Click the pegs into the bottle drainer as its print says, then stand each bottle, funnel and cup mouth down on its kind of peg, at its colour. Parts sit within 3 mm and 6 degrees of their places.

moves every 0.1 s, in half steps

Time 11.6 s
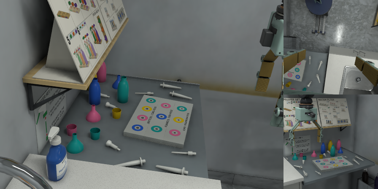C528 R591602431500600500487500401176e690460463

hold
B504500500
B515500500
B530500500
B543500500
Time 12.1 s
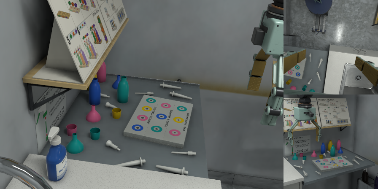C528 R583602432499600500487500401176e684460463

B551500500
B555500500
B554500500
B548500500
B539500500
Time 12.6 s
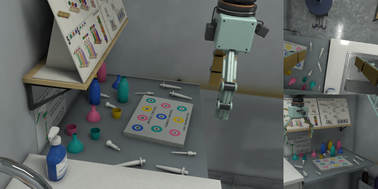C528 R556602435500600500487500401176e656460467

B526500500
B511500500
hold
hold
hold
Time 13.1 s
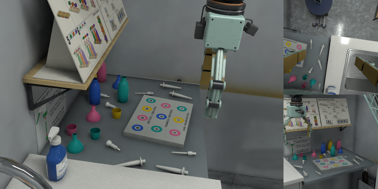C528 R551602436500600500487500401176e649460468

hold
hold
R499508504500502496500
R495520509499502492479
R490548517498506484500
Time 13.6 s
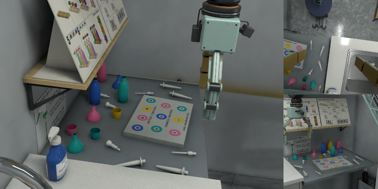C528 R551605437504600499486500401175e647462468

R487574526497508476460
R482598532494512470460
R482608536492512467460
R480608537490514469460
R478608533488514471460
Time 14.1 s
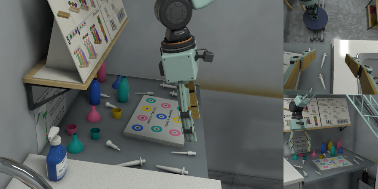C528 R546631446531595492475500403107e619482471

R476606533489516473460
R470606534489514475460
R470602536491512477460
R474600535493508479463
R480596531496504480500
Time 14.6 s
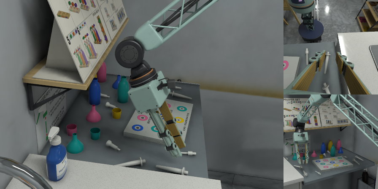C528 R539659455551584480465499406035e591513479

R485586526496504484500
R494566517497502488500
R501542510497500494500
R502526502
R504514500
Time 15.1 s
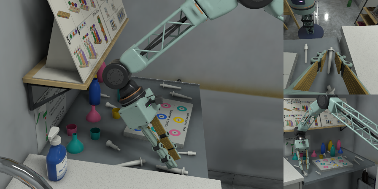C528 R538672458558578478464500407034e580532483

hold
hold
hold
hold
R506510497
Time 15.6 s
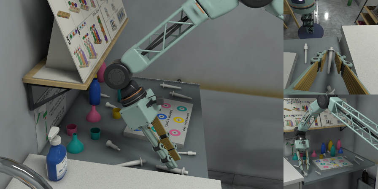C528 R538673458557579478464500407034e581531483

R510520497
R513528494
R513528494
R510522497
R506514499500500500466
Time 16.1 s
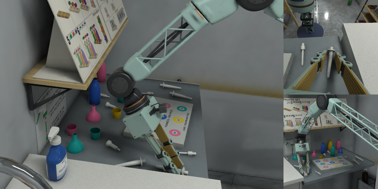C528 R541679457558579478464500407034e580533482

R504506500
hold
R500500500
hold
hold
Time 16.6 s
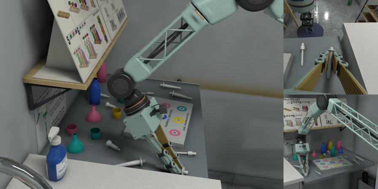C528 R541680457558579478464500407014e580534482

hold
R498490500502502502500
R496480502506506501500
R487474510523518505500
R476478517539528507500
R469480524552534512500
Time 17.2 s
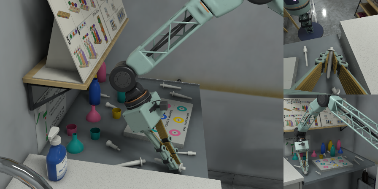C528 R539675459553583483452513413014e583527481

R463482529557536517500
R460480537559534523500
R459482547562530527500
R459482559562524531500
R456482570565518534500
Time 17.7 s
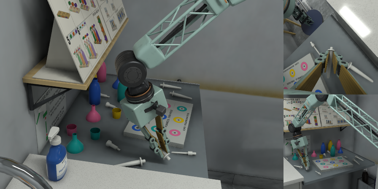C528 R528671470535592515424537447014e589517472

R457482578567512534500
R458486582569508534500
R460488584567508536500
R464488581563508539500
R465492577557508541500
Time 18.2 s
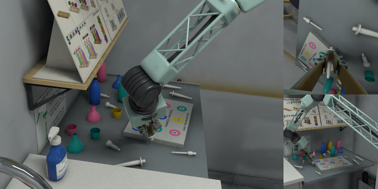C528 R518667492512579560408532477014e591519461

R467494573554508544500
R468500568548508545500
R473504560539506542500
R481510539526502529500
R492514517514500516500
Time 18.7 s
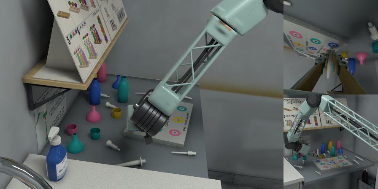C528 R510667509495554584400503492014e586529456

R499512504
R500510502
R500506500
hold
hold
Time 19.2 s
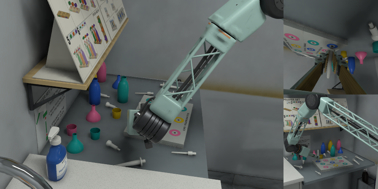C528 R510669509493552585400500492014e585531455

hold
R500502500
R498506500
R498510502
R498510502
R500510500
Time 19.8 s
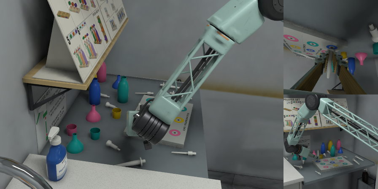C528 R510671510493552585400500492014e585533456

R500512498
R500514500
R500516500
R500518502
R500516500
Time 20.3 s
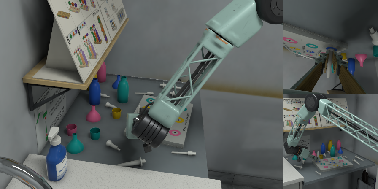C528 R509673509493551586400500492014e584535455

R500520500
R500524502
R500522502
hold
R500514500
R500510500
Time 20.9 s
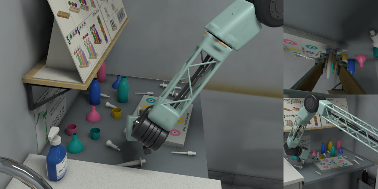C528 R509674509493550586400500492014e583537454

R500504502
R500500502
R500498500
hold
hold
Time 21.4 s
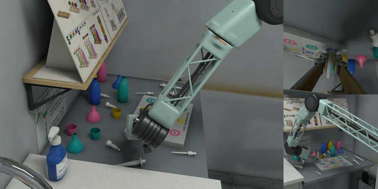C528 R509674509493552585400500492014e584535455

R500498500500500500515
hold
hold
hold
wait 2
R501496496
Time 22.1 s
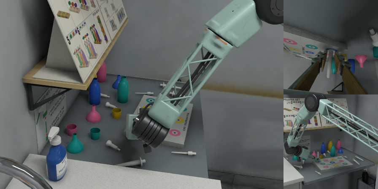C528 R509674509493552585400500492030e584535455

R502488486
R501478476
R502472466500498498500
R500476464495492489500
R494486466489484477500
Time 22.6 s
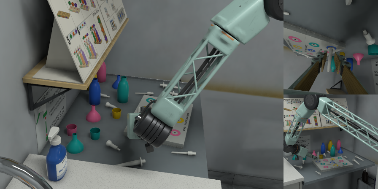C528 R510668503492553584401503489030e587530452

R490496469484474466500
R488502465481466458500
R489502459477460457503
R489504457473456457500
R490504455469454461500
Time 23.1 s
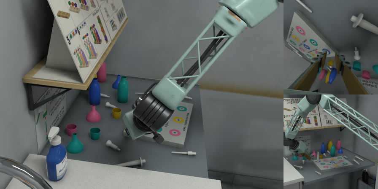C528 R507669493490570571417533456033e591521454

R492504449468454466500
R495504444466454470500
R497504442464456472500
R501502443465458476500
R503502445465462480500
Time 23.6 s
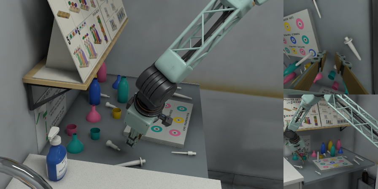C528 R506670478488589544454534418033e596510460

R504500451468464482500
R503498459470466482500
R502500466472466481500
R502500469474464483500
R501502476474462483500
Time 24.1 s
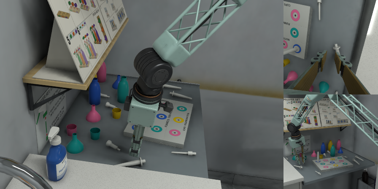C528 R507669467493598519489518402033e598506467

R500504480474460485500
R498508484476462489500
R501514488481468490500
R499518494485478494500
R500518498492490497500
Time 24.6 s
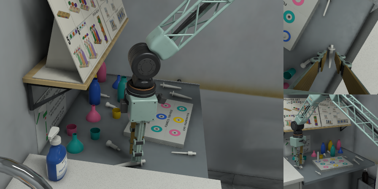C528 R507672463500600501521501402033e594509474

R502512500
hold
hold
hold
hold
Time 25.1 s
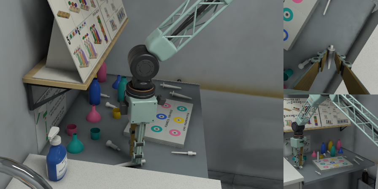C528 R507674463500600500522500402033e594510475

R500510502
R500520502
R500528500
R500528500
R500522500
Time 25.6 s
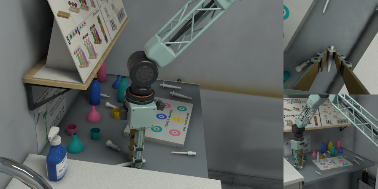C528 R507679463500600500521500402033e592513475

R500516500500500500481
R500506500
R500502500
hold
R500498500
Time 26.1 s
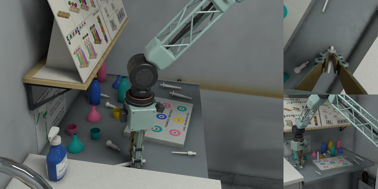C528 R507681463500600500521500402015e591514474

R500490500
R500480504500494500500
R502480516500474500500
R504486530500456500500
R505492538500442500500
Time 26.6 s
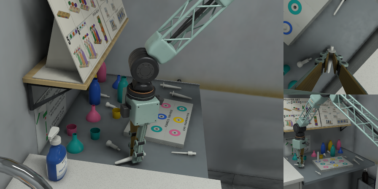C528 R507677467500600500543500410015e593511477

R507492541500434498500
R506496546500432500500
R502500548500434500500
R502504546502436500500
R499508542502442500500
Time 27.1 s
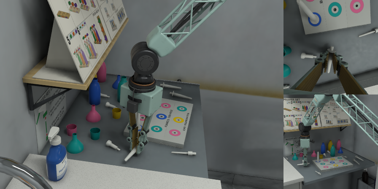C528 R509677479500600500587500452015e593509484

R499514528500464500500
R499518510500486500500
R500518500
R500512500502498500509
R500506500
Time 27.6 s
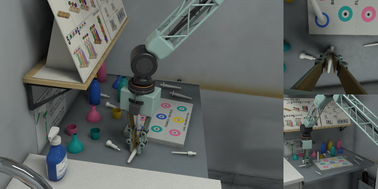C528 R508680482500600500593500463018e591512486

hold
hold
hold
hold
R502500500504500500500
R500498498508500497500
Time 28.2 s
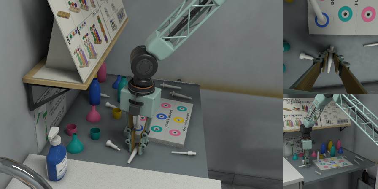C528 R509680482501600502593500462024e591512486

R500496496517500492500
R497496494529500488500
R497496492540500485500
R497494494548500482500
R497498494550500480500
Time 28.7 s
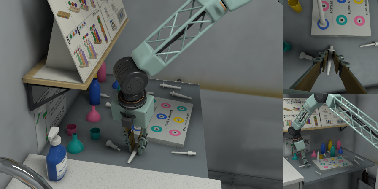C528 R508679480513594530593499462024e587521472

R497502494548500482500
R498502496542500485500
R500502498533500488500
R500502500523500493500
R500502500516498496476
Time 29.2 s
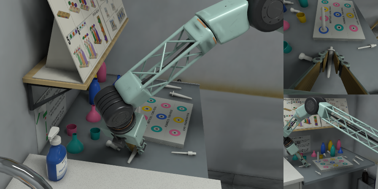C528 R508679480523581555592500461024e581540457

hold
R500502500504500500500
R500500500
hold
hold
R500498500
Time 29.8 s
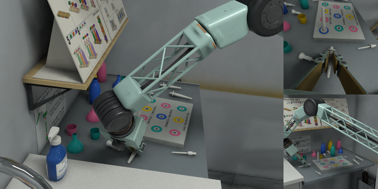C528 R508680479523579557592500462014e580543455

R502490502
R505478505494500499500
R513466525471500493500
R526458545448502490500
R535456558432502490500
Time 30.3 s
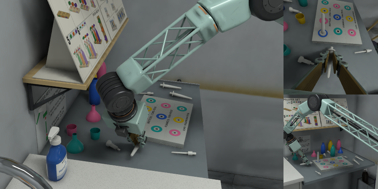C528 R511673484526586544593490464014e583532465

R542456559429502495500
R548456559429500499500
R551458558432498502500
R552464560436496506500
R548470563438496506500
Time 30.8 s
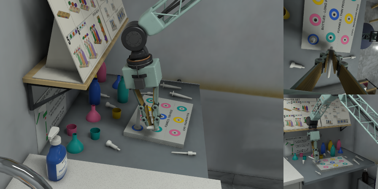C528 R523663499525596490594473478014e594508502

R534480566440496507500
R517492570440496507500
R495504577441498511500
R476512584440502517500
R461518589437506526500
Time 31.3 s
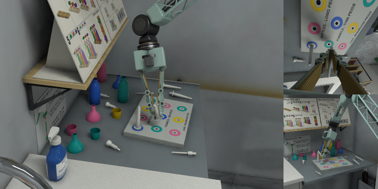C528 R526661518517581444597476495014e596515537

R451522595437510532500
R452522586446514535500
R460522569459516531500
R475520541477514523500
R486520520489508511500
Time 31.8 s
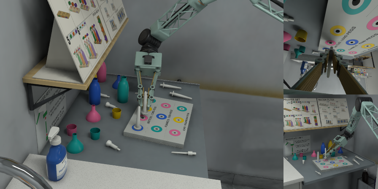C528 R515666537495553415600498493014e595540566

R497516504
R498512502
hold
hold
hold
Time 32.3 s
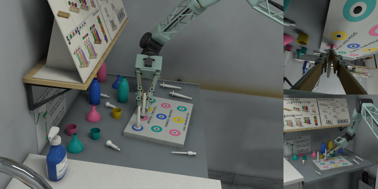C528 R515669538493552415600500491014e595543568

hold
R500504498
R500506498
R500510498
R500510500
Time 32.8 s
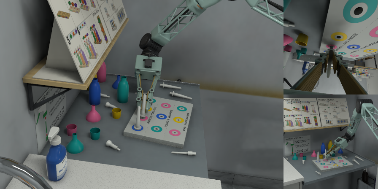C528 R515670538493552415600500491014e595543568

R500512500
R500512500
R500514500
R500518500
R500520500
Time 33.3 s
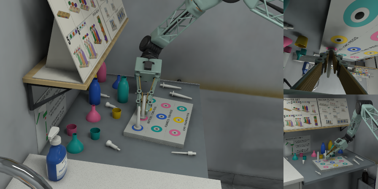C528 R515672538493551414600500491014e594546568

R500518500
R500522500
R500524500
R500524498
hold
R500518498
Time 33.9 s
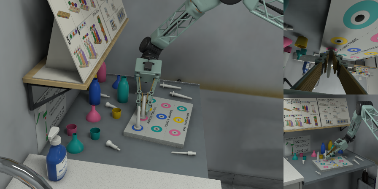C528 R515673538492550414600500491014e594548569

R500514498
R500510498
R500506498
hold
hold
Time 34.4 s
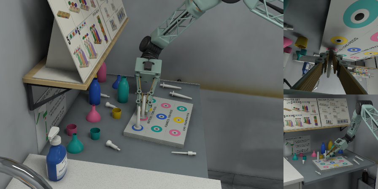C528 R515673538493551415600500491014e594546569

R500510500
R500516500
R500524500
R500530500
R500530498
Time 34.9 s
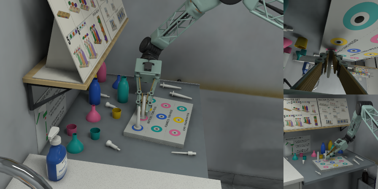C528 R515674538493550414600500491015e594548569

hold
R500512500
R500506500
R500500500
R500498500
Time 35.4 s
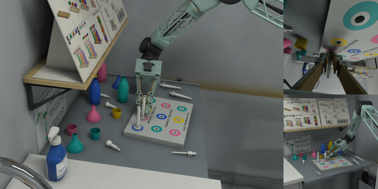C528 R515674538492551414600500491014e594547569

R500496500
hold
hold
R500500500
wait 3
R500500500500500500515
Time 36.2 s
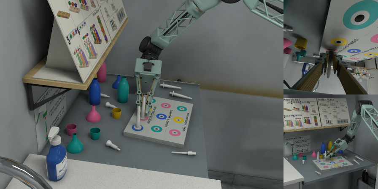C528 R515674538493552415600500491014e594546568

hold
hold
hold
R500496504
R503488512
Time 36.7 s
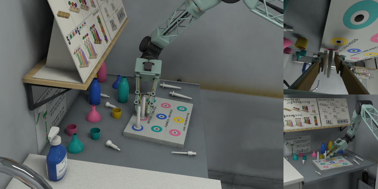C528 R515673538493552415600500491029e594546568

R505478522
R504472532500502500500
R507474537503508496500
R515484538508520485500
R523492538513532476503
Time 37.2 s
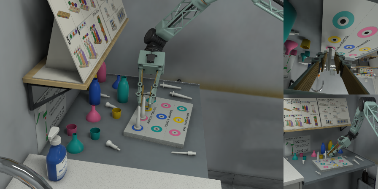C528 R517668547487556418598493481029e599539572

R530496547516542470500
R540496560522550465503
R549496569524554463500
R560494575526554463500
R571496582528556464500
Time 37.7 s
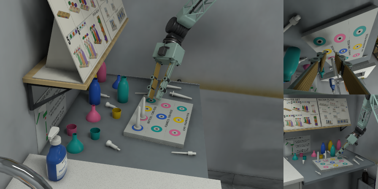C528 R530667564472575440571473435034e613516572

R579494583530556466500
R582496579531556470500
R579500571531558472500
R574504561531560474500
R569508556532560478500
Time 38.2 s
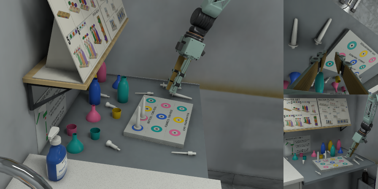C528 R551667584468592477518482403034e630493566

R565512552530562482500
R558516545529556486500
R540520531523542491500
R520522518515526494500
R509522507507512495500
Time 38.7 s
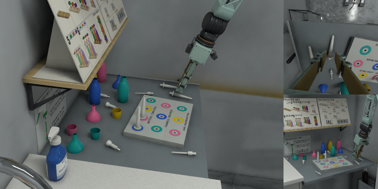C528 R562671593470595505479498402034e633486558

R502518500
hold
hold
hold
hold
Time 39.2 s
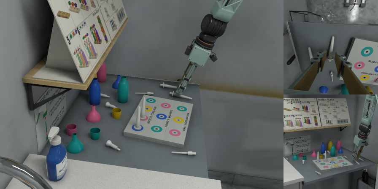C528 R562673593471596506478500402034e631487558

R496510500
R492522501
R490530503
R490530503502500500500
R492522503
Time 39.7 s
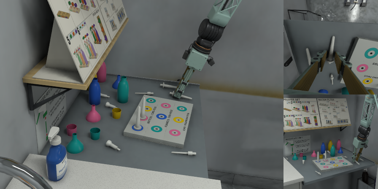C528 R560679594472596506478500402034e627491560

R494514501500500500466
hold
hold
R500500500
hold
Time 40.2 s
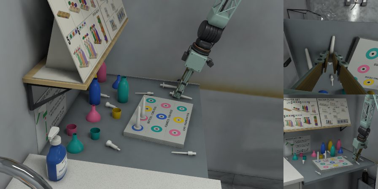C528 R559680594472596506478500402014e626493560

hold
R500498500
R500494500
R498486498498502500500
R490476483488510501500
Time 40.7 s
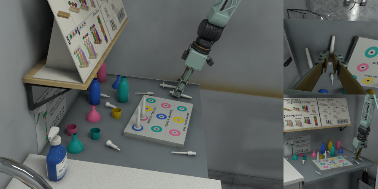C528 R559678593471596505477498403014e627492560

R479468464476520503500
R467466448464526500500
R460464438453532498500
R458466437445534495500
R456466437440536489500
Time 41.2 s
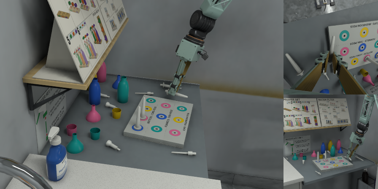C528 R550669578473594479450468420014e628491559

R456470441438534483500
R457476447437534480500
R458480455437534480500
R459484461437532478500
R460490467437530476500
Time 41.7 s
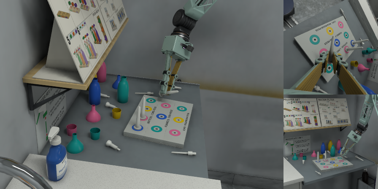C528 R539663566480578441421452463014e620505569

R460494473436530474500
R461500477438530471500
R459504481438530471500
R457510481438530469500
R458512483438530469500
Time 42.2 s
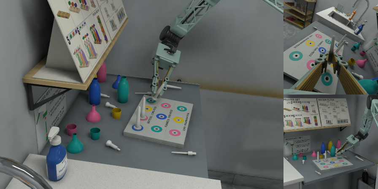C528 R529664560481546413404472507014e609534583

R455516481440528467500
R455522481442524467500
R466526484457516475500
R481524490474510489500
R494516497
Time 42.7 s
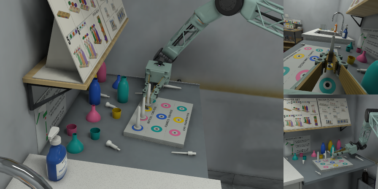C528 R521669556476518405403500525014e602563590

R498512500
R500508500
hold
hold
hold
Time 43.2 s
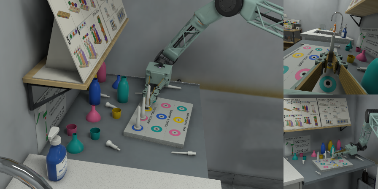C528 R521670556474518405403500526014e602565590

R500502500
R498504498
R498508498
R500510498
R500512500
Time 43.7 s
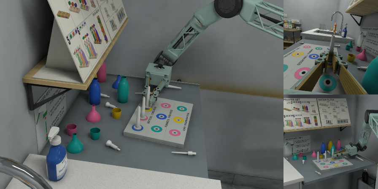C528 R520672556475518405403500526014e602566590

R500512502
R500512502
R500516500
R500518500502502498500
R500518500
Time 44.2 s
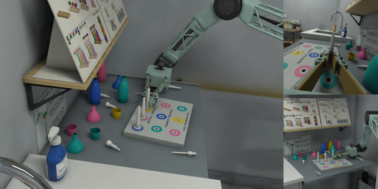C528 R520674556474517405404500526014e601568591

R500520500
R500524500
R500524500
hold
R500514500
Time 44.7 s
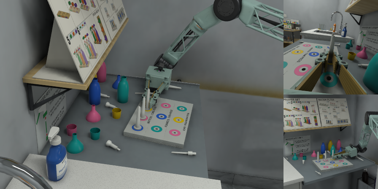C528 R520675556474517405404500526014e601570591

R500508500
R500504500
R500500500
R500498500
hold
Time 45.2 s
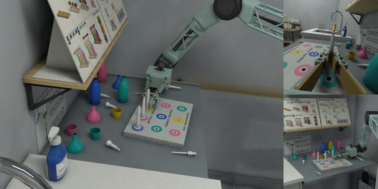C528 R520675556474518405404500527014e601568591

hold
R500498500500498500516
hold
hold
hold
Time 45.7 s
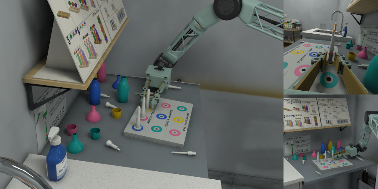C528 R520675556475518405403500526030e601568591

hold
hold
R500500504
R504496514
R507488527500502500500
R511482541502504500500
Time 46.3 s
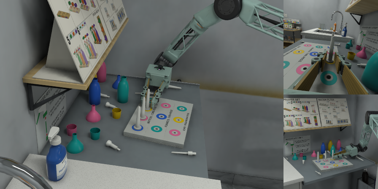C528 R521674559474518405403500526030e602568592

R516478548502508498500
R520478550503516492500
R524478549506526487500
R529480553510532485500
R530482567514536484503
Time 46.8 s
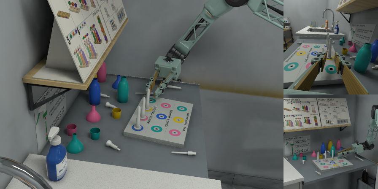C528 R527668572459524412410506544030e613553599

R530488581520540481500
R529492589522544479504
R530498593524548479500
R532506593522550481500
R537508584520550481500
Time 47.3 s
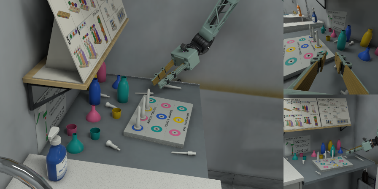C528 R535667596432544442439508578034e631527601

R542512576518550480500
R548510563518550480500
R557508555517550478500
R566506548515552474500
R565506540513548472500
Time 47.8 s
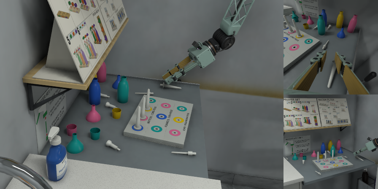C528 R549669613423562483482504598034e642507595

R548510526511534476500
R522514513508520483500
R500514504
R492510501
hold
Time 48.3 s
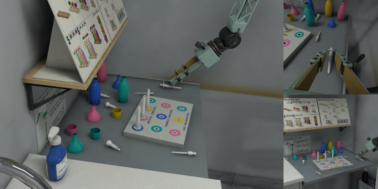C528 R556672617429571500499500600034e641501589

hold
hold
hold
R492510499
R486520500500502500500
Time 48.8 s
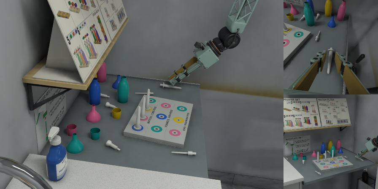C528 R555673617429571500499500600034e641502588

R480530500
R480530500
R484526500
R488516501500500500466
hold
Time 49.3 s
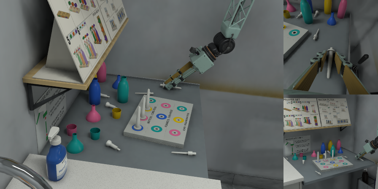C528 R550680617429571500500500600034e636508590

hold
hold
hold
hold
R500498498
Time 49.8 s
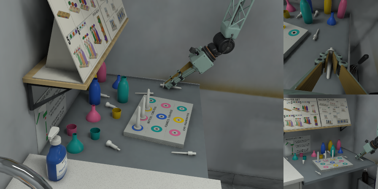C528 R550680617429571500500500600014e636508590

R500490498502498500500
R497480494506494497500
R493472477517480488500
R487470459529464476500
R483472448539456469500
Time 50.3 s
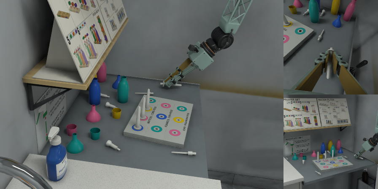C528 R549675612435576499485489598014e636501583

R481472444544454466500
R479472444548454466500
R477472444550456468500
R475472445550456468500
R473474443552456467500
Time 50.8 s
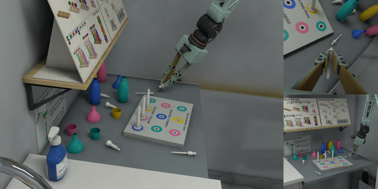C528 R544667598457589512440462571014e628489557

R471476447550458468500
R470482449548460468500
R476492449548458466500
R464488454550454468500
R470498455551454470500
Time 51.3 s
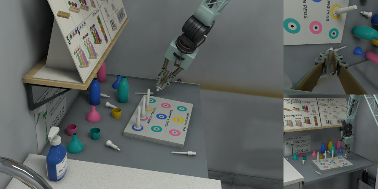C528 R536663585473588538409463521014e617488532

R472500455551452472500
R475504457551450476500
R475506457552448480500
R475510457550446484500
R476512455547444486500
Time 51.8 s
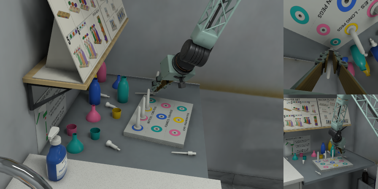C528 R530664573467571562407488464014e605496513

R483516464535456492500
R491518477520474496500
R495520491508488497500
R500514498
R500508500
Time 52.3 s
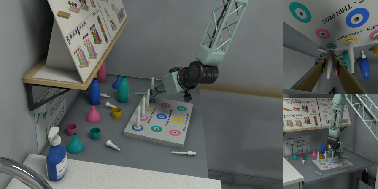C528 R527668568456562565418501443014e598503509

hold
hold
hold
hold
R500502502
R500506504500500502500
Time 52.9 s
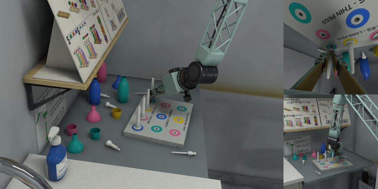C528 R527669568456562565418500443014e598503509

R500510504
R502512502
R502514500
R500512500
R498514500
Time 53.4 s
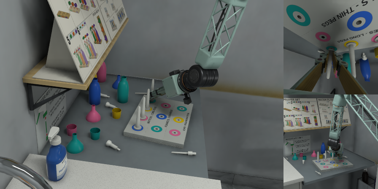C528 R527671568455561565418500443014e597506510

R498516500
R500518500
R500518500
R500522502
R500524502
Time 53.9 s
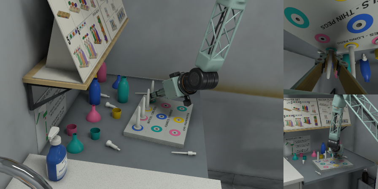C528 R527673568454560566418500443014e595508509

R498524502
hold
R500520502
R500514502
R500510502
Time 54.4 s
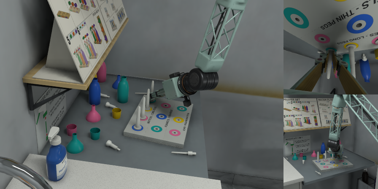C528 R527673568454560566418500443014e595508509

R500506502
R500504502
hold
hold
R500510500500500498500
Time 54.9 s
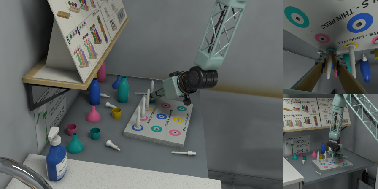C528 R527673568455561565418500443014e596507510

R500516500
R500522500
R500528502
R500530502
R498524502
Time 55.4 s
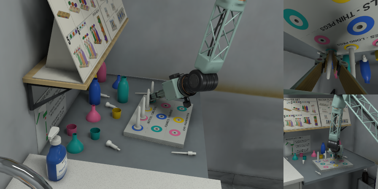C528 R527674568454560566418500443014e594509509

R500512502
R500506502
R500500502
R500496500
R500496500
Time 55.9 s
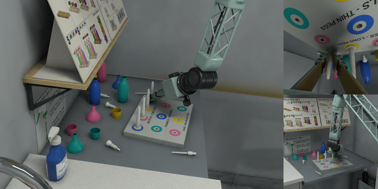C528 R527674568455562565418500443014e595508510

hold
hold
R500500500
hold
hold
hold
R500500500500500500515
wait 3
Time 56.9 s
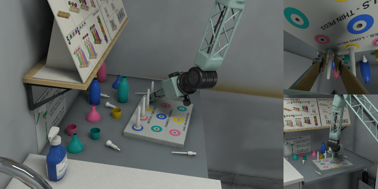C528 R527674568455562564418500443030e595507510

hold
hold
R502496498
R507484491
R514472480
R520466469496496499500
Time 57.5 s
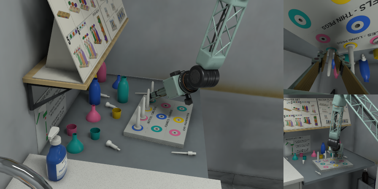C528 R529671566455562564418500443029e597504508

R523472461487490496500
R526484448471478490500
R524496435458466483500
R521500425453460476500
R512502416456460471500
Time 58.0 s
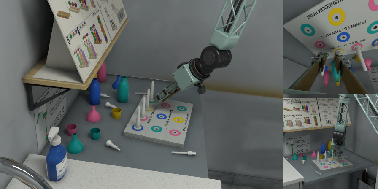C528 R535667551452579537432492427029e612488513

R497502410460462467500
R488500403461464464500
R483500391461466462500
R485496381463468460500
R495494374467468458500
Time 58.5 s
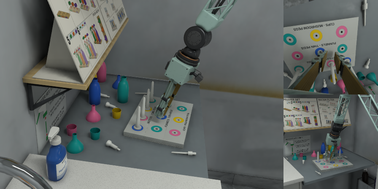C528 R533668524475597497452485413029e615485515

R517504373470466453500
R531508377478464450500
R542512380487460447500
R549514389499458446500
R547516408508462449500
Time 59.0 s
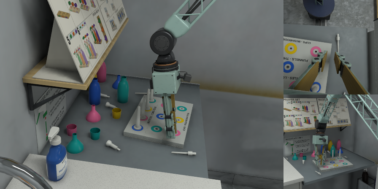C528 R542669492523596486477491403029e600500500

R538520435509472461500
R528520462507482475500
R516518484
R507514493500498496500
hold
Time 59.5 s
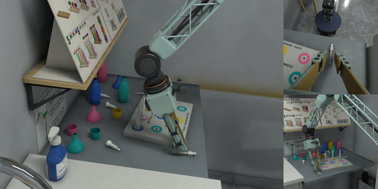C528 R548674483543590497491501400029e592511488

hold
hold
hold
R502510500
R506518499
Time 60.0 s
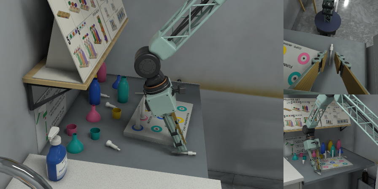C528 R548674483543590496491500400030e591512489

R508526499
R508526499
R506520499
R504512500500500500471
R502506500
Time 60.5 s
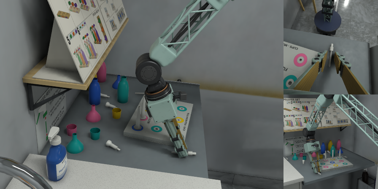C528 R550680482544590496491500400029e590514488

hold
hold
hold
hold
hold
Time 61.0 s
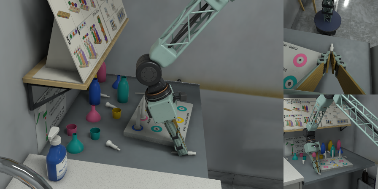C528 R550680482544590496491500400005e590514488

R498490500
R496480502499502504500
R483470512496516519500
R468464522492530533500
R459460531491536541500
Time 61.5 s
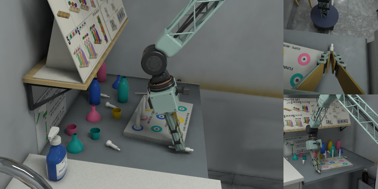C528 R547675485532594490481496402005e596505493

R454464536494538547500
R454468538502536548500
R457470540506532550500
R460474539512528547500
R466480538516524544500
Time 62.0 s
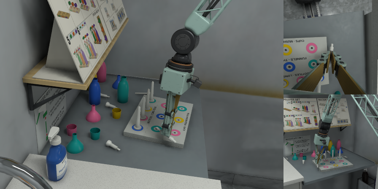C528 R535667494487598487456483412005e612486501

R474486533519518542500
R482490532523514539500
R490494529525512537500
R499502526526512535500
R509510525528516533500
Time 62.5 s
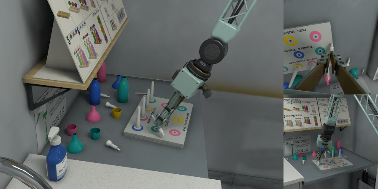C528 R530664502454588508451482415005e617481495

R511506521532520530500
R510504517536524528500
R508502515540530527500
R506502513546534527500
R502498514550538528500
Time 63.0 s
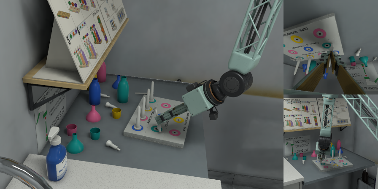C528 R532664507439567542437491423005e608492475

R499498512552542528500
R499500508548542526500
R500508502534530518500
R502514500519516510500
R502514500507506505500
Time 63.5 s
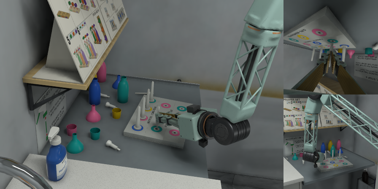C528 R532665510447538576418500442005e595516451

R500510498
R500506498
hold
hold
hold
R500502500
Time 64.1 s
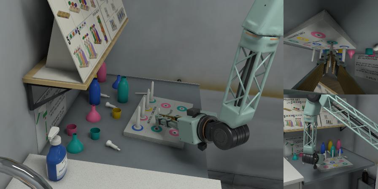C528 R532666509447537576418500443005e594518451

R498506502
R498510502
R500510500
R502510498
R500512500
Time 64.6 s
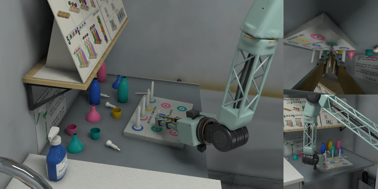C528 R532668510447537576418500443005e593520450

R500514500
R500516500
R500516500
R500516500
R500520500
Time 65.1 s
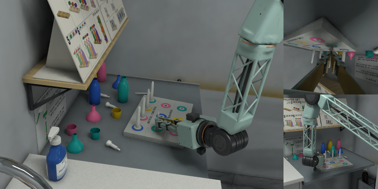C528 R532670509446535577418499443005e591523449

R500522502
R498516502
hold
R500514500
R500510500
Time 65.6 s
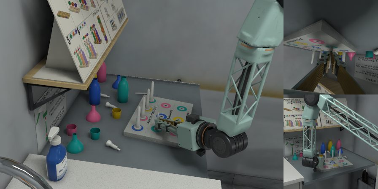C528 R532671509446535577418499443005e590525449

R500504500
R500500502
R500498502
hold
hold
R500498500502500500517
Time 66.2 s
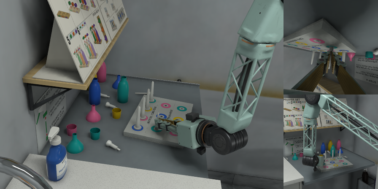C528 R532671510447537576418499443005e591523450

hold
hold
R500500500
hold
hold
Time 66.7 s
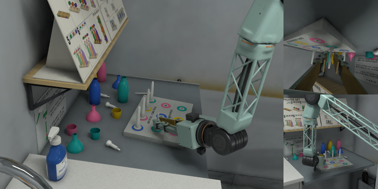C528 R532671510447537576418500443023e591523450

R503498496
R507492489
R514484480
R519478473
R511480472496498500500
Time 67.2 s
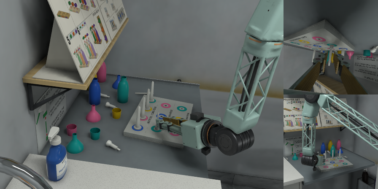C528 R535667505446537576418500442023e594520447

R489488475488492499500
R459496477475484497503
R430502472463476494503
R408504469455468491506
R395506465450464486500
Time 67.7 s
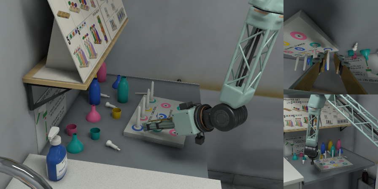C528 R519668497436557552430485430028e600507458

R395508467452462484507
R397508468455462481500
R406508473461464479504
R417506478467466476500
R432504484471470475505
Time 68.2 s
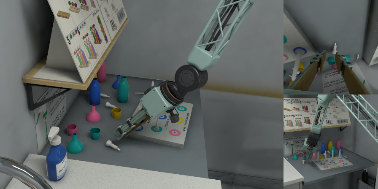C528 R494670489441580513446474420040e601499481

R444504491473476475500
R459500493477482477500
R473498497483492476500
R477490491487494477500
R487492492493496475500
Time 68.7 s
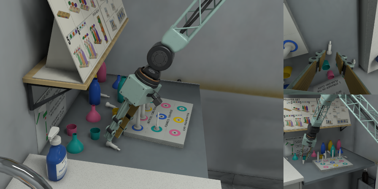C528 R487671488460592495448473419042e598503492

R498498498499498472500
R498500498509500473500
R496502499519500475500
R490508501524498481500
R490514501523498487500
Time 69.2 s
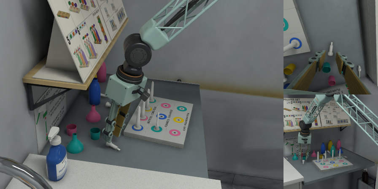C528 R485671487481598506446495416042e592511487

R490518503515500494500
R494516501508500499500
R498510500
hold
hold
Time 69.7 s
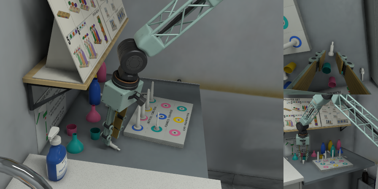C528 R484673488483598511446500416042e589515484

hold
R498510500
R496518502
R496528502
R496526502
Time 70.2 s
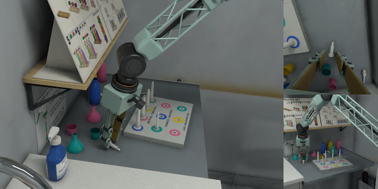C528 R484678488483598511446500416042e588518484

R496520500
R496512500500500502479
R498506500
hold
hold
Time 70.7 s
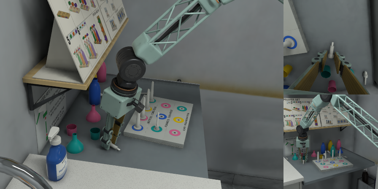C528 R483680488482598511446500416023e587520484

hold
hold
R500498500
R500490500500502500500
R504482500500506500500
R519480494498520500500
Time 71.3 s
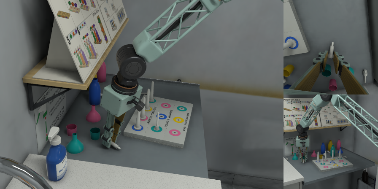C528 R484678488483598512443500418023e587518484

R535484488498538498500
R548490484500550496500
R552496483500558496500
R557498485500562498500
R561498485502562498500
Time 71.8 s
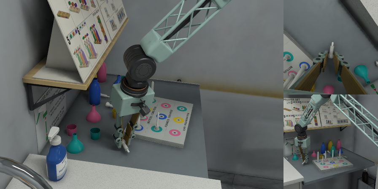C528 R497676484490598517410499456023e591513479

R559502487502560498500
R549508490504554498500
R532516494502534498500
R512522497
R502518502
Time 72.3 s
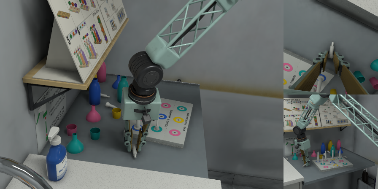C528 R506679482496598521401499487023e592512475

R498512500500500498509
hold
R500502500
hold
hold
hold
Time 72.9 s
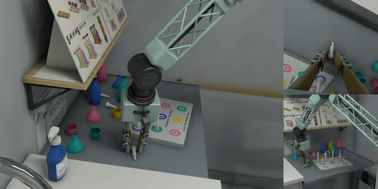C528 R506680482497598520401500487032e591513476

R500500500496500499500
R500500500492500499500
R500498502484500498500
R500496500477500497500
R499496504467500496500
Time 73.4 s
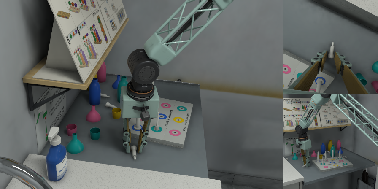C528 R506679482498599511401500487032e591513481

R500498504461500495500
R501498506455500493500
R498500502453500494500
R496502502455500495500
R498504502459500495500
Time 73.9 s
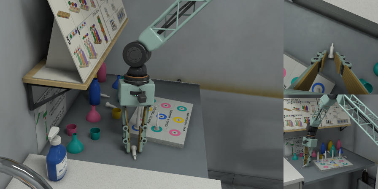C528 R506679483504597476401500486032e589516499

R498504502467500496500
R498504502478500499468
R500500500488500499500
R500500500
hold
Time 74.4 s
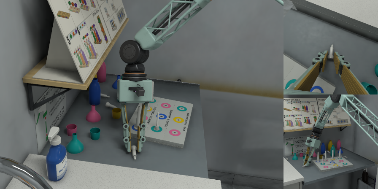C528 R506680483506592460401500486023e586521508

hold
hold
R500500500
R502490500
R508476501504502498500
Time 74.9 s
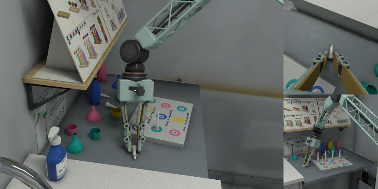C528 R506678483506591460401500486022e587521508

R529462507519506488500
R550456514536510478500
R563454522551508476500
R566456532561506474500
R565462536570508475500
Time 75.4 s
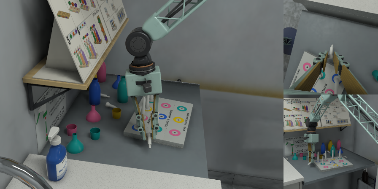C528 R520667489519598493402519499022e594508496

R564468543574510477500
R562476543576514481500
R557484541577516485500
R553492538579518490500
R551496536580518494500
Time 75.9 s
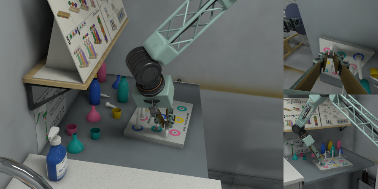C528 R536663500533581548407521529022e593511474

R550500532579516500500
R548506526573512505500
R532512516555508505500
R515516508532502502500
R504516503
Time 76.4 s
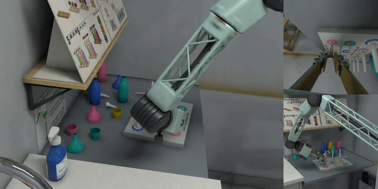C528 R545665505536553577409501542022e587527458

R502512502
R502506500
hold
R500500500500500502500
hold
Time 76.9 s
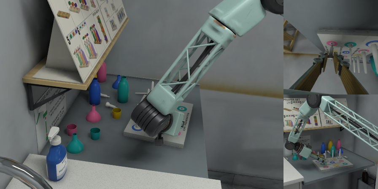C528 R545666505536553577409500542022e586529458

hold
R500500500500500498500
R500502500500500496500
R500506500497502494500
R502510500
R502512500
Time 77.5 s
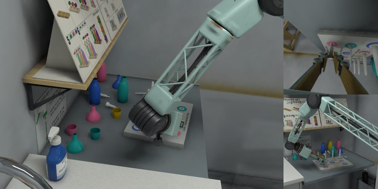C528 R545667505538553576410503543022e585530458

R500512500
R500512500
R500514500
R500516500
R500514500
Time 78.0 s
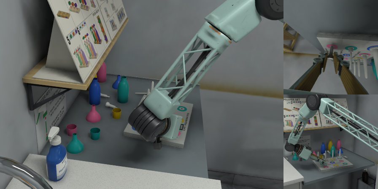C528 R545670505538552577410503543022e584533458

R500516500
R500520500
R502522500
hold
hold
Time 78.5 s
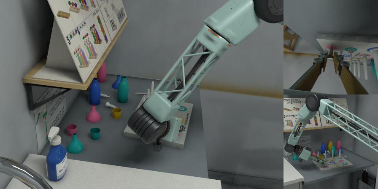C528 R545671505538551577410502543022e583535457

R500510502
R500506502
R500502500
R500498500
hold
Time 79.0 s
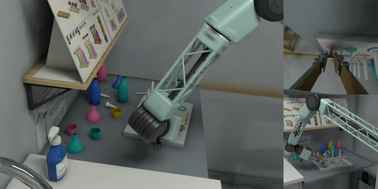C528 R545671505538552576410503543022e584534458

hold
R500498500500500500516
hold
hold
hold
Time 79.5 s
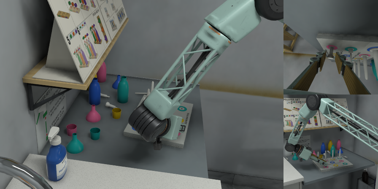C528 R545671505538553576410503543038e584533458

hold
hold
R497496494
R494486487
R487476475498500500500
R480470468496502502500
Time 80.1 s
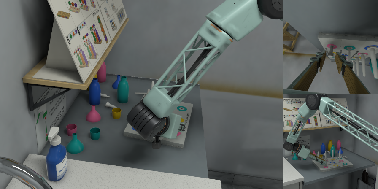C528 R543667501538554576410503543038e585532457

R468474466487508510500
R451486466472516520500
R433498464457522527496
R418506456443526531500
R407512449438526534493
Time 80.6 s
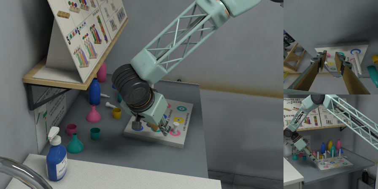C528 R527665490535581547418502557031e587523465

R401518448434524536500
R398524442432522541497
R394526444433522543500
R393524447437524544500
R394520455445526545500
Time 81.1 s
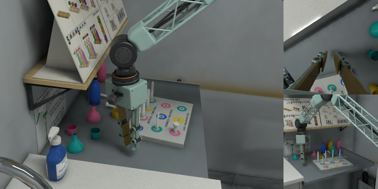C528 R500672475509599493429511570028e588518484

R395514463455530546500
R394508473463536545500
R395504479469542544500
R393498485475546541500
R394492491480550537500
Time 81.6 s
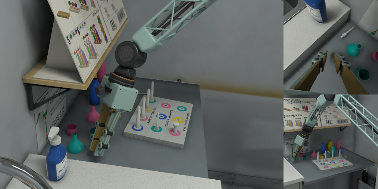C528 R471672468468590472453511588028e587518492

R392492493484554534500
R390490493488556532500
R403494498491550525500
R429502499494536519500
R455508497497522512500
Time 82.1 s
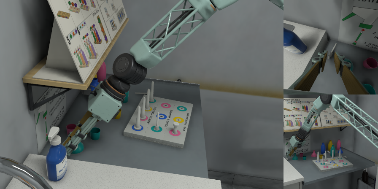C528 R449672467442580482489514598028e584524486

R473508497
R486506498
hold
hold
hold
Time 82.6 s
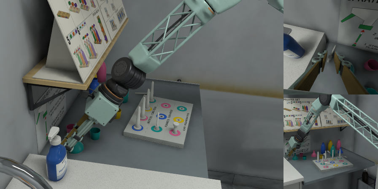C528 R447673466440579484491513599028e583526485

hold
R496508499
R492518497
R489526495
R487524494
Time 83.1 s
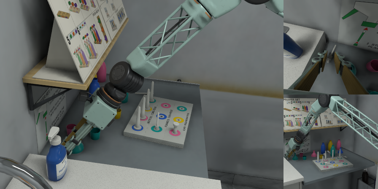C528 R445677466440579484491514599028e582529484

R489516495498500502500
R494512497498500502485
R496504499
hold
hold
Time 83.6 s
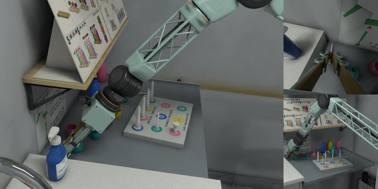C528 R444679465440578483491514599015e580532484

hold
R500492500
R504482501502498500500
R527476507504482498500
R556476513505464495500
R575480521505452495500
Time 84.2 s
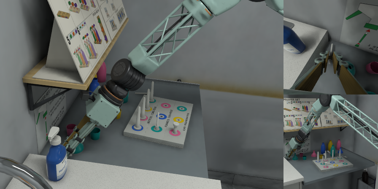C528 R449675466443579478479511597015e583526488

R585484520505444495500
R593492519504436498500
R599492520502432500500
R600498526502430500500
R596504530506430501500
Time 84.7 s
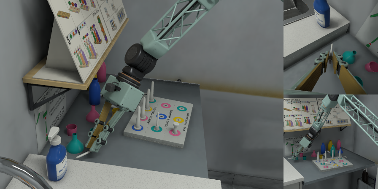C528 R473672472460580456430505572015e588518503

R596510541506428501500
R596512547506428499500
R590514547502434498500
R580516541498444498500
R554520530498462498500
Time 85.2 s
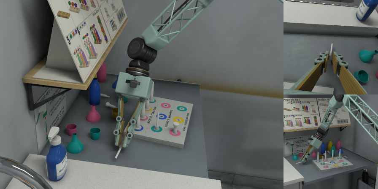C528 R497674483486582444402499521015e588520516

R524522513498480496500
R506522501
R502518502500498498514
R502508502
hold
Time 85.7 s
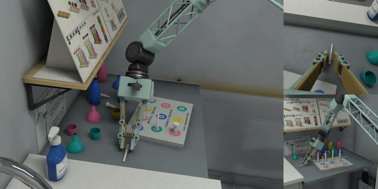C528 R500679484492581442401500513029e586524519

hold
hold
hold
hold
R500500498506500499500
R499498494514500496500
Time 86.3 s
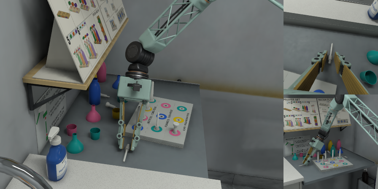C528 R500679484493583444401500513029e586524518

R499496490526500495500
R499496488536500496500
R498498484544500495500
R498500484548500494500
R496500484548498494500
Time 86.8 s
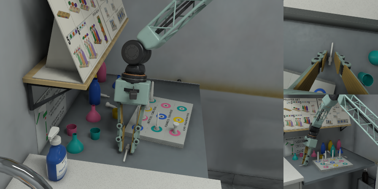C528 R500679481497596473401500513029e588517502

R498500484548498494500
R498506482550500494500
R498508482550500494500
R496508484548500494500
R496508486542500495500
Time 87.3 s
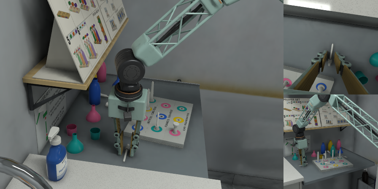C528 R499680477503599512401501513029e587519479

R499504490532500498500
R499504494522500499471
R500502498512500501500
hold
R502502500502498500500
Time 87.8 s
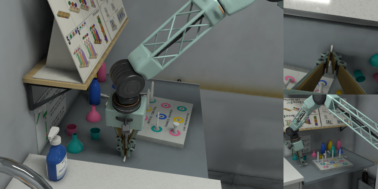C528 R499680476503597526401500513006e586524469

hold
R500500500
R500498500
R500490502
R503478506496502499500
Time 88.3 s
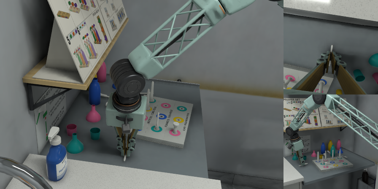C528 R499679476503597526401500512006e586523469

R515460524483504494500
R530448547467506492500
R540438564454508489500
R541432568448508490500
R541432570445504495500
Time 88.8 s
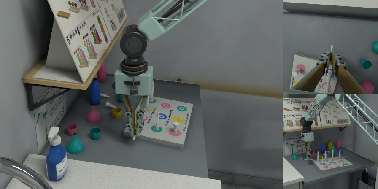C528 R507664490509599495402510516006e593510490

R541432570445502499500
R541432570446500503500
R539436568448496506500
R539446572447494509500
R539460574445492509500
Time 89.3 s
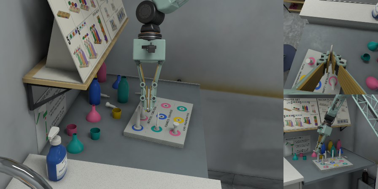C528 R518648508504588452401508508006e603500522

R540484578443492509500
R542508577440494507500
R542530581436500508500
R542544583435510510500
R542552583435520512500
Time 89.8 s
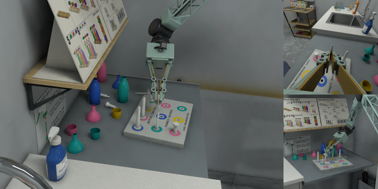C528 R529653529496552415400503506006e603519558

R542556579439526514500
R537554568449528512500
R529550553461526509500
R518538530478518505500
R506526513
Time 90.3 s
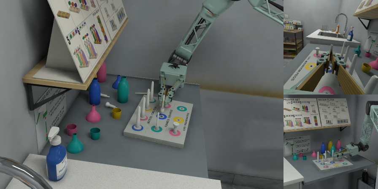C528 R536665543474518405404500527006e606547586

R502514502500500500500
R500510498
R500506500
hold
hold
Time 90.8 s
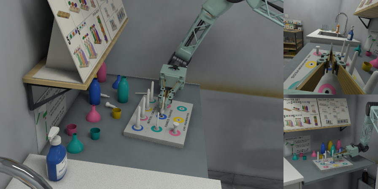C528 R537667543474518405403500526006e605549587

hold
hold
R500504498
R498506498502500498500
R498510498
R500510500
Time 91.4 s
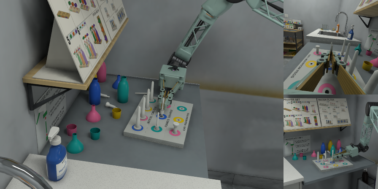C528 R536668543475519405403501526006e605550587

R500512500
R500512500
R500514500
R500516500
R500514500
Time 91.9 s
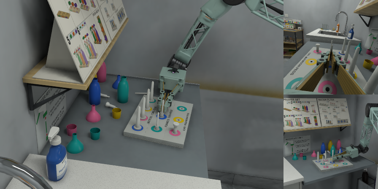C528 R536671543474518405403500526006e604552588

R500516500
R500520500
R500522500
R500516500
hold
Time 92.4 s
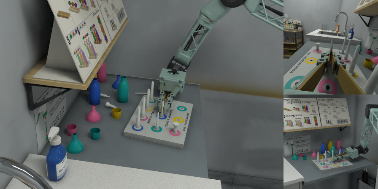C528 R536672543475517405403500526006e604554588

R500512498
R500508498
R500502500
R500498500
hold
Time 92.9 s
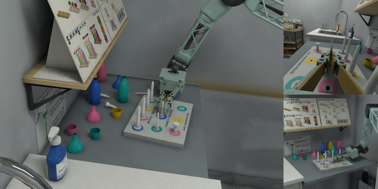C528 R536672543474519405404501526006e604553588

hold
R500498500500500500517
hold
hold
hold
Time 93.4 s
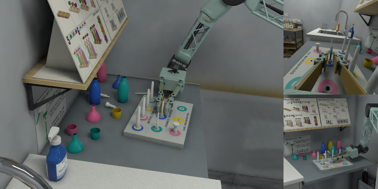C528 R536671543474519405404501526023e604552587

hold
hold
R503498506
R504494516
R508488529500500498500
R512480545501502492500
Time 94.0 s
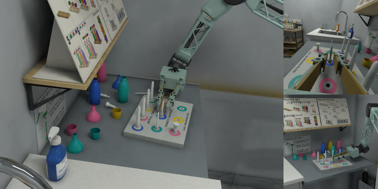C528 R537670546474519405404501526023e606552589

R517476554504504479503
R519482554509506461500
R514490549514510446505
R512492547518514437500
R510492549524518437500
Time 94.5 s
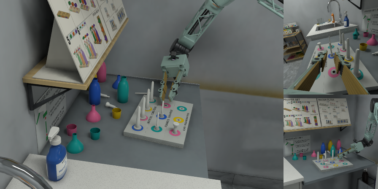C528 R541666560477536410413534536028e613540591

R504494550529520440500
R498496553536522445505
R492500553540524449500
R488500554545524452500
R480504553549526456500
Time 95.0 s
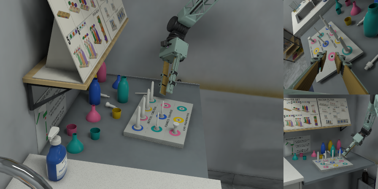C528 R541665574486570430447555565033e617522582

R472506554552528461500
R468508550552528467500
R464510549553528473500
R459512545554528477500
R457514542552528483500
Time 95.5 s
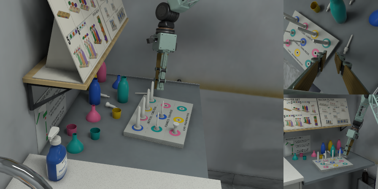C528 R533667588497595468483531593033e612512566

R457520540551526488500
R462522533543524493500
R468524522532518496500
R481526510520510500500
R490520503512504501500
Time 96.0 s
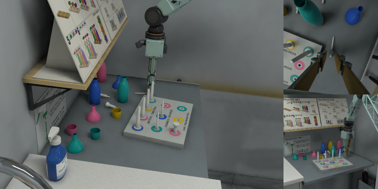C528 R524673596501600498503502600033e605514556

R498512498
hold
hold
hold
R500510500
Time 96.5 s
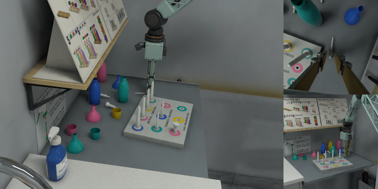C528 R524675595500600500503500600033e604514555

R500520500
R500526500
R500524500
R500520500
R500514500500500500480
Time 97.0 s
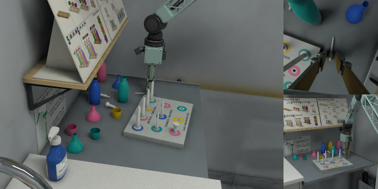C528 R523680595500600500503500600033e602518556

R500506500
hold
hold
hold
hold
R500498500
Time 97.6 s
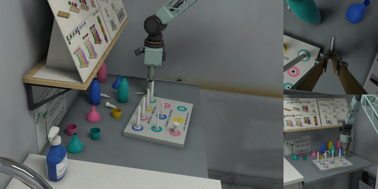C528 R523681596500600500503500600015e602518556

R500488502500498500500
R502478504500494500500
R516466512500472500500
R527462523500450500500
R536470532500440500500
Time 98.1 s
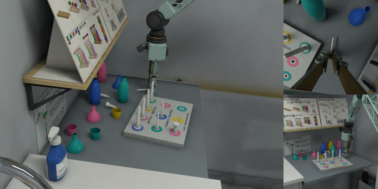C528 R527675598500600501483499599015e606513556

R541490535498440500500
R539516536498442498500
R530530535500446498500
R517532520500466498500
R507528507502488500500
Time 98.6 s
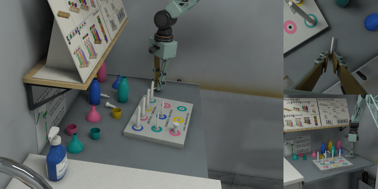C528 R535678607500600499439501579015e609513563

R500518500
R500510498502500500509
R500504500
hold
hold
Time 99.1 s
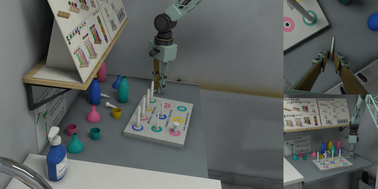C528 R535681606500600500438500579024e609515563

hold
hold
R496498499502500498500
R491496495505500493500
R486496488510500485500
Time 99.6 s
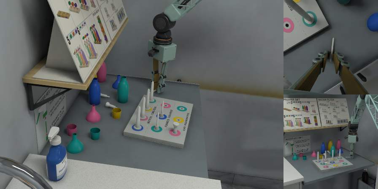C528 R534680606502600502438500579024e607515562

R480498484514502480500
R476500483517500478500
R478504485518500480500
R484504488514500484500
R491504493509500491476
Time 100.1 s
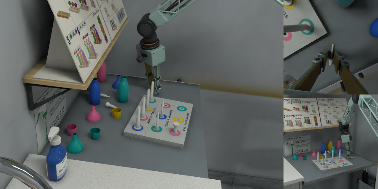C528 R529680602519597514439501579024e597524552

R496502499505500495500
hold
hold
hold
hold
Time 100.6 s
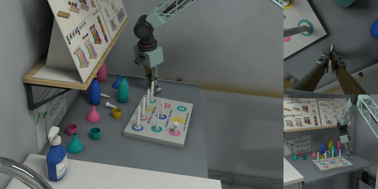C528 R529681602521596516439500579006e596525551

R500498500
R500490498498500500500
R503478496494500501500
R514468482476496503500
R524462469457494507500
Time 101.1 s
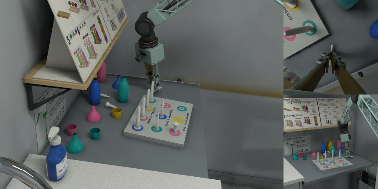C528 R530677600520597511438504578005e598522552

R530460462441492515500
R529464458432492522500
R525468457431494529500
R523472455432496535500
R518474453434496540500
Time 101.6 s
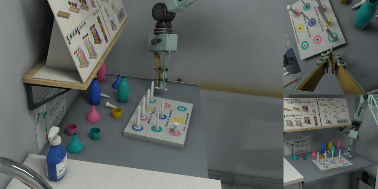C528 R537668588501592461428528564005e612515570

R516478454439498544500
R512484452441498548500
R512488450444496551500
R512494452446496555500
R512496452449494557500
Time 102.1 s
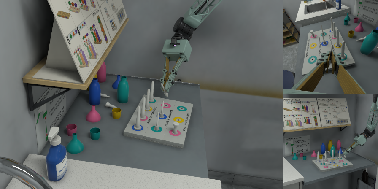C528 R541664575471558424415520548005e621524589

R513500456453496558500
R515506460456496554500
R511512474468498536500
R505516489482500518500
R504514498
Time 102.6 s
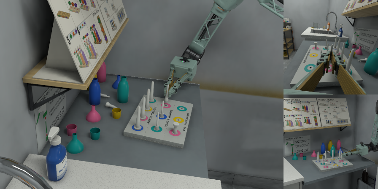C528 R543666567458519411409501542005e619546601

R502510500
R500504500
hold
hold
R500504498
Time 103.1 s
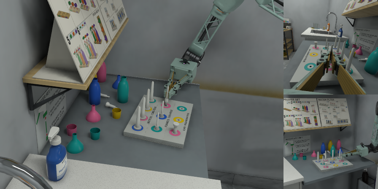C528 R544667567458519411409500543005e619547602

R500508498
R500510498502500500500
R500512500
R500512500
R500512500
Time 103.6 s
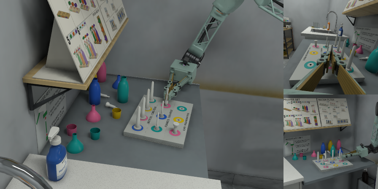C528 R544670566458520411409500542005e618549602

R500512500
R500514500
R500514500
R500514500
R500518500
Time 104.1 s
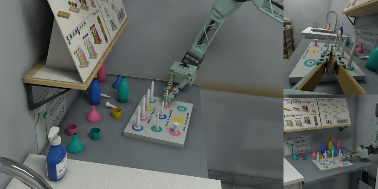C528 R544672567458519411409500542005e618551603

R500518498
R500516498
hold
hold
R500512498
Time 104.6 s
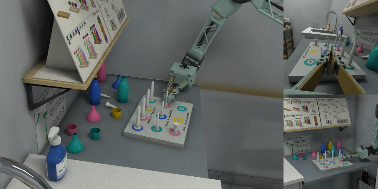C528 R544673567458518411409500543005e618553603

R500506498
R500502498
R500498500
hold
R500498500
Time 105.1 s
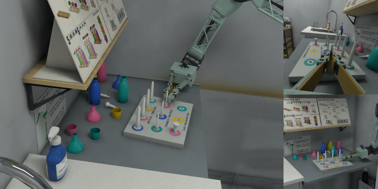C528 R544672566458520411410500543005e618551603

hold
hold
R500498500500500500517
hold
hold
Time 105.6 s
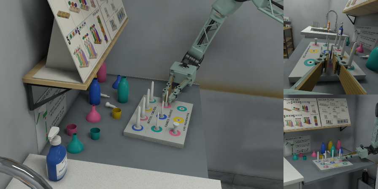C528 R544672566458520411410500543022e618551602

hold
R500500502
R505496511
R511490523
R514480535
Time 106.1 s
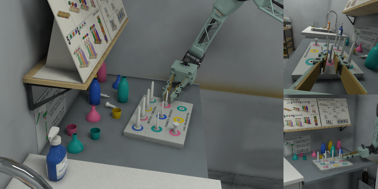C528 R545671570458520411410500543023e619550604

R511470541500502496500
R491450539500504484500
R466432532505504471500
R438420524513508460500
R424418521520516453503
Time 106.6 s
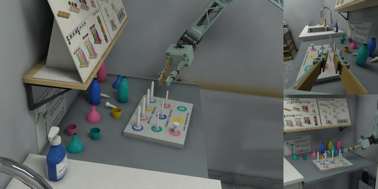C528 R537655579460534415414519548023e623536600

R417426514528526452500
R414438507535532453504
R411450499539540459500
R409460497544546466500
R410472493545548474500
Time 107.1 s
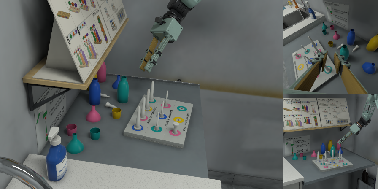C528 R514640580457572445445527579027e623507575

R414486490546550482500
R418502488547548490500
R423508483546544498504
R425520483545542505500
R427532483543538509500
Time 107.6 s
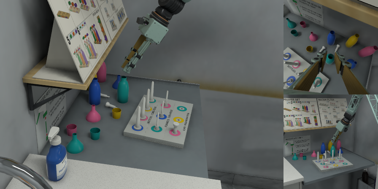C528 R493643577449586493481496598031e618493547

R429544481538532515500
R433554482532528518500
R448556488524522515500
R461550493513516510500
R470546500507510509500
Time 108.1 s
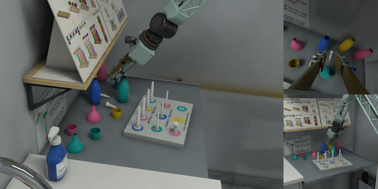C528 R479655574442579520502477597031e605501532

R472548501499508506500
R475554507490508501500
R484556520481510492500
R489548528472510483500
R496536531471510475500
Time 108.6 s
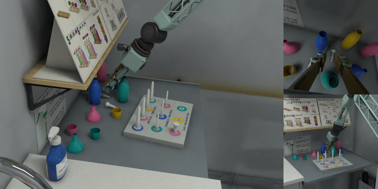C528 R474668577448584513509490599031e598513537

R502530532475510475500
R503528528482506482500
R499518508
R496510502
R500508500500500500500
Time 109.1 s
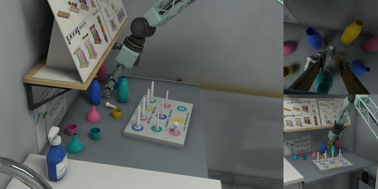C528 R474673582458591505512500599031e595522544

hold
R500500500
hold
R498504500
R496512500
R492522501
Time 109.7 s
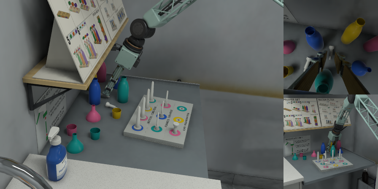C528 R473675582459591505513500599031e594523544

R488526501
R488524501500502502500
R492518501
R496510500500500502480
hold
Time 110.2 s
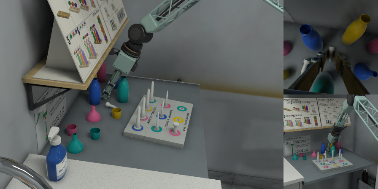C528 R471680582458591505513500599031e592528545

hold
R500500500
hold
hold
R500496500
R500486502
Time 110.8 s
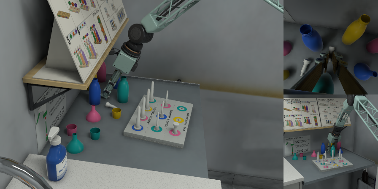C528 R471679582458590505513500599013e592527545

R506474515500498502500
R513468541503494508500
R529470559503486508500
R546474561505476505500
R563480553506468501500
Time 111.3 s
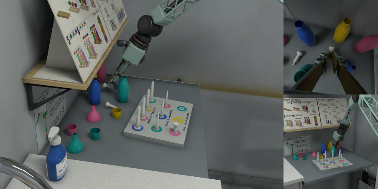C528 R479672594453588503500497600013e598521552

R576486543505460495500
R585490534503454492500
R594492527503446492500
R599496520501438490500
R602500514499432490500
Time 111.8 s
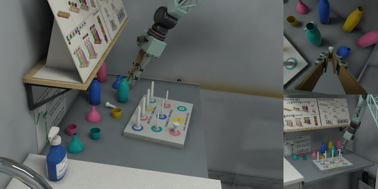C528 R503670602460591486454493588013e610514565

R598504512497430490500
R590508511495428491500
R576518515493430493500
R557530519493434495500
R537540520493448495500
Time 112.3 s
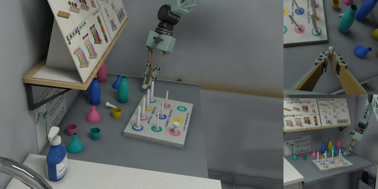C528 R523673606479591464411497546013e614521579

R516540512495470495500
R504532503
R500520498
R500512500500500500509
R500506500
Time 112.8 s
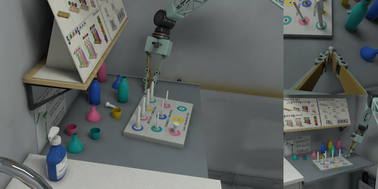C528 R524680607484590461407500538019e611531583

hold
hold
hold
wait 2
R500500500500500500517
hold
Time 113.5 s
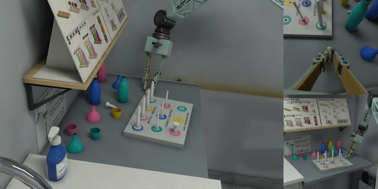C528 R524680607484591461407500538022e611531583

hold
hold
hold
hold
R500500498502500500500
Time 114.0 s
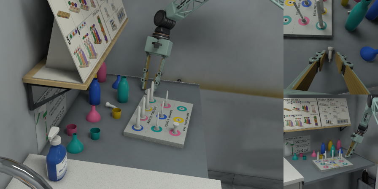C528 R524680607484591461407500538040e611531583

R499500494508498497500
R499498488515498494500
R495498478525496491500
R494500470533494486500
R492502469536494485500
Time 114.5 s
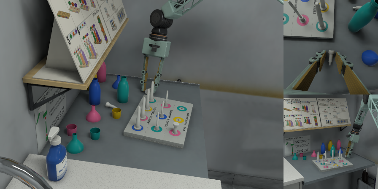C528 R523680602491597478406500535039e608524573

R493506473535494486500
R494502481525496491500
R495504489515496494461
R498502496508498497500
hold
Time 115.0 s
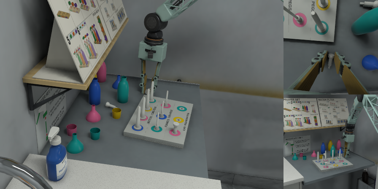C528 R522681598498600494405500532023e603520561

hold
hold
hold
R502496500
R502488500
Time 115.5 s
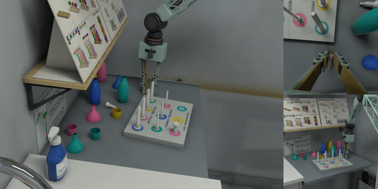C528 R522680598498600494405500532022e603520560

R511478493494502501500
R533470476480508502500
R557464457467512508500
R574460443453514514500
R579458438446516517500
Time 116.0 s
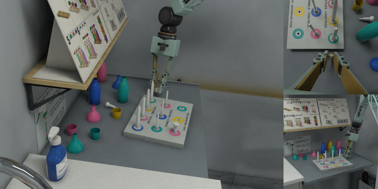C528 R535672588489595472409501540022e613510565

R575460438442516521500
R569462439441514527500
R559466442444514533500
R552470447444514537500
R544476448445516541500
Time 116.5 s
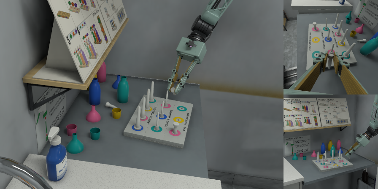C528 R551663572459567438416498553022e630505581

R539484453445522545500
R535492455447528547500
R531502460449532547500
R530510464453534540500
R529518470459534531500
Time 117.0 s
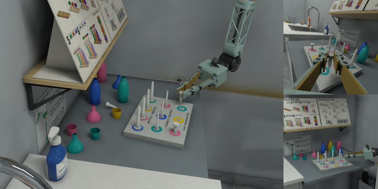C528 R560662561424518438436496577022e633527603

R522522479472524520500
R511522491487512510500
R504516498
R500510500498498500500
R500506500
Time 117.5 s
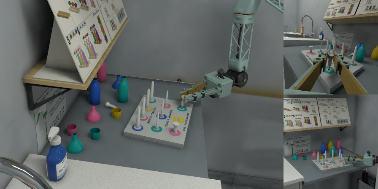C528 R562666559418506443443500582022e630543610

hold
hold
hold
R500502500
R498504500500500498500
R498506500
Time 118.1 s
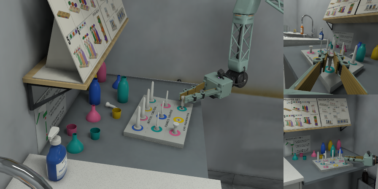C528 R562667559418507443443501582022e630543610

R500510500500500498500
R500512502
R500512500
R500512500
R500514500
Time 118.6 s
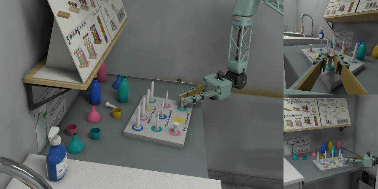C528 R562670559418507443443501582022e629545610

R500514500
R500516500
R500518500
R500518500
hold
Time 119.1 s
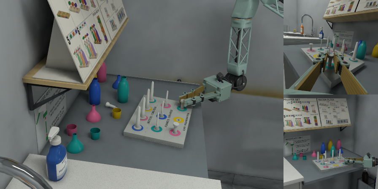C528 R562671559418506443443501582022e628548611

R500518500
R500514500
R500510500
R500506500
R500500500
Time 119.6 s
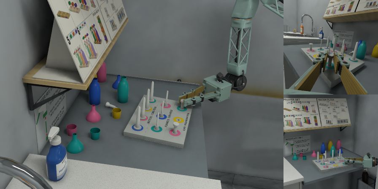C528 R562671559418506443443501582022e628548611

R500498500
hold
hold
R500498502500500500516
hold
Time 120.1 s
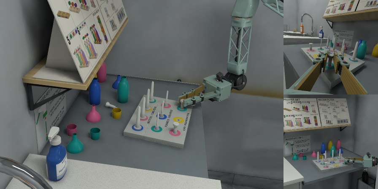C528 R562671559418507443443501582022e629547610

hold
hold
hold
hold
R506498503
R515494510
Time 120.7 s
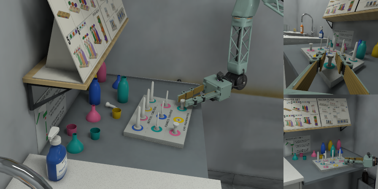C528 R563671560418508443443501582038e629546611

R524490517
R531488520
R520482518504494501500
R493470511513486504500
R461456497525474507500
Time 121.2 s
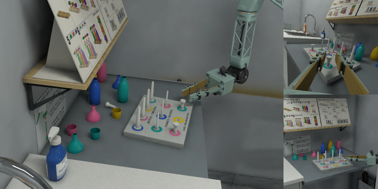C528 R566665564422509439438495578038e635541613

R438440489537462510500
R424432487546456511500
R413430484554454512500
R409432479558456511500
R406438475560460511500
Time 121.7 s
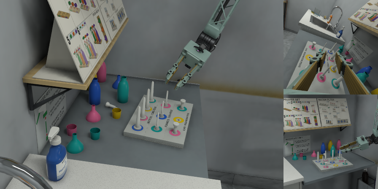C528 R544647559450536421415460535038e628516590

R404446474562464509503
R402456472563468508500
R400472472566470510500
R400492472568472510500
R402514476567474508500
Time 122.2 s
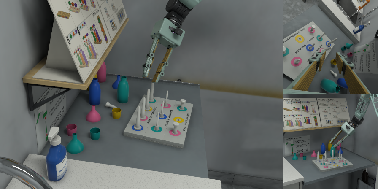C528 R518640553470575440416449479041e620499561

R407538479568474510500
R414560490568472510500
R419576500568468510500
R423580510566466512500
R424580519564462512500
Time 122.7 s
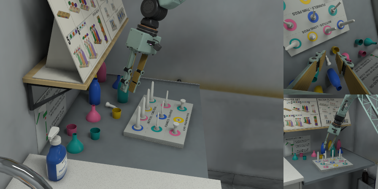C528 R496657553475595482436470430041e606502538

R427574525560458513500
R425570529558456513500
R437560526548464510500
R454544518533474508500
R475534513521486506500
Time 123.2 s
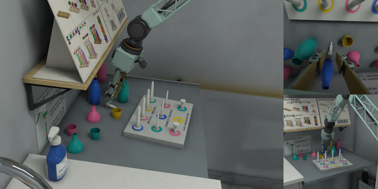C528 R479670559469595510465498406041e594515528

R491526507
R502518500
R504512501
hold
hold
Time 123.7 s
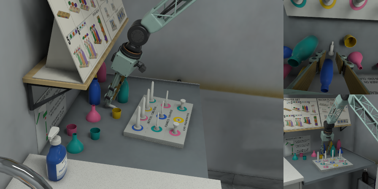C528 R478673559468594512466500406041e592517527

hold
hold
R498510500
R494520501
R492528503
R492526503
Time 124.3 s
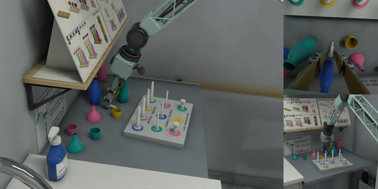C528 R477677560469594512466500406041e590520528

R494520501500500502500
R496514500500500502480
R498506500
hold
hold
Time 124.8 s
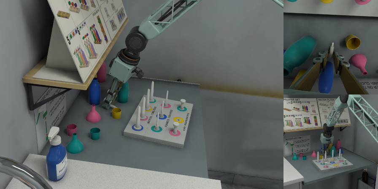C528 R476680560468594512466500406023e589522528

R500498500
R502488498
R505474491498506502500
R514452470495520507500
R525436444489534509500
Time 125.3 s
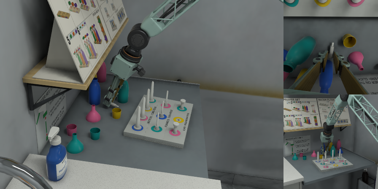C528 R477675557466593512459497409023e592517526

R533428423485542512500
R531432412483546510500
R528442402484546504500
R525450394484546500500
R521470393487544494500
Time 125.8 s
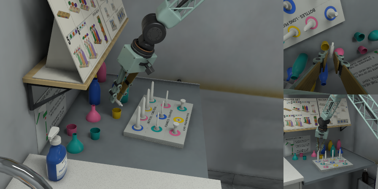C528 R486658533463592514427481434023e602499510

R517488393490542487500
R515514393498542482500
R519532393503546477500
R524552398507550477500
R533562407509556479500
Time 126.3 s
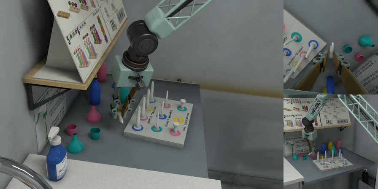C528 R491662505485596524405492471023e596506488

R540566418510558485500
R544566430511556493500
R537560453508542497500
R521546477504522500500
R507532495
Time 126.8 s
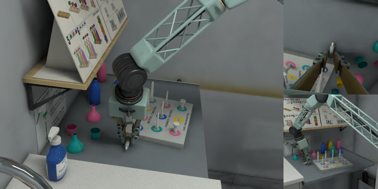C528 R500677490503594535401499512023e587521473

R502520500498502498500
R500510500498500498509
hold
R500500500
hold
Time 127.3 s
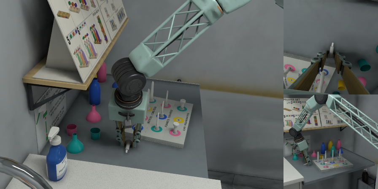C528 R501680490504594534401500512032e586523473

hold
hold
R500498500494500501500
R500498500486500502500
R500496504472500503500
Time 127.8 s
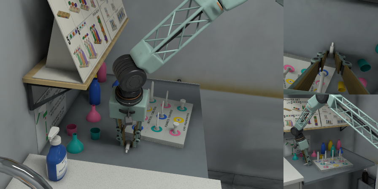C528 R501680490504596528401500512032e586522476

R500496504460500505500
R501494506452500506500
R500496504448500506500
R500500504446500507500
R501502506448500506500
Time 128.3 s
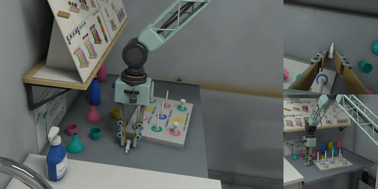C528 R501679491499599488401500512032e589515496

R499502506450500506500
R499504504456500505500
R498504502468502504500
R500504500478502503468
R500502500488500501500
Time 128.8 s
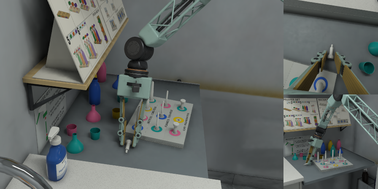C528 R501680492495592461401500513032e588518512

hold
hold
hold
hold
R500498500
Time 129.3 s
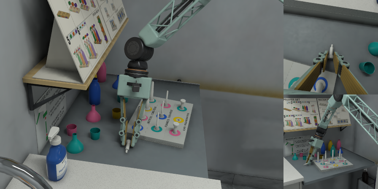C528 R501680492495592460401500513022e588519513

R500490500
R500480500500500502500
R504474501501502510500
R510474503502504518500
R517478504507504523500
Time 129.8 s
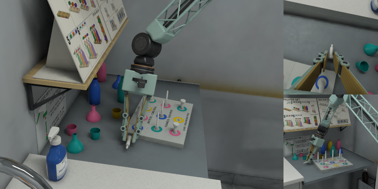C528 R502675492486591461402490514022e592512513

R519480504513502525500
R521480504519500522500
R527476503525500521500
R532472502531498520500
R537470504537496520500
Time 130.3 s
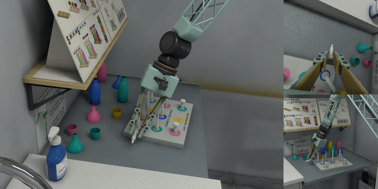C528 R509668494465591479406466509022e604495506

R543466507542492517500
R549464508546492516500
R564460514554492514500
R582464524562490513500
R594472541567492506500
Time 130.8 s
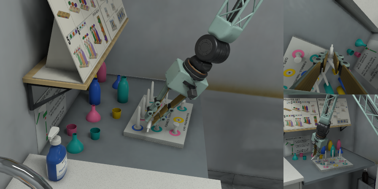C528 R524656498451586516413454482022e619480489

R593476555570496499500
R591490571571504491500
R586502580573510485500
R577522585570518477500
R567534584566524476500
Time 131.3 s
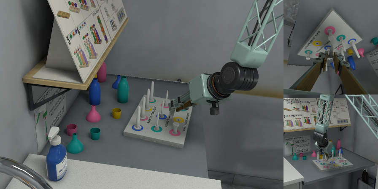C528 R548656519461567564408481465022e616484473

R551542572554526477500
R535544552538522481500
R518536528523514487500
R503528510509506495500
R498518498
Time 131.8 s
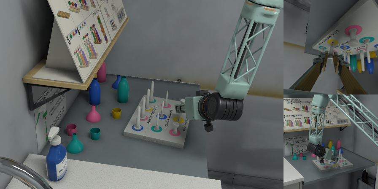C528 R555665529479552583403500475022e599505465

R498514498
hold
R498502500
hold
hold
hold
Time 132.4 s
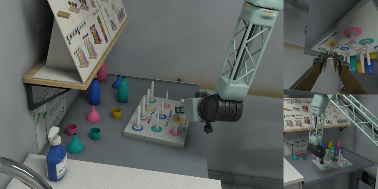C528 R554666529478553582403500474022e598506465

R498504502502500498500
R498508502
R498510502502500498500
R500510500
R498512500
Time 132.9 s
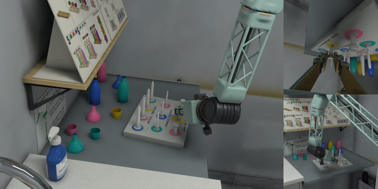C528 R554668529479552583403501475022e597508465

R500512500
R500514500
R500516500
R500514500
R500518502
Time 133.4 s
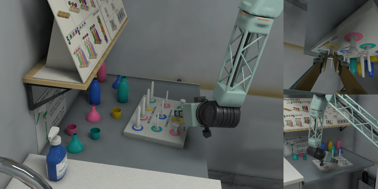C528 R554670529479551583403501475022e595511464

R500522502
R498522502
R500516500
hold
R500512500
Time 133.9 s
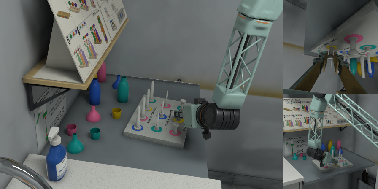C528 R554671529479550584403501475022e594512463

R500508502
R500504500
R500500500
R500498500
hold
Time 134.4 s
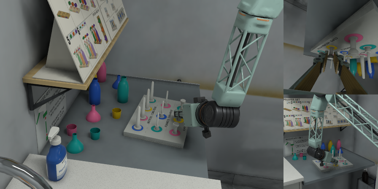C528 R554671529479552583403501474022e595511464

hold
R500498500500500500516
hold
hold
hold
hold
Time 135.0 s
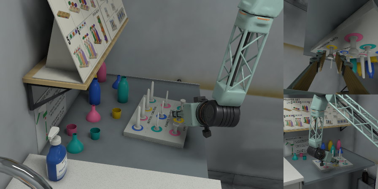C528 R554671529479552583403501474038e595511464

hold
R501498496
R503490488
R506480479
R507472471
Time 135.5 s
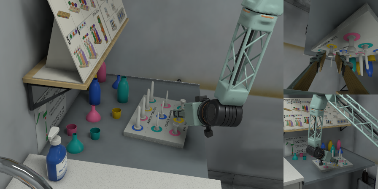C528 R555668526479552583403501474038e597509463

R496466470
R473462479498502500500
R444458491496504502505
R419452496494504503500
R403450496492502503511
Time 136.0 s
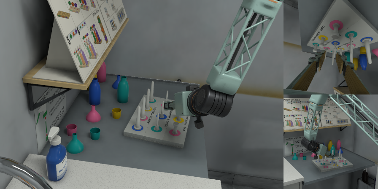C528 R542656522480555581403499477046e602501463

R395450497488502501500
R389460498486498502507
R385470498484494500500
R383484500482490500503
R382504504480486498500
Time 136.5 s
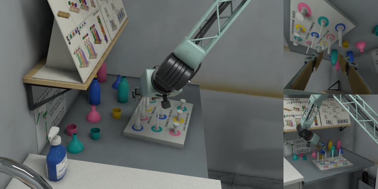C528 R512648521481567572403499476060e602500471

R389528512480486498500
R400552524482488498500
R420568538486492498500
R443574547492498499500
R465566545496502500500
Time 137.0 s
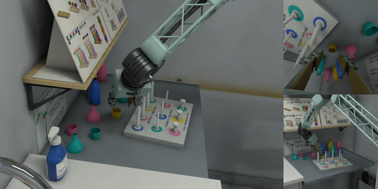C528 R490663529484576563404501474060e590514482

R482550532
R493532521500498502500
R497520512
R499514506
hold
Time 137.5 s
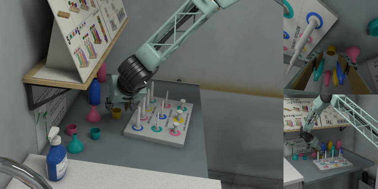C528 R488670533484576563403501474060e586521485

hold
hold
R499512506
R496524513
R494536517
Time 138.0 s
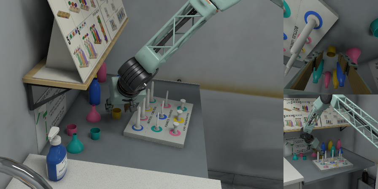C528 R488673535483576562404501474060e585523486

R494534519
R496526515498500502500
R497518510498500502476
hold
hold
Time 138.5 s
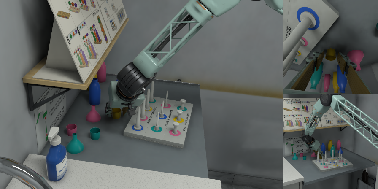C528 R487678538483577562403500474048e582527488

hold
R500500500
hold
R500498500
R500488502
R499476508495500505500
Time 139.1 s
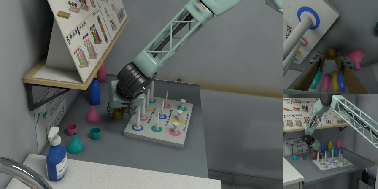C528 R487677538483577562404500474037e583526488

R493466529480500521500
R490460550466500536500
R493450559453500544500
R498448553447500545500
R507452539450500534500
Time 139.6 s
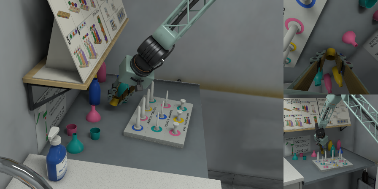C528 R485666549459582539409464480037e596506508

R511464527457500523500
R509466523462500519500
R511466525464500517500
R519464526460500515500
R525464523455500512500
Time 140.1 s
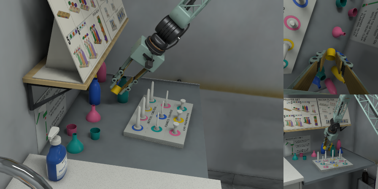C528 R487655556444582511417444498037e608496526

R531466526453500508500
R536468530452498502500
R543466535451498498500
R552474544451498492500
R563490557449496482500
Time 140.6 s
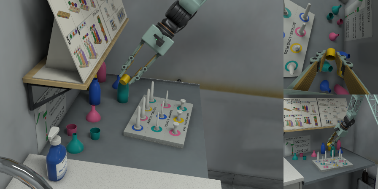C528 R498647564443579478418447522037e618493547

R572508574448496474500
R573530588454496471500
R568550592460498471500
R560564595466498472500
R552572594471500475500
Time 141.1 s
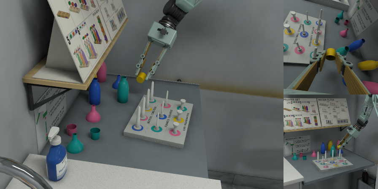C528 R515655586464577448408480535037e618513576

R545578591473502481500
R537580584478502487500
R529576573483502490500
R519566554487502494500
R510550531
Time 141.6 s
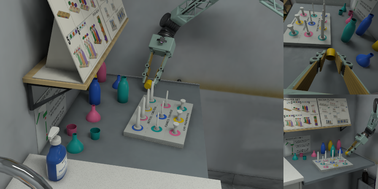C528 R524674607473570434407500537037e616544597

R503534512498500500500
R500518500
R498512500502502500510
hold
hold
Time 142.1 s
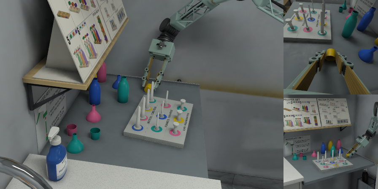C528 R524679608473570434407500538047e616549599

hold
hold
hold
hold
hold
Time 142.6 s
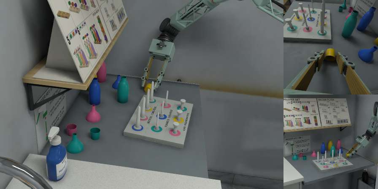C528 R524679608473570434408500538047e616548599

hold
R500500500504500498500
R500498498511500495500
R500494496525500491500
R497492494538500485500
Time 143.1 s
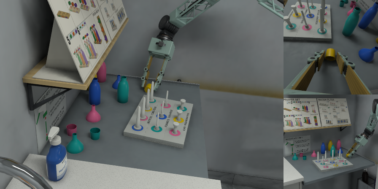C528 R524679608476578442408500538047e615543595

R499490492552500478500
R497492490559498473500
R495490491563498474500
R493494493561500474500
R495496493556500477500
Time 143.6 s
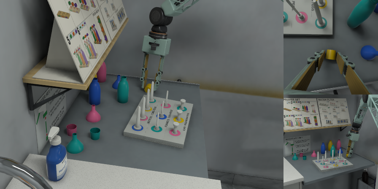C528 R524677606494599486408500538047e608522571

R495498493552498478500
R497502492550498478500
R493500491550500480500
R495504493550500480500
R495506493550500478500
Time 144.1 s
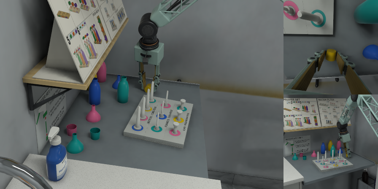C528 R523678603511596527407500538047e598519549

R495506493548500480500
R495506495544500482500
R498504496533500488500
R498504498523500491488
hold
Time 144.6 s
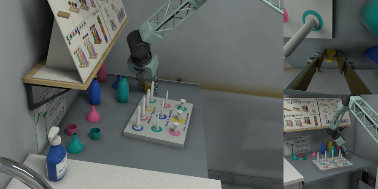C528 R522679602521583552407500538047e588528535

hold
hold
R500500500
R500490500
R505480495496500499500
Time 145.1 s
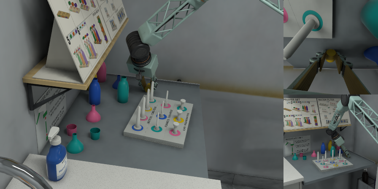C528 R522678602521582553407500538037e587529534

R524466481482500500500
R544458464466500500500
R564450450452500502500
R573450439442500501500
R577448434438498504500
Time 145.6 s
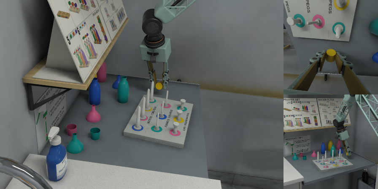C528 R537666590520596522407511534037e601510539

R576450428436496506500
R575454424435496510500
R569458419433496512500
R558464412433496514500
R547472408431496516500
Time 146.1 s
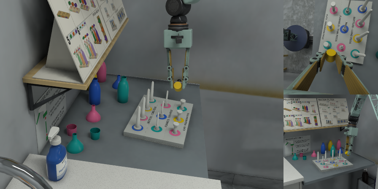C528 R554655569508596472403514521037e620493551

R532484403430500521500
R518494401429504525500
R500508399429508527500
R488518405431512529500
R481526424443514525500
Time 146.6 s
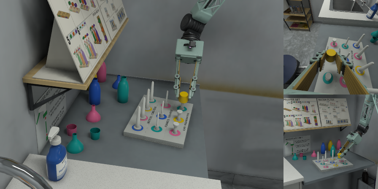C528 R556657543487565425402503520037e622501566

R481528444458516519500
R488524467473512511500
R496520486
R500514498
R500510498
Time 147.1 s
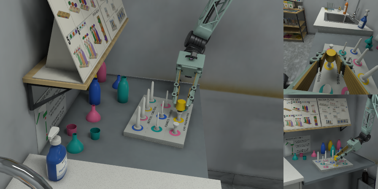C528 R554662537478552417403500526037e617513574

R500506500
hold
hold
hold
R500508500
R500518500500500498500
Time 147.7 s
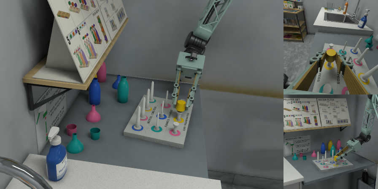C528 R554663537478552417403500526037e617514575

R498532500
R498540500
R500536500
R500522500
R500512500
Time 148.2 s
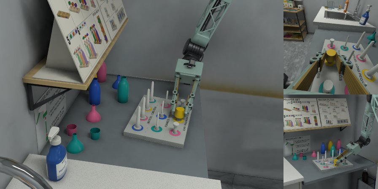C528 R554671537478551417403501526037e613521577

R500510500500500500514
hold
hold
hold
hold
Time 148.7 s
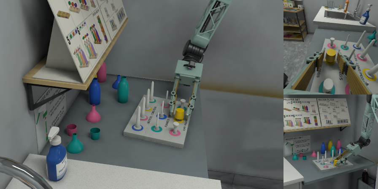C528 R554672537478551417403501526052e613522577

hold
R503490506
R504478514
R507464523
R504456530500502500500
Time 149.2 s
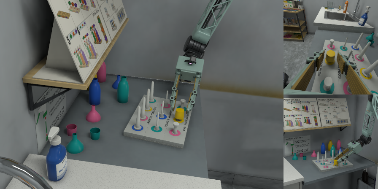C528 R555666540478551417403501526052e615519578

R483450526502508502500
R458448515504514503503
R428444501506520503500
R407440495504524501505
R394446487504522500500
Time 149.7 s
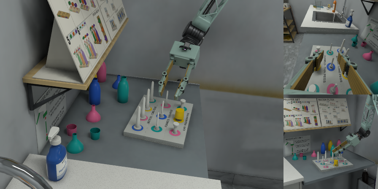C528 R538651542465554424409498541057e620507571

R388460477504518498500
R385474468502516498500
R384488462500512498500
R386504458500510498500
R387518451502508498503
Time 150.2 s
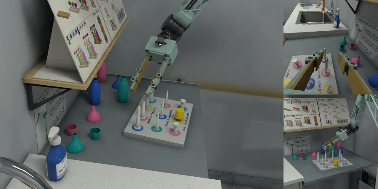C528 R508648533462558428412502548057e610509558

R393532447
R397542446500506502500
R403554445500506504500
R409558445
R421562445501504508500
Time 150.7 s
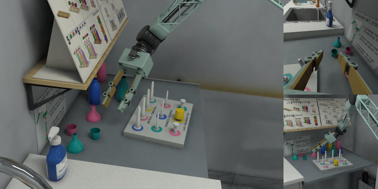C528 R482660518462559428413503548060e594526548

R436560451
R457550461
R475538473
R488524483500502504500
R495516491
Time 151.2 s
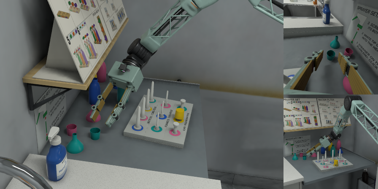C528 R474670510460558429413500549060e586537543

R498508496
hold
hold
hold
R498506496
R495514491
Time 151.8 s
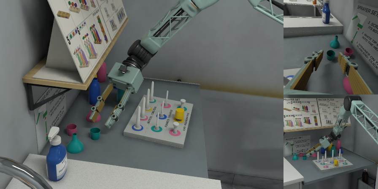C528 R473671510460558429413500549060e586538543

R490524481
R487530477
R485530480
R488522485
R493512491
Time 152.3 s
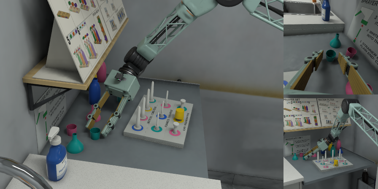C528 R470678505460558429413500549060e582544540

R497510492500502500475
hold
hold
hold
hold
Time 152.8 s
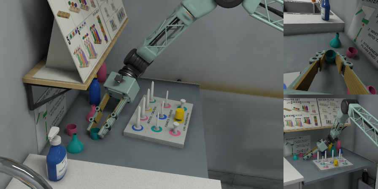C528 R470679504459558429413500550038e582545539

hold
R500498500
R500490500
R506482497504498500500
R526476485517492492500
R549474470530488482500
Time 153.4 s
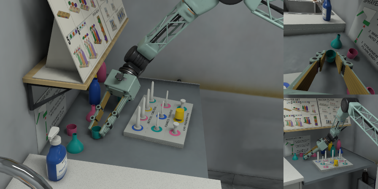C528 R472676503462561431412500548038e583539537

R566474460543484477500
R577478458551484476500
R585480457554484477500
R588482461554484479500
R588490463552486478500
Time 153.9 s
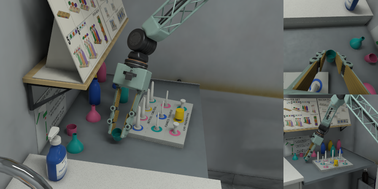C528 R493671493482589459407498536038e592513514

R588492465547488476500
R585498469545490476500
R577504472545490474500
R571508473547490474500
R564510476552490478500
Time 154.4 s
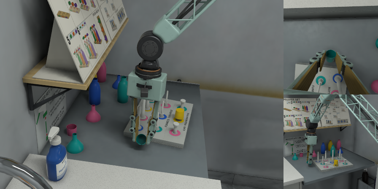C528 R515671485502600496404503528038e597503490

R558510477556488481500
R553512475559484485500
R547518474561482490500
R539518477558482497500
R522520483538486499500
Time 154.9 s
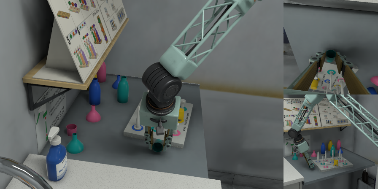C528 R528674479507590543401501516038e597509461

R509522493518494500500
R502518500508498497500
R502512498502500498510
R500506498
hold
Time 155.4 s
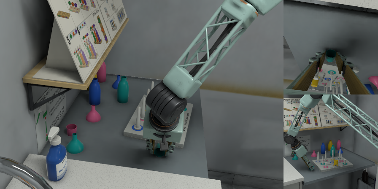C528 R530678478507586551401500513047e595514455

hold
hold
hold
hold
hold
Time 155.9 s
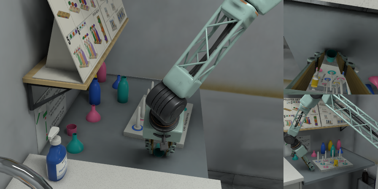C528 R529678478507586550401500513048e595514456

hold
hold
hold
hold
hold
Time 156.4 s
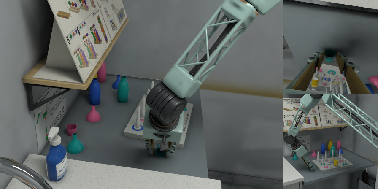C528 R529678478507586550401500513048e595514456

R500500502494500501500
R500498504484500502500
R503494506468500504500
R503494506454500506500
R501492508448500506500
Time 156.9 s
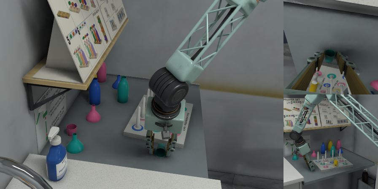C528 R530678479504594533401500512048e598506466

R499494508446500507500
R501496508450500506500
R499496510454500506500
R499500508458502503500
R501500508460502503500
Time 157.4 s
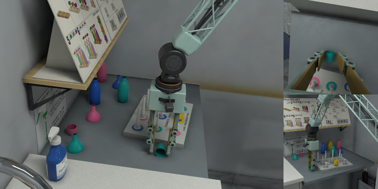C528 R530677480499600494401500512048e601498488

R501500506460500505500
R499500506458500505500
R499504506456500505500
R501506508450500506500
R501508508446500507500
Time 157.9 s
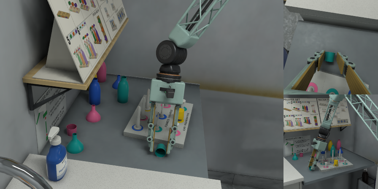C528 R530678482495591459401500512048e599502508

R499508508444500507500
R499508504450500506500
R499506504465502506500
R498502502478502505487
hold
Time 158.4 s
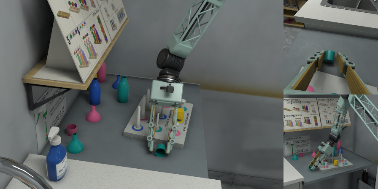C528 R530679483491572431401500513048e593515527

R500500502496500500500
hold
hold
hold
R500496498
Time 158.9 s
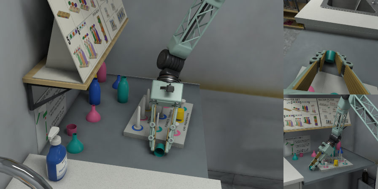C528 R530679483491571430401500513038e593516528

R500486498
R500470502505502505500
R501450508512508515500
R506438515521510522500
R509438525529510525500
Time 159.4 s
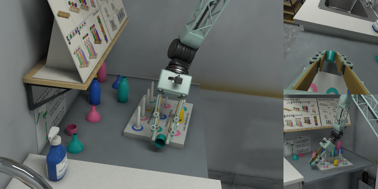C528 R531668485478575438403486518038e601503525

R515446536537508524500
R524450547547506522500
R532456563557502519500
R540464576564500512500
R543474587567500504500
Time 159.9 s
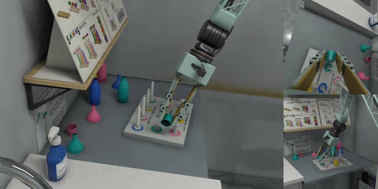C528 R538656502461589476408461507038e623478513

R548482593568500496500
R544492595567502492500
R542502594563504490500
R548512595563504484500
R549514601564506480500
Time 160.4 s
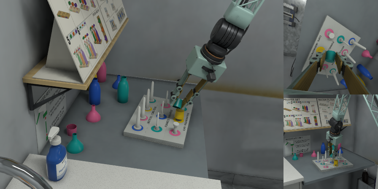C528 R550654527467591526406469488038e630471502

R541514602568510478500
R539518602568514476500
R534518595565516474500
R524520578556514477500
R517522554544512482500
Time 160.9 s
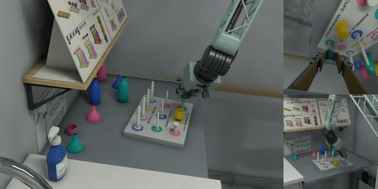C528 R560659551490571569401497489038e612486494

R508520529527508491500
R499518510
R496514502504500500500
R498510500
hold
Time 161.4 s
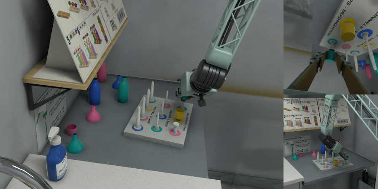C528 R560662554494565576400500492038e604495491

hold
R496510500500500498500
R496520500
R496534500
R500540500
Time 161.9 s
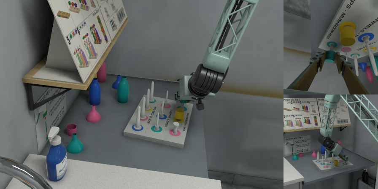C528 R560667554495565576400501492038e601499491

R500534500
R500522500
R500512500
R500510500498500498514
hold
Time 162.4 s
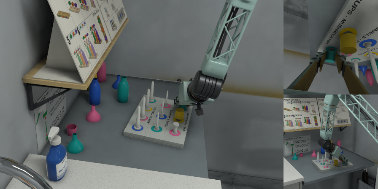C528 R560672554495565576400502492039e597503491

R498502500500500500500
hold
R500500500
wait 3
R501490494
R500476486
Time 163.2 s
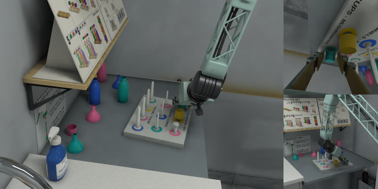C528 R560672554495565576400502492052e597503490

R502462480
R497454478500500500497
R479450493498498500500
R455446512498494502492
R433442532498492502500
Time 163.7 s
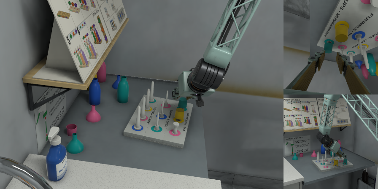C528 R555659551492566575401501489044e605494489

R417438542496488502495
R408442554496484500500
R405452562496480500495
R403466566496478502500
R404478572496476502500
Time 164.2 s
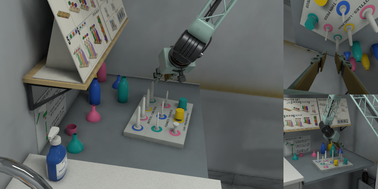C528 R531646565483569570403501476034e610488501

R407498580496474502500
R410512584496476502500
R414524585499478504500
R415532583500478504500
R416540585501480506500
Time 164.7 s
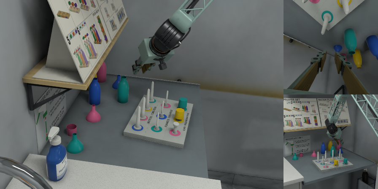C528 R507649587472572564409501459034e605497518

R419542582503484506500
R427544576505486505500
R436542566505488505500
R454536550
R472530532
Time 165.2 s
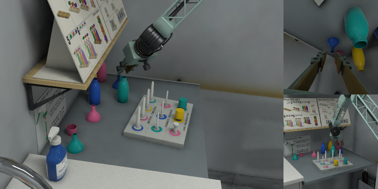C528 R489660605466571562413501451034e596513531

R486522514502496504500
R495516507
R498508502
hold
hold
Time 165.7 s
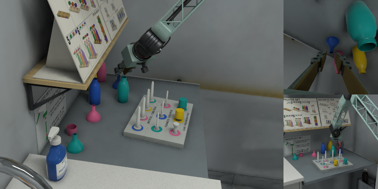C528 R487663608464570562414500450034e594516533

hold
R496510502
R493520507
R491528511
R491526511
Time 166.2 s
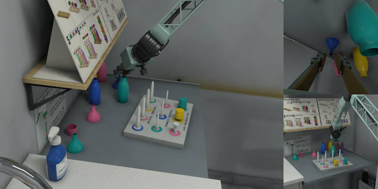C528 R486667609464570562414500450034e592520534

R493520509
R495514507500500502479
R498506502
hold
hold
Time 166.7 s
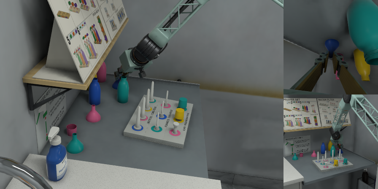C528 R485670610464569562414500450015e591523535

R500498500
R502488500
R505474493
R523456473502500498500
R540442451
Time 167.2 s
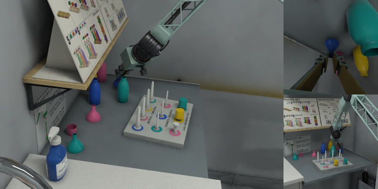C528 R487665608463569562414500449015e593518533

R556430433
R565426425500500498500
R569426423
R571426423500500498500
R573430423500498498500
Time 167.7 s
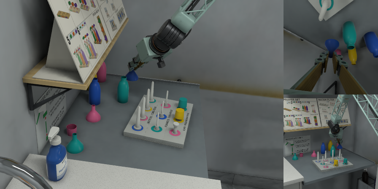C528 R504645589461568562415499448015e607494520

R575434420498496500500
R574446414496496500500
R573462406496492500500
R568482399498490498500
R563502393498488496500
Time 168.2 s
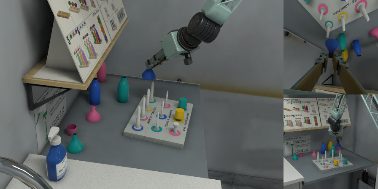C528 R523633565454568558420496441015e624476507

R557520390500486496500
R553528393499484494500
R541532404499486494500
R533530423499488494500
R518528453499492494500
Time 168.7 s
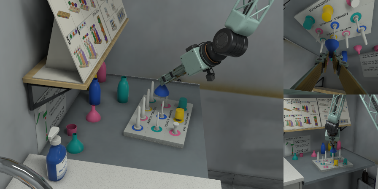C528 R536639539448568552428499431015e627473494

R510522481
R503518494
R500512498
hold
hold
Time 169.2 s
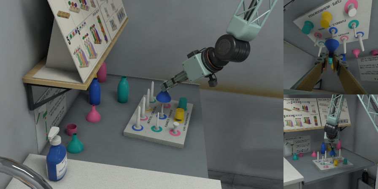C528 R537643536449569551429500430015e625475493

hold
R502510500
R502524500
R500546500
R500562500
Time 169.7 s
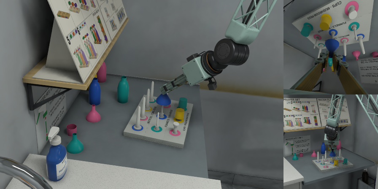C528 R537648536449569551429499430015e621478493

R500572500
R500570500
R500552498
R500532498
R502518500
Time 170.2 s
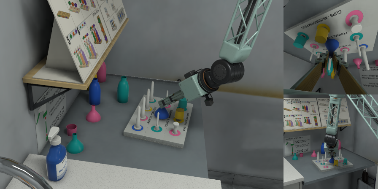C528 R537663536449569551429500430015e608490493

R500512502500498498515
hold
R500500500500500500500
hold
hold
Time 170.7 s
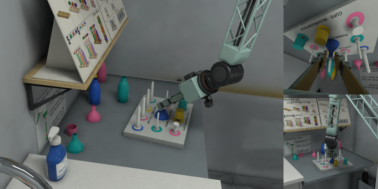C528 R537664536449569551429500429030e607491493

hold
hold
hold
R505488495
R509476491
R512462486
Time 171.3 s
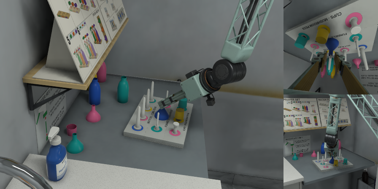C528 R538661535449569551429500429030e609489492

R508456485500500500500
R484452486500496502500
R452454488502494504500
R416454492505492505500
R394452489505490505500
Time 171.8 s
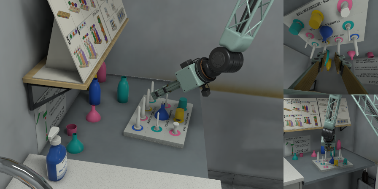C528 R527648531445567550433500426030e616482490

R382464492504492503500
R378482493504492503500
R376510493504492503500
R378530495
R380548495503494506500
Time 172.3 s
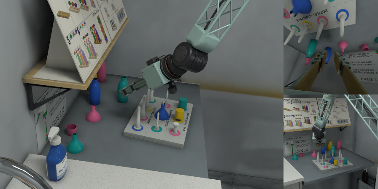C528 R494649529443565549436502423030e607491490

R385552496503494510500
R393548497505492511500
R403542498506492513500
R428536503
R454532506503496508500
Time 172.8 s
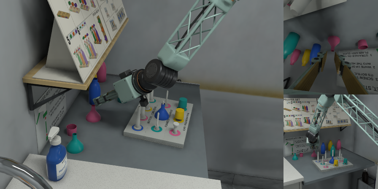C528 R470661529438560550438501421030e591512489

R479522507501496506500
R491516505
hold
hold
hold
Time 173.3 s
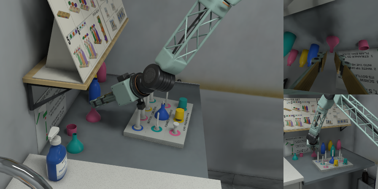C528 R468663530436559549439500420030e589516490

hold
R494510503
R491520507
R487528510
R485528510
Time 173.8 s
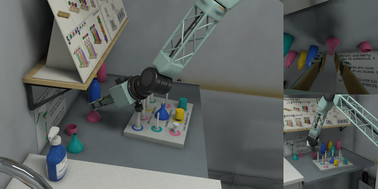C528 R466667532436559549439500420030e587519491

R489520507
R493514505500500500483
hold
hold
hold
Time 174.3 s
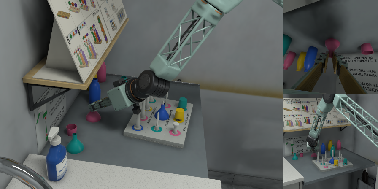C528 R465670532436559549439500421015e585522492

R500500500
hold
R500498500
R502490500
R506478503
R528462513502502500500
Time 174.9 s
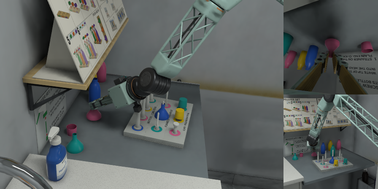C528 R466667533436559549439500421015e586520492

R553450522502506498500
R574438529502508498500
R587432534504512498500
R593432535504514498500
R594430531504516498500
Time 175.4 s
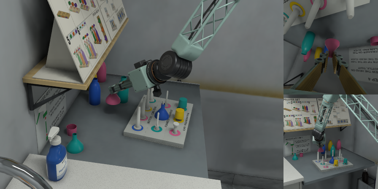C528 R487650541440558555434502425015e598502494

R594430531506520499500
R596434528506522499500
R600442528506526501500
R605450531506528501500
R609470531504530501500
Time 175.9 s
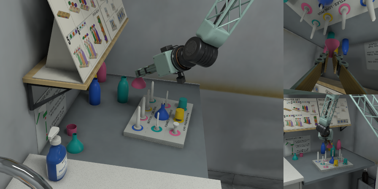C528 R513634549449555567421502439015e612486493

R613488534500530502500
R611510537498528500500
R605524537496526499500
R585532534496520497500
R562532527495514495500
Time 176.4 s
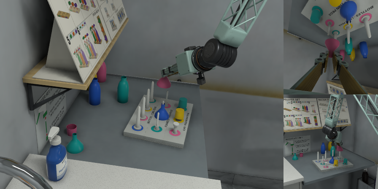C528 R540638558462557573411499454015e617481495

R536528516495510495500
R517522506
R504514501
R500510500
hold
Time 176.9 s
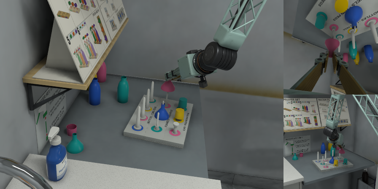C528 R543643559465559573410500457015e615483496

hold
hold
R500510500
R500522500
R500544500
R502564500
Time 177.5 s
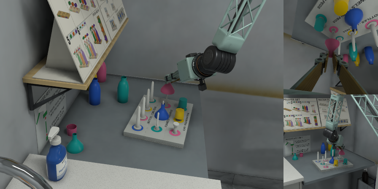C528 R543647559466559573409500458015e612486496

R500574500
R500570500
R500552500500500500500
R500534500
R502518500
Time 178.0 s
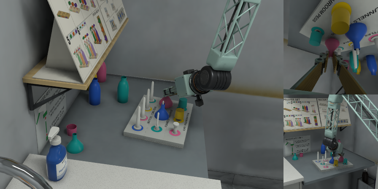C528 R543663559466558574409500458015e600499496

R502510500500500500515
R500506500
hold
hold
hold
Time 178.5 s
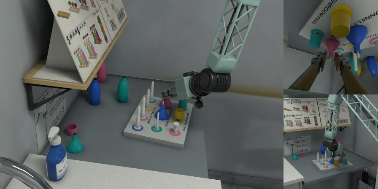C528 R543665559466558574409500458030e599501496

hold
hold
hold
R503488494
R506474485500500500505
R509460477
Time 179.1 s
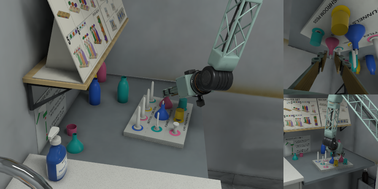C528 R544661557465558574409500458030e601498495

R505454471500498500533
R476454465502492500500
R443458463502486500529
R410468473498482498500
R392476491494480501500
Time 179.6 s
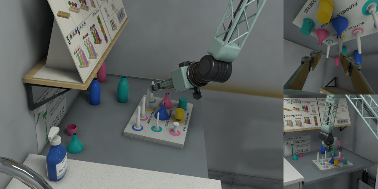C528 R531650549458559569414501448074e608491490

R386502520494480501500
R391526546496482502500
R400542559500486504500
R415546559504488503500
R439540548504492503500
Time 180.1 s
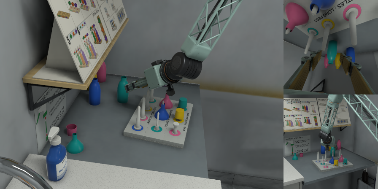C528 R505658561452559565420501440074e599501501

R464528537503496506500
R480516521
R490512513
hold
hold
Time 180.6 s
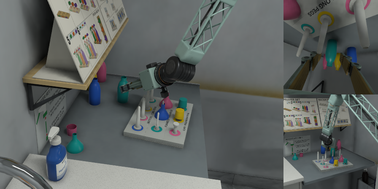C528 R501662565450558565421500439074e595507505

hold
hold
R495508507
R486516516
R474528531
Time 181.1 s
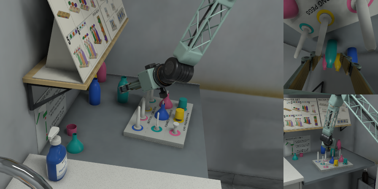C528 R499664567450558565421500439074e594509507

R467534540
R470532538
R479524527502498500500
R486512516
R493508509500498502476
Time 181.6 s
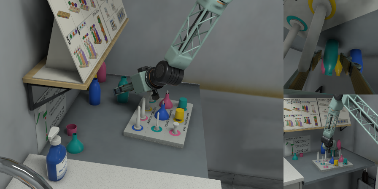C528 R492671575450557565421501439074e589517512

R497504504
R498500502500500500500
R500500500
hold
hold
R500498500
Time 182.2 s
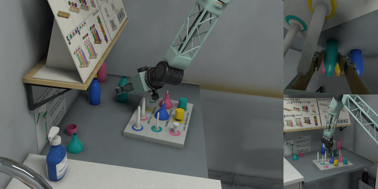C528 R492671575450557565421501439052e589518513

R500490500498500500500
R502480502492500501500
R509478507474504503500
R514484514454508506500
R517488522438512508500
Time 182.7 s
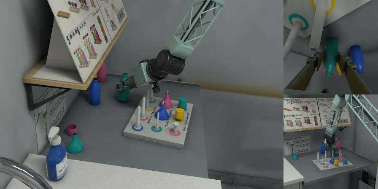C528 R494667577450566556419488443052e595510518

R519492526433512508500
R522494532431512509500
R520494534432514506500
R514496529446510505500
R509496521464506500500
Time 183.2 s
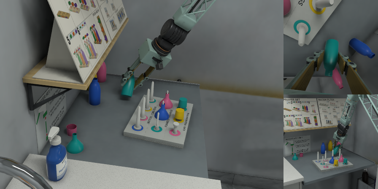C528 R499666584450584520415457470052e608501540

R508498517474506499500
R508500517478506499500
R506500517478506499500
R509500521476506499500
R521502540463514494500
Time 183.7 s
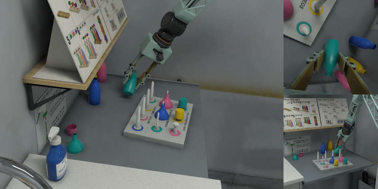C528 R501666589452588505413453485052e611503551

R537506556448520490500
R557514570443524483500
R573518572443526475500
R584522564444524469500
R589528556444522467500
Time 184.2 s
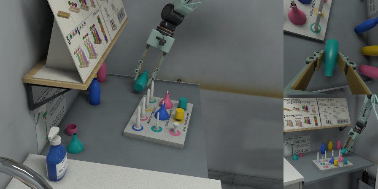C528 R517669605467590471407474524052e616515576

R581530538450518472500
R568530526457512477500
R540528511472506485500
R515528504
R500520496
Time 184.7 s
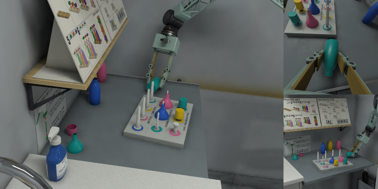C528 R532676611479582447408500538052e618534593

R498512498500500500510
R500508500
hold
hold
hold
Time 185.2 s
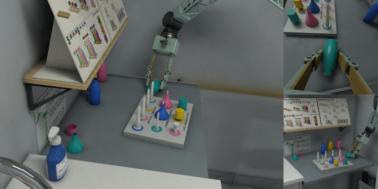C528 R532678611479582447408500538062e618535594

hold
hold
hold
hold
hold
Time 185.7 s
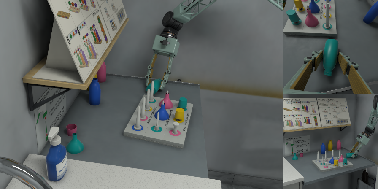C528 R532678611479582447408500538062e618535594

hold
hold
R498500498506500497500
R497498494513500494500
R497494488527500489500
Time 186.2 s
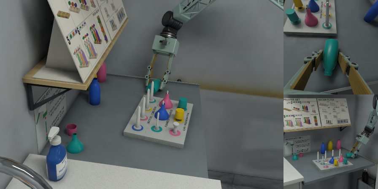C528 R531678611480585451408500538062e617533591

R494492485540500483500
R492490481552498480500
R491492479556498477500
R489494479556500477500
R490496481554500477500
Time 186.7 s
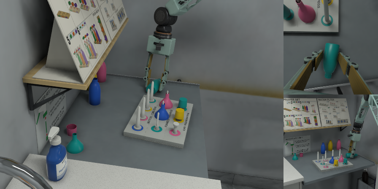C528 R530677606495599488408500538062e610516568

R490498483550498478500
R490500483548498478500
R490502483550500480500
R492502481550500480500
R492504483548500480500
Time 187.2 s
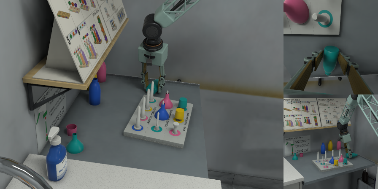C528 R528677602512595529407500538062e598517545

R492506485546500480500
R493506489536500485500
R495504493525498491488
R498502498513498494500
R498500498506500497500
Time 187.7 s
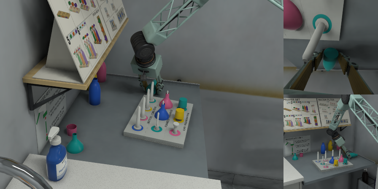C528 R527678599521583552407500538061e589525532

R500500500
R502500500
R502490500
R500476500498500500500
R501452492482504500500
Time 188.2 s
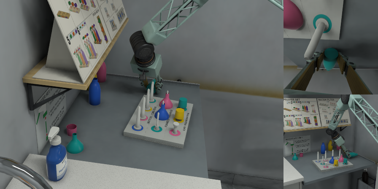C528 R527676599522582553407500538052e589524532

R500430486464508500500
R500418482450506502500
R499422476444502505500
R499426474439496512500
R498428470437494516500
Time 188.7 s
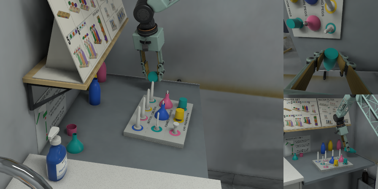C528 R527657593519597516408513536052e602510543

R498430464434494520500
R497432456432494522500
R497432456430498525500
R496430454429502525500
R495432456427504527500
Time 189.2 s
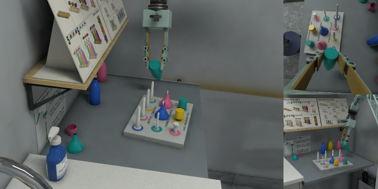C528 R526638582501592461404511525052e615505561

R495432462427504531500
R496438470433506532500
R495450476443506529500
R496476484460504519500
R497498494477502509500
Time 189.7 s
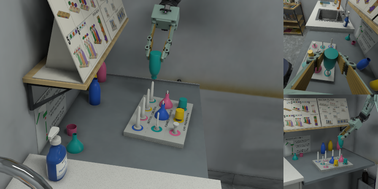C528 R525625574480562424403500525052e621510577

R500506496
R500510498
hold
R500502502498500500500
hold
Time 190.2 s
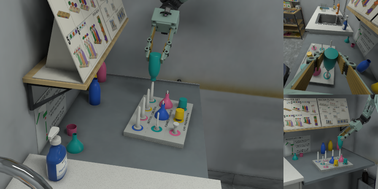C528 R525626574479558421403500526052e620514579

R500500500
hold
hold
R500506500500502502500
R502516498502502502500
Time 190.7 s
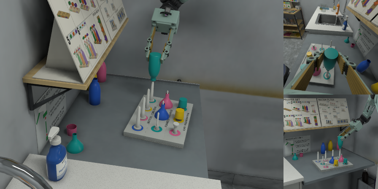C528 R525627574479557421403500526052e620514579

R502534500
R500554500
R500568500
R500572500
R500570500
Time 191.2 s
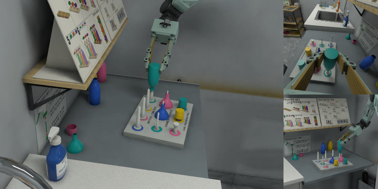C528 R525641574478558421403500526052e617521582

R500564502
R500544500
R500526500
R500514500
R500508500502500500512
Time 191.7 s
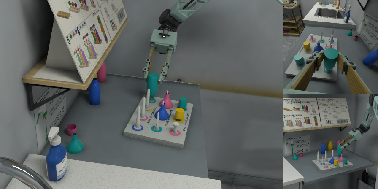C528 R525652574478558421404500526052e614527584

R500504500
hold
hold
hold
hold
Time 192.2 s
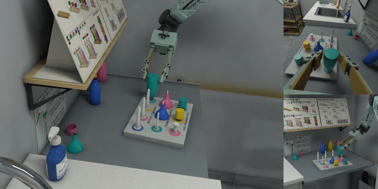C528 R525652574478558421403499526064e614527584

hold
hold
hold
R503490508
R504476516
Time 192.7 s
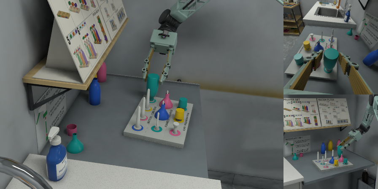C528 R525652574478558421403499526064e614527584

R507458525
R506450530500502500504
R487448522498510500500
R459454511496522500508
R424470501492538501500
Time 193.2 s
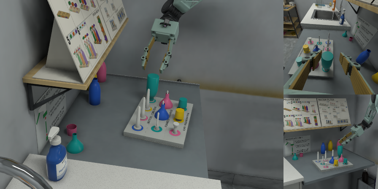C528 R522639580472557423406500534072e619521584

R395488501490552501500
R383518502494560501500
R383544502498560502500
R392564503504556501500
R397576501506552499503
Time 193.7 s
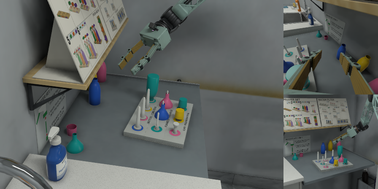C528 R493646580440554441431503573072e614520578

R406572491508542499500
R415566484508532499500
R437550480508520499500
R457534481
R476518489
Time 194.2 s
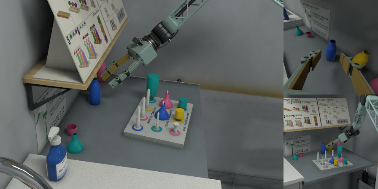C528 R474660576430557457449501586075e604527569

R487512494
hold
R498502498
hold
hold
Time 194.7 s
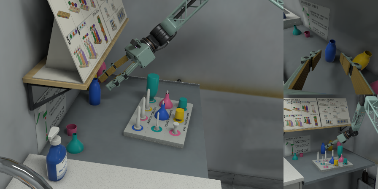C528 R472662576429558459450500586075e603528568

R491506495
R482514488
R465528480
R457536475
R459536477
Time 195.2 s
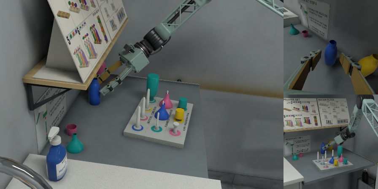C528 R465668571430558458449500586075e598534566

R470524482
R480514488
R487508494500502502475
hold
hold
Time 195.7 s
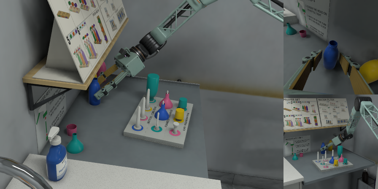C528 R461671569429558459450500586062e595539564

hold
hold
hold
R500498500
R502490500
R505480495500500498500
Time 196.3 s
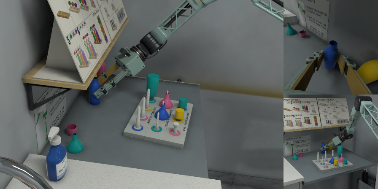C528 R461669569429557459450500587052e595538564

R525468477499500490500
R547458456500500482500
R563448436501498476500
R569444423503496473500
R568444415508494471500
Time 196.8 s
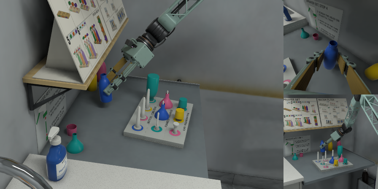C528 R475657554439568460450507587052e601519554

R565442409513492472500
R559442404515488474500
R554446401519482475500
R546450398523478475500
R537458393527472476500
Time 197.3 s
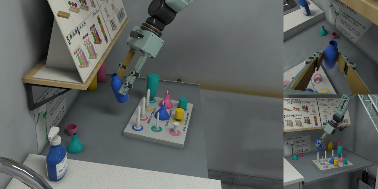C528 R490643529459585467441502581052e610496532

R527470392532468478500
R519482395534464480500
R514502398538462477500
R508518404539460477500
R505538411543460475500
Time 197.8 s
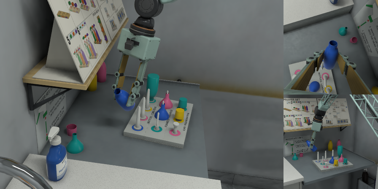C528 R494642503483598488417493555052e607492507

R504552417547462472500
R504566421553464473500
R507576429555466475500
R510586436557470475500
R513592442558472477500
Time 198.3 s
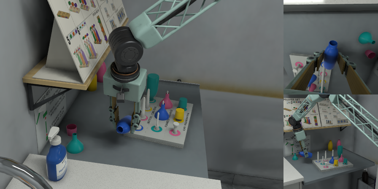C528 R497661484505595532403497524052e592513475

R514588450554478481500
R513576462547482488500
R507558479530488494500
R505540491514496498500
R504522500
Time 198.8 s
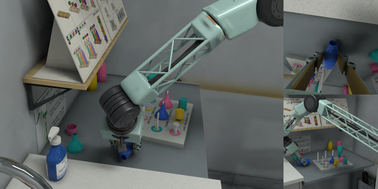C528 R499677477507582557401500513052e584536454

R500516500500500500510
R500506500
hold
hold
hold
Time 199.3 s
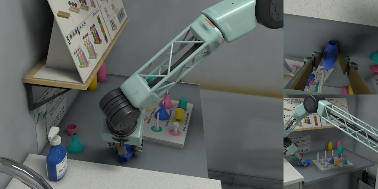C528 R499678477507582557401500513062e583537453

hold
hold
hold
hold
hold
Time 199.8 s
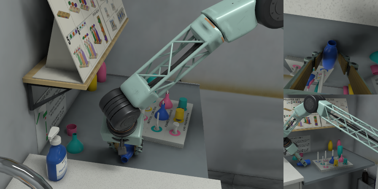C528 R499678477507582557401500513062e583537454

hold
hold
hold
hold
hold
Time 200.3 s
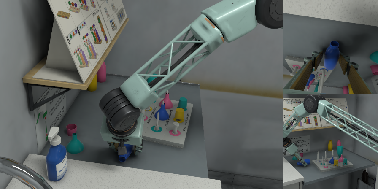C528 R499678477507582557401500513062e583537454

hold
R500500502494500501500
R501498506484500502500
R501494512468500504500
R502492516454500506500
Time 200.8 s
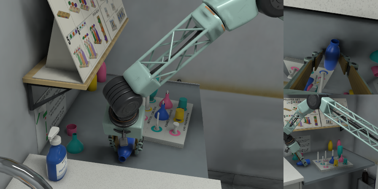C528 R499678479506589545401500513062e584531459

R503492522444500507500
R503492522438500508500
R503494522438500508500
R503494522442500507500
R501498522446500505500
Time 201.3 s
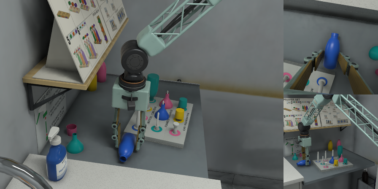C528 R500677484499600498401500512062e589515486

R500502520446500505500
R500504520446500507500
R500504520446502507500
R500504518448502506500
R500506516452500506500
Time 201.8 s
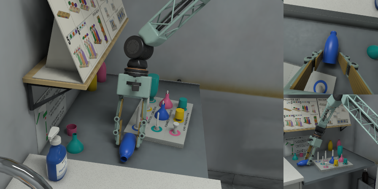C528 R501678489495590457401500513062e589518511

R499506512464500504500
R499504508474500503488
R500502504484500502500
hold
hold
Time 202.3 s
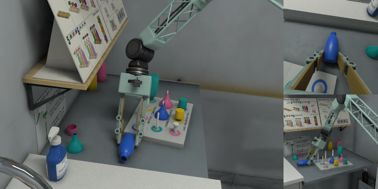C528 R501678491493582443401500512052e587524522

R500500498
R500490500502500500500
R500476502504500500500
R503456512517500494500
R507440521535500488500
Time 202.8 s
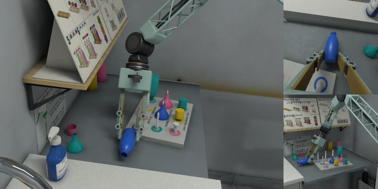C528 R501672493495586450401502513052e589520520

R509428523546502482500
R509424525552504480500
R509418525554502479500
R511414525556500479500
R512412529562500478500
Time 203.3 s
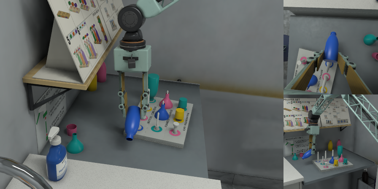C528 R504651499510599492402511518052e596505503

R512416529568500480500
R512420529572500483500
R510428529575498485500
R508434529577498487500
R507442527577500490500
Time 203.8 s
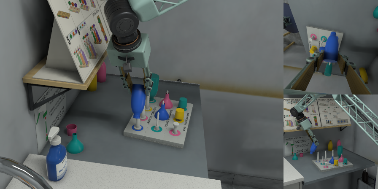C528 R507631507521584549404509526052e595507480

R507450525574498495500
R507462523566496498500
R504482516548496498500
R501500506528498497500
R500510502
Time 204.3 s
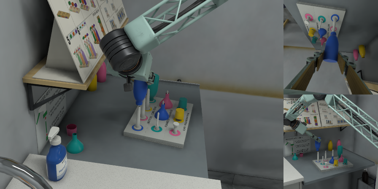C528 R508625511521559578403500526052e591516466

R500510502506500499500
hold
hold
hold
R500508500502500498500
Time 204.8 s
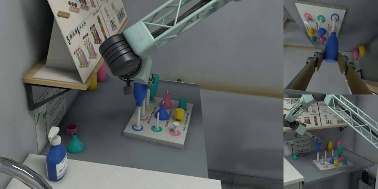C528 R508626512521557579403500526052e590518465

R502520502
R500540502
R502552502
R500568500
R500572500
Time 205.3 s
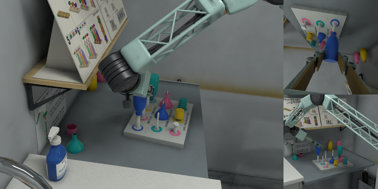C528 R509639512522556580403501526052e587525464

R500568500
R500562500
R500544500
R500528500
R500512500
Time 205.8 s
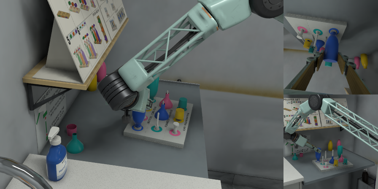C528 R509652512522556580403501526052e582533463

R500508500498500500512
hold
hold
hold
hold
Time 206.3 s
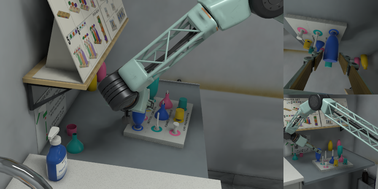C528 R509652512522556580403501526064e582533464

hold
hold
hold
hold
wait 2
R497490492
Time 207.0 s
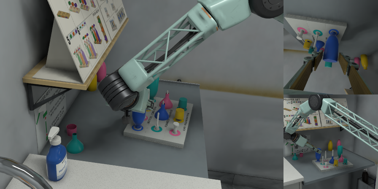C528 R509652512522557580403501526064e582533464

R496476484
R493460475
R490454469500498500496
R479468460500488502500
R466486456500476504483
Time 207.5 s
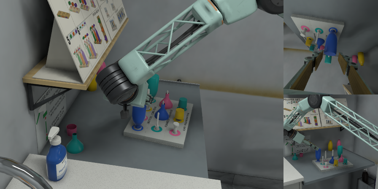C528 R506644505519557580403500523060e585529460

R445504442499456508500
R427514428497440508481
R413522418497430508500
R404532423497426508500
R398538438497424506500
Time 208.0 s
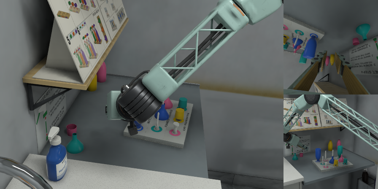C528 R486648487474557578404495472032e592522449

R395544452498422502500
R397552464500426496500
R406552471501434492500
R429542481499450492500
R457532493498468496500
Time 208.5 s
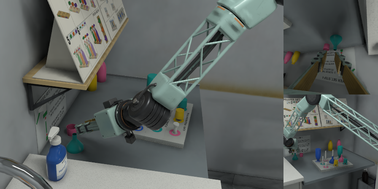C528 R461660478440558554434501425032e590524454

R478520499498482500500
R488516503
R495508505
hold
hold
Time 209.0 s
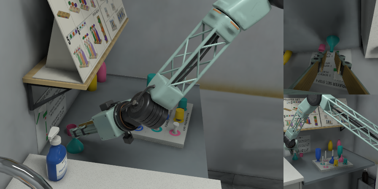C528 R458663478436558549439500420032e588525456

hold
R496510502
R491520507
R485530510
R485530510
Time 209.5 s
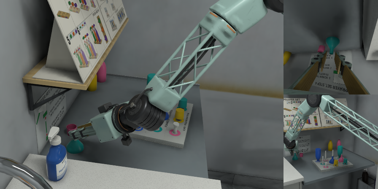C528 R456667480436559549439500420032e586528457

R489522505
R492514503500500500481
hold
hold
hold
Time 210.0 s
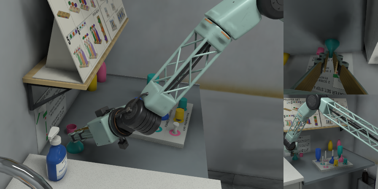C528 R454670480436559549439500421015e584532457

R500498500
R502488502
R508472503498500500500
R533450506498502500500
R562434509498504500500
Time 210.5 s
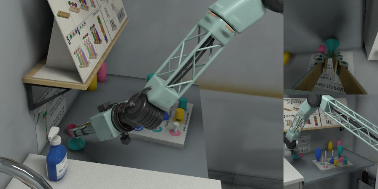C528 R457665481436559549439500421015e587526458

R584422512500506498500
R593420519501508496500
R597422522501510496500
R602424526504510498500
R602426530506512497500
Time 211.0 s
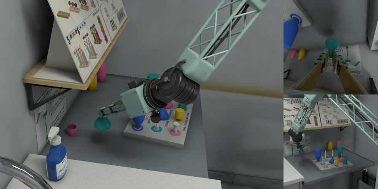C528 R482644486437558552436499423015e604500460

R603430534508512497500
R606436539510514497500
R606442543510518497500
R607454549510522497500
R608470557508528499500
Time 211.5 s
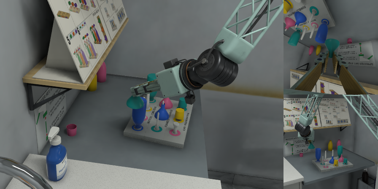C528 R510628496443555561429504430015e620482462

R601504566502538500500
R587540566494544501500
R559566551492540499500
R536570532492532499500
R516556514494520499500
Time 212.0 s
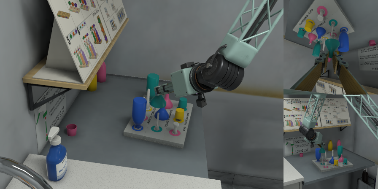C528 R529637510462558572411499454015e617485464

R507536505498510498500
R502520502
R500514500
hold
hold
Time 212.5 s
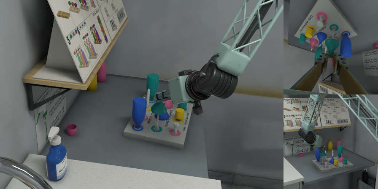C528 R530643511465559573409500458015e613489463

hold
hold
R498510500500500498500
R498524500
R498546500502500500500
R500562500
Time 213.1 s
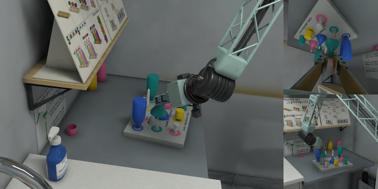C528 R530648511466559574409501458015e610493462

R500574498
R500572500
R500554500
R502534500
R502518500
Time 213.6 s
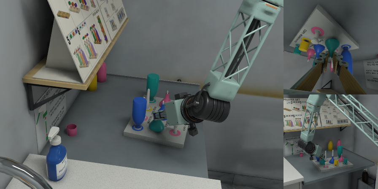C528 R530663511466558574409501458015e601505459

R500512500498500500514
hold
hold
hold
hold
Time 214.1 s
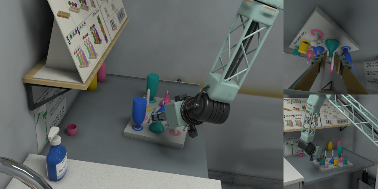C528 R530665511466558574409500458030e600506459

hold
R503490494
R506478487
R510464481
R507462477500500498503
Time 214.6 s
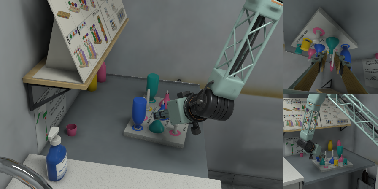C528 R531660508466558574409500458030e603502458

R490474469500498500500
R467492464498498500513
R438508455498496500500
R417514448498494500511
R400520444498492500500
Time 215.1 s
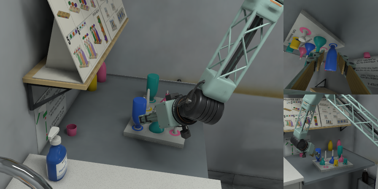C528 R517659496464560572411500455054e603504454

R391522451498492500508
R383522470498490500500
R380520491498488500500
R378514509500486502500
R375512515500484502500
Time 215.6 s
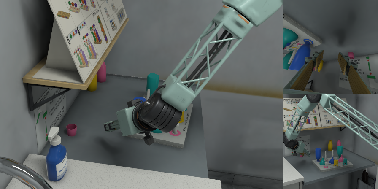C528 R486664492462561570414503450059e592520453

R375512517500482504500
R377512515501482508500
R383512512503482510500
R397514511503484510500
R423516510501488510500
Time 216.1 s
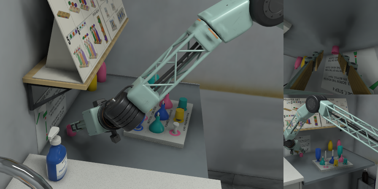C528 R456668494454560566419502442059e582537458

R451516510501490508500
R475512509
R489510507
R497506504
hold
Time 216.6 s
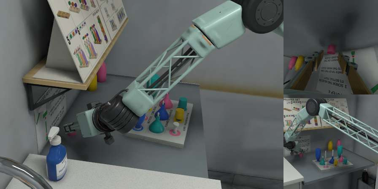C528 R451671496450558565421501439059e579543460

hold
R497506504
R491514509
R486524518
R484530520
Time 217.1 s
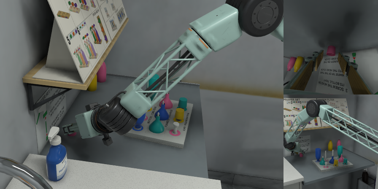C528 R449674499450558565421500439059e578545462

R484528520500500502500
R488520514
R493514509
R495510507500498500476
hold
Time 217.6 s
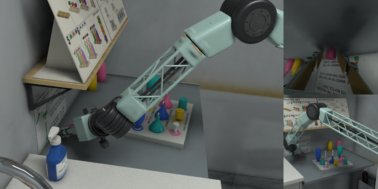C528 R447679502450558565421500439059e575551464

hold
hold
hold
hold
R500498500
R502490500
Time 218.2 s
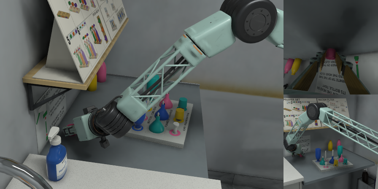C528 R447679502450558564421500438037e575551464

R508482497498502500500
R531476486486510498500
R560478477473516493500
R589476469462522487500
R606480465455524481500
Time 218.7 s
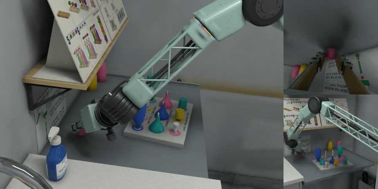C528 R458673497458569559416493447037e581536465

R614480460451522478500
R616482460453518476500
R614484462454514473500
R612488464454512473500
R611488466454508473500
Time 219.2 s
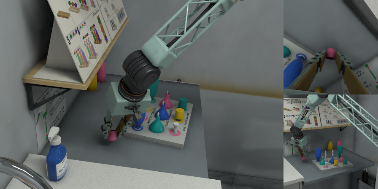C528 R489669487477592531408490462037e593511473

R605490465456504473500
R599494468457504475500
R591496469457502475500
R583500472455502475500
R573506471453504478500
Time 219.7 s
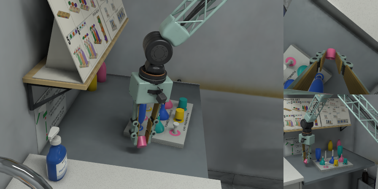C528 R514667478495600497406494467037e601499486

R563512472449510478500
R553518473445514481500
R539530475445520481500
R530538478449524480500
R514536486464516486500
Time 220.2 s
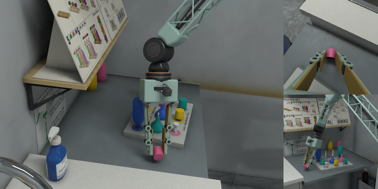C528 R527673471506590457401499483037e596506503

R506530497
R502520500494502499500
R500514500498502498510
hold
hold
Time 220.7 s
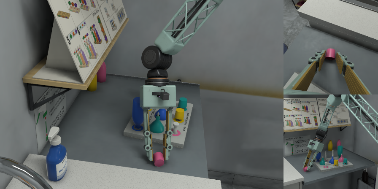C528 R527678471507586449401500487048e592511507

hold
hold
hold
hold
hold
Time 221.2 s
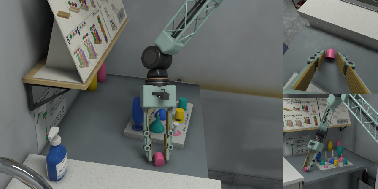C528 R527678471507586449401500487048e592511507

hold
hold
hold
R502500498506500501500
R501498496516500502500
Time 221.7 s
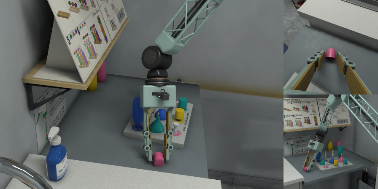C528 R528678471507587450401500487048e593511506

R501496494531500504500
R501494494543500507500
R501494492547498506500
R499494492549498506500
R499498492547500506500
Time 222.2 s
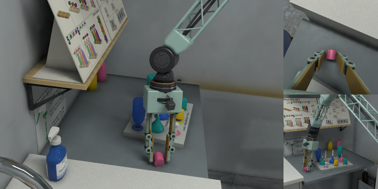C528 R528677470503598482401500486048e599501488

R501496490545500507500
R501498492545500507500
R499502492545500507500
R499504492547500506500
R499506492549500506500
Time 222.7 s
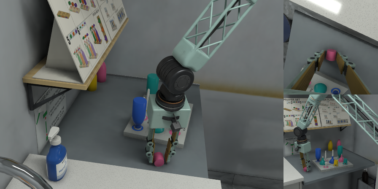C528 R528677467497598519401500487048e602501466

R499508492551500506500
R499508492553500508500
R497506492545500507500
R499504494533498506488
R500502500519498504500
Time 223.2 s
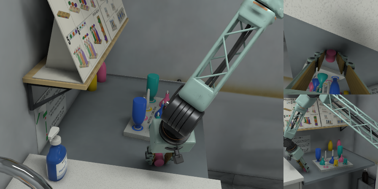C528 R528679466493584553401500487048e600512445

R500502500508500503500
hold
hold
R502492500
R502482502500500498500
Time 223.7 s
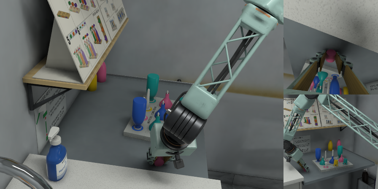C528 R528679466492582557401500487038e600513443

R508472519487506494500
R517468540472516487500
R523466558458520483500
R525468557450520484500
R523470560448520488500
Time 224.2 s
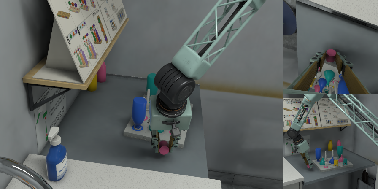C528 R533671475506594535400507497038e602501464

R523474556448518490500
R523478554449516494500
R522480552449516498500
R522484550450516502500
R520488546448514504500
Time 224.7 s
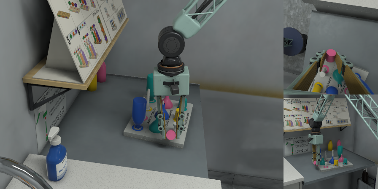C528 R539665489511599491401511507038e607491495

R520490544448514504500
R517492542446514507500
R517492540447516509500
R515492542445518513500
R515490542446522517500
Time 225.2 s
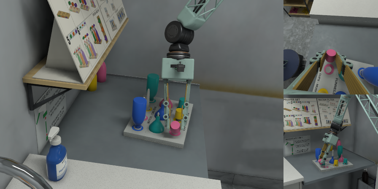C528 R545663499500585447402509515038e609494526

R512488547446526521500
R514486549449532524500
R514490551451538526500
R511496543464532521500
R505508526481518512500
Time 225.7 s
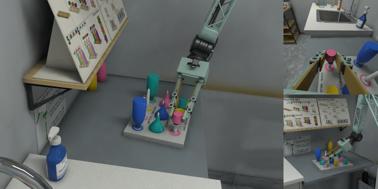C528 R548660511467554423408500540038e613504556

R501512508493506505500
R500512502
R500506502
hold
hold
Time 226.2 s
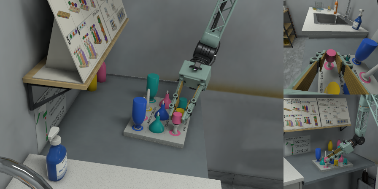C528 R548662512464551422409500542038e612507559

hold
R500508500
R498518500502500500500
R498532500
R500540498
R500534500
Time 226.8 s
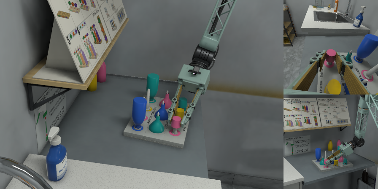C528 R548668512464551422409500542038e609512561

R502522500
R502512500
R500508500500500502514
hold
hold
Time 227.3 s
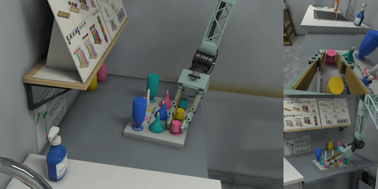C528 R548672512463551422409499542049e607515562

R500500500
hold
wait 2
R503490508
R506478513
R511462523
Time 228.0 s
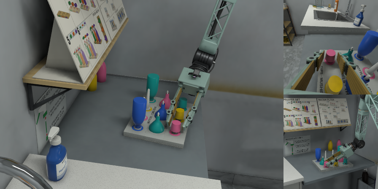C528 R549670514463551422409499542052e609513562

R508454529504498500500
R490450537519490504500
R463448545533482508506
R440444554548472510500
R425442564560468511510
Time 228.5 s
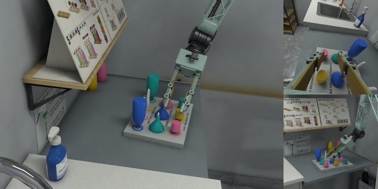C528 R543656525469564430405486529052e618498556

R416442569566466510500
R414446569568468510505
R409456576568470512500
R409462576568472514504
R407476582568472516500
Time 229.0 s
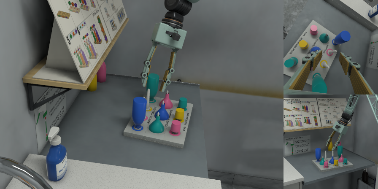C528 R521644544478592468405472487071e621486538

R406484584569470520503
R406496586565468522500
R408506588563464524500
R410520590560460527500
R414530587556458529500
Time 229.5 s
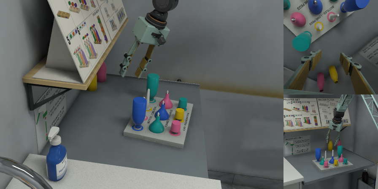C528 R497643567464593509422476442074e614490531

R416538587550454532500
R420542584547452535500
R424546586545454535500
R429546581541458535500
R437538574534462534500
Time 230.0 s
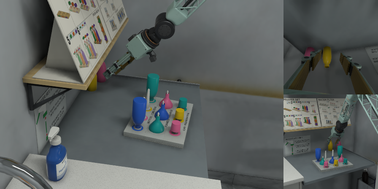C528 R476655588435573521459490409074e605505541

R447536559530472531500
R460528533521482522500
R472520520512492515500
R483512508
R490512501502500504500
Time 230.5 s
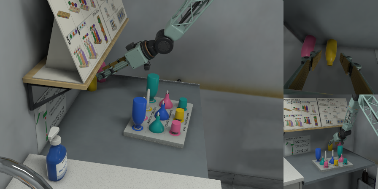C528 R467661598421558520475499403074e599519551

R494506501
hold
hold
R500500500
R498502500
R490506501
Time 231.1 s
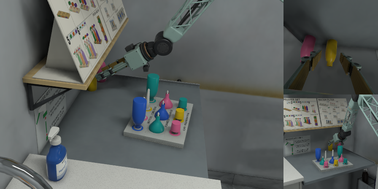C528 R466662598421557521474500403074e599520551

R480512504
R463524509
R449534512
R451534510
R465526508
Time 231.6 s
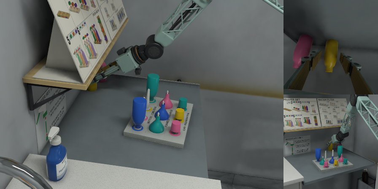C528 R456669600421558521474500403074e593530552

R478514505
R486510504500500502476
R494502501
hold
hold
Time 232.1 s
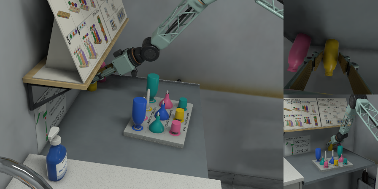C528 R453671601421557521475500403055e591534552

hold
hold
hold
R500490500
R508482501500502498500
R535476504491510489500
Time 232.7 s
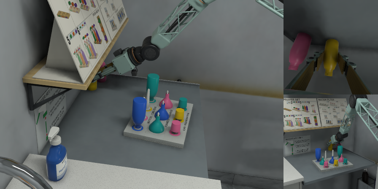C528 R453669601421558521474500403052e592532552

R563476506482520482500
R584478508477528477500
R588486507476532473500
R594488507474536469500
R605488505472542465500
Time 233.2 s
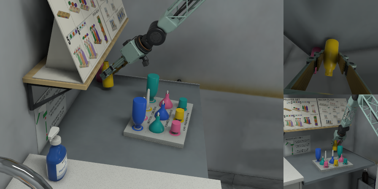C528 R474664603439575525450489414052e600516549

R618490506469548463500
R622492505469550463500
R621498503467548464500
R621502499463548464500
R621506501460548469500
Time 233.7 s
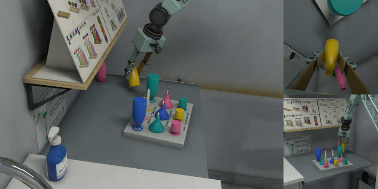C528 R505663604474595519416487448052e608506550

R619510500456546473500
R619514501451544476500
R619520501447542480500
R617522504448542486500
R617524504446542490500
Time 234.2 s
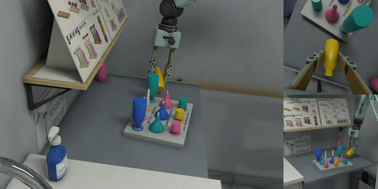C528 R537667604492598485401490491052e618506567

R616526508447544494500
R614528510447546496500
R606526509453542498500
R588528509462536499500
R561526507471526497500
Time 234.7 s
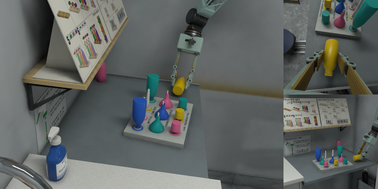C528 R564673606480585452405496532052e634511591

R533524504
R510522501494502497500
R502516500
R500510502500500498510
hold
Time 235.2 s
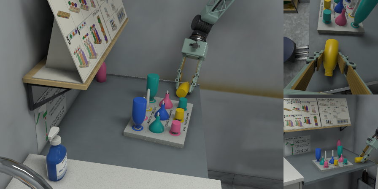C528 R569678607478582447407500538052e635516597

hold
hold
hold
hold
hold
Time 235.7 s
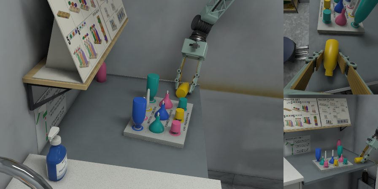C528 R569678607478582447407500538062e635516597

hold
hold
hold
hold
hold
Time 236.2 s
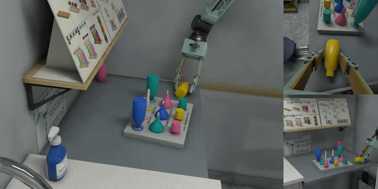C528 R569678607478582447407500538062e635516597

R500500498506500497500
R500498496515500494500
R497494490529498488500
R496492486540498483500
R492492483548500480500
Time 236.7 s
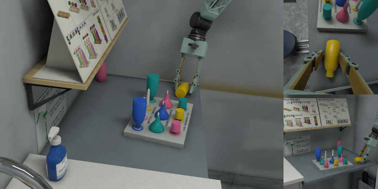C528 R568678605485591462407500538062e633507586

R492492483552500478500
R492492485550500480500
R492494487544498480500
R494496487538498483500
R494500487536500483500
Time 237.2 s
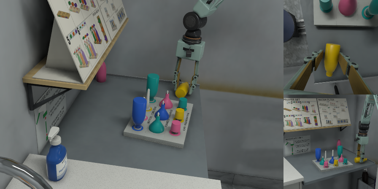C528 R567676601500600500407500538062e624496563

R495500489535500486500
R493502491533500486500
R497502488534500484500
R494502487536500483500
R494504487542500483500
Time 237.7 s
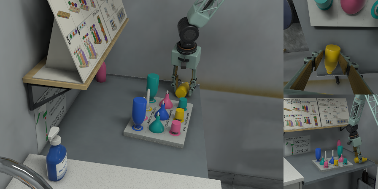C528 R566677598512595528407500538062e614497547

R492506487548500480500
R492506487550498480500
R492506487548498480500
R495506491538500485500
R493504495527500489487
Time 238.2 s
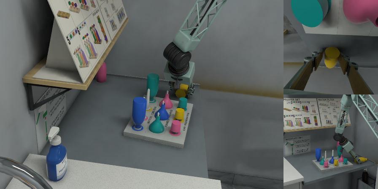C528 R564678595525575561407500538062e597510529

R498502498515500494500
hold
hold
R502498502
R500488500
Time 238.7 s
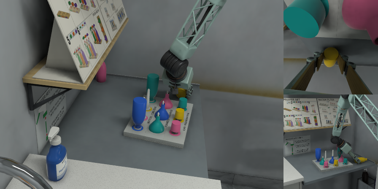C528 R564678595526571566407500538051e594514526

R498472496496502500500
R485446480484506500500
R476424465472508499500
R466410450460510501500
R463408442450508504500
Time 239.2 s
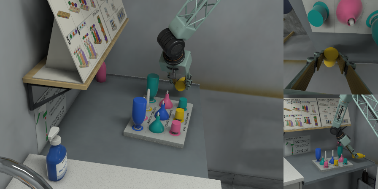C528 R559663588529581551409507541051e604501526

R458410435444504507500
R455412431441498509500
R451416425437494512500
R444420424433492516500
R435432427432490518500
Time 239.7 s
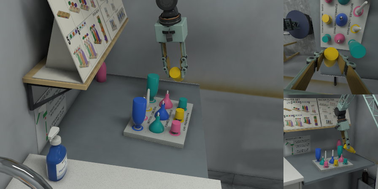C528 R547640569521598505407518532051e618487532

R427442434430490519500
R421452447426490521500
R419456462425492527500
R420464476427492533500
R428468485432494537500
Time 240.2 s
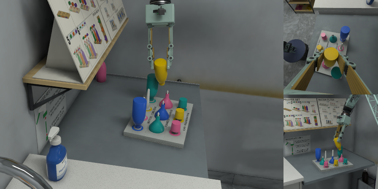C528 R528627555505587450401512511051e616497550

R447484492447498531500
R470500500468502520500
R488508497483502510500
R496512500
hold
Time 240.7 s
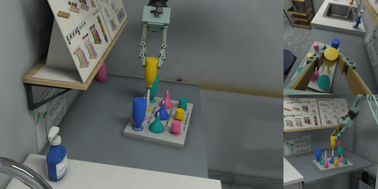C528 R520626555495571430400500508051e613508561

hold
hold
R500510498500502500500
R500520498
R500538498
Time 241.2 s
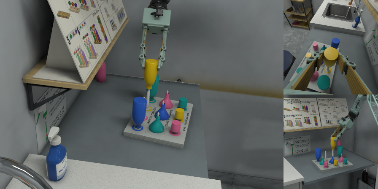C528 R520628554494571429400500509051e612508562

R500556500502500500500
R500568500
R500572500
R500570500
R500562500
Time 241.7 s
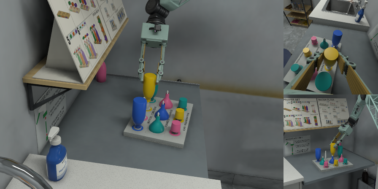C528 R520646554494571430400500509051e608517564

R500544500
R500526502
R500512500
R500508500502500500513
R500506500
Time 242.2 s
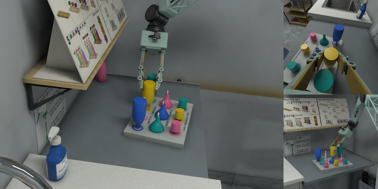C528 R520653554494571430400500509051e606521566

hold
R500500500500500500500
hold
hold
R501490506
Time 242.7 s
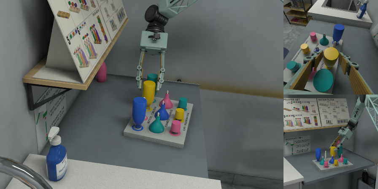C528 R520653554494571430400500509064e605521566

R501476512
R502456520
R499444526502500504500
R481440528514502514500
R463442527525502527504
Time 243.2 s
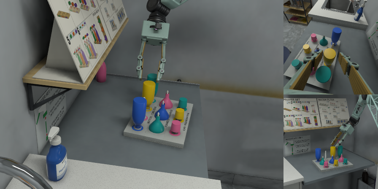C528 R518642560490573433401495510064e610514565

R445452529537500540500
R434466540546500549506
R434484552552498550500
R435502562558496547509
R440524572561494541500
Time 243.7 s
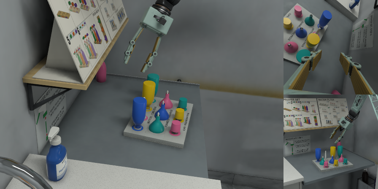C528 R502635572459584463411455496073e620495555

R445538577563494535500
R451548581561496525500
R457552576563496518500
R462548569562496511500
R469544560557498503500
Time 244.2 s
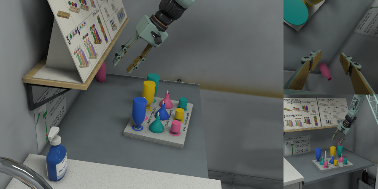C528 R490647591443582503423448462073e615497550

R466538553553500502500
R464538553552500500500
R460540555558500495500
R455536558566502492500
R451536560573506487500
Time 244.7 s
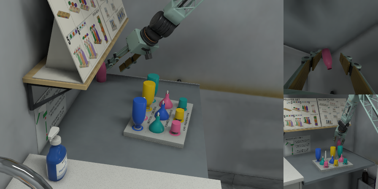C528 R480656606444573538424473440073e603509543

R448534551567508488500
R462518539548508494500
R473512524530506498500
R484510516
R491508507
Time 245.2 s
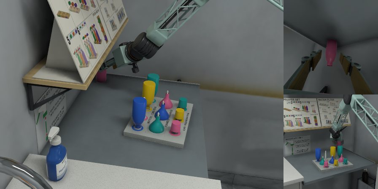C528 R470661616450559564421500439073e590526537

R499506504504500501500
R500504500502500502500
hold
hold
R493506509
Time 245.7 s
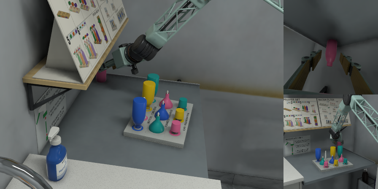C528 R470662616450557565421500439073e589527537

R486514518
R474528531
R466532538
R468534536
R477524527
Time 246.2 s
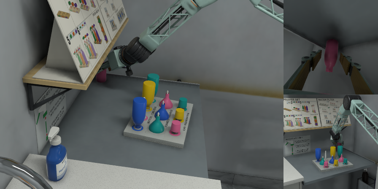C528 R463669624451558565421500439073e586537541

R484514518
R491508511502498502476
R497504504
hold
hold
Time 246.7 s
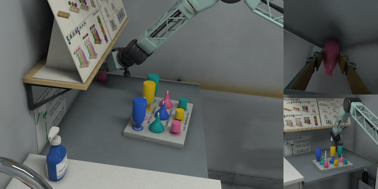C528 R461671626450557565421500439053e585541543

R500498502
R502490500498500500500
R508480497494502501500
R535474488480504504500
R566478480465508506500
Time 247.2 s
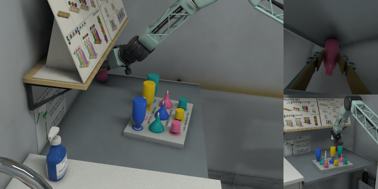C528 R464668625450560562420495440052e587535544

R597478472449512510500
R612484464437516514500
R625488465431518514500
R629494464429518513500
R633506464429518511500
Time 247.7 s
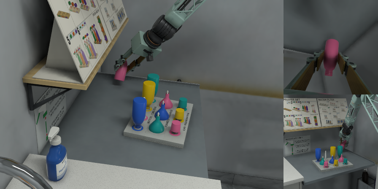C528 R491662618447578533416459465052e607509553

R636516461431518509500
R634524461430518505500
R629526464431516498500
R625528467435512492500
R623528469436508486500
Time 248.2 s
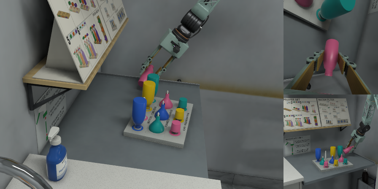C528 R524666609446584495416447509052e626500570

R621528471439506477500
R622528473442506469500
R623526471447504462500
R620524473453504459500
R604522477461504462500
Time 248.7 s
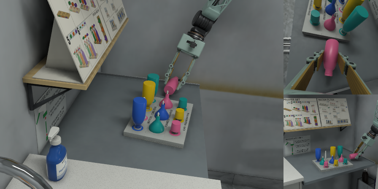C528 R556672602466584459408480535052e634506587

R584520482470504467500
R551520488481500478500
R519524494493498489500
R504520498497498494500
R500514498500498496510
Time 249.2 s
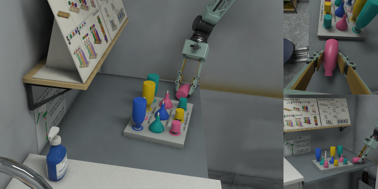C528 R568677599478582447408499538052e634512593

hold
R500502498500500500500
hold
hold
hold
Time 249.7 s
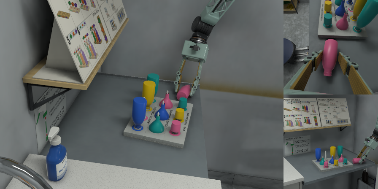C528 R568678599478582447408500538062e634513593

hold
R500500498506500497500
R497498494515500494500
R495494489531500486500
R494492487542500481500
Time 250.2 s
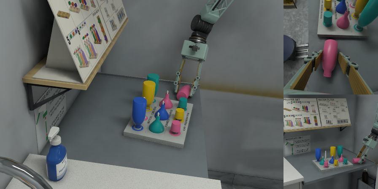C528 R567678598482588456408500538062e632508587

R494490483550498480500
R494492483550498480500
R492494483546500480500
R492498485542500481500
R492498487538500483500
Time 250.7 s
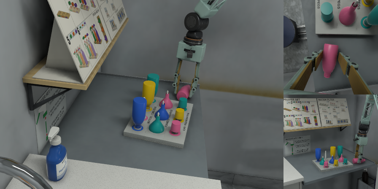C528 R566677594497600493408500538062e624495562

R492498487535500486500
R493500489535500486500
R495502489534500484500
R494502487536500483500
R494504487538498483500
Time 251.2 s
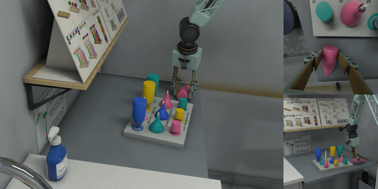C528 R565677591510597523408500538062e615496545

R492506485540498483500
R492506487542500483500
R493504491536500485500
R495504493527500491488
R498502498517500494500
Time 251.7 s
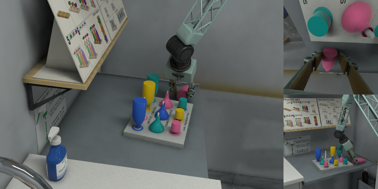C528 R563678588521584550407500538062e602504529

hold
R500500500
hold
R500492498
R500482498
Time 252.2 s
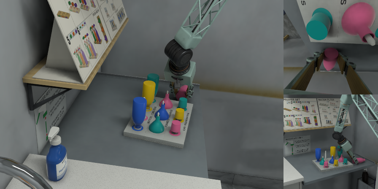C528 R563678587522582553407500538051e600505527

R492458487490502501500
R482436470478504503500
R477418457468504504500
R471414445460504505500
R468414435456502505500
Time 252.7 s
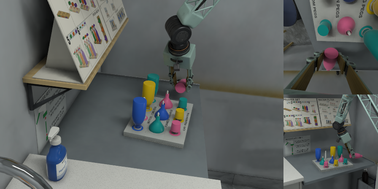C528 R558661578520591536408505539051e612491527

R467414427452500506500
R462418422448500506500
R458422421443500509500
R450430418439498512500
R442434420435498514500
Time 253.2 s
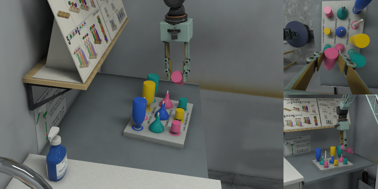C528 R548639558514599494407515533051e623482531

R432442424430498519500
R423450431426500523500
R414456440427500531500
R407464447430502535500
R410472459436506536500
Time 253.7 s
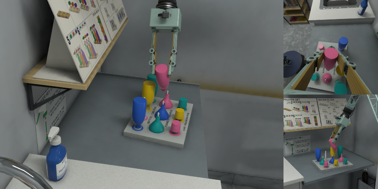C528 R528626540496580441403512523051e619492547

R420482470444510535500
R443492483459510529500
R469504494476508519500
R488510499
R496510500
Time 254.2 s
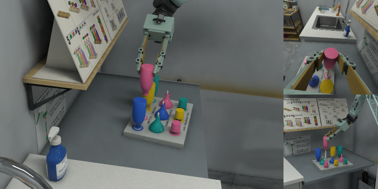C528 R515625535479558421403500525051e614503556

R498508500
hold
hold
hold
R500508500
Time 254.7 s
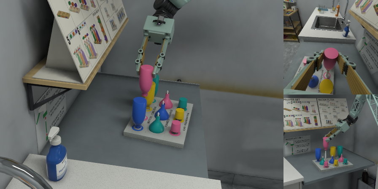C528 R515626535478558421403500526051e614504557

R500520500
R500538500
R500554500
R500568500
R500572500
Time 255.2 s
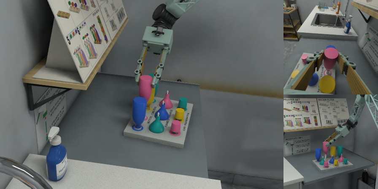C528 R515640535479557421403500526051e610510559

R500568500
R500560500
R500544500
R500528500
R500514500
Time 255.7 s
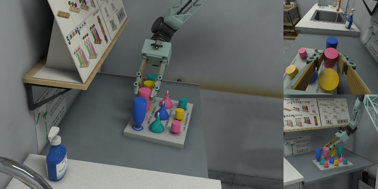C528 R515652535479557421403500526051e605519562

R500508500502500500513
hold
hold
hold
hold
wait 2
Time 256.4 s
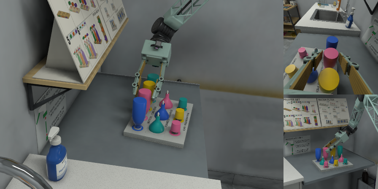C528 R515653535479558421403500526065e605519562

R503488508
R504472518
R508446531
R511424537
R510398529
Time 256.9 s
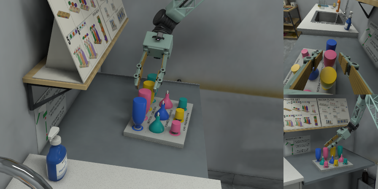C528 R516642541478558421404500526065e609513563

R503380512
R500380496
R497390490
R497422490
R497454490
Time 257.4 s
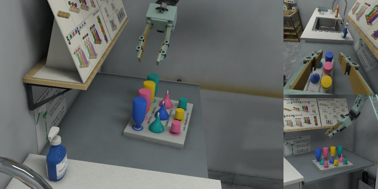C528 R517614541478559422404500527065e619498557

R497482494
hold
hold
hold
hold
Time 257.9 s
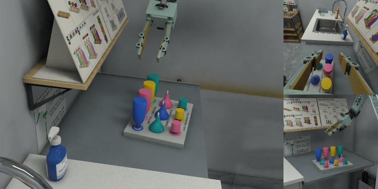C528 R516611541479558421403500526065e619497557

hold
hold
hold
hold
hold
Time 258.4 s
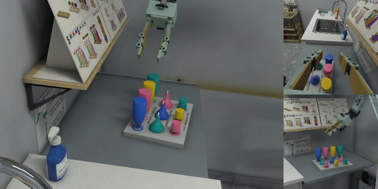C528 R516611541479558421403500526065e619497557

hold
hold
hold
hold
hold
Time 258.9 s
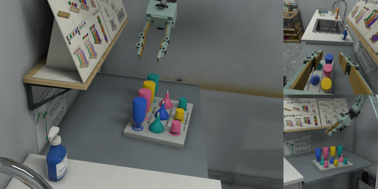C528 R516611541479558421403500526065e619497557

done
